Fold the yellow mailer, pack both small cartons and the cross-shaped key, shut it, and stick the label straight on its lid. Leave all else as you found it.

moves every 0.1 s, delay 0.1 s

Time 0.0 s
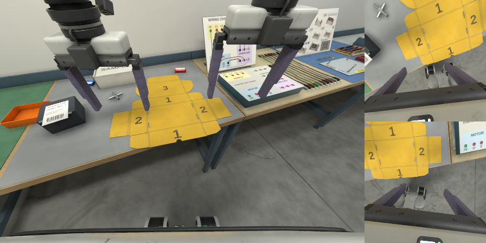C549 R539550312500600500600500501128e603494274 L461559310500600500600500501128e396502273

hold
R500498500 L500498500
R500492500e500492500 L500492500e500492500
R500485500e500484500 L500485500e500484500
R500479500e500479500 L500479500e500479500
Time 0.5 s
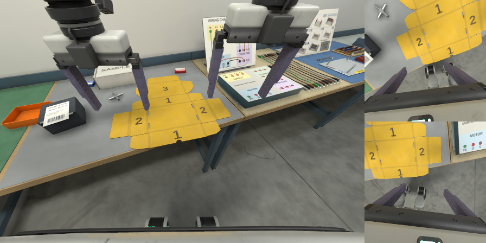C549 R539549312500600500600500501128e603494274 L461558310500600500600500501128e396502273

R500475500e499478500 L500475500e501478500
R500475500e499478500 L500474500e501478500
R500478500e500479500 L500478500e500479500
R500479500e500479500 L500479500e500479500
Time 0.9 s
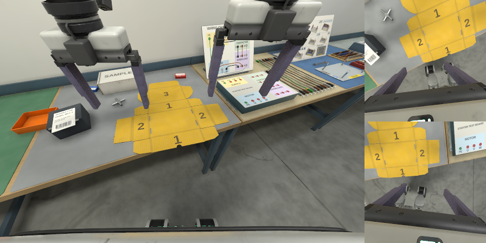C549 R539548312500600500600500501128e603495274 L461557310500600500600500501128e397503273

R500480500e500479500 L500480500e500479500
R500480500e500479500 L500480500e500479500
R500479500e500479500 L500480500e500479500
R500479500e500479500 L500480500e500480500
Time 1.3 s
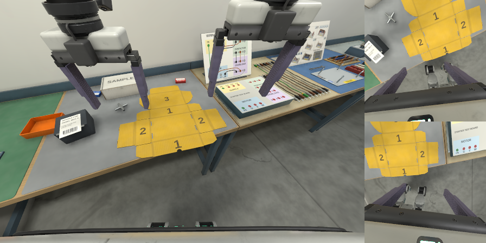C549 R539548312500600500600500501128e603493274 L461557310500600500600500501128e397501273

R500481500e500480500 L500481500e500480500
R500486500e501482501 L500485500e499482500
R500492500e501488501 L500492500e499488501
hold
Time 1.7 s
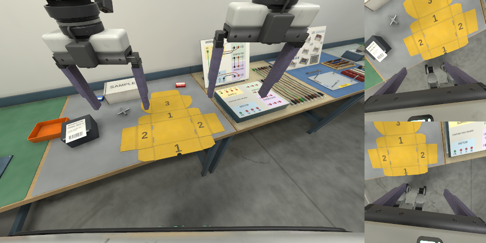C549 R539550312500600500600500501128e603494275 L461559310500600500600500501128e396502273

hold
hold
hold
hold
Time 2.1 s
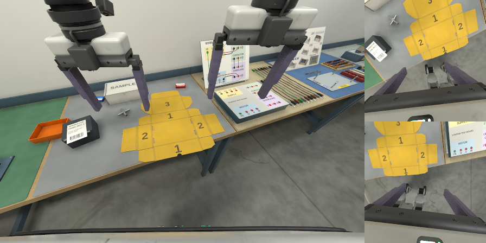C549 R539550312500600500600500501128e603494274 L461559310500600500600500501128e396502273

B495500495
R500500500 B483500483
B467501467
L502498497 B454502455
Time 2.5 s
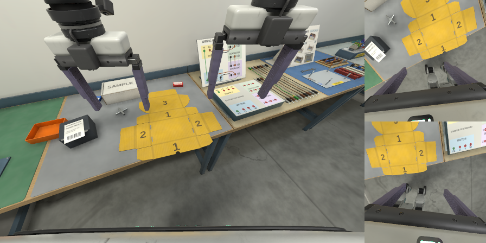C549 R539550312500600500600500501128e603494276 L461559310500600499600500501128e396502272

R502498497 B448502449
B449502450
B457502457
B471501470
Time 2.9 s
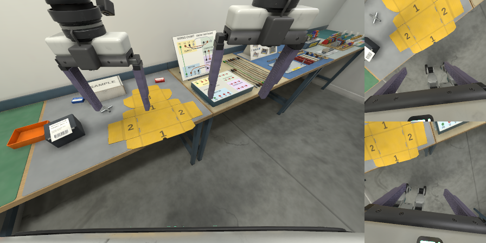C549 R540550312500600500600500501128e602494279 L461559310500600500600500501128e395502274

R498501502 B488501486
B505500491
L498501503 B521500482
L500501502 B536499466
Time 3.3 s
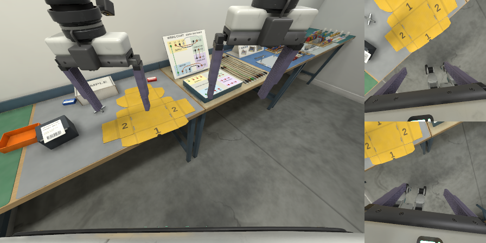C549 R539550312500600501600500501128e603494274 L461559310500600500600500501128e397502272

B547498452
L502501502 B554497443
R501500501 B558497439
R501500499 B559497439
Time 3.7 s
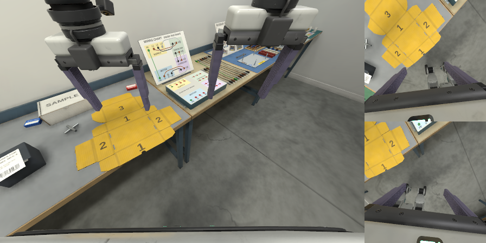C549 R540550312500600500600500501128e604494274 L461559310500600500600500501128e397502273

B554497443
B546497452
B535498464
B521499478
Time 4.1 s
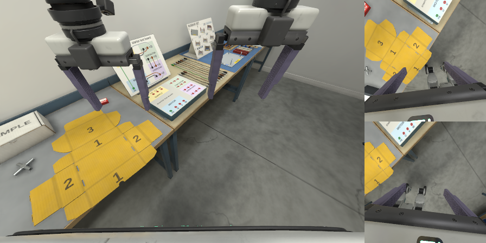C549 R540550312500600500600500501128e603494273 L461559310500600499600500501128e396502269

B507500493
R498498498 L498499497 B499500507
B498500519
B499500531
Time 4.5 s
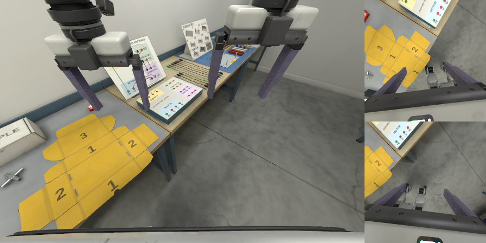C549 R539550312500600500600500501128e603494275 L461559310500600500600500501128e396502273

B501500541
L499500500 B501500550
R499500500 B501500559
B500500566
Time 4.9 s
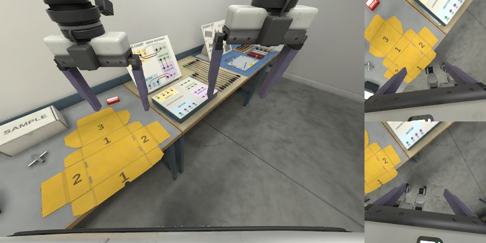C549 R539550312500600500600500501128e603494275 L461559310500600500600500501128e396502273

R499500500 L499500500 B500500572
R499500500 B500500575
B500500578
B500500578
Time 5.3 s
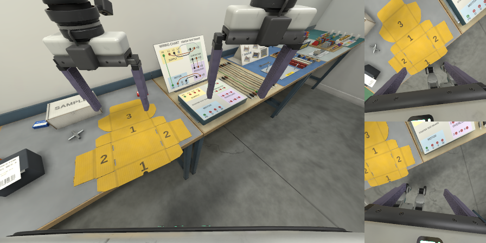C549 R539550312500600500600500501128e605494272 L461559310500600500600500501128e398502276

B500500576
B500500573
B500500569
B500500562
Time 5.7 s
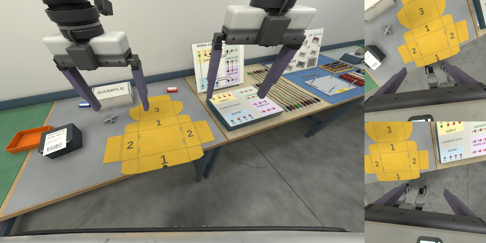C549 R539550312500600500600500501128e603494275 L461559310500600500600500501128e396502273

B500500554
R501500500 B500500544
L501500500 B500500534
B500500523
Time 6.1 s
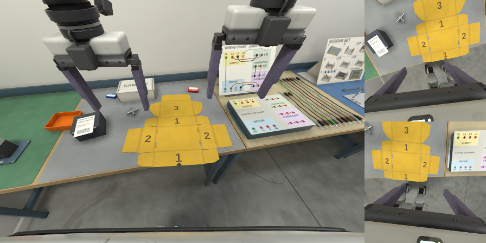C549 R539550313500600500600500501128e604494274 L461559310500600500600500501128e397502274

R501500499 B500500512
R502500499 L501500500
hold
hold
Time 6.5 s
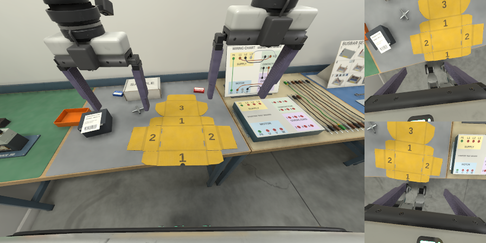C549 R539550312500600500600500501128e603494275 L461559310500600500600500501128e396502273

hold
hold
hold
L501501503501501499500
L503503506502502498500
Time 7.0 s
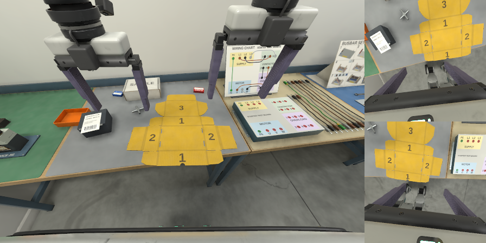C549 R539550312500600500600500501128e603494274 L461559310500600500600500501128e396502273

L504504510504503497500
L506505515506505497500
L507506519508507496500e497503499
L509507523510508495500e495505498
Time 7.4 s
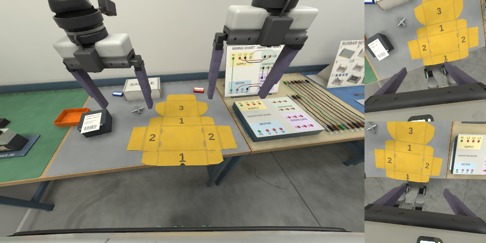C549 R539550312500600500600500501128e603494274 L464561316506599508600495493128e395504273

L509507527512509494500e494507498
L511506531514511494500e493509499
L512504534516513494500e493510499
L513502535518515494500e492511498
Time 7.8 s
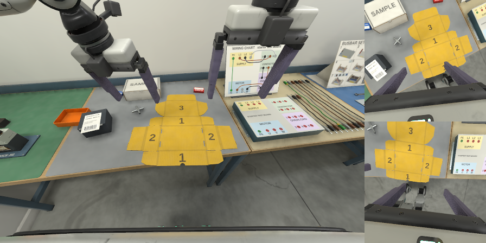C549 R539550312500600500600500501128e603494274 L468564327516596524597490478128e393507273

L513500536520517495500e491512497
L514497537523518496500e491512496
L515493537525520497500e491513496
L515488535528521499500e490513495
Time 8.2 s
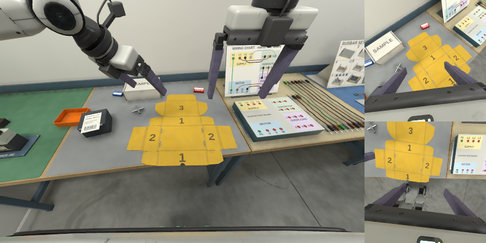C549 R539550312500600500600500501128e603494274 L475562345533581548585497447128e389513272

L516483532531522500500
L518478527533523502500
L519472520536524504500
L520467513539525506500e490511492
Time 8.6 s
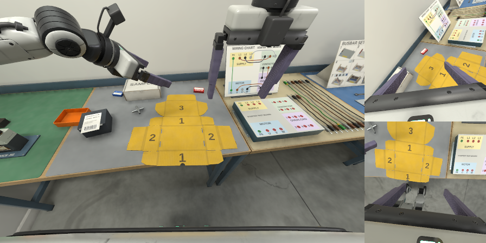C549 R539550312500600500600500501128e603494274 L482553357552553567561531427128e385519270

L523462503542526508500e491509492
L526458492545526510500e492510493
L528457480548526512500e492510493
L530460467549527513500
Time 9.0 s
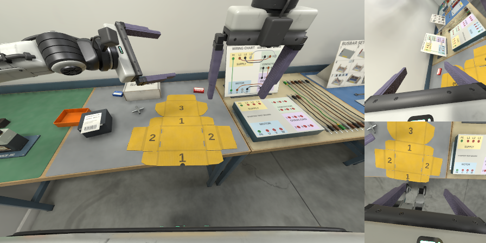C549 R539550312500600500600500501128e603494274 L493536354573517566526582450128e382523267

L530467456549527514500
L530477447550527515500
L529488440550528516500
L525500436550528517500
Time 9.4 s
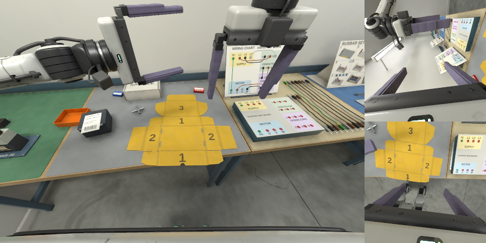C549 R539550312500600500600500501128e603494274 L505526336592498540498600508128e381525266

L520512434550528517500
L513525435550529517500e502507504
L506536440549529516500
L498545447547530516500
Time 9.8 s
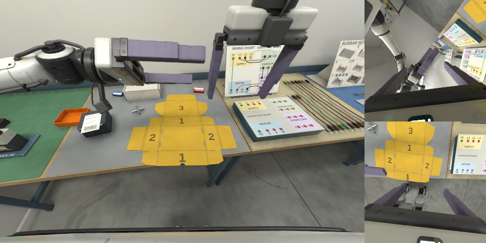C549 R539550312500600500600500501128e603494275 L512533307600509500495564577128e381526267

L490550454545531516500e506505508
L482554463543531515500e505507507
L475557473540530515500e505504506
L470556483537530516500e504505506
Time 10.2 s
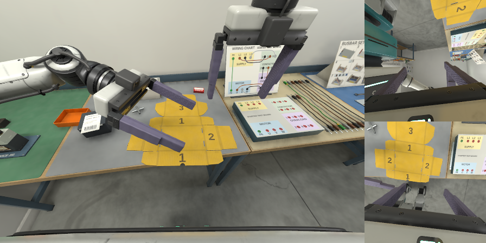C549 R539550312500600500600500501128e603494274 L505559288584545471533499594128e383530269

L466553493534529516500e504506506
L463549501531527516500e504504505
L460543508528526517500e504502505
L459537513525525517500e504502505
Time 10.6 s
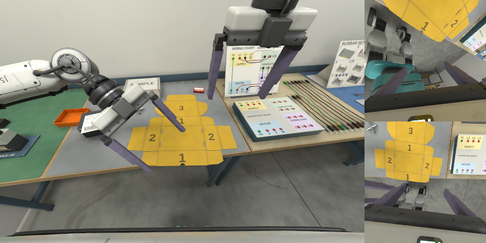C549 R539550312500600500600500501128e603494274 L489580287557577470571472564128e385532271

L460531517522522517500e504504505
L462525518519520516500e503505504
L464520519517518515500e504503504
L467515520514516515500e503502504
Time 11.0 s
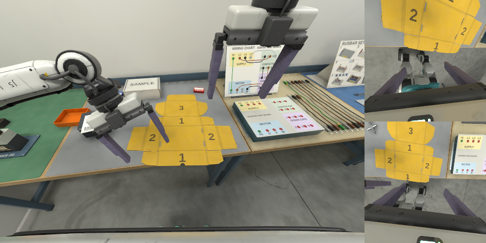C549 R539550312500600500600500501128e603494274 L474590294532593481591475533128e385534272

L470511519512514514500e503502504
L473507517510512512500e502502503
L476504515508509510500e501502502
L480502513507507509500e501502502
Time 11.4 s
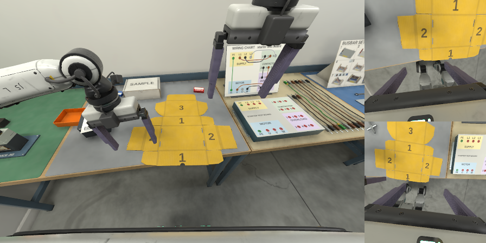C549 R539549312500600500600500501128e603494274 L460594303509599494599491509128e387535273

Re500501501 L485501510505506508500e502502502
L489501507504504506500e501501501
L493501505502502503500e500501500
L496501502501501502500
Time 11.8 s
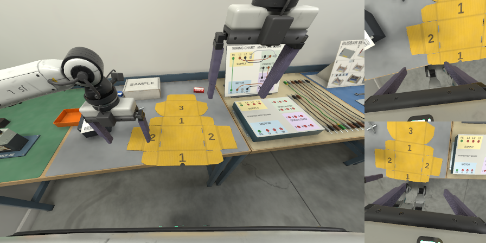C549 R539550312500600500600500501128e603494275 L455595306501600500600499502128e387535274

L499500501
hold
hold
hold
R505521498500500500460 L500510500500500499460
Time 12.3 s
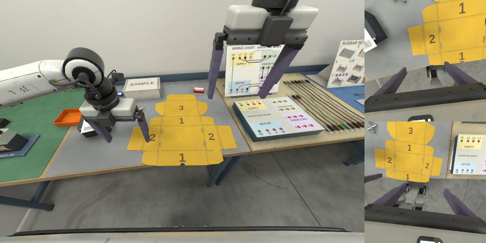C549 R539550312500600500600500501128e603494275 L454595306500600500600500502128e387536274

R511542497500500500460e516516499 L499521500500500499460
R514550497500500500460e517519499 L499525499500500500460
R513549496e516520499 L500524499
R512549496500499500460e515521500 L499524500
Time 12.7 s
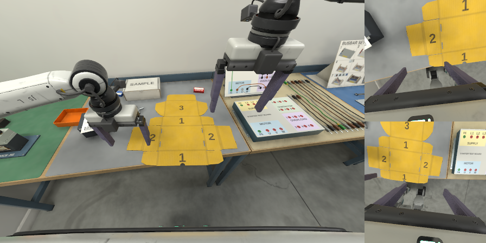C549 R544567311500600500600500501103e610502274 L454603306500600500600500502118e386540273

R512548496500499500460e513520500 L499525500500500500460
R512548496500500500460e512520499 L500525500500500500460
R512549497500500500460e510521500 L500525500500500500460
R511549497500500500460e509521501 L500524500500500499460
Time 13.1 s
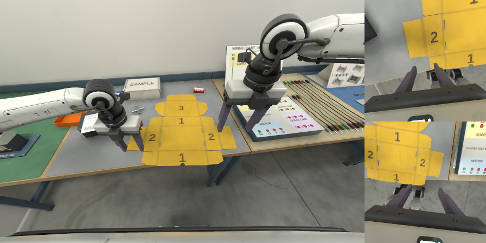C549 R548586309500600500600500502083e614509274 L454613306500600500600500502048e387543273

R510549497500500500460e507522502 L500523500500500500471
R507550498500500500460e503520504 L500520500
R505550499501500500478 L501516500
R503547499 L500512500
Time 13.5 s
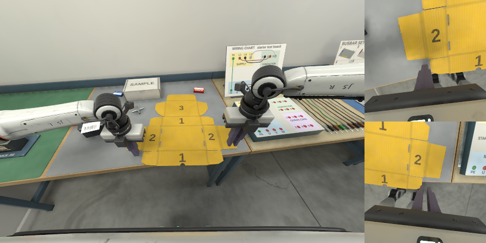C549 R553610308500600499600500502000e616521277 L454624306500600500600500502000e387548273

R501543499 L500510500
R500533500 L500507500
R500522501 L500506500
R500510500
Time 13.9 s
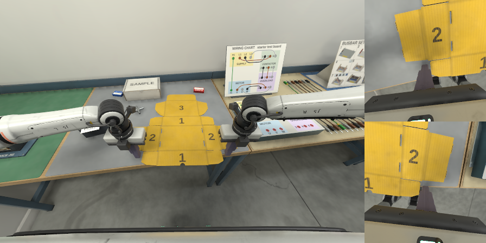C549 R553626308500600500600500502000e615527279 L454628306500600500600500502000e388549272

R500503500
hold
hold
R491502500 L506501501
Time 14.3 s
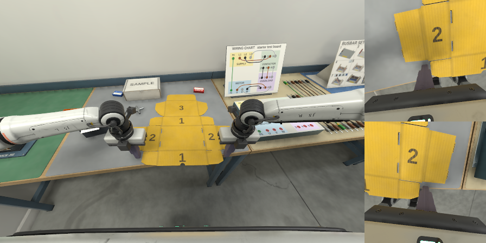C549 R553628308500600501600500502000e615528279 L454628306500600500600500502000e388550273

R484502500 L510501501
R485498500 L508502501
R491493500
R490485500e499492500
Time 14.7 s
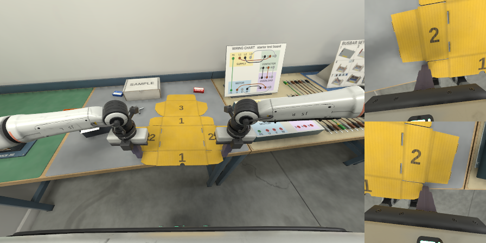C549 R551628308502600500600498501000e612528282 L456628306499600500600501502000e389550274

R487480500e496487501
R482478500e495487502
R478477500
R473479500 L504502500500501498500
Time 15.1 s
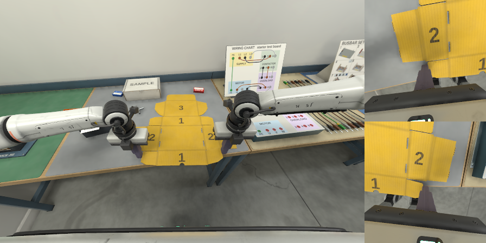C549 R547618308503600500600497501000e610522283 L456628307499600500600501502000e389550275

R470485500500499504500
R467495500499499511500
R468503500499500517500
R463507499500501519500
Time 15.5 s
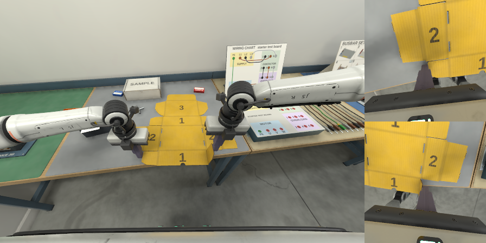C549 R534615308489599499599511502000e608524284 L456628306500600500600500502000e390550274

R458512499500500519500
R463523500500500519500
R474530500500500518500e507527497 L503502500
R488524499500500511500e505520496 L506502501
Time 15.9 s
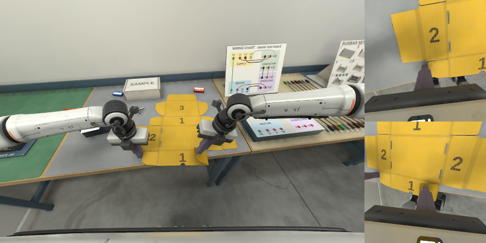C549 R520622308466594499594534502000e609532284 L457628306500600500600500502000e390550274

R497512500500500504500e502511498 L509501501
R499508501e500505500 L509497501
Re499503501 L510492500
L512485500
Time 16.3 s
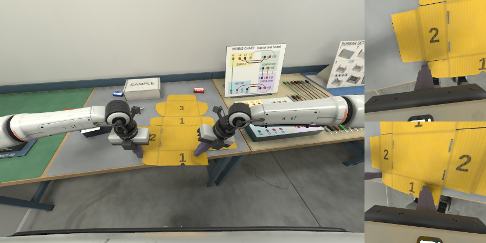C549 R519625308460591499591540502000e611537283 L457628307498600500600502502000e391550276

L514481501
R498507500 L518479501
L523478501
L528481501
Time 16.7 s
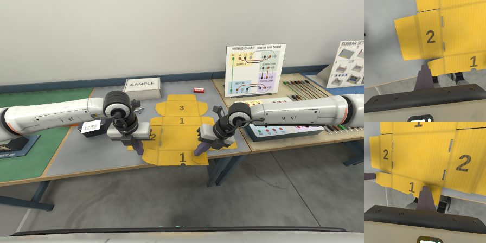C549 R519626308460592500592540502000e611536284 L461618307498600500600502502000e393546279

L531487501500500495500
L533497501500500489500
L531502502500500484500
L536507501501500481500
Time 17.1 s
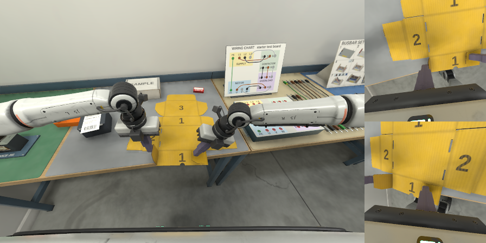C549 R518625308459591499591541502000e610536283 L472614307508600500600492502000e396546282

R499505500 L541513502501500480500
R499495500500500497500 L536524502500500481500
R498484500500500494500 L526527501500500483500
R497474500500500493500 L514500500501500494500
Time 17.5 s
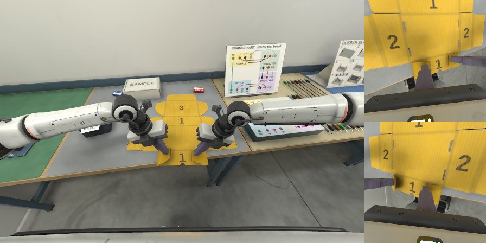C549 R518624307462593499593538502000e610536283 L488622307535594500594465502000e395554278

R500472503500500493500 L504470503500500507500
R510480521500500493500 L493469521500500511500
R520490539500500492500e489489506 L481485538500500510500
R532498539500500491500e496493502 L466497538499500509500
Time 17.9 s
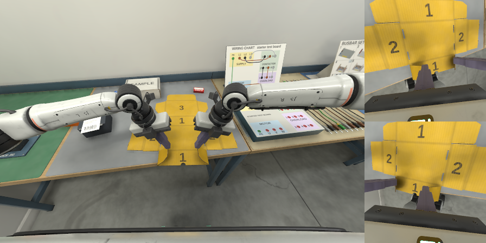C549 R521614316474597500596526502000e605528287 L486613315527596500596473502000e400551283

R544502529500500491500e507496495 L454502528500500509500
R552505519501500492500e513498491 L448505518500500509500
R554507515501500492500 L446508513500500509500
R555508514500500491500 L445509512500500508500
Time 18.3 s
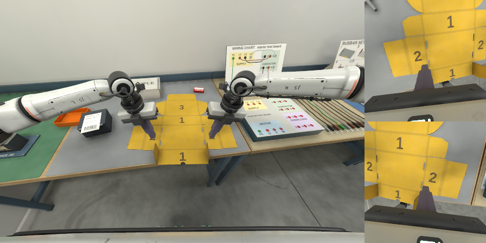C549 R542615326486599500599514502000e610527283 L465615325514599500599486502000e395547280

R555509513500500491500 L445509511500500508500
R554512512501500492500 L446511510500500508500
R551516511501500492500 L449516509500500508500e489497490
R539523508500500495500 L461524506500500506500
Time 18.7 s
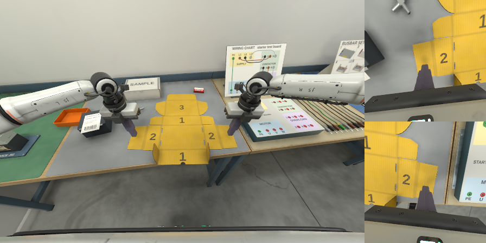C549 R563620331496600500600504502000e614528280 L444620329504600499600496501000e390547276

R526527505 L474527504
R514519501500500499500 L487519501
R504506501 L496506500
hold
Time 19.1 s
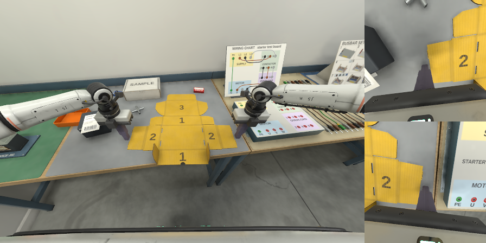C549 R573628332500600500600500502000e616532278 L435628330501600499600499501000e388548273

R499500500
hold
hold
L501500500
hold
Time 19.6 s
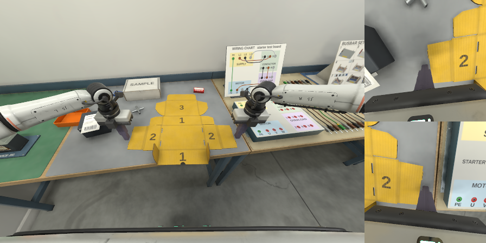C549 R573628333500600500600500502000e616532278 L434628330501600499600500501000e388548273

hold
hold
R492501503 L506501503
R486502505e489497509 L510502505
R489498504e492496507 L507502504e505501505
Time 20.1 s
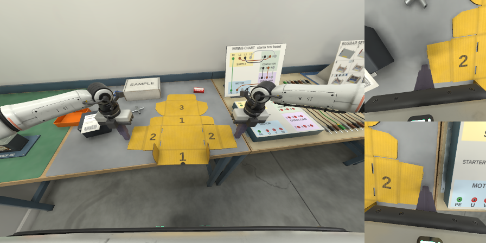C549 R571628333500600500600500502000e614531280 L436628331500600499600500501000e389549274

R491493503
R490486501
R487481500
R482478500
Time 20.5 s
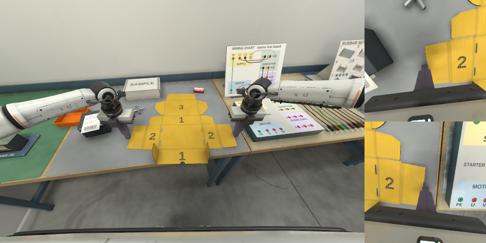C549 R570625334502600500600498502000e613530281 L436628331499600499600501502000e389548275

R477478500
R472480499
R469485499
R467494499500500507500
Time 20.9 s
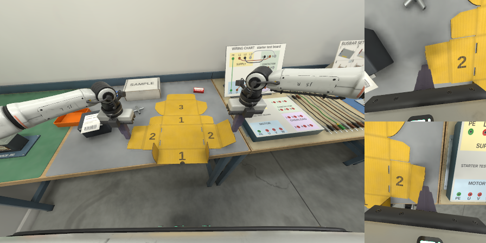C549 R564615334502600500600498502000e612525282 L436628332499600499600501502000e390549275

R465502499500500510500
R461510499500500510500
R455512500500499510500e487508510 L505502500
R460528500500499510500e486516511
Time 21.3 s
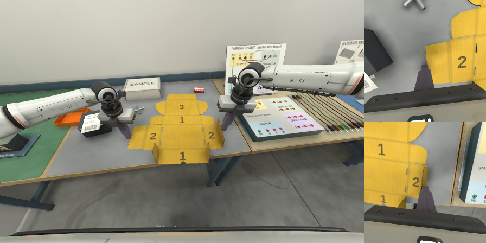C549 R549614334492600500600508501000e608527284 L436628332499600499600501502000e390548275

R470539500500500509500 L504502500
R484532499500500506500 L506502500500500499500
R494515500500500503500 L509501500
R499506500 L510498500
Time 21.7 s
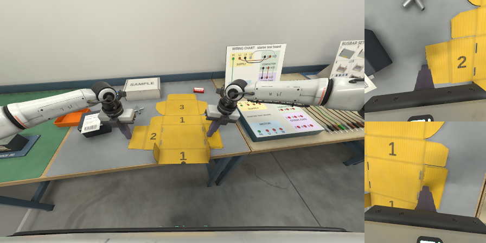C549 R537627333480598500598520502000e603534288 L437629332499600500600501502000e390549275

L511492500
L512485500
L515480500
L519478501
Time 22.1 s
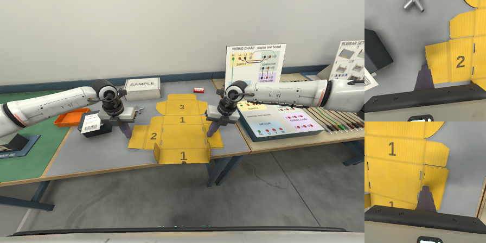C549 R537627334480598500598520502000e604535288 L438625332498600500600502502000e390548276

L523478501
L528481501
L531486501
L534494501500501493500
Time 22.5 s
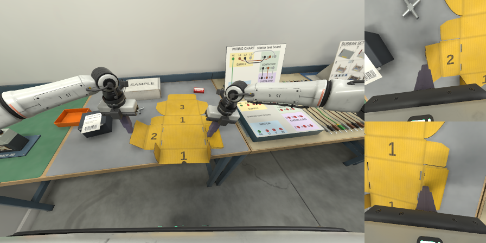C549 R537627334480598500598520502000e604535288 L445614332498600500600502502000e394543280

L536501501500501490500
R498505499 L540506501500500490500
L545510501501500490500
L535517501500500492500
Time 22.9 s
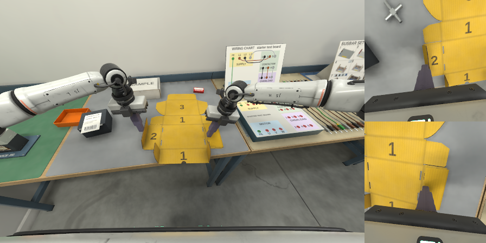C549 R537627334480598500598520502000e604535288 L459614332509600500600491502000e397545282

R498503499 L520523501500500494500
R498493499500500499500 L514526501500500494500
R497480499500500498500 L513520500500500495500
R499472500500500497500 L509492500500500500500
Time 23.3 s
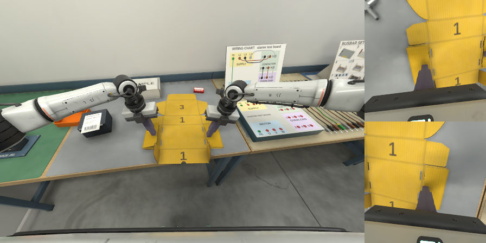C549 R536624333481598500598519502000e603532288 L471624332520598500598480502000e401553283

R501469503500500497500 L504465502500500504500
R505469515500500495500 L497458515500500506500
R511471529500500494500 L488466528500500507500
R518480537500500493500 L480479537500500507500
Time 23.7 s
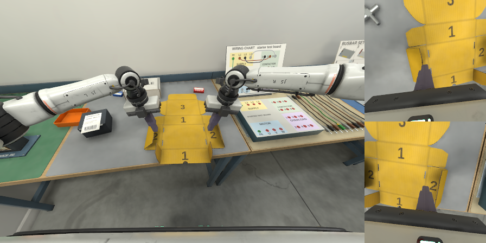C549 R537613336486599500599514502000e601527289 L472613335515599500599485502000e404547286

R525491539500500493500 L474491539500500507500
R529504538500500493500 L471505537500500508500
R528516534500500493500 L471516533500500507500
R521531524 L478530523
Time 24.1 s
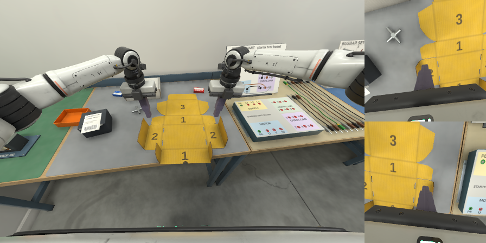C549 R546608352496600500600504502000e593527293 L461608351505600499600495502000e413542291

R513541514501500498500e488520505 L487541513501500502500
R507542506 L494542505
R503534502 L497534502
R501520500 L499520500
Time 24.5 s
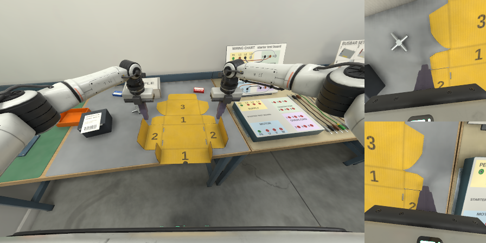C549 R553625359500600499600500502000e586537296 L455625357501600499600499502000e418549292

R501507500
hold
hold
R495501503 L508502501
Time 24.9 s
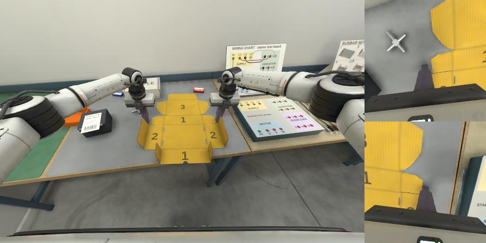C549 R553628359500600500600500502000e586538296 L455628357501600500600499502000e418550292

R490502505500499500500 L514503502
R492498503 L511502501500499500500
R494493501
R492486501
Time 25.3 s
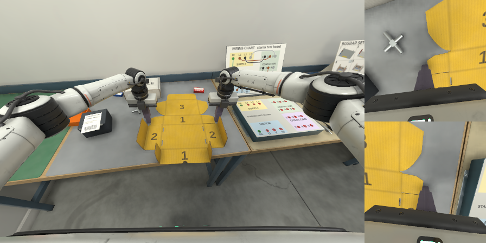C549 R552628361501600500600499503000e583538297 L457628358499600500600501503000e421550293

R489482500
R484479500
R479478499 L507502501
R474480499
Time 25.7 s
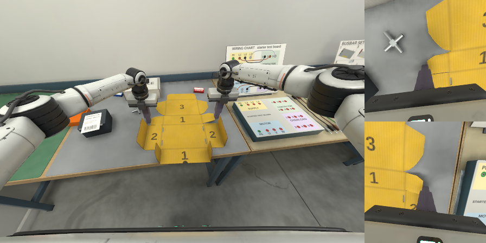C549 R550621361502600500600498502000e583535297 L457628358499600500600501503000e421550293

R471486499500499503500
R468496499500499510500
R468504499500500516500
R463508500499500519500
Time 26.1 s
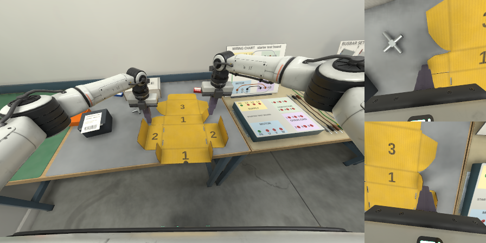C549 R539614360496600500600504503000e580532297 L458628358500600500600500503000e422550293

R458513499499500519500
R463523499500500519500
R474530500500500518500
R488522501500501511500
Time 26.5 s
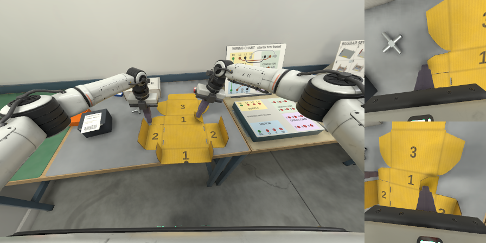C549 R523620360469595499595531503000e581541297 L458628358500600500600500503000e422550293

R496508501
hold
hold
R498505500 L506502500
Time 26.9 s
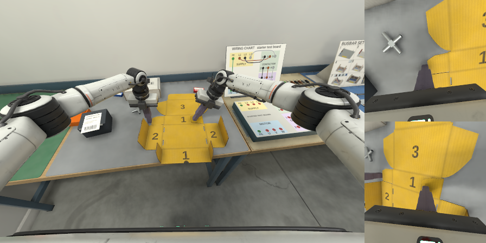C549 R520625360460591499591540502000e582546296 L458629358500600500600500503000e422550294

R498508500 L509501500
L509497500
L510492500
L511486500
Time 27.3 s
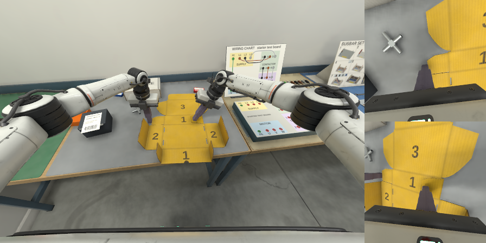C549 R520625360460592499591540502000e582547296 L459628358499600500600501504000e423550294

L514481500
L518479501
L523479501
L528482501
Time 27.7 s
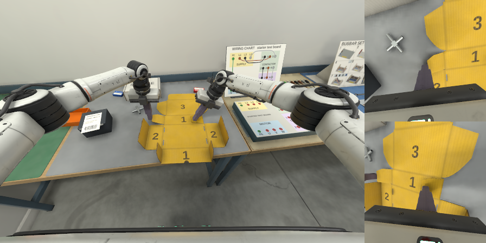C549 R520625360460592500592540502000e582547297 L461619359498600500600502504000e424545295

R497508499 L531487501500501496500
L534497501500501490500
L531503502500500484500
L536508502500500481500
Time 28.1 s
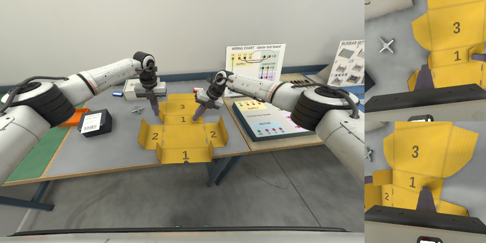C549 R520625360459591500591541502000e581547296 L474614359508600500600492503000e427545296

R498506499 L542513502501501481500
R498496499499499497500 L537524501501500481500
R497484499499499494500 L526527501500500483500
R497474500500500493500 L513501501500500495500
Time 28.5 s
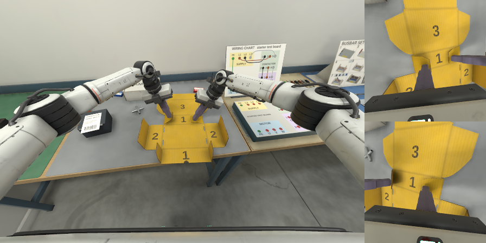C549 R520625360461592499592539503000e581546296 L488620359532595501595468503000e427552294

R500471497501500493500e499473502 L506470501501500507500
R505477483502500495500 L502466504505499511500
R507483469503501497500 L497481506508498510500
R507488459503501498500 L494489508510498510500
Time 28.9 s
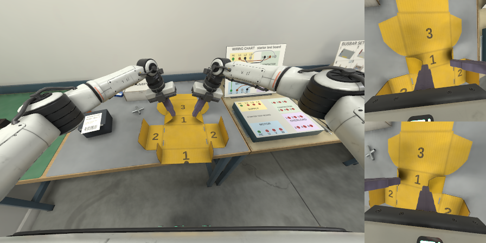C549 R519615357470595500595530503000e583536297 L492615359530595504595470502000e429549295

R501489452504501498500 L493488510511498511500
R495494447505501497500 L490488512511498511500
R487498447504501497500 L485488516510498509500
R481502448504501498500e501485497 L478493520507498506500
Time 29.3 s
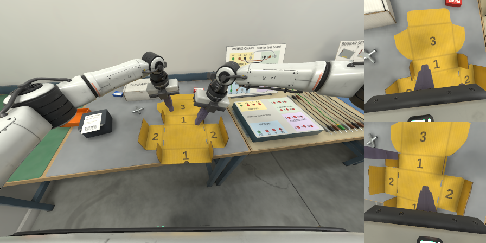C549 R520610337474596508596526503000e598528291 L489610364514597519599485502000e428544296

R478504449504501498500 L469504523
R478505449503501497500 L470516520
R477505450503501497500 L483527511
R475506452504501497500 L495528504
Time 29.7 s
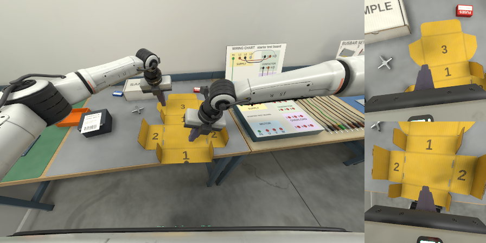C549 R510611312478596516598522503000e594521292 L477611373509596525599490503000e426544295

R470507456504501497500 L499515501
R463509464504501498500 L499504500
R455511474505501498500e437505512
R452512485505501497500
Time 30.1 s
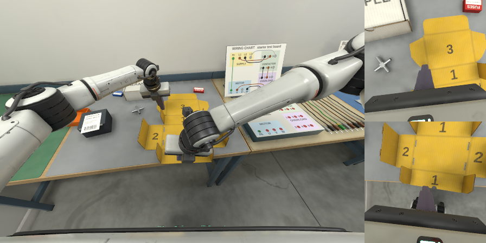C549 R498614296482596522598518503000e578521296 L476617373509596526600490503000e427546295

R453512493504501498500
R464510497503501499500
R483505499
R496501500
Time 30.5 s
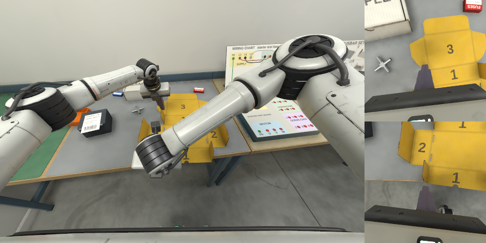C549 R479619292486595529599514503000e553525298 L476617373509596526600490503000e427546295

hold
hold
L500500500
R500500501
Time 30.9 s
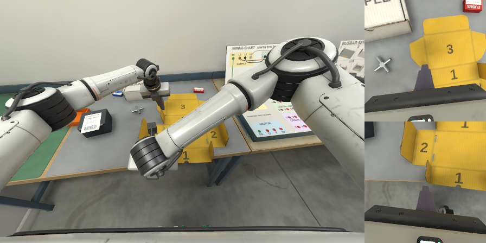C549 R478619292486595529599514503000e552525297 L476617373509596526600490503000e427546295

R501500505500499500500 L501500497
R503500510 L501500493500499500500
R502500511 L501500491
R500499510 L501500490
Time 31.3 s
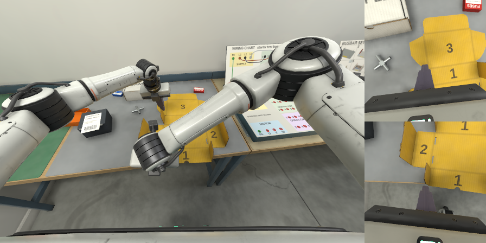C549 R479619295485595529599514504000e554525298 L477617371508596526599490504000e425546295

R500496510503500500500 L500496490
R501491513507501501500 L500493488498500500500
R501487519511502501500 L502490483497500500500
R501485525514503501500 L502488478496500500500
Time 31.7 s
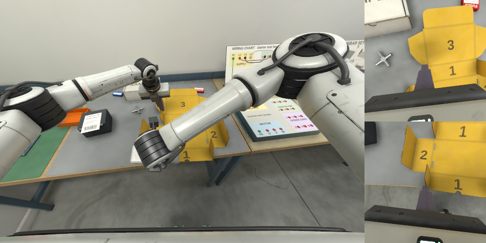C549 R479616299485592536599515504000e554523298 L477613367508596526599490504000e421545294

R502487532517503501500 L502489473496501500500
R502490535518503501500 L502492469495501500500
R502493537518503501500 L503498466495501500500
R502495536517503502500 L503504465495501500500
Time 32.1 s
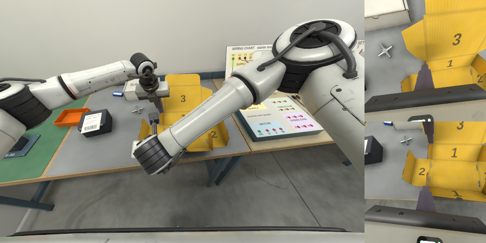C549 R479610311484580557599516504000e551520297 L477608356509597523599490504000e414542292

R503501537517503502500 L502512466495500500500
R503507536515503501500 L502517469495500500500
R503508524509502500500 L500516480
R503506509 L500510493
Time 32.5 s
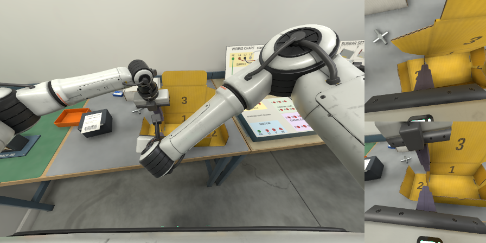C549 R479609324484567573598518505000e548522297 L478611345509598519599490504000e410543291

R507496488
R513486471498502500500
R519485473494510503500
R522490484488518507540
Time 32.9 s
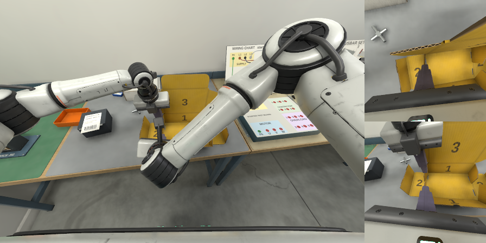C549 R483605316486567573598519502000e548520296 L478612344509598518599490504000e410544290

R525495494485522509540
R528497497485522509540
R529498498485522509540
R529498499485523509540
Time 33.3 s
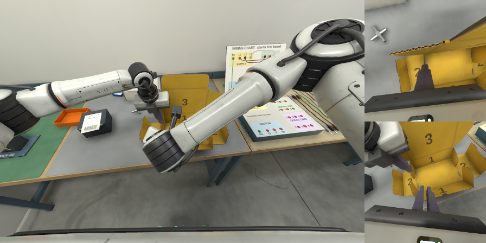C549 R494603313497580559590528466021e559520297 L478612344509598518599490504000e410544290

R530498500485523509531
R532499501485522509500e542502496
R534500503485522510500
R535501505485522509500
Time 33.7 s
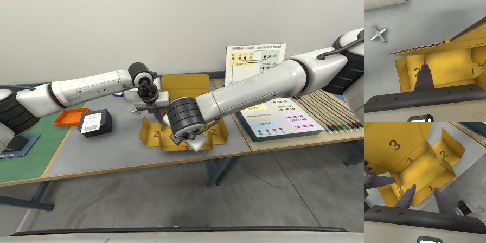C549 R510602314502593537565527429062e581522296 L478612344509598518599490504000e410544290

R535502505485522509500
R534502505485522509500
R533502505485522509500
R533503504485522509500
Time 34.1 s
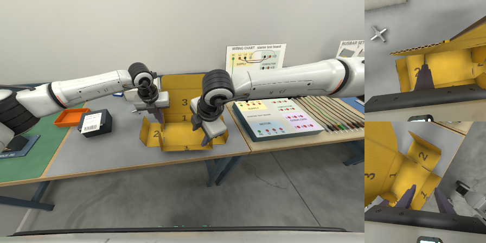C549 R525603316496599515534515407062e600526290 L478612344509598518599490504000e410544290

R529509502485523509500
R523516501486522509500
R513513501491514505500
hold
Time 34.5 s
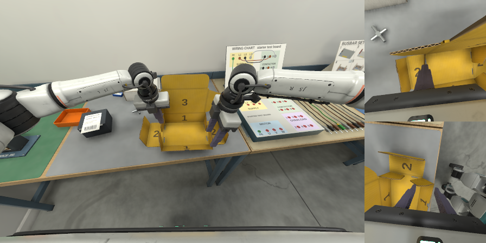C549 R534607317486599498504499400062e610532284 L478612344509598518599490504000e410544290

hold
hold
hold
R502499503500499500500
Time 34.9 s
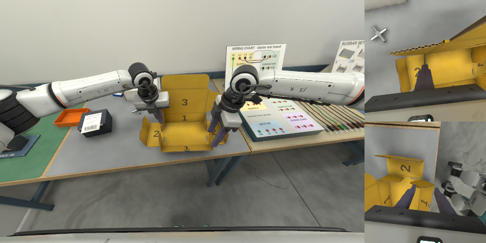C549 R535608317486599498504498400062e610532284 L478612344509598518599490504000e410544290

R503498507
R502503512
R500510515
R500510517
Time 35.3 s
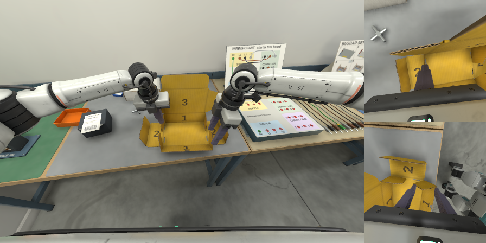C549 R535609320486599498504498400062e609533284 L478612344509598518599490504000e410544290

R500506519
R501509523
R502517524 L500501499499500501540
R503520517 L500492495496500502540
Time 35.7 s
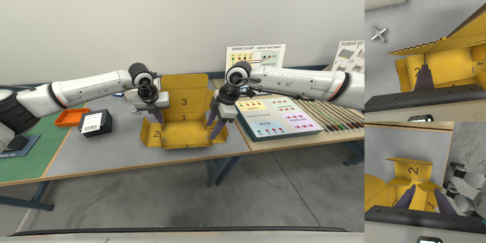C549 R535610329485599497505497400064e606535287 L478612344509598518599490504000e410544290

L498482490493500503540
L491482484492501503540
L484489480491501504540
L480496480491500504540
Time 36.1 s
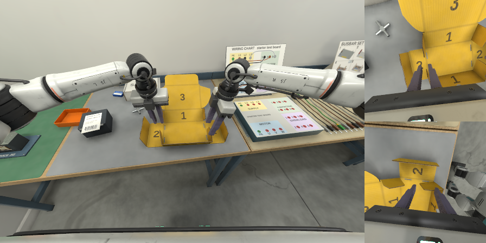C549 R535610332485599496504497400062e603535289 L475606338505600509600495504031e410541291

L480500481492500503540
L487501488495500502540
L496501497498500501540
L500501502499500501523
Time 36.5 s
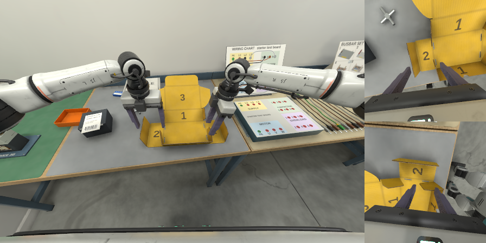C549 R535610332485599496504497400062e604535289 L469605331501600500600499504109e406540289

L501501502
L502499504500500500460
L506491519503499499460
L510484535505499498460
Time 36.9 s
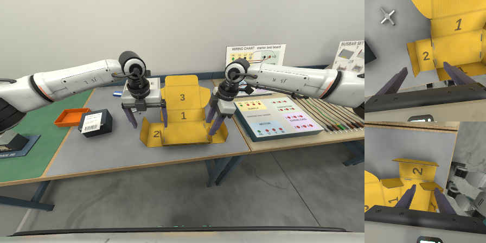C549 R535610332485599496504497400062e604535289 L469604332501600500600499504122e407540289

L511486544506499498500
L510492547506499498460
L509497549507499498460
L508501549507499499460
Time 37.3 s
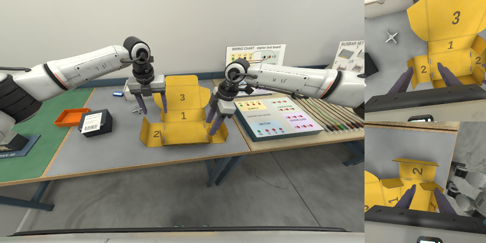C549 R535610332485599496504497400062e604535289 L474599353504599510600495506082e418537294

L507508548508499499460
L506514543508499498460
L504522528507499498460
L503527511506499499460
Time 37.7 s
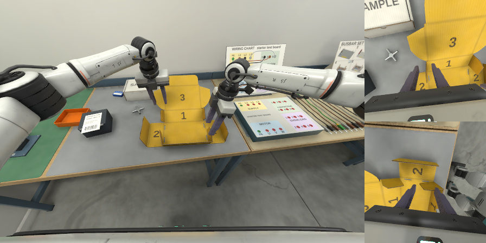C549 R535610332485599496504496400062e603535289 L476604369506598520599492507042e426539297

L501522500504499499460
L501512495501500499460
L501506491
L502505488499500500474
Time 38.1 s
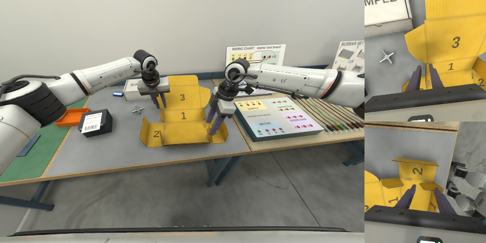C549 R535610332485599496504497400062e604535289 L477610367507597523599491507004e422543295

L502502485
L502500482498500500500
L502500482497500500500
L502502482497500500500
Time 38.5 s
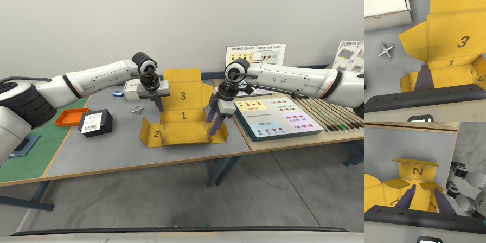C549 R535610332485599496504497400062e604535289 L477609360507597522599491507000e419543294

L503505482497500500500
L502507482
L502511482497501500500
L502513484
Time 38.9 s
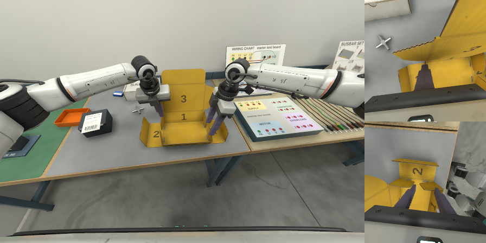C549 R535610332485599496505497400062e603535289 L478610352507598520599491507000e415543293

L502511491
hold
hold
R504513501502498499500
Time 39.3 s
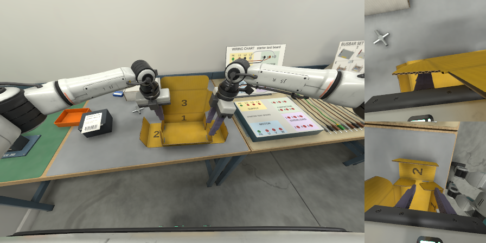C549 R535610332485599496505497400062e604535289 L478612349508598519599491507000e413544292

R504507504502497499500e501498500
R502506510
R500508514503499499500
R500513516
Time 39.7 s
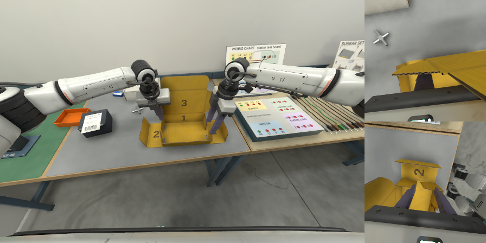C549 R536610334486599496507497400063e603534289 L478612349507598519599491507000e413544292

R500517515 L500505499498500500540
R501516509 L499495496495500502540
L495484491493500503540
L489481487492500503540
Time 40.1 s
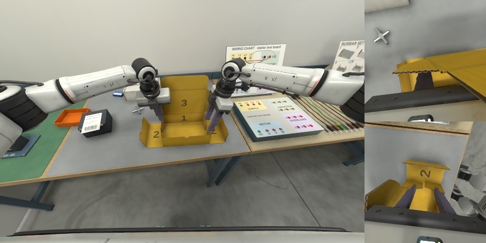C549 R535612340486599497507498400061e599536291 L478610347506599514599493507000e414543292

L482490482491500503540
L479497480492500503540
L479500480493500503540
L487501488495500502540
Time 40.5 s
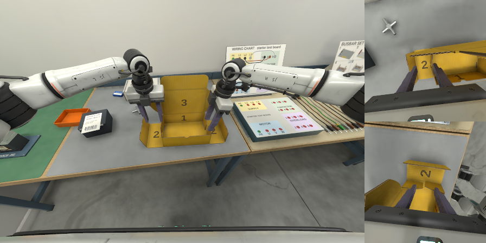C549 R535612340485599498507499400061e599536291 L470605339501600503600498508064e411540291

L496501497498500501540
L500501501499500501528
hold
hold
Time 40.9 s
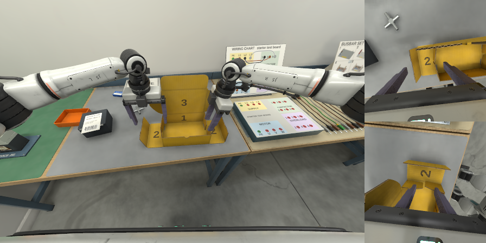C549 R535612340485599498507499400061e599536291 L468605337500600500600500508122e409540290

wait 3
L501502502
hold
L500502501
hold
hold
L500521501
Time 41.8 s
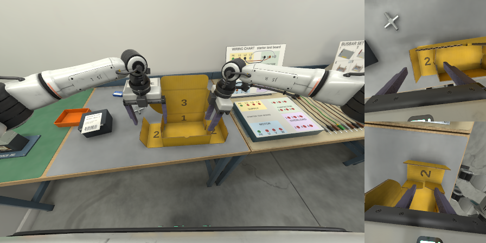C549 R535612340485599498507499400061e600536291 L468606337500600500600500508122e409540290

L501541501
L503547500
L507541501
L513531502
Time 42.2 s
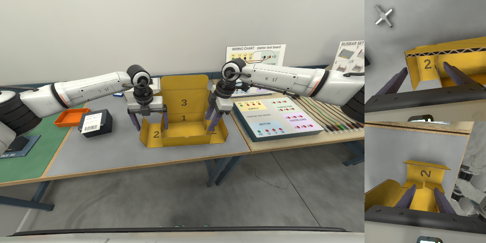C549 R535612340485599498507499400061e600536291 L469621337500600499600500508122e412548290

L518521503
L513514502
L505510501500500500491
L503510501
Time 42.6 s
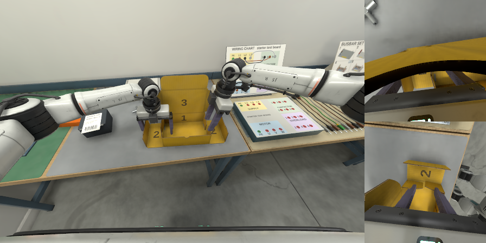C549 R535612340485599498507499400061e599536291 L473628338500600500600500508120e416551292

L502510500
L502511500500500501500
hold
L501510500
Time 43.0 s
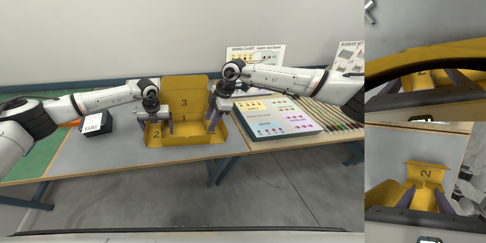C549 R535612340485599498507500400061e599536291 L474629338502600500600498508116e415551291

L501509500499500503494
L501506500499500506500
L502502500499500509500
L502500500498500513500
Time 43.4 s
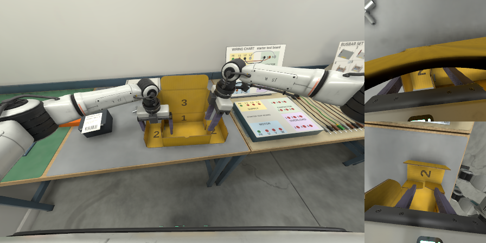C549 R535612340486599498507499400062e600536291 L474628338499600500600501508115e418550293

L503498500498500516504
L504497501498500517500
L506495501499500516500
L511488501500500506500
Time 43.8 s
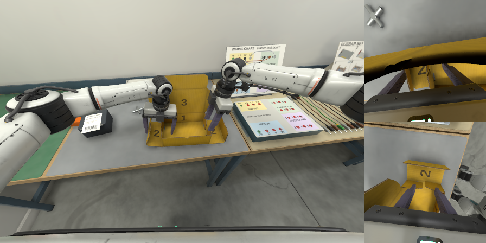C549 R535612340486599498508499400065e599536291 L475625338478597498597522507113e432547297

R502513499 L517480501501500493500
L521475502501500483500
L520478502501500481500
L519486502501500480500
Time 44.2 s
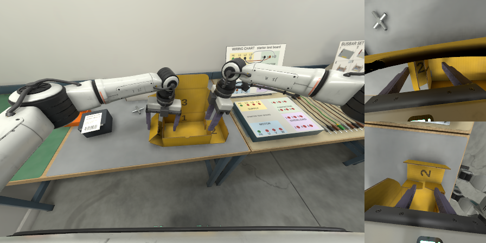C549 R535612340486599498508499400061e600536291 L479617338484599499598516508111e428544296

L520493502501500480500
L521498502501501479500
L524501502501501477500
L524503502502501475500
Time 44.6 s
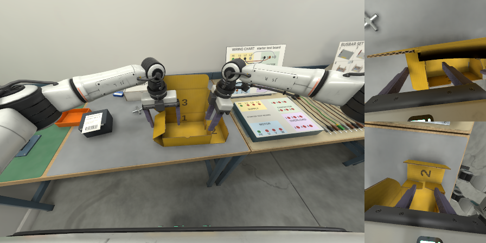C548 R536612341486599499507500400061e600536291 L485610339510599501599490509113e418545294

L523505502502501474500
L516508501501501474500
L509509501501501474500
L502509500502501475500
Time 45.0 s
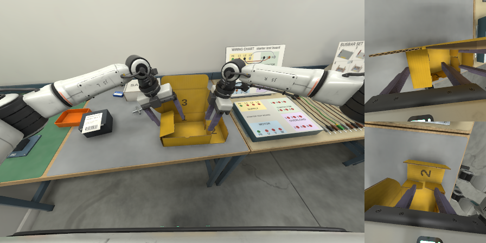C548 R535612341485599499508500400061e599536292 L491605340534594503594466508108e410548290

L498508500502501476500
L498509500502500479500
L498511500501500483460
L496516500501501489460
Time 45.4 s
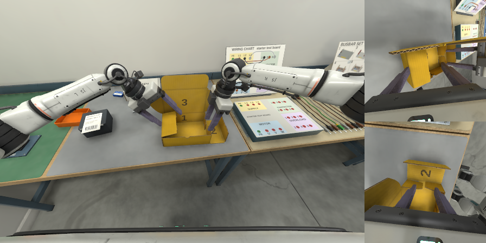C548 R535612341486599499508500400061e599536291 L490601339562578505578437507106e398556280

L494521499501501494460
L494514500501500497500
L493506500500500500500
L497503501500500500500
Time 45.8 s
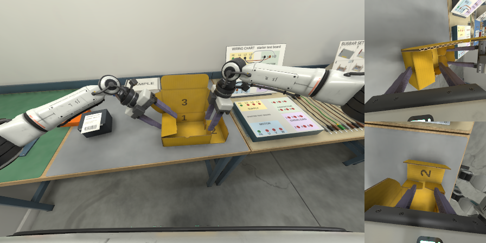C549 R535612340486599498508499400061e600536291 L487607338567574505574433506081e395560276

hold
hold
hold
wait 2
L502502501500500506492
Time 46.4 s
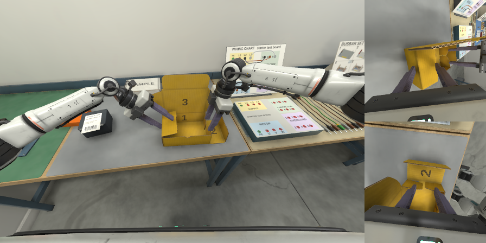C549 R535612340486599498508499400061e600536291 L486608338566575505574433506067e395560276

L503504501499500513488
L503505501498500517500
L504505501498500518492
L503507501499501518500
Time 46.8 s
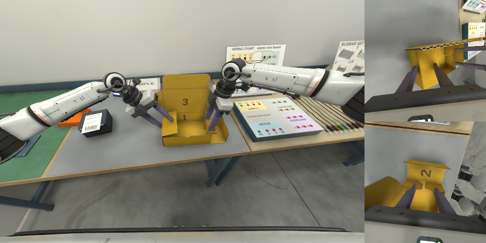C549 R535612340486599498508500400061e600536291 L486609338553585504584447507056e399556281

L504507501499501517496
L503507501499500517500
L504507501498500517497
L503508501498500517500
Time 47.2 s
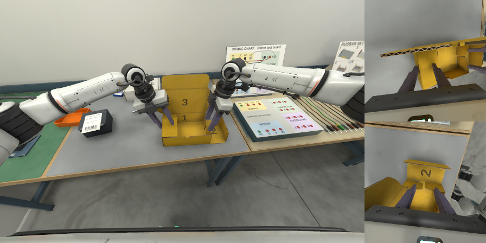C549 R535612340486599498508499400061e600536291 L486612338528596502596472508049e410550289

L503509501499500515488
L502512501499500512500
L501514500499500509488
L498515500500500504500
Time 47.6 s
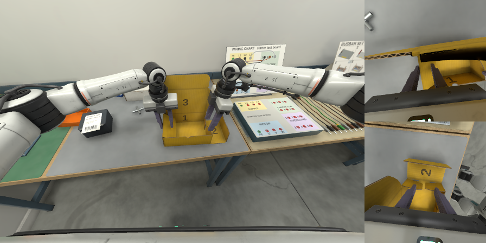C549 R535612340486599498508500400062e600536291 L485615339504600500600496508037e422547295

L497514500500500500490
L494512500500500499490
L492513500500500500490
L490514499500499500490
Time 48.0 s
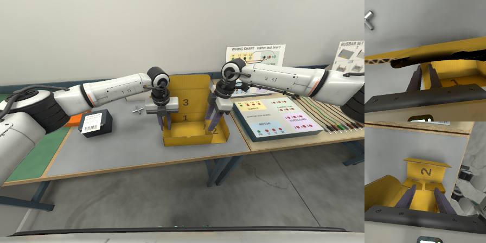C549 R535612340486599498508500400062e599536291 L483619338500600500600500507022e422548295

L489514499499499501491
hold
L491509500499499502495
hold
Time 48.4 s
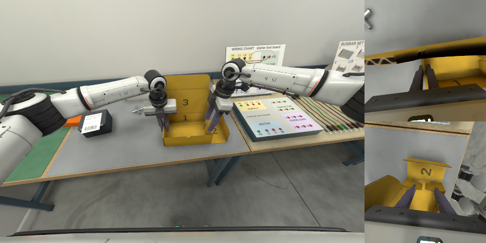C549 R535612340485599498508499400062e599536291 L482621338502600501600498507012e420549294

hold
hold
hold
L492506500
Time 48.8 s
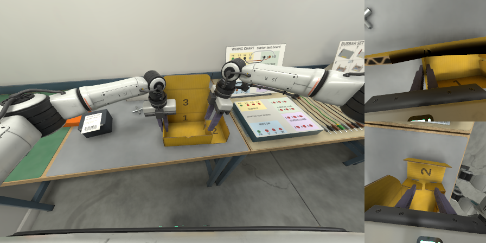C549 R535612340485599498508499400062e599536291 L482622338502600501600498508010e420549293

R499507495500496499500 L492506500501500503500
R491493488502487500500 L492506501507500504500
R482481482504477500500 L492505502513499503500
R474478490507472501500 L495503501516499502500
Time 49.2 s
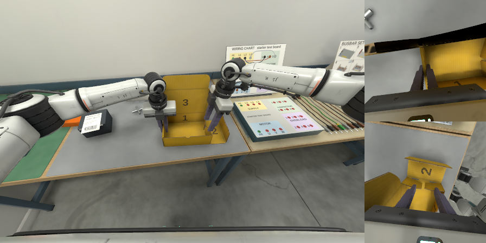C549 R534611337486599498516500401062e599535290 L481623338500600505600499507010e418549292

R470485498507470502460 L497502500517499502500e487496496
R468492503507469502460 L498502501517500502500
R467494505507469502460e477498510 L498502501516500502500
R465494506507470502500e476495509 L498501500516500502500
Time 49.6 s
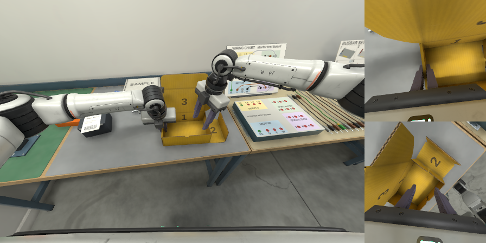C549 R521603335484599501557510418062e595532293 L480622338498595530600500508010e412547290

R465496506507470502500e474498509 L499501500516500502500
R462497507507470502460e471504509 L499500500516500501500
R458499510507470502478e465505509 L499500500514500501500
R452504513507470502500 L499500500508500501500
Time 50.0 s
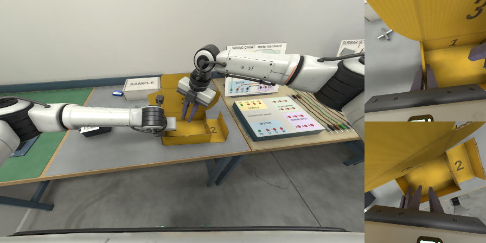C549 R506601338480598503586519453022e583532296 L480622338496585553600500507010e410549289

R449509514507470502500
R452514509507472502500
R462515504506478501500
R480509502504488501500
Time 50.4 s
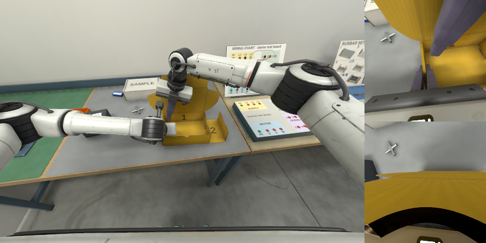C549 R485605343476597502597524497000e563536299 L480622338496581559600500507009e410551289

R494503501
hold
hold
hold
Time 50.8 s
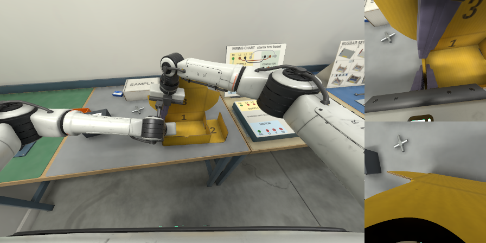C549 R479607343475597503597524508000e558538299 L480622338495581558600500507009e410551289

hold
L500499499
hold
hold
R500507501 L500502500
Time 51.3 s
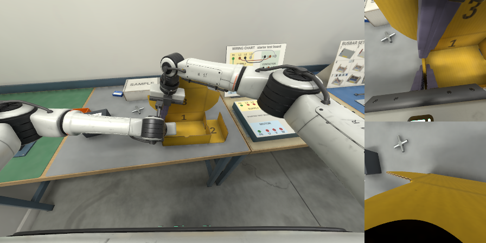C549 R480607343475597503597524508000e558538299 L480622338495581558600500507009e410551289

R500513503500501500500 L500504500
R501516503 L500507500
R502519502 L500511500
R502523502 L500514500
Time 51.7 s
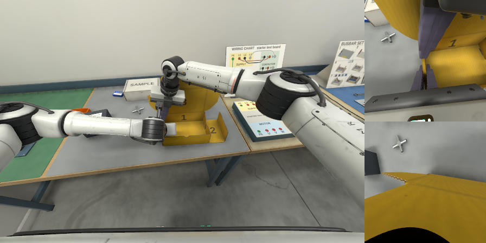C549 R479609345475597503597525507000e557539299 L480623339495580559600500508009e410551290

R503527502 L499514500
R503528502 L500511501
hold
hold
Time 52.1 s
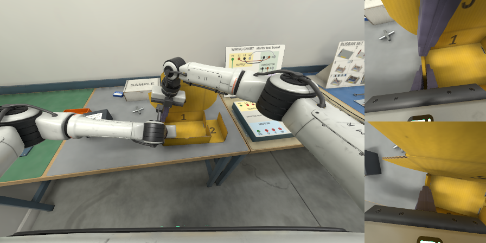C548 R479610345473596503596527507000e558540300 L479626339495580559600500508009e410553290

hold
hold
hold
hold
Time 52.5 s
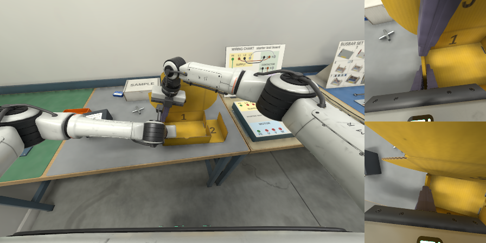C548 R479610345473596503596527507000e558540300 L479626339495580559600500508009e410553290

hold
hold
R503528502 L500507501
R503529502 L500509501
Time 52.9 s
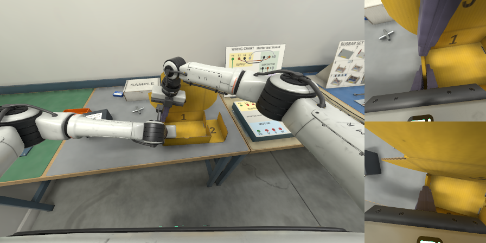C548 R479610345473596503596527507000e558540300 L479626339495580559600500508009e410553290

hold
hold
hold
hold
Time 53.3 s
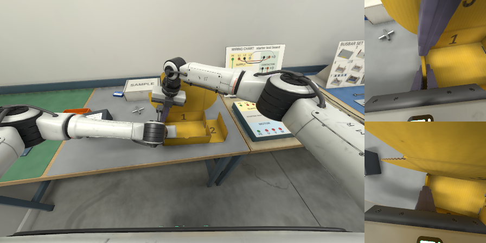C548 R479610345473596503596527507000e558541300 L479626339495580559600500508009e410553290

hold
R502528502
hold
hold
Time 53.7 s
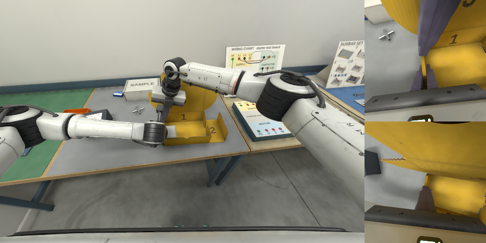C548 R479610345473596503596527507000e558541300 L479626339495580559600500508009e411553290

hold
R502528502 L500511501
R502529502 L500513501
hold
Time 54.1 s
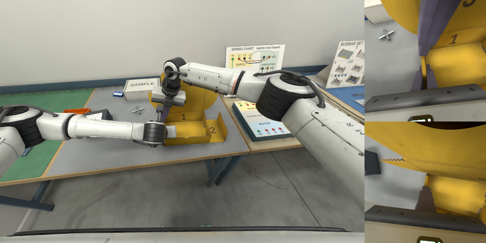C548 R479610345473596503596527507000e558541300 L479626339495580559600500508009e411553290

hold
hold
hold
hold
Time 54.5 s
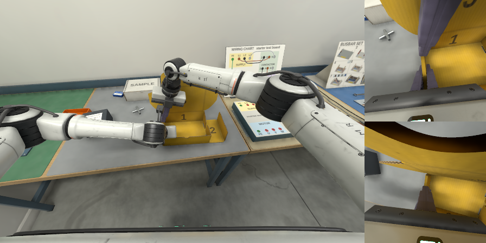C548 R480610345473596503596527507000e558541300 L479626339495580560600500508009e411553290

R502515502
R504503502
R514489502500500496500
R528477501501500496540
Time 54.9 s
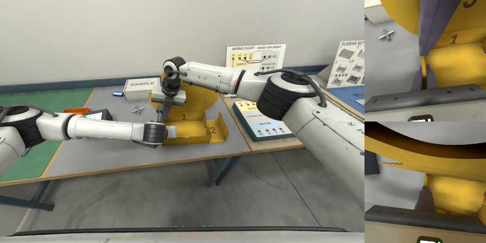C549 R481609344475597502597524507000e558540299 L480626338495580560600500508009e411553289

R539479500500500496540
R547491499499500495540
R550498499499500494540
R551500499499500494540
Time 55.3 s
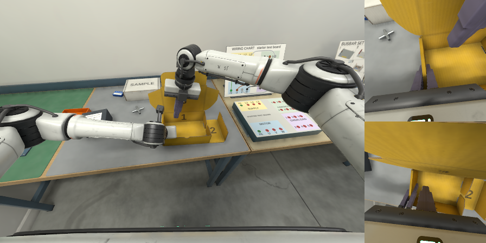C549 R499602344482598503598518507008e571534299 L480626338495580560600500508009e411553289

R551502500498500494540
R550504501498500493540
R550506500498500493540
R550508501499499494540
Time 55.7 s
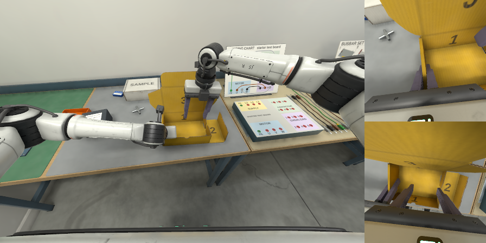C549 R521602343491600502599509507088e585533297 L480626338495580560600500508009e411553289

R551508501499500494524
R547507501498500494500
R529505501
R509503501499500498500
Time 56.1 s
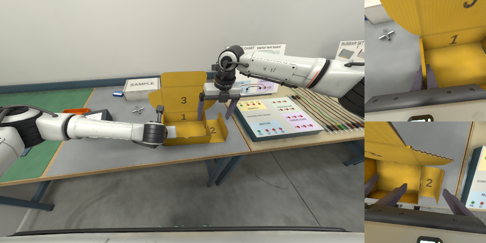C549 R541605343499600500600501507122e596532292 L480626338495580560600500508009e411553289

R500502501
hold
R500502502500500500500
hold
R500513502e500503500
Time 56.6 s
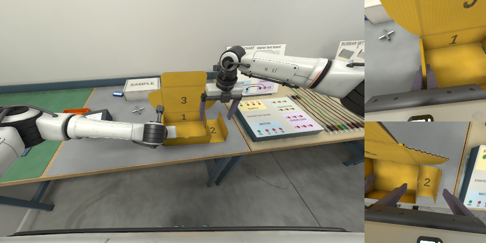C549 R542605343500600500600500507122e597532292 L480626338495580560600500508009e411553289

R501534503e498511501
R500546503
R496546502
R495537502
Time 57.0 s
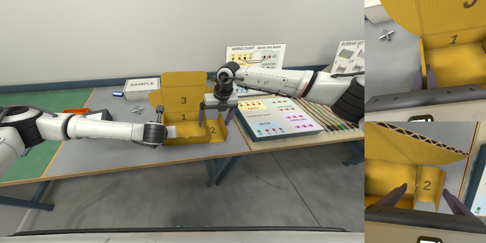C549 R542619343500600500600500507122e596537293 L480626338495580560600500508009e411553289

R497527501
R499517501
R499512501
R500510501500500500492
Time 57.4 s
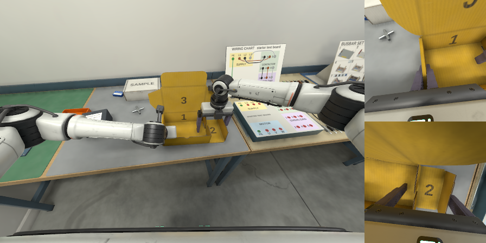C549 R541628343500600500600500507121e594543293 L480626338495580560600500508009e411553289

R500510501
R500510501 L500513501
R500511501
R501511501
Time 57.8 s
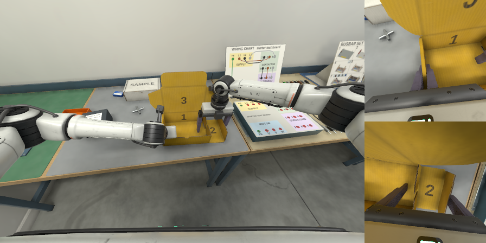C548 R540628344498600500600502507118e594543293 L480626339496580560600500508009e411553289

R501510501
R501508501500500496492
R500504501500500493500
R499501501500500489500
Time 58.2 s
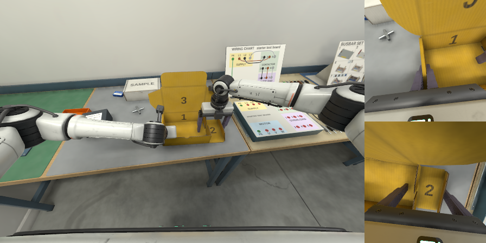C548 R540628344500600500600500507114e594543293 L480626338495580560600500508009e411553289

R498499501501500485500
R497498501501500483500
R496497501501500482506
R492492500
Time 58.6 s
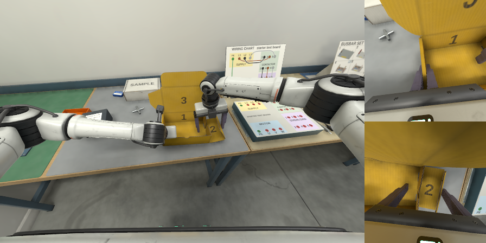C548 R540624343523597502597477507112e581539298 L480626338495580560600500508009e411553289

R486484500500500501500
R481478500499500513500
R480477499498500519500
R481483499498500520500
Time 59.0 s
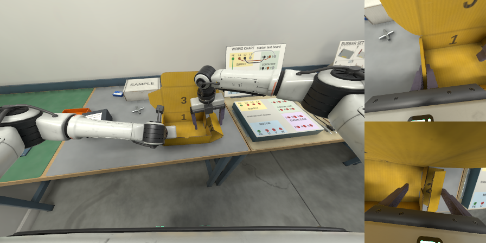C549 R535617343516599502598484507111e581536298 L480626338495580560600500508009e411553289

R480491499498500520500
R481495500498500520510
R482496500498500520500
R485497500498500519500
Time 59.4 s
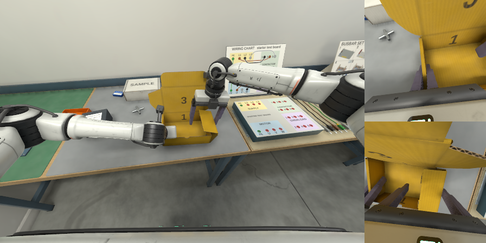C549 R528612342487599499599513507110e591537294 L480626338496580560600500508009e411553289

R487495501499500519494
R491493501499500519500
R497491501498500519500
R501490502498500519500
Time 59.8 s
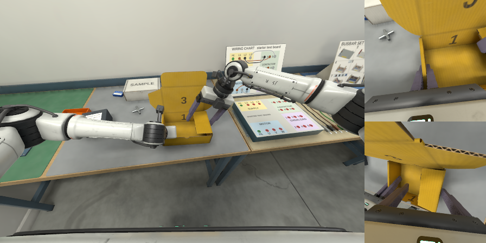C549 R523609342461592498592540507110e600543290 L480626338495580560600500508009e411553289

R504490502498500519500
R504491502498500518500
R504493502499500515500
R505498502499500511460
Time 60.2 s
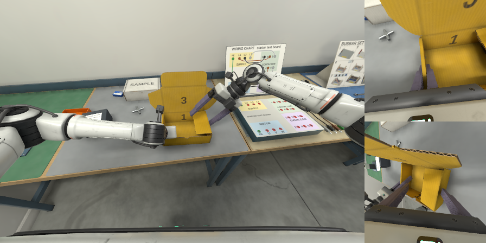C549 R525604342435576496576565506110e610550282 L480626338495580560600500508009e411553289

R507504502499500505460
R508509502499500501460
R508510502500500499500
R506508502500500498477
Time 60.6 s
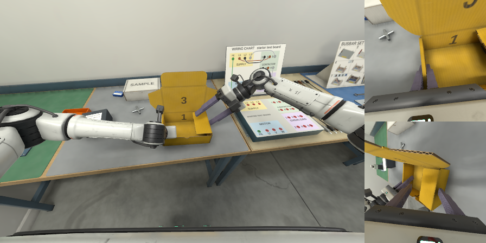C549 R528606342432573495573568505079e611552281 L480626338496580560600500508009e411553289

hold
R500502501
hold
hold
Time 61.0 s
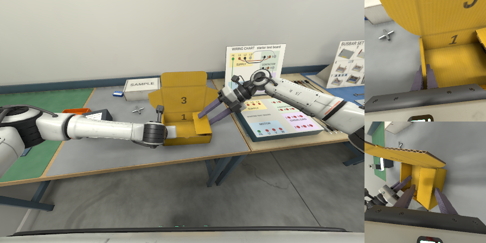C549 R530607342433574495574567506066e612552280 L480626338495580560600500508009e411553289

hold
R500502502
R500504503
hold
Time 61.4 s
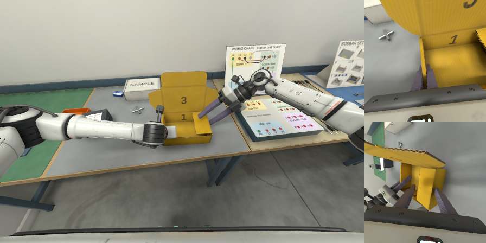C549 R530607342433574495574567506066e611552281 L480626338495580560600500508009e411553289

hold
hold
R498504502500500494493
R498506502501500487489e493484510
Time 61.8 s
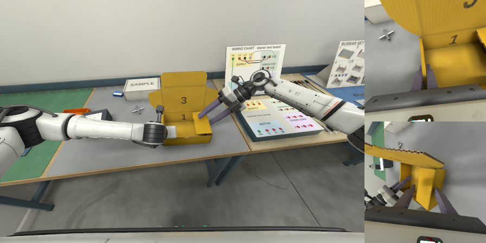C549 R530608343434575495575566506066e611553281 L480626338495580560600500508009e411553289

R498507501501500483500
R499507501501500482489
R498507501501500482500
R497508501501500482496
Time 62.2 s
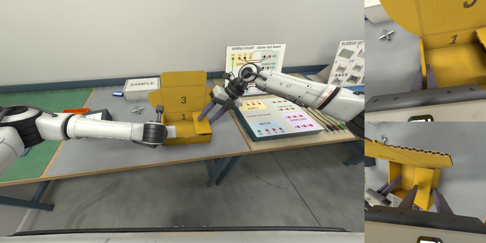C549 R530610343456590497589544507052e607545286 L480626338495580560600500508009e411553289

R498508501501500482500
R498509501501500483497
R498511501501500484500
R498512501501500485489
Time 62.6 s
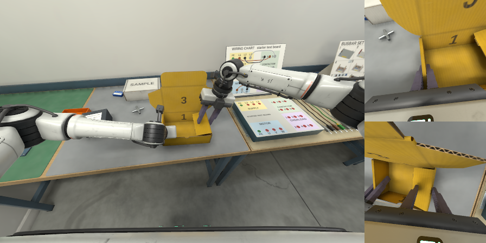C549 R530612343482598499598518507047e598540292 L480626338495580560600500508009e411553289

R499514501500500487500
R497516501500500492487
R500517501500500496500
R498517500500500501490
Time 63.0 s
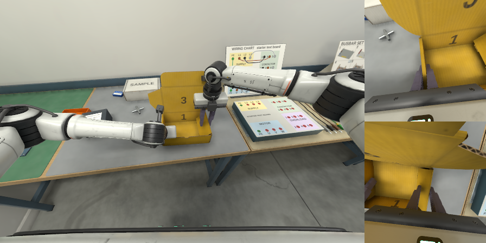C549 R532616343501600501600498507028e588538296 L480626338495580560600500508009e411553289

R500517500499500502490
R500515500499500502490
R503515500499500501490
R504515500499500500491 L499513501498500500517
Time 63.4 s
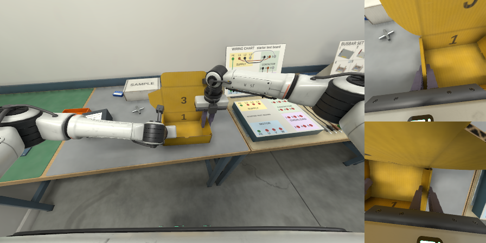C548 R533619344500600501600500507018e589539296 L480626339496580560600500508009e411553289

R504514500
L499513501
hold
hold
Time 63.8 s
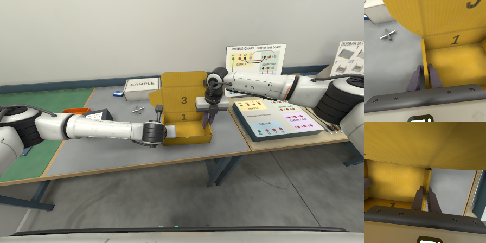C548 R534621344500600501600500507014e590540295 L479626339495580560600500508024e411553289

R503509500499501500490 L504513501
hold
R501508500499500500497
hold
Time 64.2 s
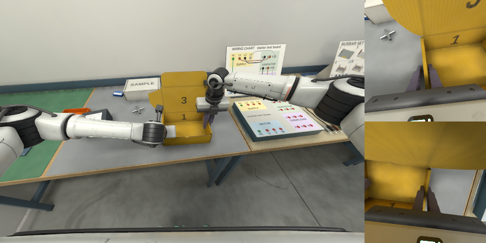C549 R534621344500600501600500507010e590540295 L479626339495580560600500508024e411553289

hold
hold
hold
hold
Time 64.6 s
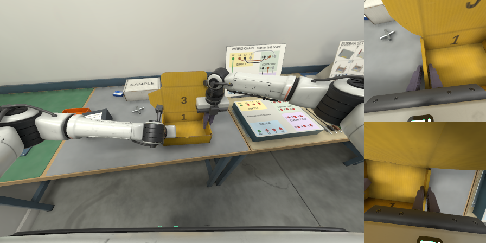C549 R534621344500600501600500507010e590540295 L479626339495580560600500508024e411553289

L503513500
hold
hold
hold
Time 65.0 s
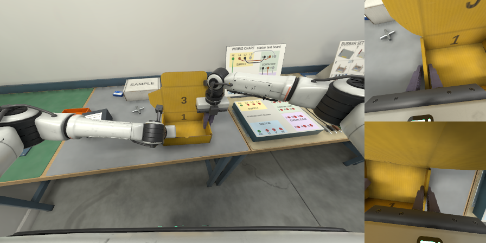C549 R535621344500600501600500507010e590540295 L479626339495580560600500508024e410553289

hold
R501507500506500500500 L503498501491501498500
R501507501513500501500 L503482501484501497500
R501506501516501501500 L501467503483500497500
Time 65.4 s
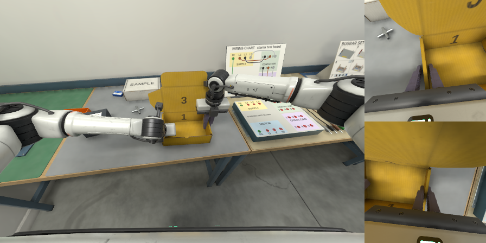C549 R535622343500600508600500508010e592540294 L479625338497585553600499508026e410552288

R501504500516501501500 L501463501483501497500
R501504500516500501500 L502465502484501497500
R501503500516500502500 L506468502484501496474
R501503499516500502500 L520474504485501493500
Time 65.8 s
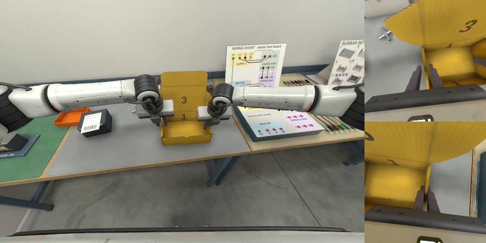C549 R535622343498594535600500507009e602540289 L481607339502596527600495507026e410539290

R501503499516500501500 L533482508487501491500
R501502499516500501500 L545491512490501490500
R501501499514500501500 L552498513492501489500
R500501500508500501500 L556501513494501490500
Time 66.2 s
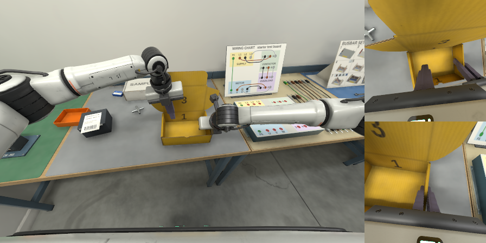C549 R535622343496582557600500507009e606543286 L499602343517598510598482507000e424540295

L555502512496501493500
R500501500500500500500 L554504510
L553506508500500499500
L548511506
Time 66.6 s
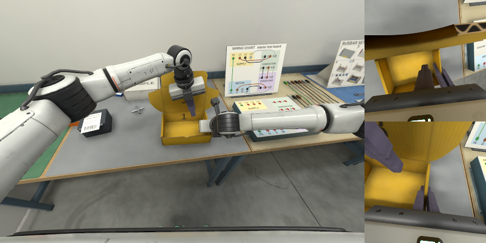C549 R535622343496581559600500507009e606544286 L520603347524597505597476507000e441541298

L540515505
L523511503
L507504502
hold
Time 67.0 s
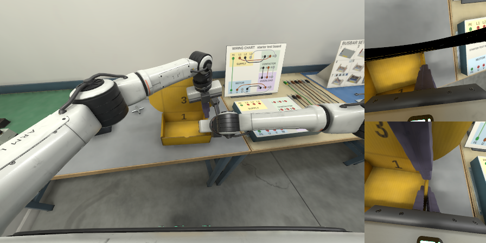C549 R534622343496581559600500507009e606544286 L534607348524597506597476507000e460542296

hold
hold
hold
R500503500 L500507502
R500505500 L500513503
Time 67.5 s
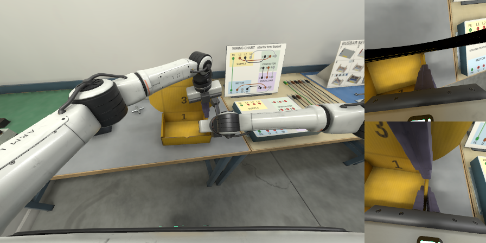C549 R535622343496581559600500507009e606544286 L534607349524597506597476507000e461542296

R500509500 L500516502
R500513500 L499519501
R500514500 L498524501
R500514501 L498526501
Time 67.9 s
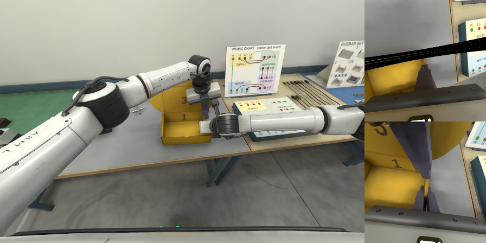C548 R535625344496581559600500507010e606546286 L534610350525597507597475507000e461544296

L498525501
R500509501
hold
R500507501
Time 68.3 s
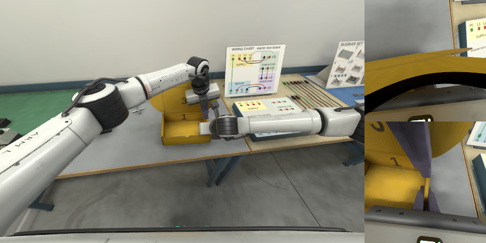C548 R535626344496581559600500507010e606546287 L534610350526596507596474507000e460544297

hold
hold
L499514501
R500507501500500500516 L497503501
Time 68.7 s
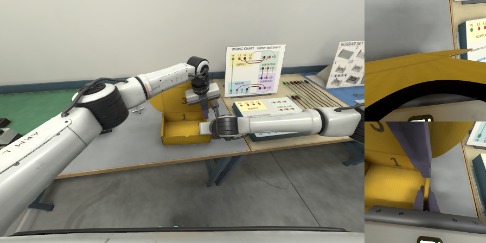C548 R535626344496581559600500507009e606546286 L534610350526596506596474507000e460544296

L490491501
L481479499
L470476494501500502500
R499505498 L460482490501500505500
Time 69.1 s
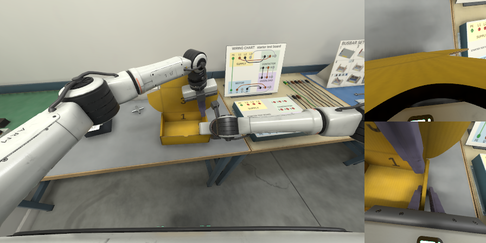C549 R535626344496580560600500507024e606546286 L526603348523597507597477507000e450540298

R499492489e502491500 L455487488500500506500
R500477478e508484497 L455487487500500505500
R502465475 L455486486500500505500
R502464474 L455486486500500506500
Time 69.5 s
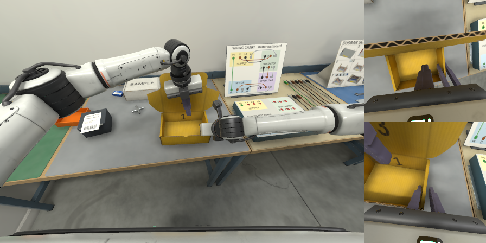C549 R535619337495581559600500507025e608543285 L509598343516598508598483507000e436537297

R502465475 L456487486500500506500
R502467477 L454487487500499506540
R501479485 L446488489502497505540
L438492492505495505540
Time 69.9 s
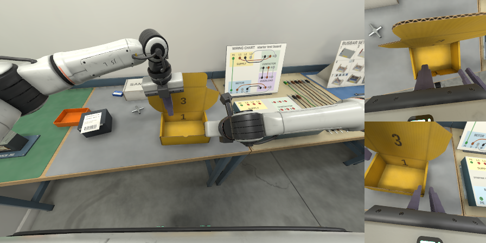C549 R536605327495580559600500507025e612536282 L489592337508599510599491508000e420533294

L435494500506493505540
L435494507506492505540
L437495518506492505540
L440498529507491505540
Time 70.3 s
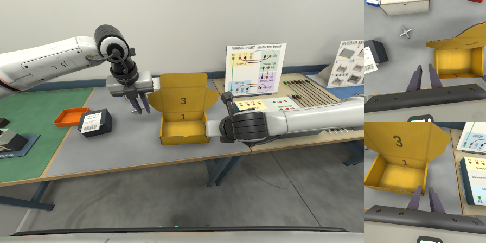C549 R536604326495581559600500507025e612535282 L461589338500598520598496518033e400531285

L449503541507489505540
L458508549507488505533
L471517555506488504500
L483526556506488503500
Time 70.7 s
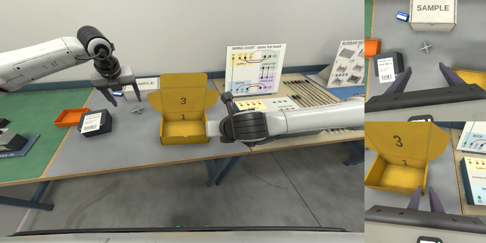C549 R536604326496581559600500507025e612535282 L438592360489595529593500536094e397533283

L497538550505487502500
L507544539504488502500
L508530522503493501500
L505511507
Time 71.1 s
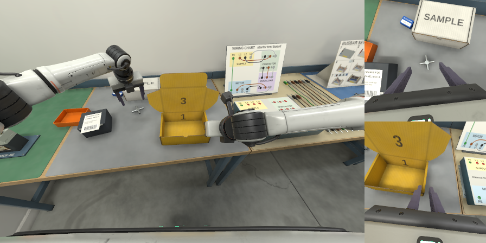C549 R536604326496581559600500507025e612535282 L438607376481593531587501550094e411539291

hold
L502501500501500500500
hold
L501500500
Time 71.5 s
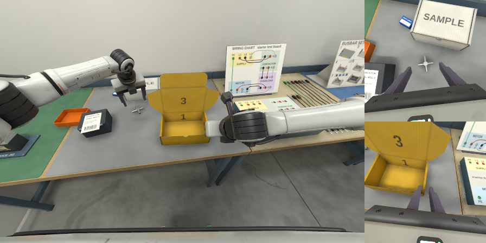C549 R536604326496581559600500507025e612535282 L439607376481593532586500550094e411540291

hold
R500499499
R500498499
hold
hold
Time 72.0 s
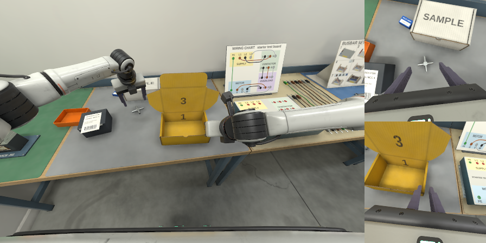C549 R536604326496581559600500507025e612535282 L439607376481593532586500550094e411540291

R500500500 L497518506500502500496
L494535511500503500500
L493540511500502500500
L494534511500501500496
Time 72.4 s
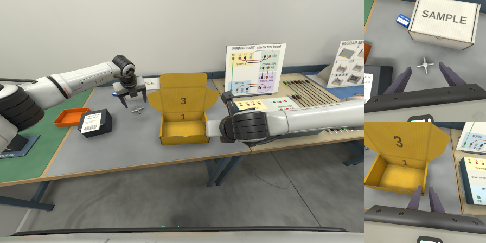C549 R536604326496581559600500507025e612535282 L437617379482593532588500548090e415545292

L496526509500501500496
L497517506501500500496
L498508503501500500496
L499503501500500500496
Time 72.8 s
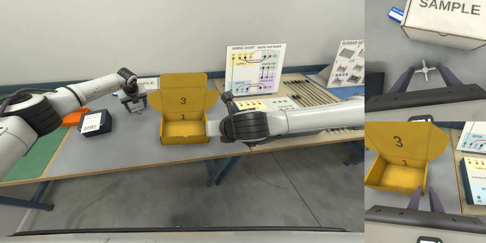C549 R536604326496581559600500507025e612535282 L435626382482593533588500547084e418549292

L500500500500500500496
L500500500500500500496
L500499500500500500496
L500500500500500500496
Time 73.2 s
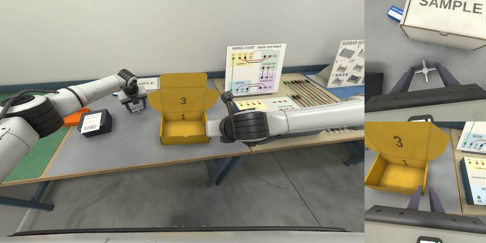C549 R536604326496581559600500507025e612535282 L435627383482593533588500547074e419549292

L500500500500500500496
L500500500500500500496
hold
R503499499498501500500 L500498500
R517491494491505502500 L500490500
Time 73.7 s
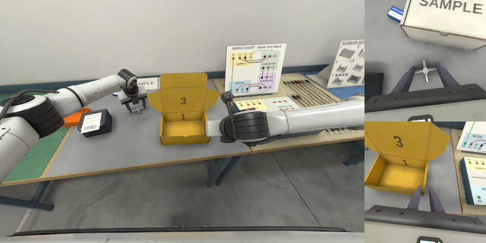C549 R536604326496581559600500507025e612535282 L435627382483593533588500547072e419549292

R530483489483509504500 L499482497
R533481487481510504500 L495482481500503498500
R530483488482509503500 L489487464499506496500
R530483488482510502500 L491486453498508494500
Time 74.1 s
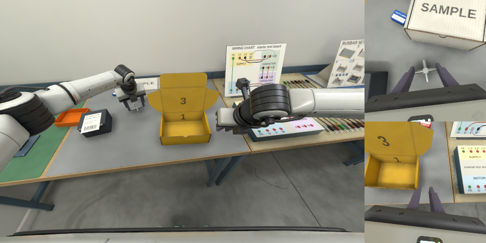C549 R546598322497591542600505496025e620529274 L434621379484593533589499546072e412546290

R534481487480511501500 L504481447498509494500
R537480486479512501500 L519478446499509495500
R537479486479512500500 L532478451499509496500
R528484489483510499500 L541478458499508498500
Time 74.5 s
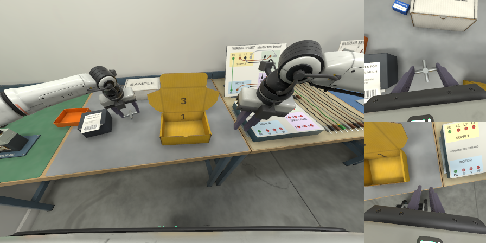C549 R561590317499599515598504479025e626526268 L436614358495594534594492534072e391543277

R513493494 L549479465499508499500
L554481471499507499500
R500500500500500500500 L557484476500507500500
L559487481501506502500
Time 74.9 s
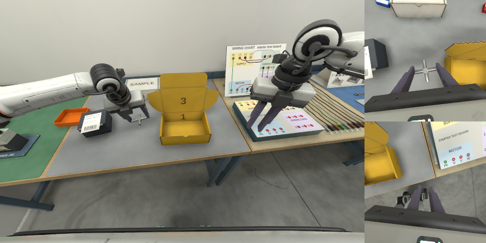C549 R568585314500600500595500470025e626525266 L456605342501594534597490523072e392540278

L561490486501506502500
L562493491501506502500
L561497496501505503500
L561501501502505504500
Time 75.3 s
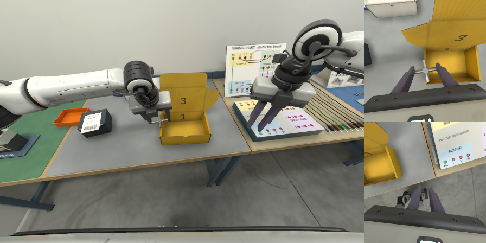C549 R568585314500600500595500470025e626525267 L485600335501594535599494513072e416538293

L561505506502505505500
L547506506501504504500
L522503503501502501500
L504500501
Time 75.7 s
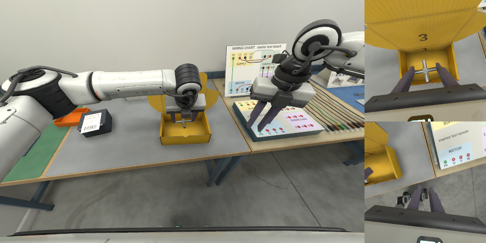C549 R568586314500600500595500470025e626525266 L507602337496593536600501508072e436538297

hold
hold
hold
hold
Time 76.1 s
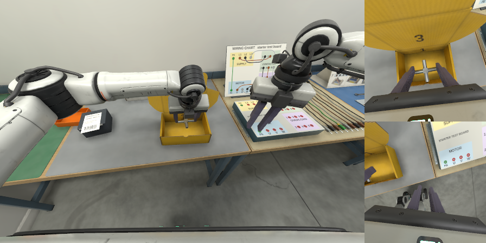C549 R568585314500600500595500470025e626525266 L508602337498593537600500507072e435538297

R501501500
L500500500
hold
hold
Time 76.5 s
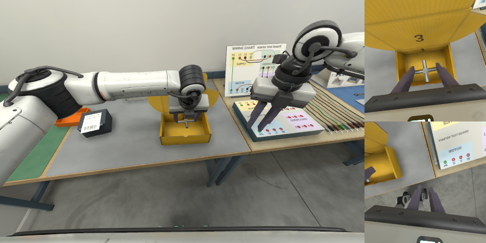C549 R568586314500600500595500470025e626525266 L507602337497593537600500507072e435538297

L498520499500501500500
L496541498501502501500
L497548498
L499543499
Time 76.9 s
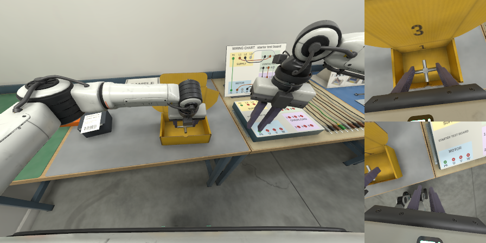C549 R568586314500600500595500470025e626525266 L506613337497593538600501506072e435542297

L500532499
L500521500500500499513
L500510500
hold
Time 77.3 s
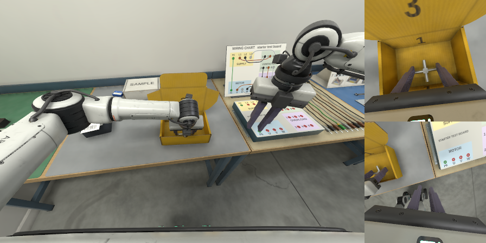C549 R568586314500600500595500470025e626525266 L506626337498593538600500506072e435550296

hold
hold
hold
R504498501500500500540 L500497499
R523490506502502500540e509496486 L500479495
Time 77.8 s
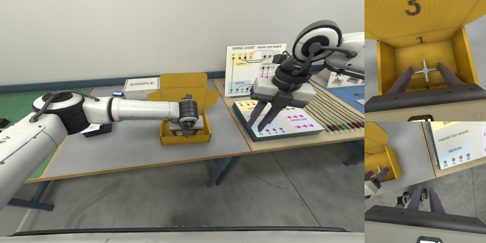C549 R569586314500600500595500470025e626525266 L506626337498593538600500506085e435550296

R544482511504504501540 L501460491
R555478513504504502540 L502452488
R557478513504504502540 L501452488
R556478513505504501540 L500451494
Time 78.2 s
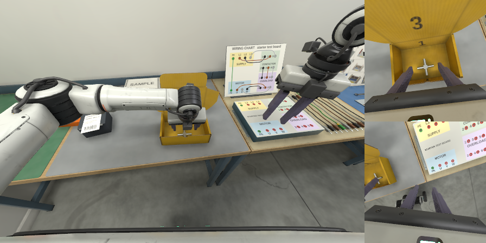C549 R590577319497600506593505464065e633525255 L507606332498592538600500506085e433540297

R556479512505505501530 L500453498
R558480512505506501500 L500470499
R558481511505506500500
R558483510505506500500
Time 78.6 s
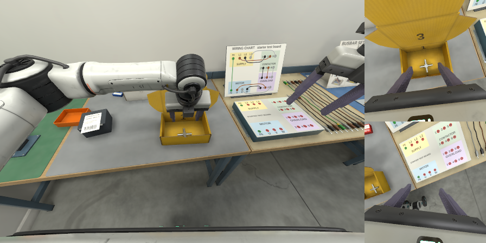C549 R612569324495599512591509458095e636526248 L507593331498593538600500506085e433533297

R558485510505506500500e502496493
R560487508505507500500
R561490506505508499500
R562498503505510498500
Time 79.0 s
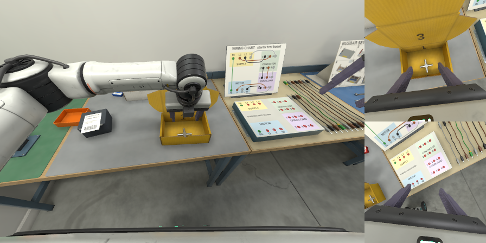C549 R642562327496598520585514449095e637525245 L507593331498593538600500506085e433533297

R561506500505512496500
R556520493504513494500
R548533486504514492500
R537544481503513490500
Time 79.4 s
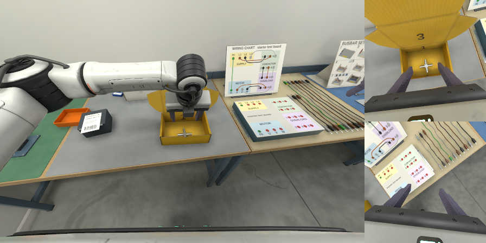C549 R666570324507596526575512435095e639529238 L507594331498593538600500506085e433533297

R525551479501512489500
R516555478500511489500
R510552480500510490500
R505532487500506494500
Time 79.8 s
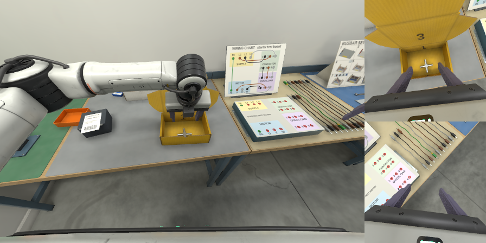C549 R674590316525594524565502424095e641534228 L507594331498593538600500506085e433533297

hold
R500500500
hold
hold
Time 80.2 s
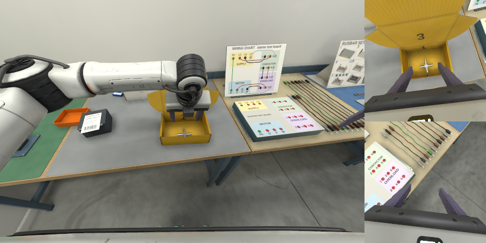C549 R675596314529593523563500422095e641535224 L507594331498593538600500506085e433533297

hold
R499500500
hold
R500500500500500499500
hold
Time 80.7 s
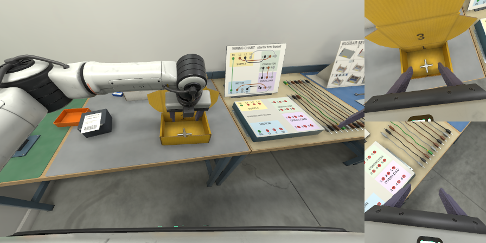C549 R674595314529593524563500422095e641535224 L507594331498593538600500506085e433533297

hold
hold
B500500502
B500500510
B500500522
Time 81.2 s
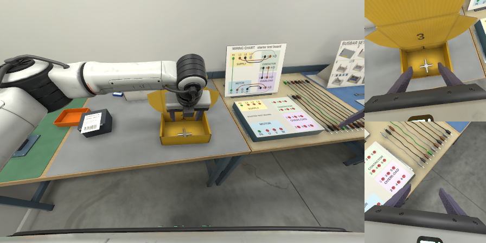C549 R674596314530593524563500422095e641535225 L507593331498593538600500506085e433533297

R498499501 B500500534
R498499502 L499500501 B500500545
L499500500 B500500554
L499500500 B500500562
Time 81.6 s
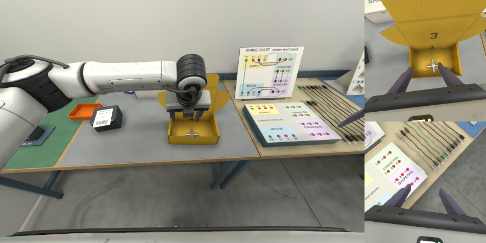C549 R674595314529593524563500422095e641535228 L507593331498593538600500506085e431533296

R499500501 L499500500 B500500568
B500500573
B500500577
B500500578
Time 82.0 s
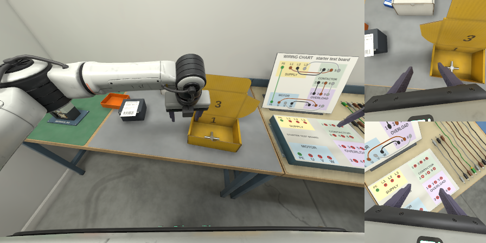C549 R674595315529593523563500422095e641535229 L506593331498593538600500506085e430533295

B500500577
B500500574
B500500570
B500500564
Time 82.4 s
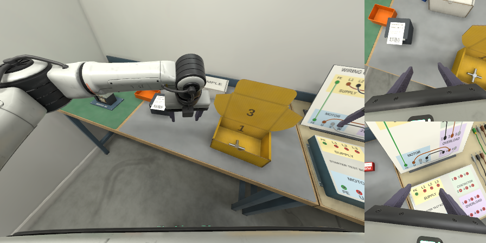C549 R674595315530593523563499422095e641535228 L506593331498593538600500506085e431533295

B500500557
B500500548
R501500499 B500500538
B500500527
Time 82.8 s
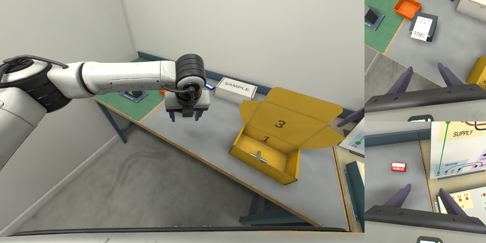C549 R674595315530593523563499422095e641535225 L506594331498593538600500506085e433533297

R501500499 L501500500 B500500516
R501500498 L502500500 B503500505
B514500500
B528500499
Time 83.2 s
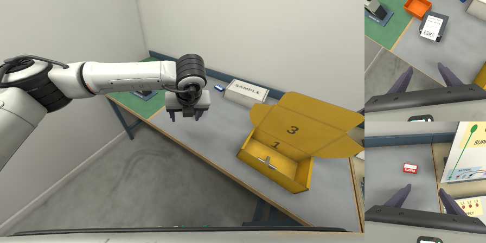C549 R674595314530593524563500422095e641535226 L507593332498592538600500506085e434533299

B538500500
B538500500
B527500500
hold
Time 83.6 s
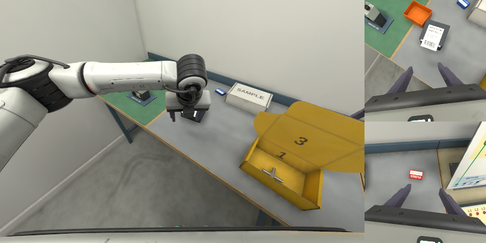C549 R674595314530593523563499422095e641535224 L507594331498593538600500506085e434533298

hold
hold
hold
hold
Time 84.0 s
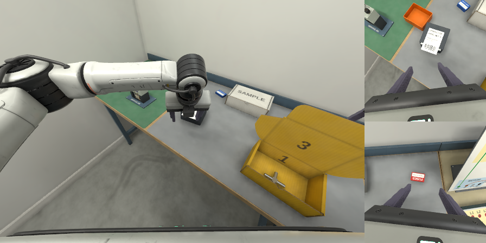C549 R674595314530593524563500422095e641535224 L507593331498593538600500506085e434533298

hold
hold
R507513513503500501500
R512525527505499502500
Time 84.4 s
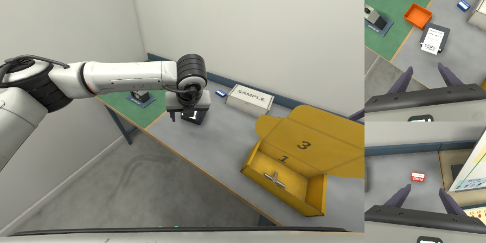C549 R674595314530593524563500422095e641535224 L507594331498593538600500506085e434533297

R503528532501500501500
R492523529497501499500
R491513518497501498500
R497504506
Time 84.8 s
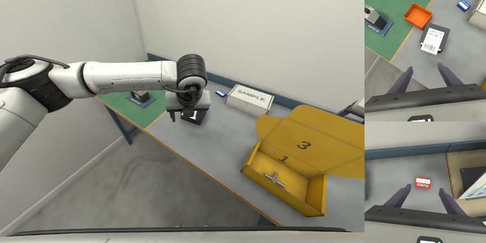C549 R675606326528593525563502422095e640535236 L507594331498593538600500506085e433533297

hold
hold
R505517505500500500496
R511534509
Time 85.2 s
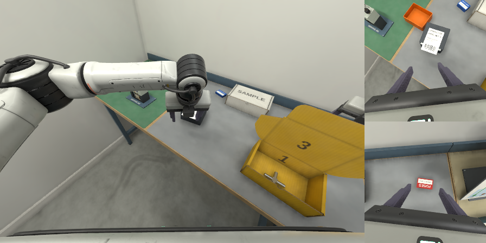C549 R675607328529593524562500422095e639536240 L507593331498593538600500506085e434533297

R513540509
R511535508500499500496
R508526507
R505517505500500500496
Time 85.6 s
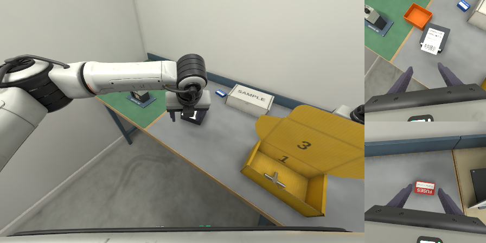C549 R679622331529593523563500422087e637539247 L507594331498593538600500506085e433533297

R503508502
R501502500501500500496
hold
R500500500500500500496
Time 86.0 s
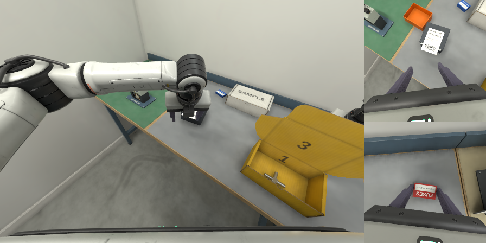C549 R681627332529593524563501422079e636541249 L507594331498593538600500506085e434533297

hold
R500500500500500500496
hold
R500500500500500500496
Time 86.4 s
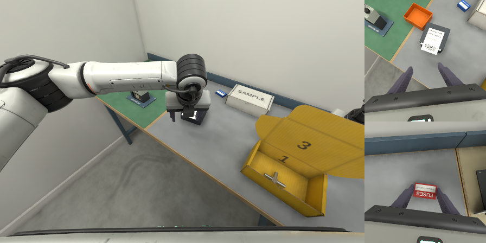C549 R681627332529593524563501422073e636541250 L507594331498593538600500506085e434533297

hold
R500498500
R500490500500500500506
R499481499
R497473498
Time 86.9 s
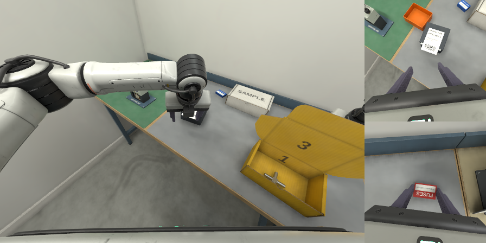C549 R681624332529593524563500422073e636539248 L507594331498593538600500506085e433533297

R495469496
R494467495
R494469495
R496481497
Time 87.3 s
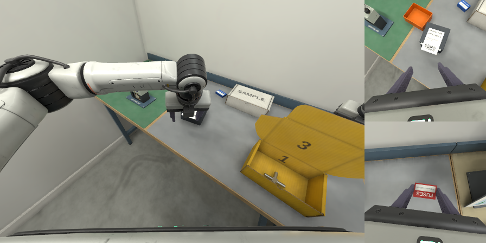C549 R679612331529593524563500422073e638537244 L507594331498593538600500506085e434533297

hold
R500500500
hold
R497497501 L496498499500500500496
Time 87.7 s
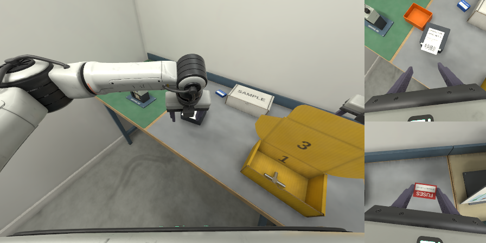C549 R678607330529593524563500422073e639536242 L507594331498593538600500506085e433533297

R480483505499499498500 L479485493497500500500
R461467509499498495500 L460472487494501500500
R451458510498496494500e498490503 L450466484493501500496
R450458509497495496500 L449466484492501500500
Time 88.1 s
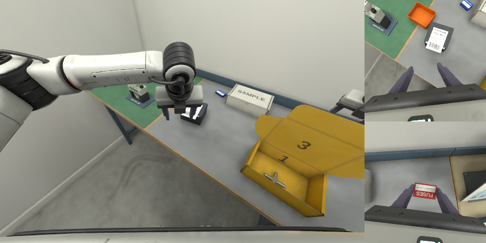C549 R667598332533591524564497424073e639533242 L495586328498594533600500505077e420528294

R450461507497495497500 L450466484492501500496
R449463505496494497500 L450466483492501500500
R447462502495492498500e492486519 L449465483492501501496e463480475
R446463499494491499500 L449465484492501501500e465472470
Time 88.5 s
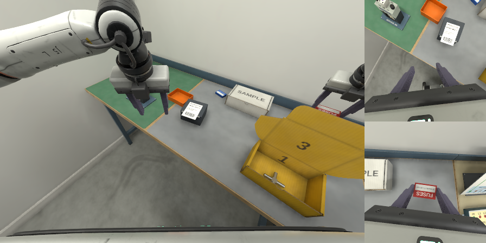C549 R645581335536591522571489430073e636529248 L474571321500597523600500503069e402522284

R447465496493490500500 L450465483492500500496e467475468
R445467492491488501500 L450465483492500500500e471478467
R444468488491486503500 L450466484492501500500e475478466
R444469484490485504500 L450466484492501500500e479475464
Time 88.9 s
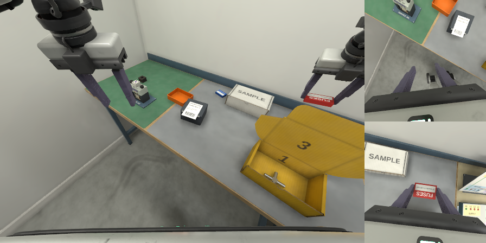C549 R621565333533593518581482444073e632521257 L452555314500599512600500502065e388511270

R445469479490483506500e488475511 L450465483492501501500e484473464
R445471475489482508500e488467504 L453468485493501501500e489477468
R446472470489481510500e489464498 L471480491495500500500e495487481
R447473467489480511500e489466494 L490493497
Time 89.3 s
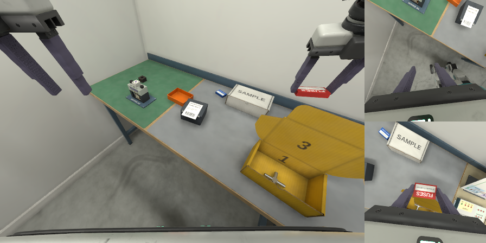C549 R600554325523597512592483466073e628513259 L433543308500600502600500500065e383503258

R448473465490479513500e491471491
R452475465491480514500e494480493
R470484477494488510500e497490497
R489494492
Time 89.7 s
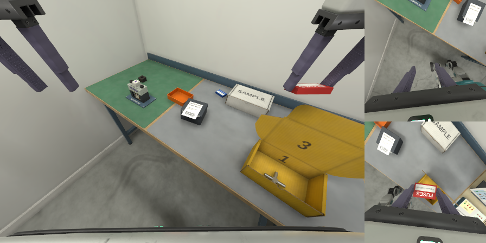C549 R577541308502600502600498499073e624500256 L431541307500600500600500501065e383502257

hold
hold
hold
hold
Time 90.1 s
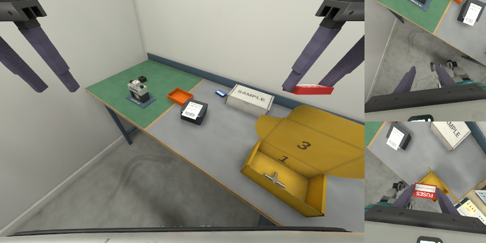C549 R576541308500600500600500500073e624500256 L431541307500600500600500501065e383502257

B500500498
B499500493
B498500485
B498500476
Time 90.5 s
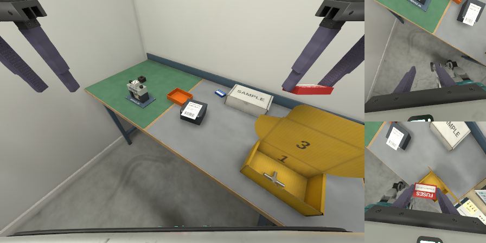C549 R576541308500600500600500500073e624500255 L431541307500600500600500501065e383502257

L501500500 B498500468
B497500461
R501500500 B497500455
R501500499 B496500448
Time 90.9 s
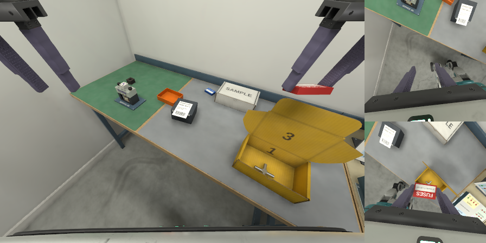C549 R576541308500600500600500500073e625500254 L431541307500600500600500501065e384502259

L501500500 B495500441
L501500500500501500500 B495501436
B495501431
B495500427
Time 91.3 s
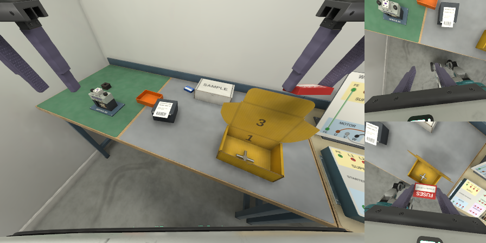C549 R576541308500600500600500500073e624500256 L431541307500600500600500500065e383502257

R500500499 B494500423
R501500499 B494500421
B494501419
L500500500 B494501418
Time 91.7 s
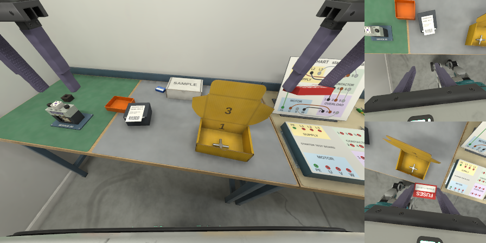C549 R576541307500600500600500500073e624500256 L431541307500600500600500500065e383502257

R500500500 B494501417
B494500418
B494500419
B494500421
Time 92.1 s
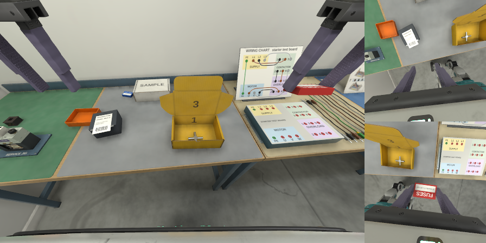C549 R576541307500600500600500500073e624500256 L431541307500600499600500500065e383502257

B494501424
B494501428
B495500432
B496500437
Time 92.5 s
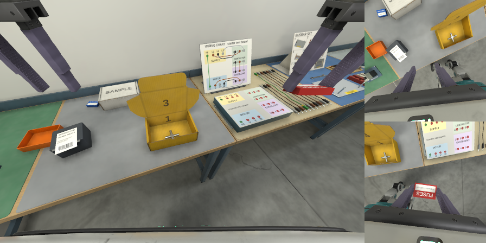C549 R576541307500600500600500500073e625500253 L431541307500600500600500500065e384502260

R500500501 B496500443
L499500500 B496500449
B496500456
B497500463
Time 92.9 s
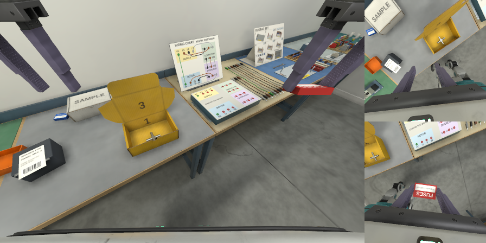C549 R576541307500600500600500500073e624500256 L431541307500600500600500500065e383502257

R499500500 B498500470
L499500500 B499500478
B499500486
R499500501 L499500499 B500500493
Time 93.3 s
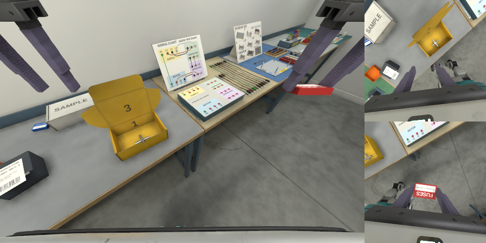C549 R576541307500600500600500500073e624500256 L431541307500600500600500500065e383502257

B508500490
B522500475
R501501502 L501501503 B538499457
L502502505 B549498445
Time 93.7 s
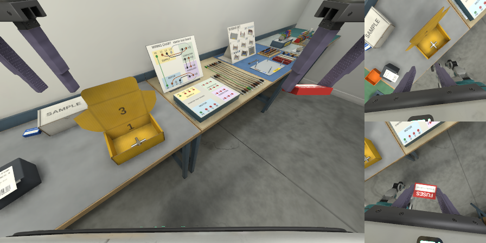C548 R576541308500600501600500500073e624500257 L431541307500600500600500500065e383503258

B551497443
R501500500 B546497448
B535498460
B518500478
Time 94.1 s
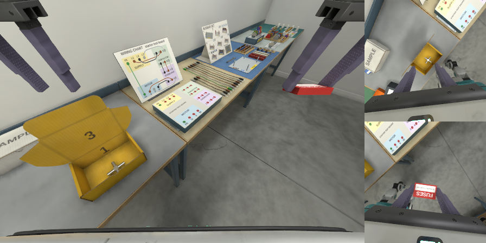C549 R576541307500600500600500500073e625500256 L431541307500600499600500500065e383502259

L499499497
R497498497 L498499495501499500500
hold
L500500502
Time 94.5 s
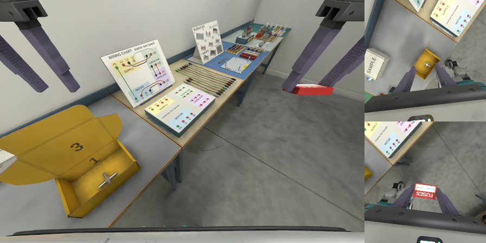C549 R576541308500600501600500500073e624500257 L431541307500600500600500501065e383502257

hold
hold
L497502502501499500500
L483515514503495500500
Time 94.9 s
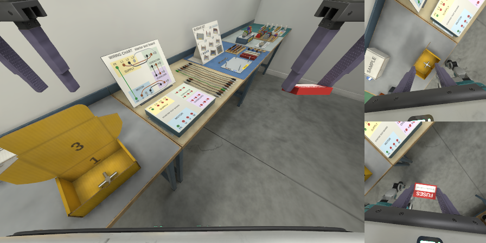C549 R576541308500600500600500500073e624500256 L431541307500600500600500501065e383502257

L467529527506489501500
L455534529507486501500
L451533524506484501500
L448531518505482501500
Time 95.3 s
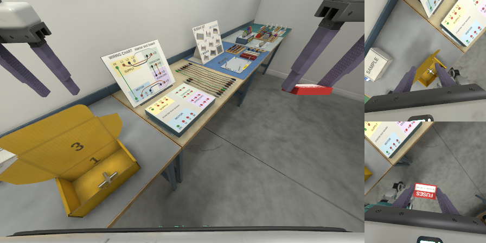C549 R576541308500600500600500500073e624500256 L418551316499600507599500514065e378509254

L446530513505481502500e487517482
L444528507504480502500e488515480
L443526503503479502500
L442526498502478503500
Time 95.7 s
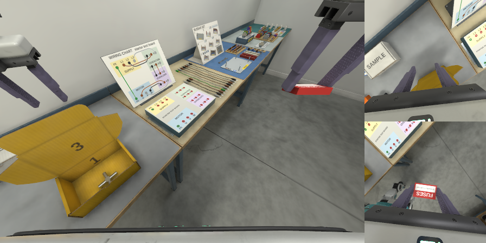C549 R576541308500600500600500500073e624500256 L392565322494599512589500545065e371519245

L441525493501478503500
L442523489500477503500
L442522485500476504500
L443522482500475505500
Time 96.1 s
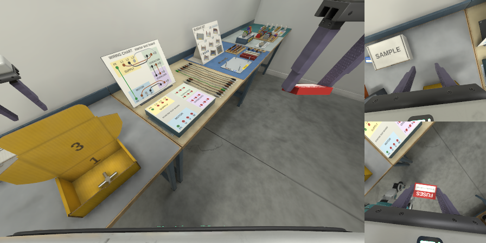C549 R576541308500600500600500500073e624500256 L367576318486599509569503573065e368526238

L444521479500474505500
L444520476499474506500
L445520473499474507500
L447520470500473508500
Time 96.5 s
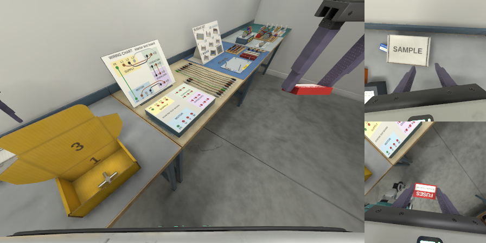C549 R576541308500600500600500500073e624500256 L342585309477597501535508593065e367530234

L448519467500473509500
L449519465500473510500
L450519463500473510500
L452518461501474511500
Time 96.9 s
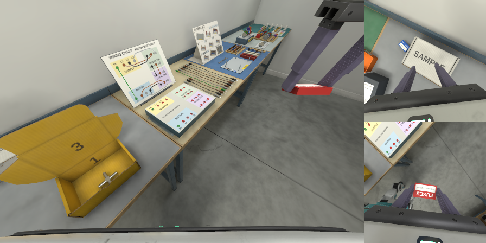C549 R576541308500600500600500500073e624500256 L319594294466593489493510599065e366532230

L454518459501474512500
L456518457501473513500
L460516460502476513500
L475509475502486509500
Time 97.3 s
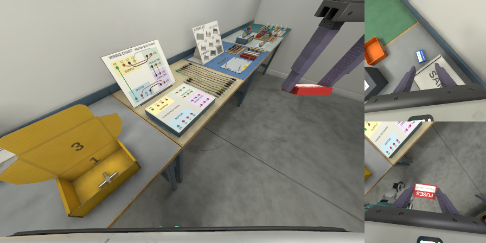C549 R576541308500600500600500500073e624500256 L299602276458587474454503588065e366534229

hold
L500500500500499501500
hold
hold
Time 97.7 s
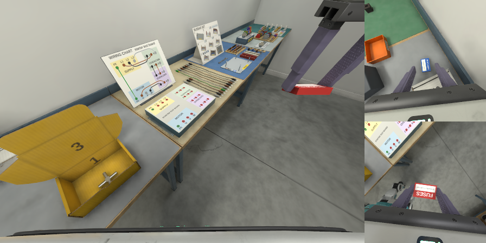C549 R576541308500600500600500500073e624500256 L295604271455585472446500584065e366535228

L493519496501501498496
L486538491501500497500
L483545488501500498500
L483541489
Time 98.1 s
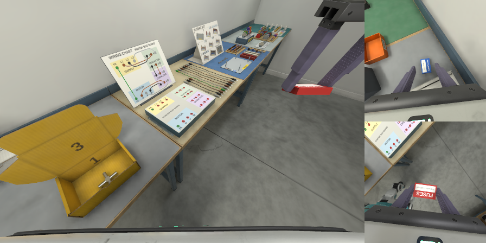C549 R576541308500600500600500500073e624500256 L291614269457586472446500584065e367536233

L486530490
L490519494501500500496
L495510497
L499503500500500500496
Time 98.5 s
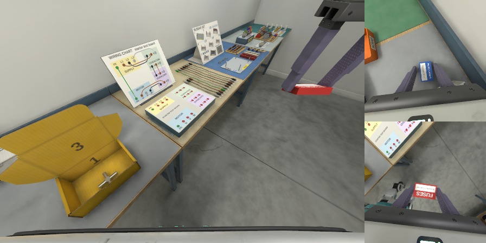C549 R576541308500600500600500500073e624500256 L286626265458586473446500584057e368540239

L500500500
L500500500500501500496
hold
L500500500500500500496
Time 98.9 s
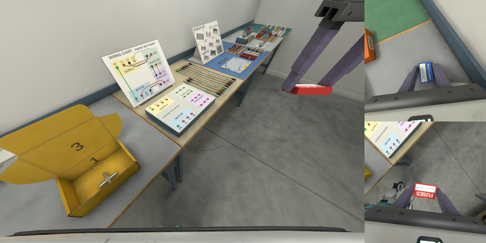C549 R576541308500600500600500500073e624500256 L286627265457586473446500584049e368540239

hold
L500500500500500500496
hold
L500500500500500500496
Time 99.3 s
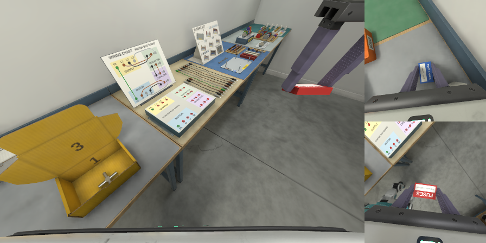C549 R576541308500600500600500500073e624500256 L286626265457586473446500584042e368540239

hold
R498503501 L500498500500500500496
R489516502503500500500 L500490500
R480531504507499500500 L500480499
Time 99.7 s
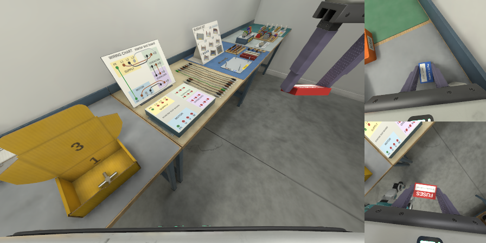C549 R575542308500600501600500500073e624500256 L286626265457586473446500584041e368540239

R476537506509499500500 L502465498
R475538506509500501500 L505454497
R475538506508500501500e500505505 L505449497
R475538506508499501500 L505448497
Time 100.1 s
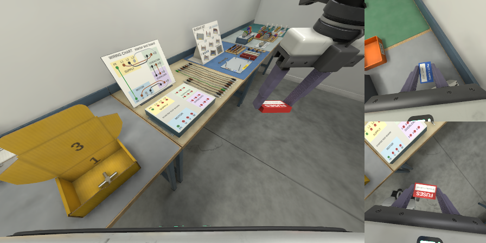C549 R564558310500599513600499501073e625504258 L287609265457587474446499584041e366536230

R475537506509499501500 L505448497
R475538506509499501500 L505449496
R475538505509499501500 L505449496
R475537506508499501500e486503519 L505452497
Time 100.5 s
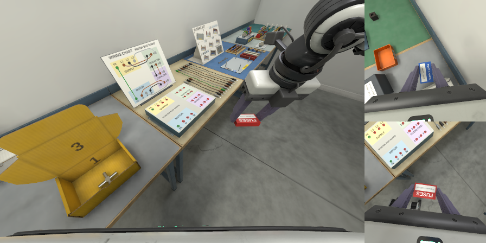C549 R553575313500597526600500502073e622506263 L289587263457587474446499584041e365535223

R475537506508499500500 L503470498
R477534505508499500500 L501490500
R485521503505500501500
R495506501502500501500
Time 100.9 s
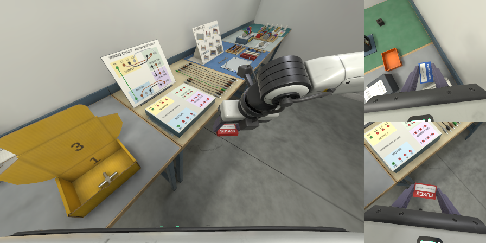C549 R543590315499593537600499503073e615508273 L290576262457586473446500584041e366534223

hold
hold
R500500500 L500500500 B500500501
B500500506
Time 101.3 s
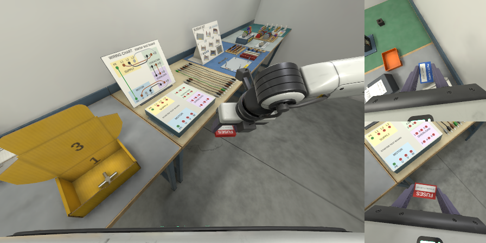C549 R543591315499593538600500503073e615509274 L290576263457586473446500584041e366534224

B500500515
B500500526
R499500500 L499500499 B500500536
B500500546
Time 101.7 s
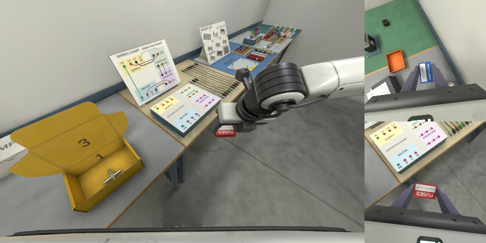C549 R543591315499593537600500503073e614509274 L290576262457586473446500584041e366534224

L499500499500499499500 B500500554
L500501498 B500500562
R499499500 B500500568
L500500499 B500500573
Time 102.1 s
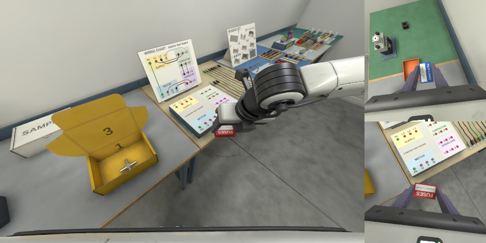C549 R543591315499593537600500503073e616509271 L290576262458587473446500584041e366533228

B500500577
B500500579
L499500499 B500500579
R500500500 B500500577
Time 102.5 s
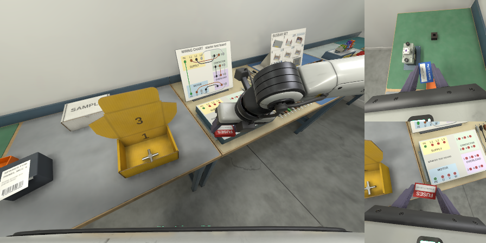C549 R542591315499593537600500503073e614509275 L290576262458587473446500584041e366533224

L500500500500500501500 B500500575
B500500571
B500500566
B500500559
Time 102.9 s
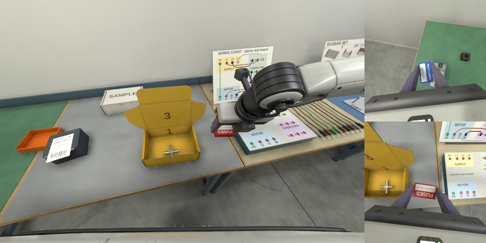C549 R542591315499593537600500503073e614509275 L290577262458587473446500584041e366534223

B500500551
R501500500 L501499501 B500500542
L501499502 B500500532
R501500500 B500500522
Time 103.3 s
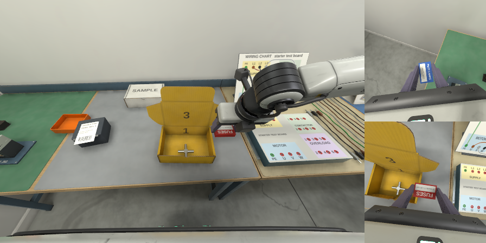C549 R543591315499593537600500503073e614509275 L290576262458587473446500584041e366534224

B500500511
R501500500 L501500502 B494500498
B481501483
B468501471
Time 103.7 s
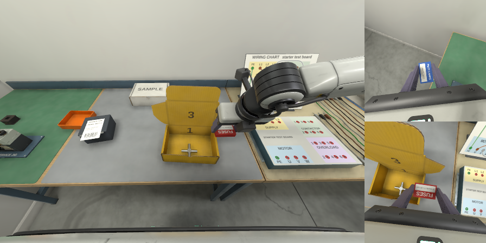C549 R543591315499593537600500503073e614509275 L290577262458586473446500584041e366533223

R501498497 B462501467
L500499499 B466501472
B481500484
R498501502 L499502501
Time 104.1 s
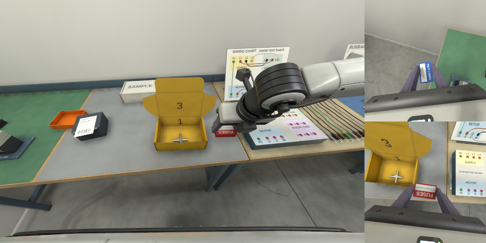C548 R543591316499592538600500503073e614509277 L290576263458586473446500584041e365533225

hold
hold
L500499499
hold
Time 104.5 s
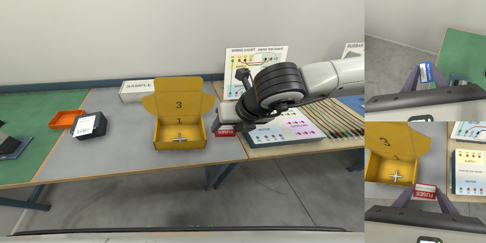C549 R543591315499593537600500503073e614509274 L290577262458586473446500584041e366533224

hold
R479507516 L514499526504506498500
R457514532 L528497550508513496500
R447518539500499500500 L534496560508516496500
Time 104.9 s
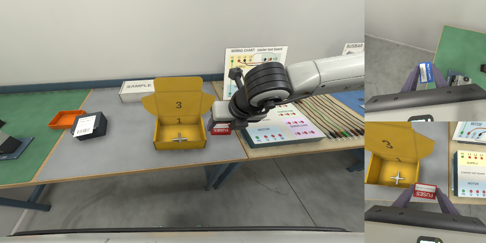C549 R537593320499593537600500503073e611509278 L294576270458588479451497587041e365533225

R448518539 L536495559508516496500
R453519536e451513525 L538492556509516496500
R459523532501499501500e454516520 L540490555508517496500
R471531526 L541489554507518497500
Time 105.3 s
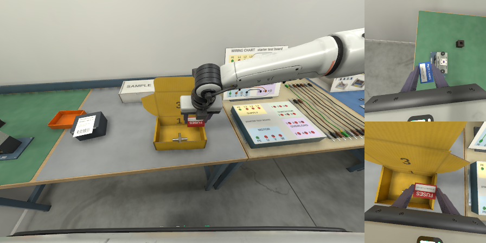C549 R514603337499593537600499504073e583515294 L312573298460592503476487596041e366532229

R484538519 L543488552507518498500
R494543514 L545487549506518499500
R499543510 L546487548506519499500
R500534507 L548488545505519499500
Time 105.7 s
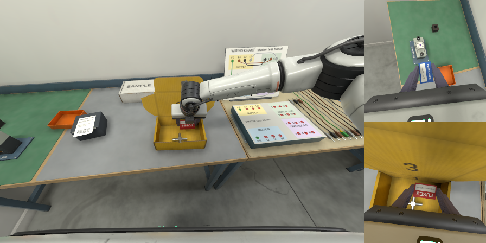C549 R509618344499593537600500504073e576524297 L329568317464591519500479598041e367530233

R500522504 L550489542504519500500
R500510502 L553489539503520502500e505490516
R501504501500500500513 L556491536503521502500
L558492532503521502500
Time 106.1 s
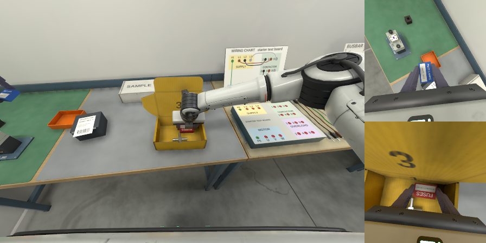C549 R509626345498593538600500504073e574531298 L352563335471590534529475592041e369527240

L560496527502521503500
L562499522501521504500
L564502517500521505500
L564506511500522505500
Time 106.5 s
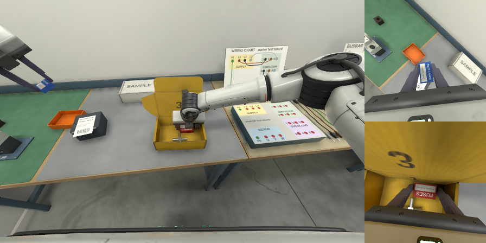C549 R509626345498593537600500504086e574531298 L382562347479587544561476576041e372525249

L564510505500522505500e506495512
L563514499499520505500e506496512
R500496499 L563517495499520506500
R500479495 L561521490499520506500
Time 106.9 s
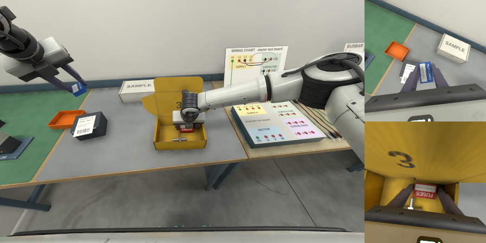C549 R509626345498593537600500504086e574531298 L406566348485586549581482556041e374523253

R500461491 L559524486499519505500
R500452488 L557526482498517505500
R502452487499501500500 L555529479498517505500
R510455486495505504500 L553531476498517505500e513500519
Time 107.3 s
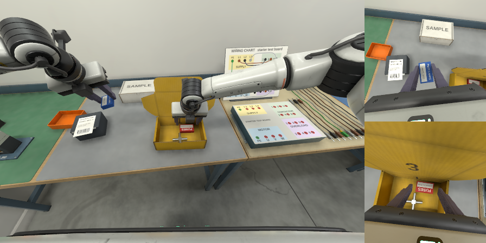C549 R509609341498593538600500504086e578522297 L432577341491586550594491532041e378525261

R520460485491509508496e533480486 L551531475498516505500
R531467487487512511500 L549530477499515504500
R537473490485514512500 L547529481499514504500
R541478493485515513500 L546522493499508502500
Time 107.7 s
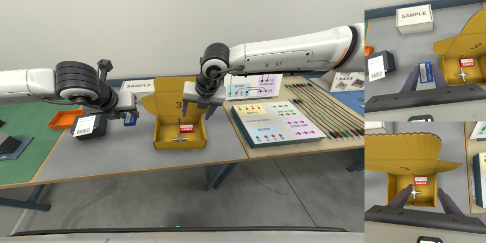C549 R522591335489597522598514486082e596514289 L456592330497586550600499506041e387526273

R543481495485515513496 L546514505
R545483496485515512500 L545509514
R544483496485514512496 L544508518500501500500
R543482496485514513500 L542511519
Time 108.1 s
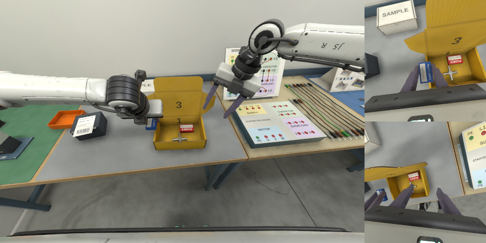C549 R541583333473596505588527460074e614518278 L476597335498587550600500504041e404528287

R540483497486514512496e523505479 L538518519
R525490498491509507500 L526530516
R508496500497503502496 L513540513
L503546511
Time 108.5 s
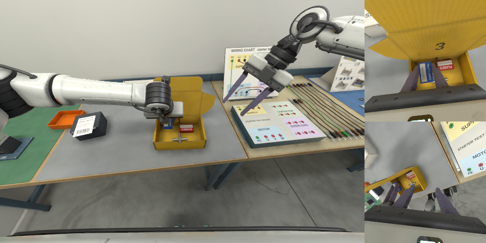C549 R552578332461592497578531445066e620520272 L488607341497587549600501504041e416533293

R499500500500500499496 L499544509
L499534506
R500501500500499500496 L499523504500500500513
L499511502
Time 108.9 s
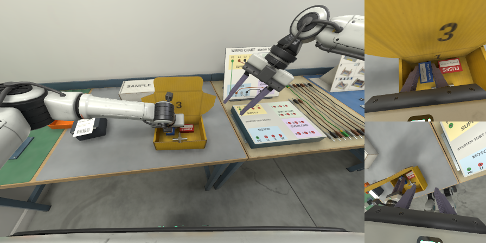C549 R552578332462592497578530445058e620520272 L488624344498587550600500504041e419543294

R500500500500500500496
hold
R500500500501500499496
hold
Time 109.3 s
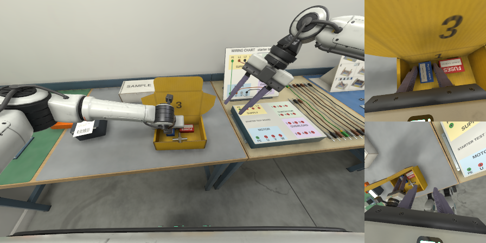C549 R552578332462592497578530446050e620520273 L488626344498587550600500504054e420544294

R500500500500500500496
hold
R500500500500500500496
hold
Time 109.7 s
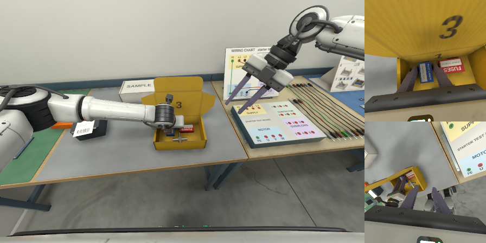C549 R552578332462593497578530446042e620520272 L488626344498587550600500504054e420544294

R500500500500500500496
hold
hold
R488489507496507507500 L500486495
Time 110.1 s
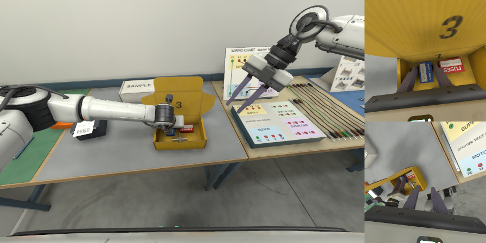C549 R552578332462593497578530446038e620520272 L488626344498587550600500504054e420544294

R472474517490517515500 L501465488
R464462523485521520500 L501453485
R464457525484522521497 L500452484500500500460
R466457526482521520500 L496460482495502491460
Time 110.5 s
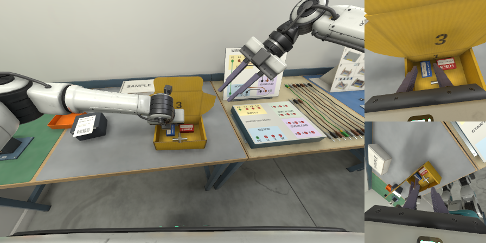C549 R540566339442581494555534424038e616520277 L488611340498587550600500504054e418537294

R468460525481520520500 L491469480488504479460
R466469523479519519500 L496482472484506471500
R465480521478518518500 L508493459483506470500
R467495518479516517500e487514512 L514502456483506473462
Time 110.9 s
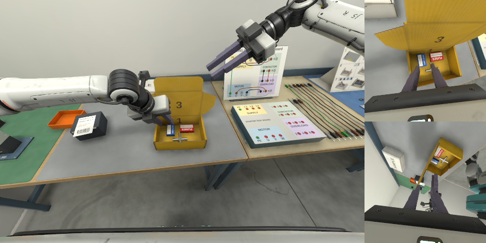C549 R526551350420559493521518404035e608522284 L487599328529589534595469500027e399534284

R471508513480513514500e490517509 L513507461483505476500
R480511508487508509500e495514504 L509507476488503483500
R492506504495503504500
L501501498
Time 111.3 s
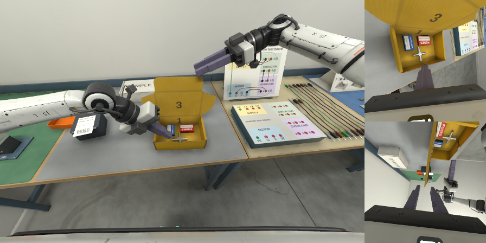C549 R515553355410542494504496400035e603528288 L492601315556581514582443504000e386543272

R501500499
hold
hold
hold
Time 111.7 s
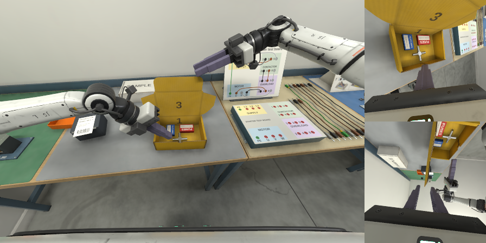C549 R515553355410542494504496400035e603528288 L491601315556581514582443504000e386543272

R494518500 L500514500
R489535499 L500526500
R489537498 L500524501e501507500
R493526499500500500465 L500513501
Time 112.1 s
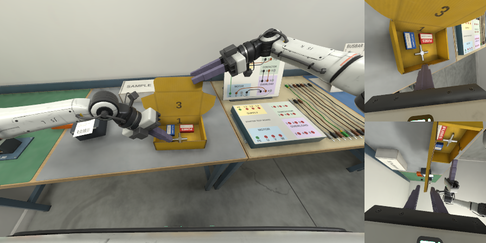C549 R512562354410542494505496400035e602532289 L492608314556582514582443504000e386545272

R497514499 L500505499
L500505499
hold
hold
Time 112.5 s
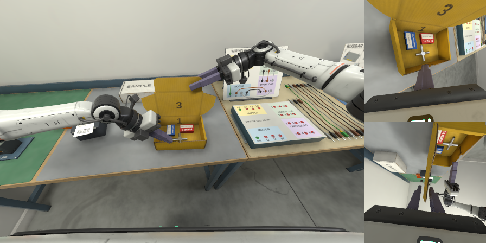C549 R511568354410542494505496400004e602536289 L492610315557581515582442503000e386546272

hold
R500500501501500500500
R500501501509500501500
R500502502518500501500
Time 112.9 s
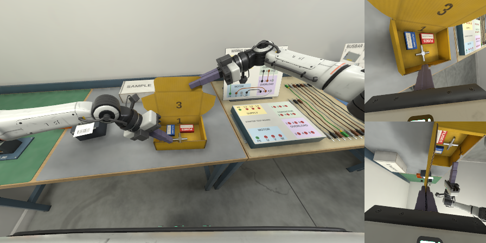C549 R511568354409542497504502400002e603536288 L492610315557581514582442503000e387546272

R500504501528500501500
R501505501535500502500
R501508500541500502500e527518478
R501510499545500502500
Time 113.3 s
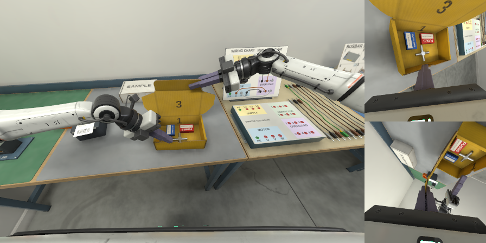C549 R511568354409539514504541409002e611539283 L492610315557581515582442503000e386546272

R501511498546500503500
R500512498544499503500
R500512499540499502500
R500511498534499502500
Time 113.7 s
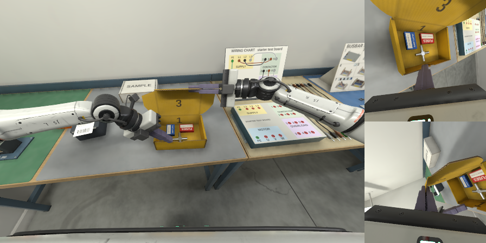C549 R511572353408516535502592462002e619558270 L492609315557581515582442503000e386546272

R501509499525500501500e491541485
R501507500515500501528e491531488
R501504501503500500500e495514495
R501501500491500500500e501496502
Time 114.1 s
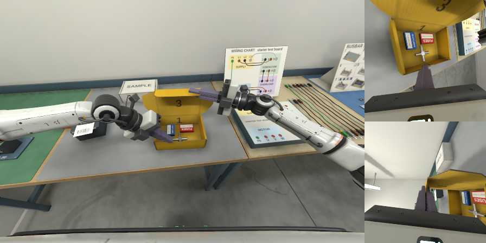C549 R511574352408506538501599486002e617571265 L492609315557581515582442503000e387546272

R500497499476500499500
R500492498464500498500
R501490498460500498500
R504491497463500498500 L498501499
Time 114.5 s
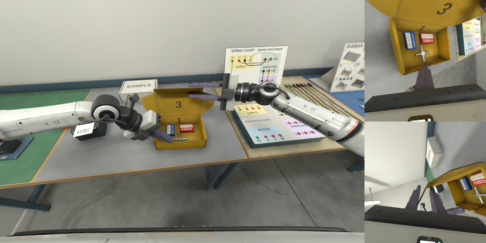C549 R511571351408521532502586450030e619560269 L492609315557581515582442503000e386546272

R521490495476500499500 L494486500500499506500
R540488493489500500500 L486470504502497512500
R553487491496500500500 L477467514504497515500
R554489493500499497470 L467477523503497515500
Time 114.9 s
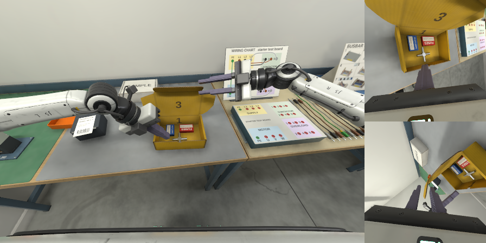C549 R526566348408532525503567426030e625548267 L486600318544588519589454504000e387539274

R540500503507492483500 L462486529503497513500
R527510513512485469500 L460489531503497512500
R519516517514482461500 L459490531503497512500e501485500
R518519516515482459500e474468532 L460489530503497512500
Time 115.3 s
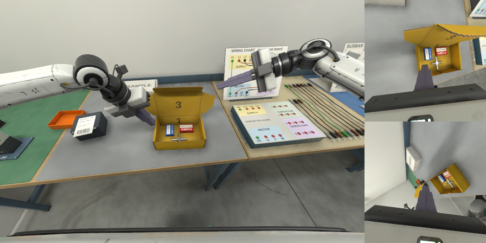C549 R540568352423561516542568440000e622539273 L469594330526593524596471507000e387532274

R516520514516482459500e474468526 L461489530503497512500
R513520512516483459500 L461489531503497513500
R508523510516483459500 L466489534503497514500
R504523508515482459500 L475487536504496515500
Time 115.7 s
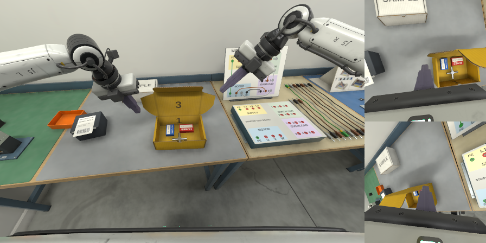C549 R546577357467592520588538470000e611527283 L452589344507596529599490510000e390527277

R501523506514483461500 L494489532504496514500
R499520504513485466500 L510492525504497511500
R499512502509491480500 L512496513502499507500
R499503501503497493500 L505499504
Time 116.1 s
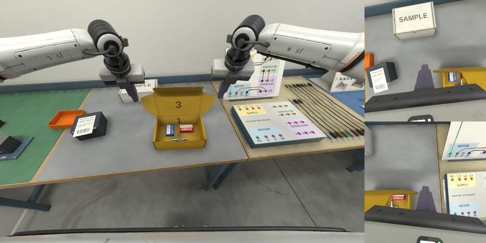C549 R546585358505594533600497493000e602523288 L453586354491594532599504514000e400524283

L501500500501500500500
hold
hold
hold
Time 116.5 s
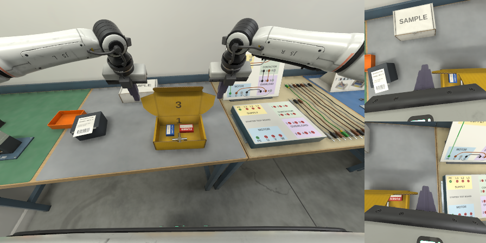C549 R546585359507594534600494494000e600522289 L453586355490594533599505514000e402523285

L500500500
R500501500
hold
hold
R500501499
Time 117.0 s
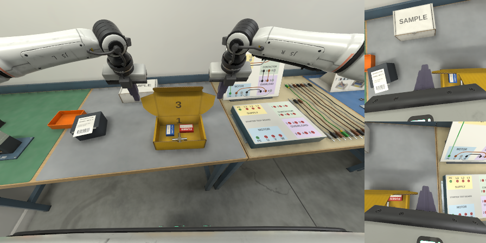C549 R546586359507594534600495494000e600523289 L453586355490594533599505514000e401523285

hold
R500500500
R497499499 L503500499
R490499497 L507499497
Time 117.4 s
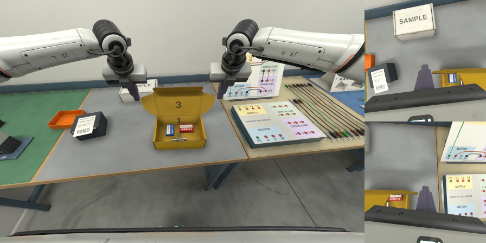C549 R546586359507594534600495494000e600523289 L453586355490594533599505514000e401523285

R488499494 L509499494500499500500
R492499492 L507499491
R495499490 L505500490
R495499489 L506500490
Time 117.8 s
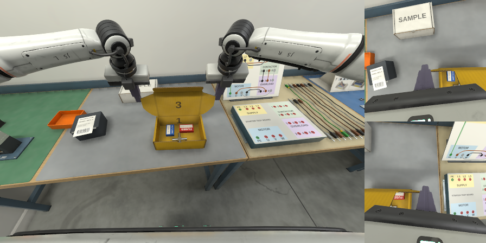C549 R543585355508594534600494493000e599522289 L455585351489594533599506516000e402523285

R494499488 L507499488
R492499486500499501500 L509499486
R489499483 L512499484
R485498481e498494500 L516498483
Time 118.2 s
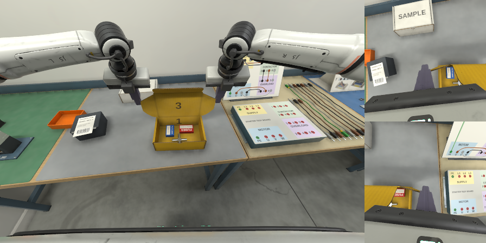C549 R542585351508594534600494494000e600522288 L457585347489594533599506516000e401523284

R483498481 L519499483
R480499482 L522499485
R489500490499500501500 L513499492499501498500
R506500503499500503500 L493500502498501497500
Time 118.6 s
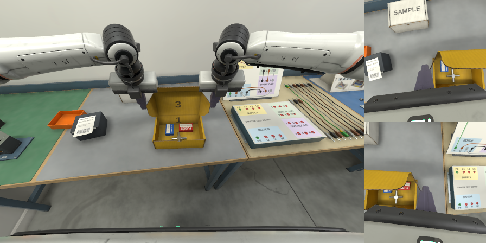C549 R535585343507594534600494494000e599520289 L465585340490594533599505515000e403522285

R522498512495499510500 L476498510495500490500
R532493517488499521500 L467494513491501479500
R527487515482499532540 L472488512486501466540
R509481509478498542540 L489481508482501456540
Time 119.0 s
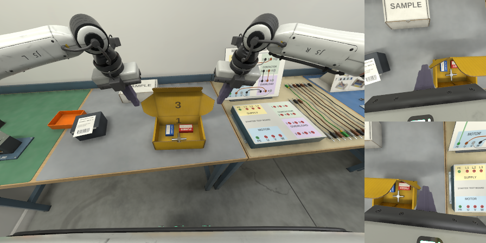C549 R546582349479596518597523493000e611526282 L453582345520596520596477515000e390528276

R492481505477498547540 L507480506481502451540
R481489504477498547540 L519489506481502452540
R477497503479498541540 L523497505483502458540
R485501502488499524540 L515500503490501475540
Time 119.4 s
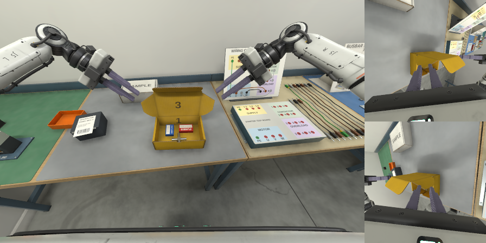C549 R541577351427568491568571481040e610537283 L457576347573568498566430526033e389537276

R494500500496499508540 L506500500497500491540
R498498498500500501532 L502498498500500499539
R499500499500500499500
hold
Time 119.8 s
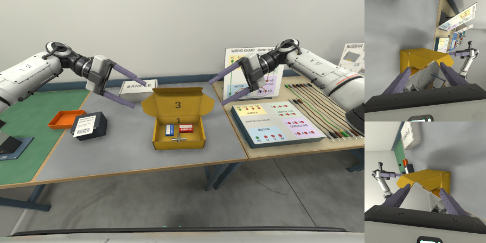C549 R538576351418556487557578477100e606543286 L460576348582556494555422529100e392544278

R500501500 L500501500
hold
hold
hold
R486502499502500500500 L512502502502501500500
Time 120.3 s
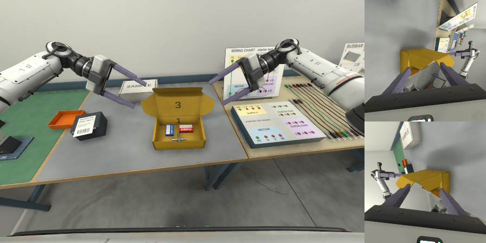C549 R539577351419557486558578476100e605543286 L460576347582557494556422529100e392544278

R474502498502501500500 L523503502503501500500
R475501495498501500500 L524501498498501500500
R482498493493500500500 L518498494492500500500e507495506
R486498492491500500500 L514498494491499500500
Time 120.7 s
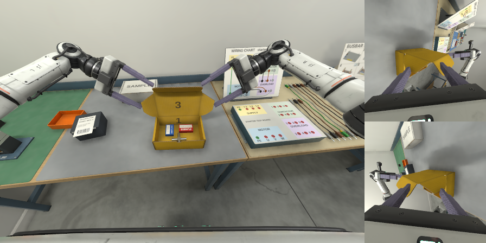C549 R529577349419556485558577474100e604544287 L469577347582556491556423531100e395544280

R487499493491501500500 L513499494491499499500
R488502495491502499500 L513501496491498499500
R486504498491503499500 L513504499491498500500
R485506501492503499500 L514507502492497500500
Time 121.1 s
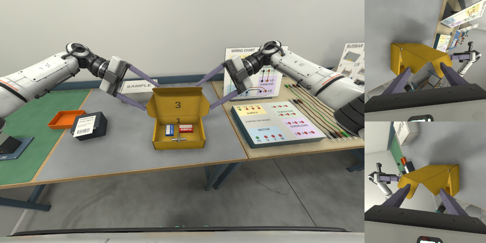C549 R524577347419555480559572463100e602544289 L474577345582555486555428541100e397543282

R485508502492503499500 L515507503492497500500
R485507502494503500500 L515507503494497501500
R486505501496502500500 L514505502496498501500
R491502500 L509503501498498500500
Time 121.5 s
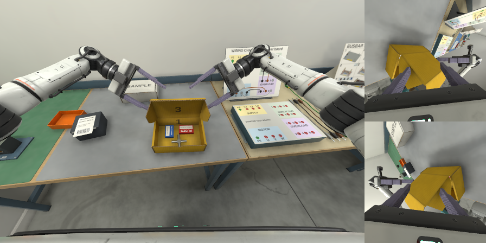C549 R518580347419554477558567454100e596545291 L480580346582554483554433551100e402544285

R497501500499501500500
hold
R501500500
hold
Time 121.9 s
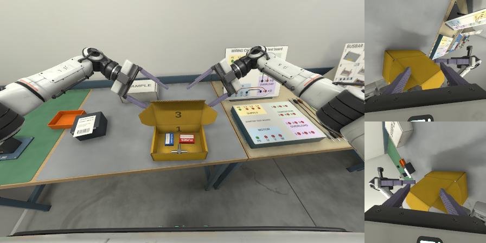C549 R516581348419554477557566452100e595545292 L481581346583554484554434552100e403545286

hold
hold
R501499500
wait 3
R524501502502499498500 L476501500502501502500
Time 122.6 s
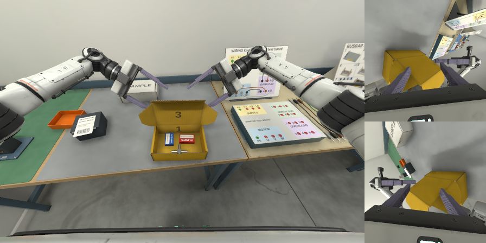C549 R517580348419554477557566452100e595545291 L481581346583554484553434552100e403545286

R549503502504499497460e519493492 L451503499504502503460
R559505499505499497460e526493487 L441505495505502504460
R556509493506498496460 L445508488505502505460
R549517481510496492500 L453516478509503508500
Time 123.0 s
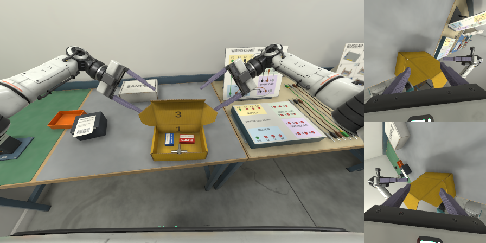C549 R534582348421558479560567456100e602543288 L465582345580558485557433548100e397544282

R540525470514495489460 L462525467513505511500
R528531461516495488460 L474532460515505513460
R516535459517495488460 L487535458516505514460
R501538459517495487469 L502537459516506514460e475495460
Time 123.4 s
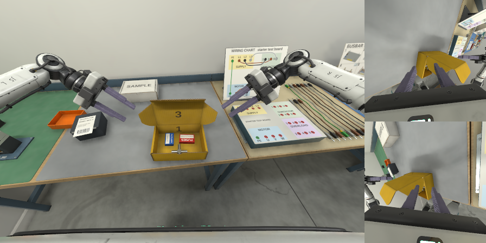C549 R551592336431571488572564473031e621543273 L448592333570571493569436533060e381544265

R490538461517494487500 L513538462516506514460
R479539466516494488500 L523539469515506513469
R471538473514495490500 L530538475513506511500
R467533483510496493500 L534533485509504508500
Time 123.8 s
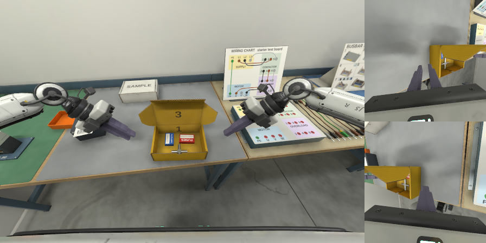C549 R548609320447585503584553494000e631544260 L452609317553584507584446512020e373543252

R468527491506498496500e488508517 L534527493506502505500
R475516496503499498500 L526516498503501502500
R482505498 L517505500
R486500499 L514500500
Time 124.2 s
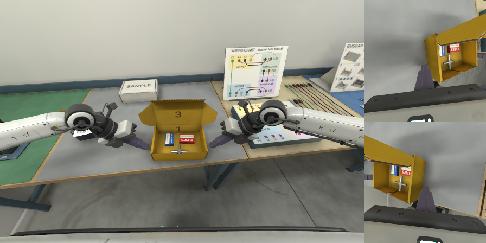C549 R535620315453588511588547503000e627547264 L465620312546588514588453503000e376547257

R487500500 L513500501
R492500507 L507500507
R495500512 L503500514500501500500
R496500515 L503500517
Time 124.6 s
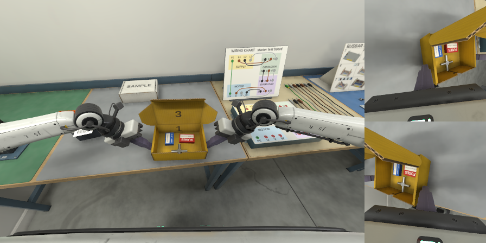C549 R531620316454588511589546503000e624548268 L470620314546588514588453504000e379549261

R496500516 L503500517
R496500516500501501500 L503500517
R496500515 L503500517501501499500e506498509
R496500515 L503500517
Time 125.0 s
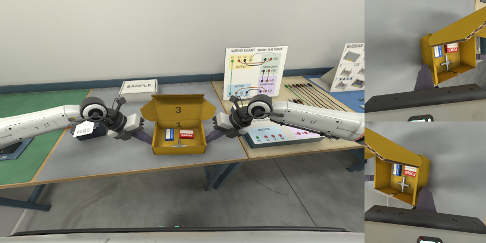C549 R531620323454588511589546502000e621549272 L469620321545588513589454503000e382549266

R497500514 L501500516
R504500510 L494500510
R514497505501501500500 L485497505
R525485507502502496500 L475485506502499504500
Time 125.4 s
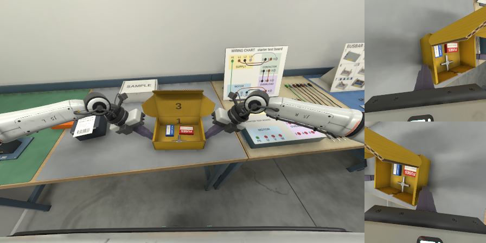C549 R531620327453588511588547502000e620549273 L468620326546588513588453502000e383549267

R530473511503502492500 L470472510503498509500
R528466516504503489500 L471466515504497512500
R525464519505504487500 L473465518504496513500
R520462522506504484500e490474514 L478463521505495516500
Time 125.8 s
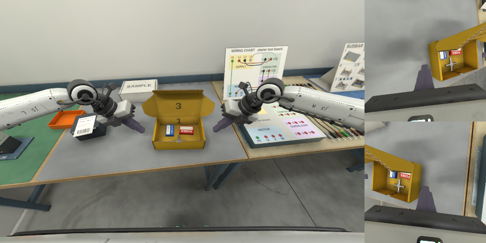C549 R544608333466592518594535500000e623541272 L455608331533592519594465503000e380541266

R515462524507505481500e483472521 L484462524506495519500
R508463525507506480500e473473526 L492462525507495520500
R501466523507506480500 L499465524506494520500e529477530
R491472518506504484500 L508473518505495516500e531479528
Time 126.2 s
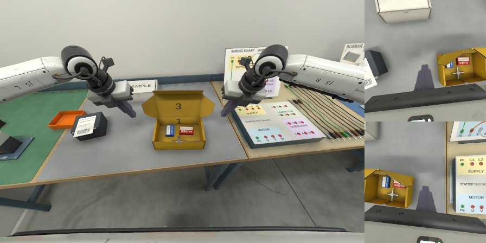C549 R549594342490596527599512496000e616532279 L450593340510596528599488507000e386534273

R483481512504503489500 L516481512504497511500e529483523
R488492505502502494500 L512492506502499506500
R495497502
hold
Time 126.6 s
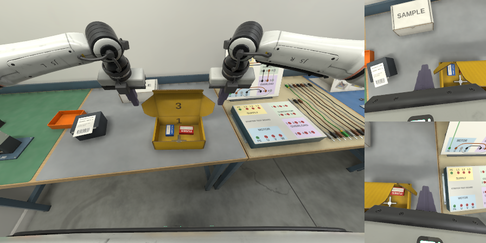C549 R544585348509594533599494491000e603524287 L454585346491594533599506512000e398527283

hold
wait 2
R500501500
hold
R500501500
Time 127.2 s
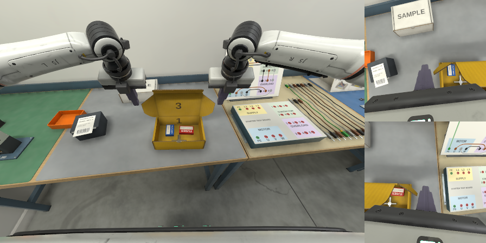C549 R544585348508594534599494491000e603524287 L454585346491594533599505512000e398527283

hold
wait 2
R495501494500499500500 L506501493500499500500
R489502488 L512502486
R485501487 L516501486
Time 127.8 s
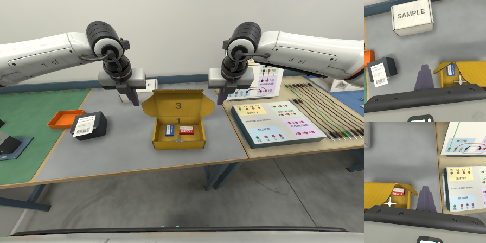C549 R543585347508594534599494492000e603525287 L455585345491594533599505513000e398527283

R484500488 L517501489
R481500488500500501500 L519501489500500499500
R479501487500500503500 L521501488500500497500
R478502489500500506500 L522502490500500494500
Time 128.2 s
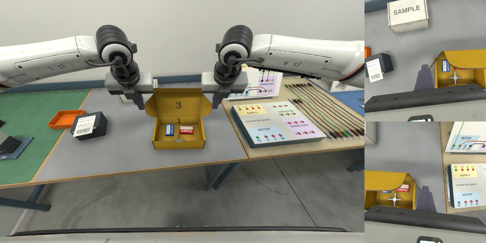C549 R535585341507594534600495492000e600524289 L463585339491594533599504513000e401527285

R478502492500500509500 L522501494501500491500
R481501496500500510500 L520501498501500491500
R484501500501499508500 L516500501501500492500
R490501501501499505500 L510500501501501495500
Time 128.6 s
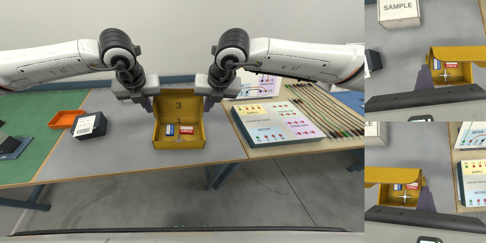C549 R528586338497594534599506492000e600526289 L471586336501594534599494513000e401528285

R497500500500500502500
R506500500499500497500 L494500499500500503500
R515500500499500493500 L486499499499500506500
R519499502500500491500 L481499501498500509500
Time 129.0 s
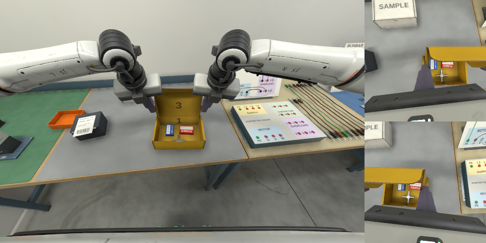C549 R527586338496594534599507492000e600526289 L472586336502594535599493513000e401528285

R522499506500500491500 L478499505499500509500
R523499509499500493500 L476500508499500507500
R524499511 L476500506499500504500
R522497509496500504500 L483503487
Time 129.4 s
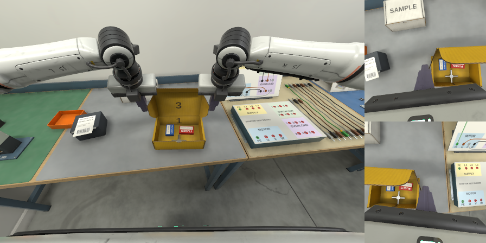C549 R536586341507594534600496492000e602525288 L462586339492594533599504513000e399527284

R520495506494500511500 L494506467499501500500
R518493505493500514500 L509510460498503499500
R516494505492500514500 L522514464498504498500
R508494503491500514500 L532517474497504498500
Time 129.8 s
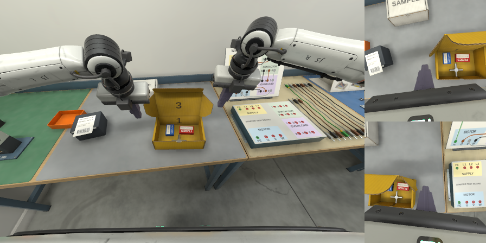C549 R545583344492596525599511492000e612528282 L462589326493595532599504510000e396529282

R499493501491500515500 L539517484497503498540e525504518
R494493501491500516500 L543516492498502499540
R494494501492500516540 L544516496499502499540
R494495500492500515540 L544516498499502498540
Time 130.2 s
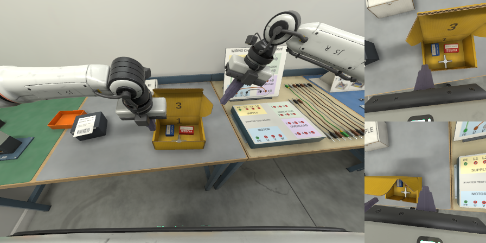C549 R545581344472595513595529490000e614530281 L477595320496595530600502506008e405531288

R493494500491500515540 L543515499499502498540
R492495501491500516540 L538514498499502499540
R492496501491500516540 L532512498499501499524
R493496501491500516540 L519507499
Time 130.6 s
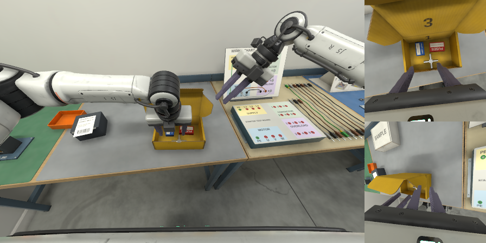C549 R542579344451587501586549485038e614535281 L495602319498596528600501503087e421535295

R492496501491500516540
R492497501491500515523
R491498501492500515500 L500500500
R492499501492500516500
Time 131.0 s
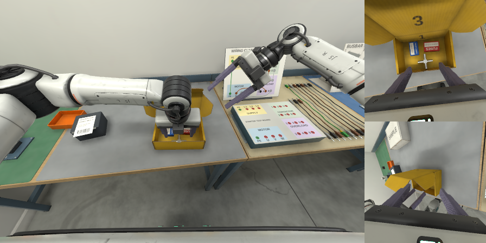C549 R538577345429570489570567476099e611542283 L500604318499596527600500503092e426536296

R492499501492500515500
R495499501495501509500
hold
R500500500500500500500 L500499500
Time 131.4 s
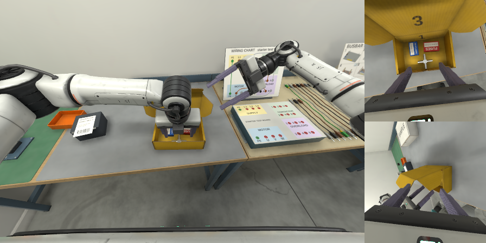C549 R536576345418555484557576469099e609546283 L500604318499596527600500503092e426536296

hold
hold
L499519506498501500494
L499538512497501500500
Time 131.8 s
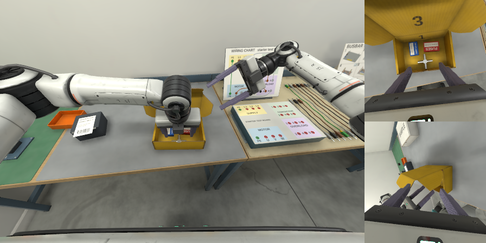C549 R536577345418555483558576469099e609546284 L500604319499596527600500503092e426537296

L499546513498501500500
L499541512499501500500
L499531508
L500521505
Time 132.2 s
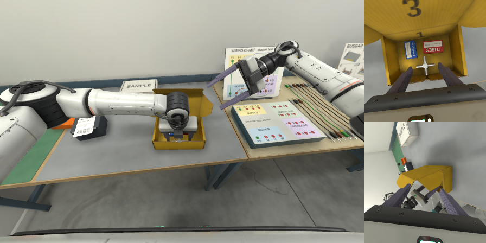C549 R536577345418556484558576469099e609546284 L499623324499597524600501501086e427546295

L500510503
L500503501
hold
L500500500500500500460
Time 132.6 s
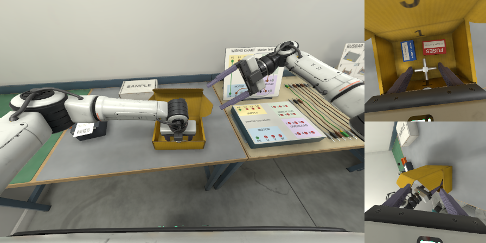C549 R536577345418556484558576469099e609546284 L500627325499597524600500501086e427547295

L500500500500500500460
L500500500500500500460
L500500500500500500460
L499499500500500500490
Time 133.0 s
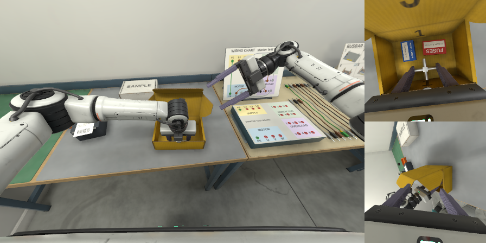C549 R536577345418556484558576469099e609546284 L500627325499597524600500501071e427547295

L497498503500500500490
L495496506500500499490
L494497508
L494500508500500500500
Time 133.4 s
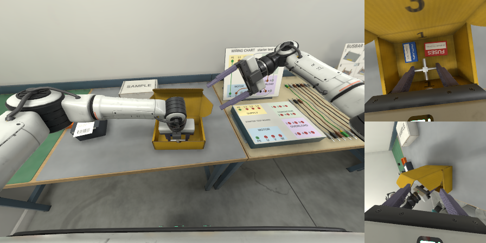C549 R536577345418556484558576469099e609546284 L498626327500597524600500501071e425547295

L497502505
L499502502500500500514
L500502500
hold
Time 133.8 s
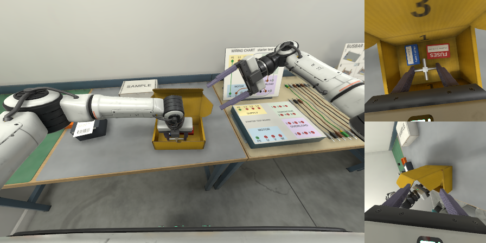C549 R536577345418556484558576469099e609546284 L497627329500597524600500501071e425547295

hold
hold
hold
L500496499
L500478494
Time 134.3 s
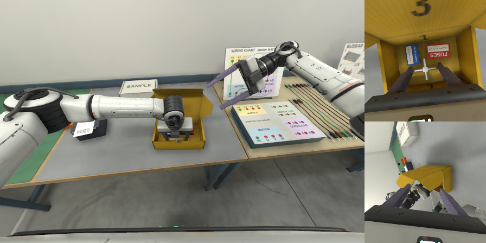C549 R536577345418556484558576469099e609546284 L497627328500597524600500501085e425547295

L498458490
L494449489
L490452489499500499500
L484461492496499493500
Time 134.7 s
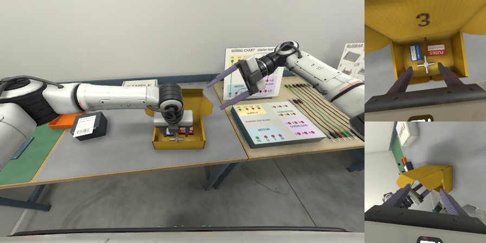C549 R536577345418555484558576469099e609546284 L496612325500597524600499501085e422539295

L479470495493498487500
L473475497491498484500
L471477498491498484515
L470478499491498484500
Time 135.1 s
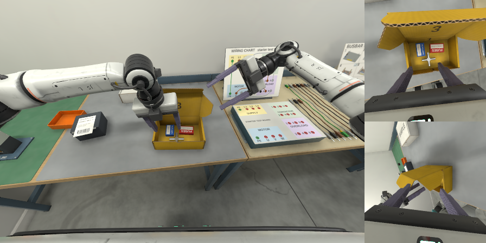C549 R536577345418555484558576469099e609546284 L487597322516597516599483504085e405536288

L470479501491498484500
L470480505492498484500
L471483509492498484500
L472484514491498484500
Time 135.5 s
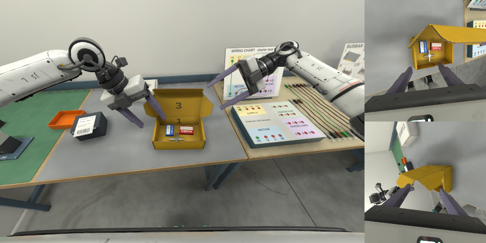C549 R536577345418555484558576469099e609546284 L472586324542591504590458511100e386539272

L473486518491498484500
L475487521492498484500
L478487522492498484500
L486489523492498484500
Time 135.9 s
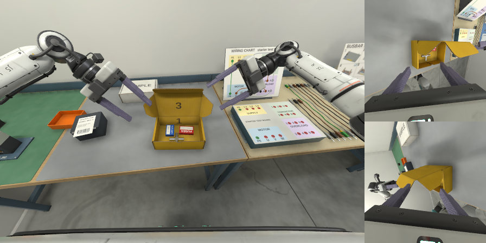C549 R536577345418556484558576469099e609546284 L462581330561579495578441519100e384541270

L497491525492498484500
L509493526492498485500
L516496524493498488500
L512498515496499493500
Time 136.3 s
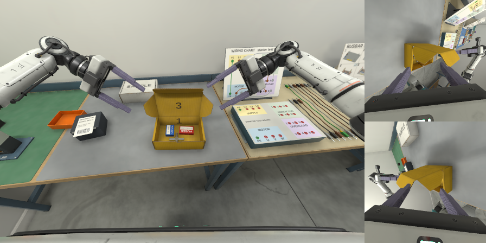C549 R536577345419556484558576469099e609546284 L460576341578561488561427529100e390545276

hold
L500500501
hold
R498500500 L503500500
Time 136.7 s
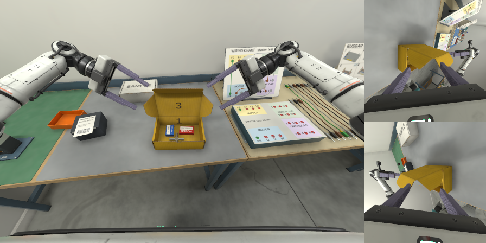C549 R536577345419556484558576469099e609546284 L463576345582555487556424532100e395546280

R487499499500501500500 L514500499
R475499498 L525500497499500500500
R472501498495502499500 L528502497494499500500
R475504498489504499500 L525505498489497501500
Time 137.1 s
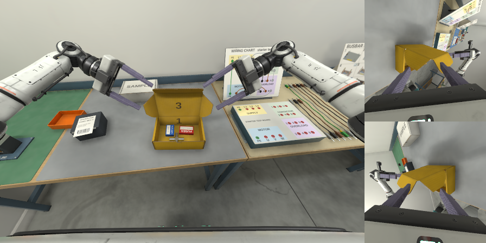C549 R530576345418556484557576469099e608546284 L469576344582555487557424533100e396547281

R480506500489504499500 L521507501488496501500e513500509
R483508502491503499500 L517507503490497501500e514500509
R485509504493502499500 L515508504494497500500e511501508
R486509505496502500500 L514509505496498500500
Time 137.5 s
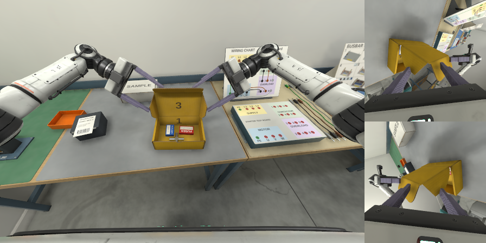C549 R521578345419555480557569455100e602547288 L478578344582554481556432547100e402547285

R491506504498502500500 L509506504
hold
R499500500 L500500500500499500500
hold
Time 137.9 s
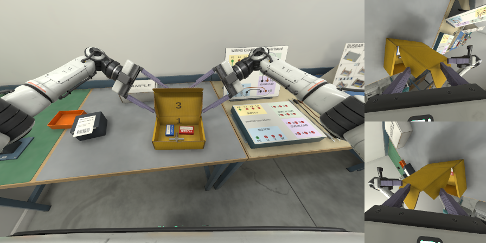C549 R517581346418554479556566451100e598548290 L482581346582554480555434550100e405548287

hold
hold
R500505493509499501500e519502488 L501505492509500500500
R500509484519499501500 L501510484519501500500
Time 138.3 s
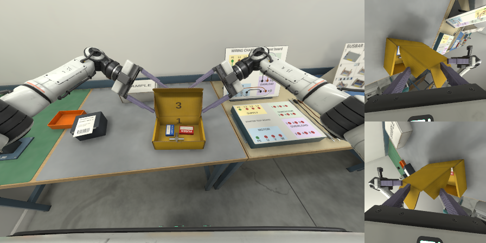C549 R517581346418554479556566451100e598548290 L482581346582554481555434551100e405548286

R500512477524498500500 L500511477525502500500
R500512475526498500500 L501511476526502500500
R500515476527498501500 L501514476527502500497
R500517476528497501506 L501515476527503500510
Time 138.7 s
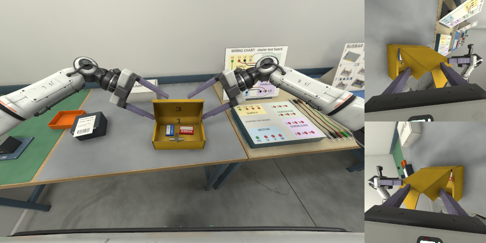C549 R517586337418558499557580481100e618552274 L482586336582558501556420521100e386552269

R499519478527497500500 L502517478527503500505
R500519479524498497500 L499516482524503501500
R507519474513499486500 L485503493513502506500
R514519470502502475500 L472491507501501513500
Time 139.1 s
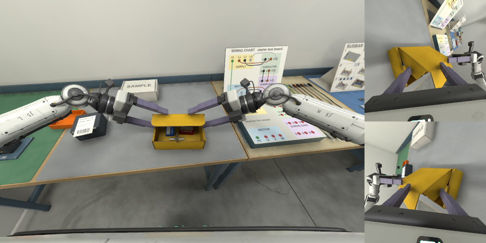C549 R518594327420558518560579513107e627552263 L481593327581556519559420488108e377553257

R514520474497505470500 L475491521494500518500
R512521479496506470500 L487499531491500521470e525481543
R509523483496506471500 L500506537492499521500
R507521487495507474500e468490537 L509511538494499519500
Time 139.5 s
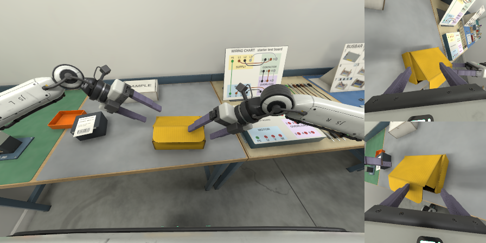C549 R523602316453586521588547506107e622546272 L473590338563577514578438493076e386546272

R503499490493514486500 L516516536495499516500
R500475493491522498500 L521519535496500513500
R497463493490526504500 L524521534496500512500
R496462494490527505500 L523520531496499512500
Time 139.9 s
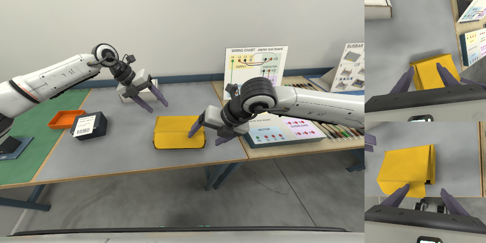C549 R524601312472594519594531484106e616542279 L479596351546588508589454497075e403543286

R493466497490527505500 L515512520
R490471500490527505466
R486478503490527504500 L499501501501500500500
R483485506490526504500e484489512
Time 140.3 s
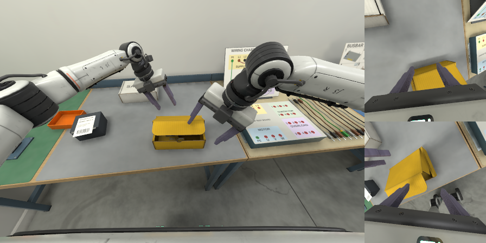C549 R521585311473595517573532439105e610534284 L485601360536593505593464499075e419542294

R481491510490526505500
R480493512491527505500
R478494513491527505500
R477494513491527505500
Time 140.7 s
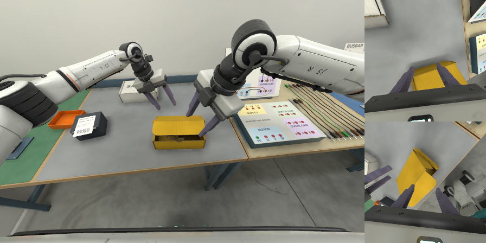C549 R513581314473595514545525414072e604532288 L485602360536593505593464499075e419542294

R477495513491527505500
R479495512491525504500
R487497508495516503500
hold
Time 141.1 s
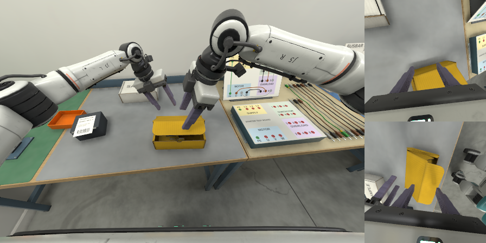C549 R503578320471595511503512401072e593531293 L485602360536593505593464499075e419542294

L501500500
R501500500500500500500
hold
R500502501 L501503500
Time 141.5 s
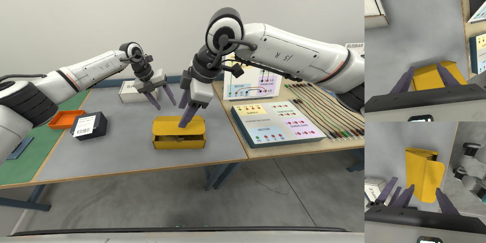C549 R503578320471595512501512401072e593531293 L485602360536593505593464499075e419542294

R501514506500499500500 L508518498
R502526511 L515534496
R502527509 L516537491500499500500
R500521504 L512529487
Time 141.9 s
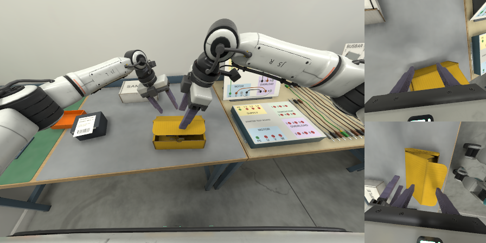C549 R503584323471595511502512401072e593534293 L488609359536593505593464499075e421546294

R500516503 L505515490
R500515506 L501505496
R500514510
R500513512
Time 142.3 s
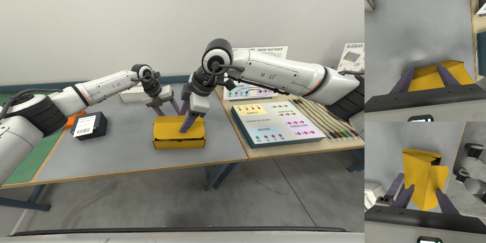C549 R503592325471595511502512401073e593538293 L491617356536593506593464500075e420549293

R500512513
R500511513
R500515507499500500500
R500520499497500500500
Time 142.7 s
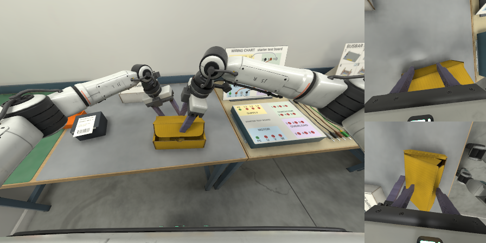C549 R503596329471595510502511401073e592540294 L491617356536593506593464500075e420550293

R500521496497500500500
R500517496497500500527
R500514496497500500500
R500511496497500500500
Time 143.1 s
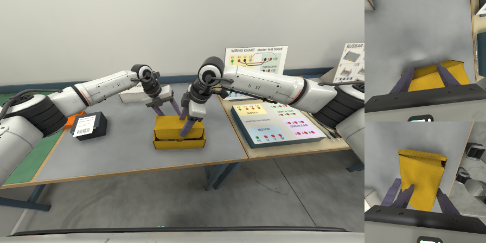C549 R503603328470595506502507400074e591544294 L491617356536593506593464500075e420550293

R501510493
R500509491498500500500 L499499501
R500512490 L494491511
R500513493 L487482520
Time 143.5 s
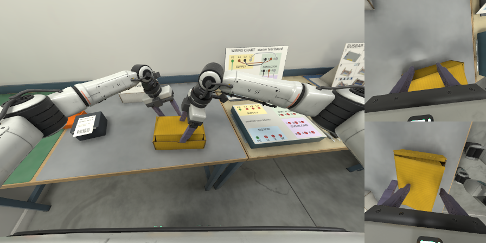C549 R503607325470595504502505400101e592546293 L491617356536593505593464500075e421549293

R500512496 L476473513
R500510497 L466467502
L460464497
R500503497 L462468494500499500486
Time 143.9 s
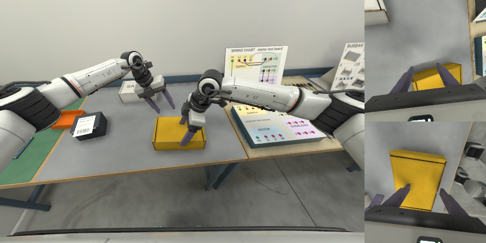C549 R503610325470595504502505400101e592548293 L479604360536593506593464500075e414543292

R500492497 L475483486503492498500
R500478496 L490498476505486496500
R499469497 L495505470507482495500
R500479499 L491509468507478493500
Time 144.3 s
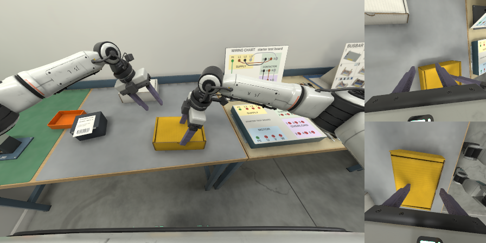C549 R503606323471596503502504400100e592545293 L470598354537592514592461509061e400542284

R500493499 L484513467507474491500
R500499500 L474514470506472490500
L467513474504472490500
L460513478503471490500
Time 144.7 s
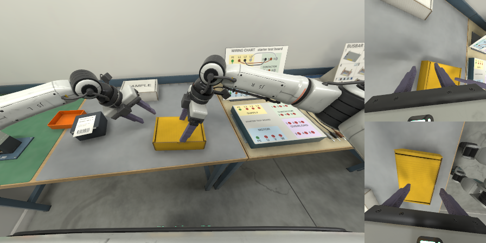C549 R503601323471596503502503400100e592543293 L462603341537584539578449536061e381545265

L454512482502470490500
L448509486502470490500
L443506488501470491500
L440502488501470493500
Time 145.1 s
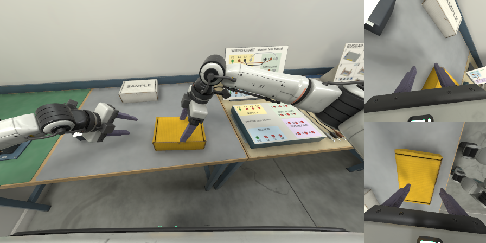C549 R503601323471596503502503400100e592543293 L443608333528577557547437562061e370545243

L438497487501470494500
L438490485502469495500
L439483482502469496500
L442476479503469498500
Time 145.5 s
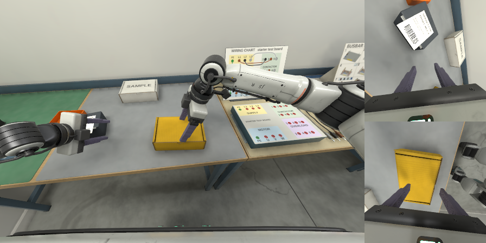C549 R503601323471596502502503400100e592543293 L416606327506574567509432573061e366537225

L446473477503470500500e501486471
L466480484502480501500
L488493494
L498500500
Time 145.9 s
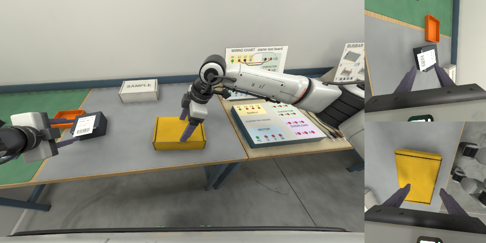C549 R503601323471596503502503400100e592543293 L395596318480571568479429568061e366530213

hold
L501500500
hold
L500504504
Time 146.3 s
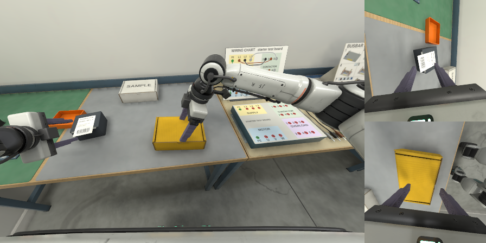C549 R503601323471596503502503400100e592543293 L394596318479571567479430568061e366530213

L497514512
L496520517
L495519517
L496515514
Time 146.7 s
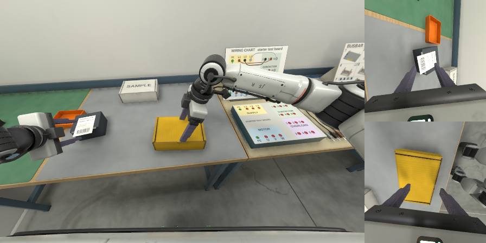C549 R503601323471596503502503400100e592543293 L393602323480571567479430568061e366534219

L497511510
L498507506500500500460
L499503503500500500460
L500501501500500500460
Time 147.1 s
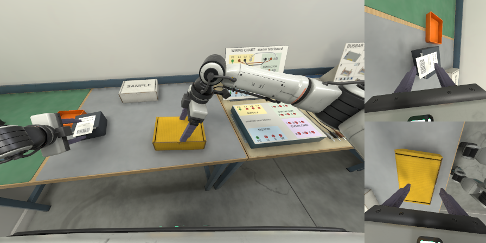C549 R503601323471596503502503400100e592543293 L392606327479571567479430568061e366535222

L500500500500500500460
L499498502501500501464
hold
L500502500500500500500
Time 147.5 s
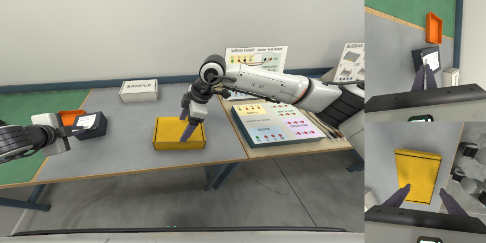C549 R503601323471596503502503400100e592543293 L392605328479570568480429567000e366535223

L500504498
R501500502502495500460 L500499499
R506499505506484500460 L500488500
R510498508509475500460 L499472503
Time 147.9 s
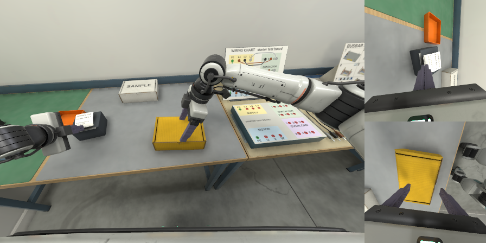C549 R503601324471596503505504400100e593543293 L392605328479570568480429567000e366535223

R512498511510472500460e508495497 L499458506
R513498514510472500460 L501458513502502503500
R515498518510472500460 L507468528507506508500
R516498519510472499460 L518477538510508511500
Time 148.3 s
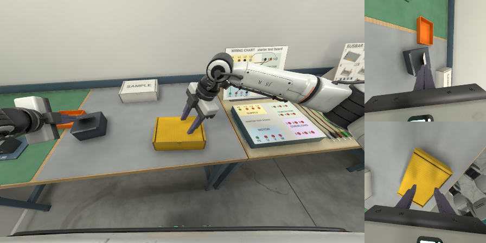C549 R508600328469595505543518411057e596542292 L391590331479570569481428567000e365534222

R515498519510472499465 L531480541510508510500
R514498519510472499500 L541481535508506507500e508513545
R513499518510472499500 L549484527506505504500e511511545
R511499517511472499500 L554488518505505502500
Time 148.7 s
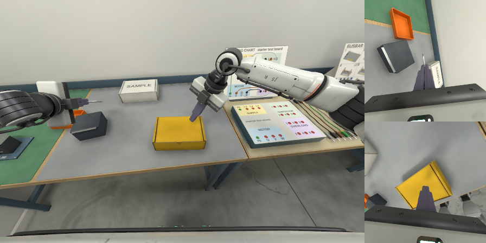C549 R515599336468595505575529440000e598542290 L404581347479557579499419558000e368540238

R508500516511472499500 L557494509503504500500
R505500513511472499500 L559497501503503499500
R501501509511472499500 L559499496503503499500
R499502505509478500500 L558502492502503498500
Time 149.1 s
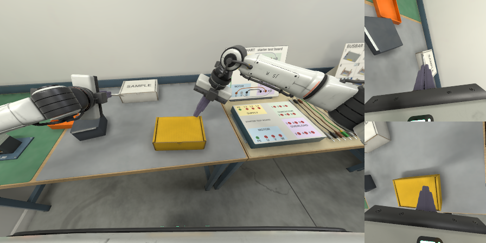C549 R519599344466594507593534487000e598542290 L432577352483552584503415553000e378547261

R499502502505489500500 L557505489501503498500
L557506486501503498500
L556507484501503497500e537511533
L555508482500502497500e540498535
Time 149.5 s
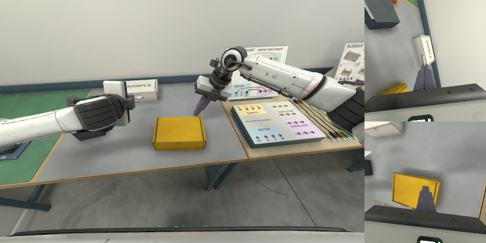C549 R518600344466594508594534503000e598543290 L457579346489550586503414551000e393554276

L555508481500502497500e543485536
L555509479500502497500e547476535
L553510478500502497500e552473531
L552511476500502497500e557474526
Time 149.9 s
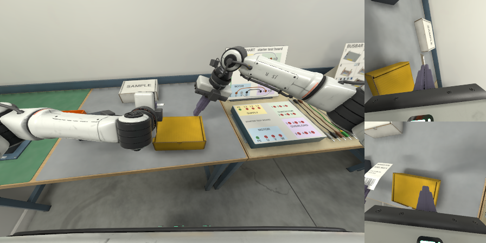C549 R518599344466594508594534503000e598543290 L478582339493550586501414550000e408548288

L552511475500502497500e561472521
L542509480499502497500e550475513
L521505490e527488504
hold
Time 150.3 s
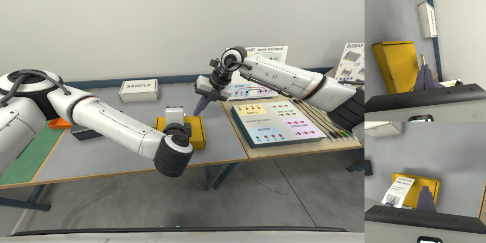C549 R518599344466594508594534503000e598543290 L499586329497550587499413550000e432536297

L500500500
L500500500500501500500
hold
hold
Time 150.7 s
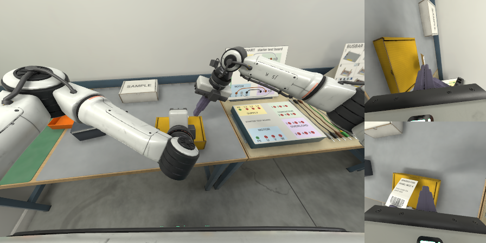C549 R518600344466594508594534503000e598543290 L500587328497550586498414550000e434536297

hold
hold
R500499501
hold
hold
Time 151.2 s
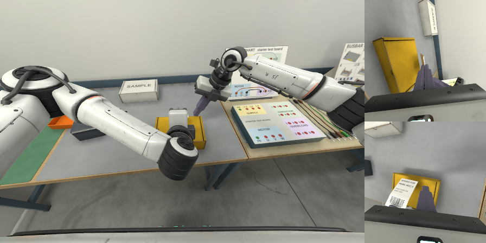C549 R519599345466594508594534503000e598543290 L500587328498550587499413550000e434536297

hold
R489503499 L500507497e505496501
R479506499 L500514494e510493501
R475508499 L500517495e511493501
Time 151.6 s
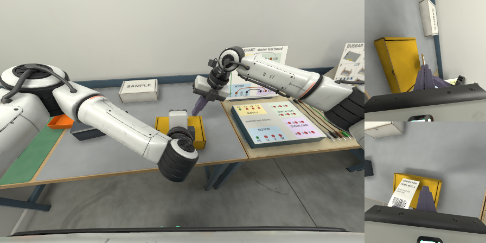C549 R514600344466594507594534503000e595543292 L500590327497550587499413550000e436534298

R475507499 L501517497e511492501
R475508499 L501518495e512494501
R476509499 L500518492e516496500
R477510499500500500500 L500518491e517496500
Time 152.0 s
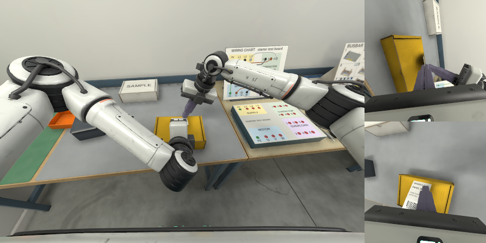C549 R504603344466594507594534503000e589544294 L500596325498550587499413550000e440532298

R478512499 L500518492e516496500
R486516500 L500517493e518495499
R496517500 L500514494499500500514e517496498
R501511500 L501508497e509496499
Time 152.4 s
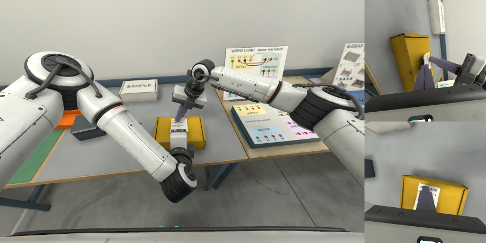C549 R497609344466594507594534503000e582547296 L500604322497550587499413550000e447531298

hold
R501508500 L501501499
hold
L500500500500500500500
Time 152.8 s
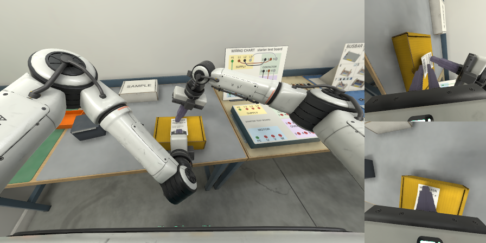C549 R497609344465593508594535503000e582548296 L500606322498550586499414550014e450530298

L500500500
L500499494e507495499
L500498487e514488498
L500496483e520485496
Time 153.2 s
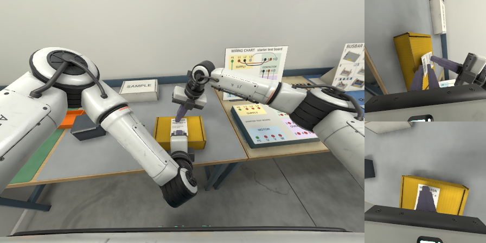C549 R497610344465593508594535503000e582548296 L500605320498550587498413550014e451529298

R501506500 L498495483499500500526e515486496
R501498500 L484492490493499500500e486477499
R501490497 L468489497487499500500
R500490482 L460486502485500500500
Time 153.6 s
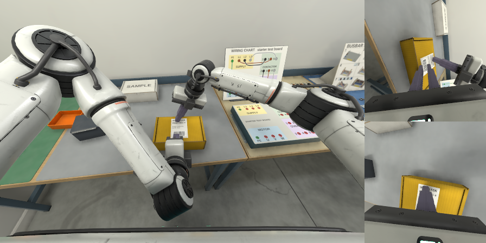C549 R497609344466594507594534503000e582547296 L496602314497556583498417556019e454522296

R501497468 L460486502484500500500
R502509475 L460486504485500500500
R501516491 L460486507486500499500
R499513499 L458486509486500500500
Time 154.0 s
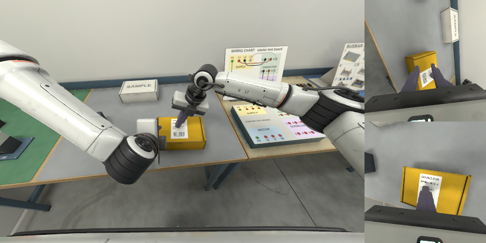C549 R498609334466594508594534503000e587547294 L478596315498573568498432573040e423508290

R499505501 L458486510485499500500e441485457
R500497500 L459486510485499500500e450491457
R500489497 L462487509487500500500e459496462
R500489482 L477492505492500500500
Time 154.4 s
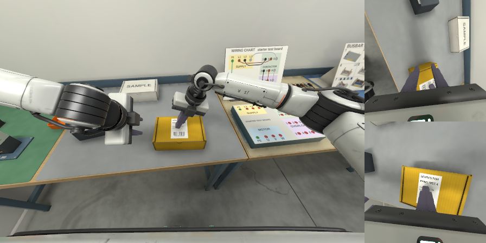C549 R498608334466594507594534503000e588547294 L459589319499587549497451587040e392501268

R501497469 L492497501
R502510476
R500516492
R499512499
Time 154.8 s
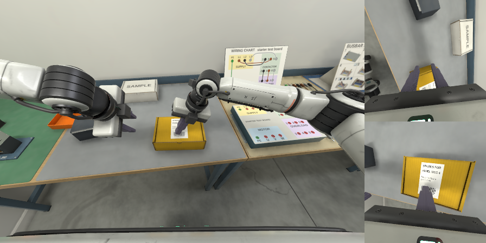C549 R498609325466594508594534503000e591547293 L456588320498588547497453588040e390502267

R500504500
R500496500
R503486500499500499540
R519477500500500500540
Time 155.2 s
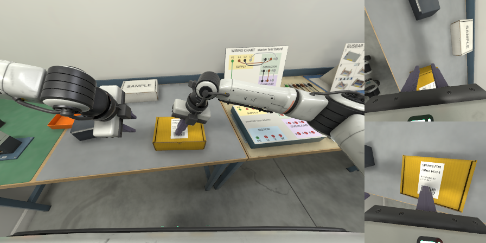C549 R498607325466594507594534503000e591547293 L456588320498588547497453588040e391501267

R536475499500500500540
R546476499500500500540
R546477499500499500540
R545477499500499500527
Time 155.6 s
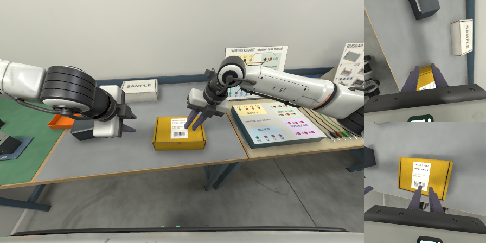C549 R516597324466594508594534503041e606542286 L456588320498588547497453588040e391501267

R545476499
R546477498
R542479498
R526487500
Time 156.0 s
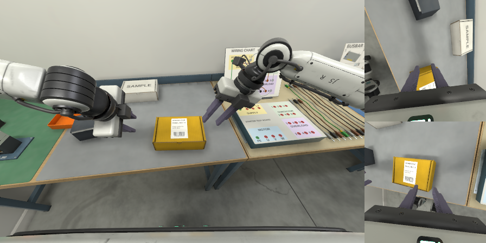C549 R533588324465593508594535503050e616539278 L456588320498588547497453588040e391501267

hold
hold
hold
hold
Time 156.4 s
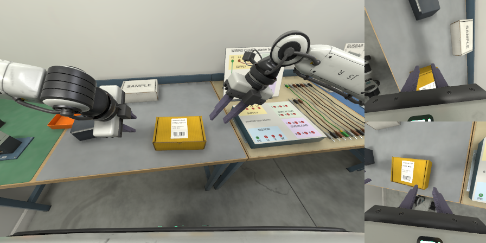C549 R538586324465594507594534503050e620538275 L456588320498588547497453588040e391501267

hold
R500500500
hold
hold
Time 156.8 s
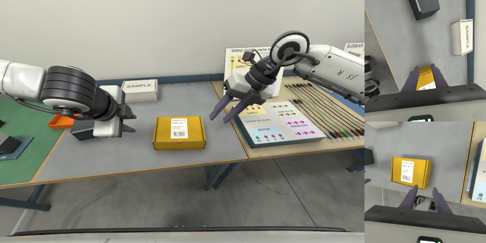C549 R538586324466594507594534503050e620538275 L456588320498588547497453588040e391501267

hold
hold
hold
hold
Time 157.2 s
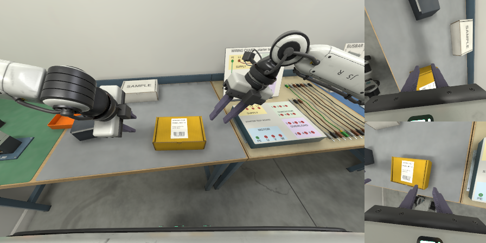C549 R538586324466594507594534503050e620538275 L456588320498588547497453588040e391501267

done
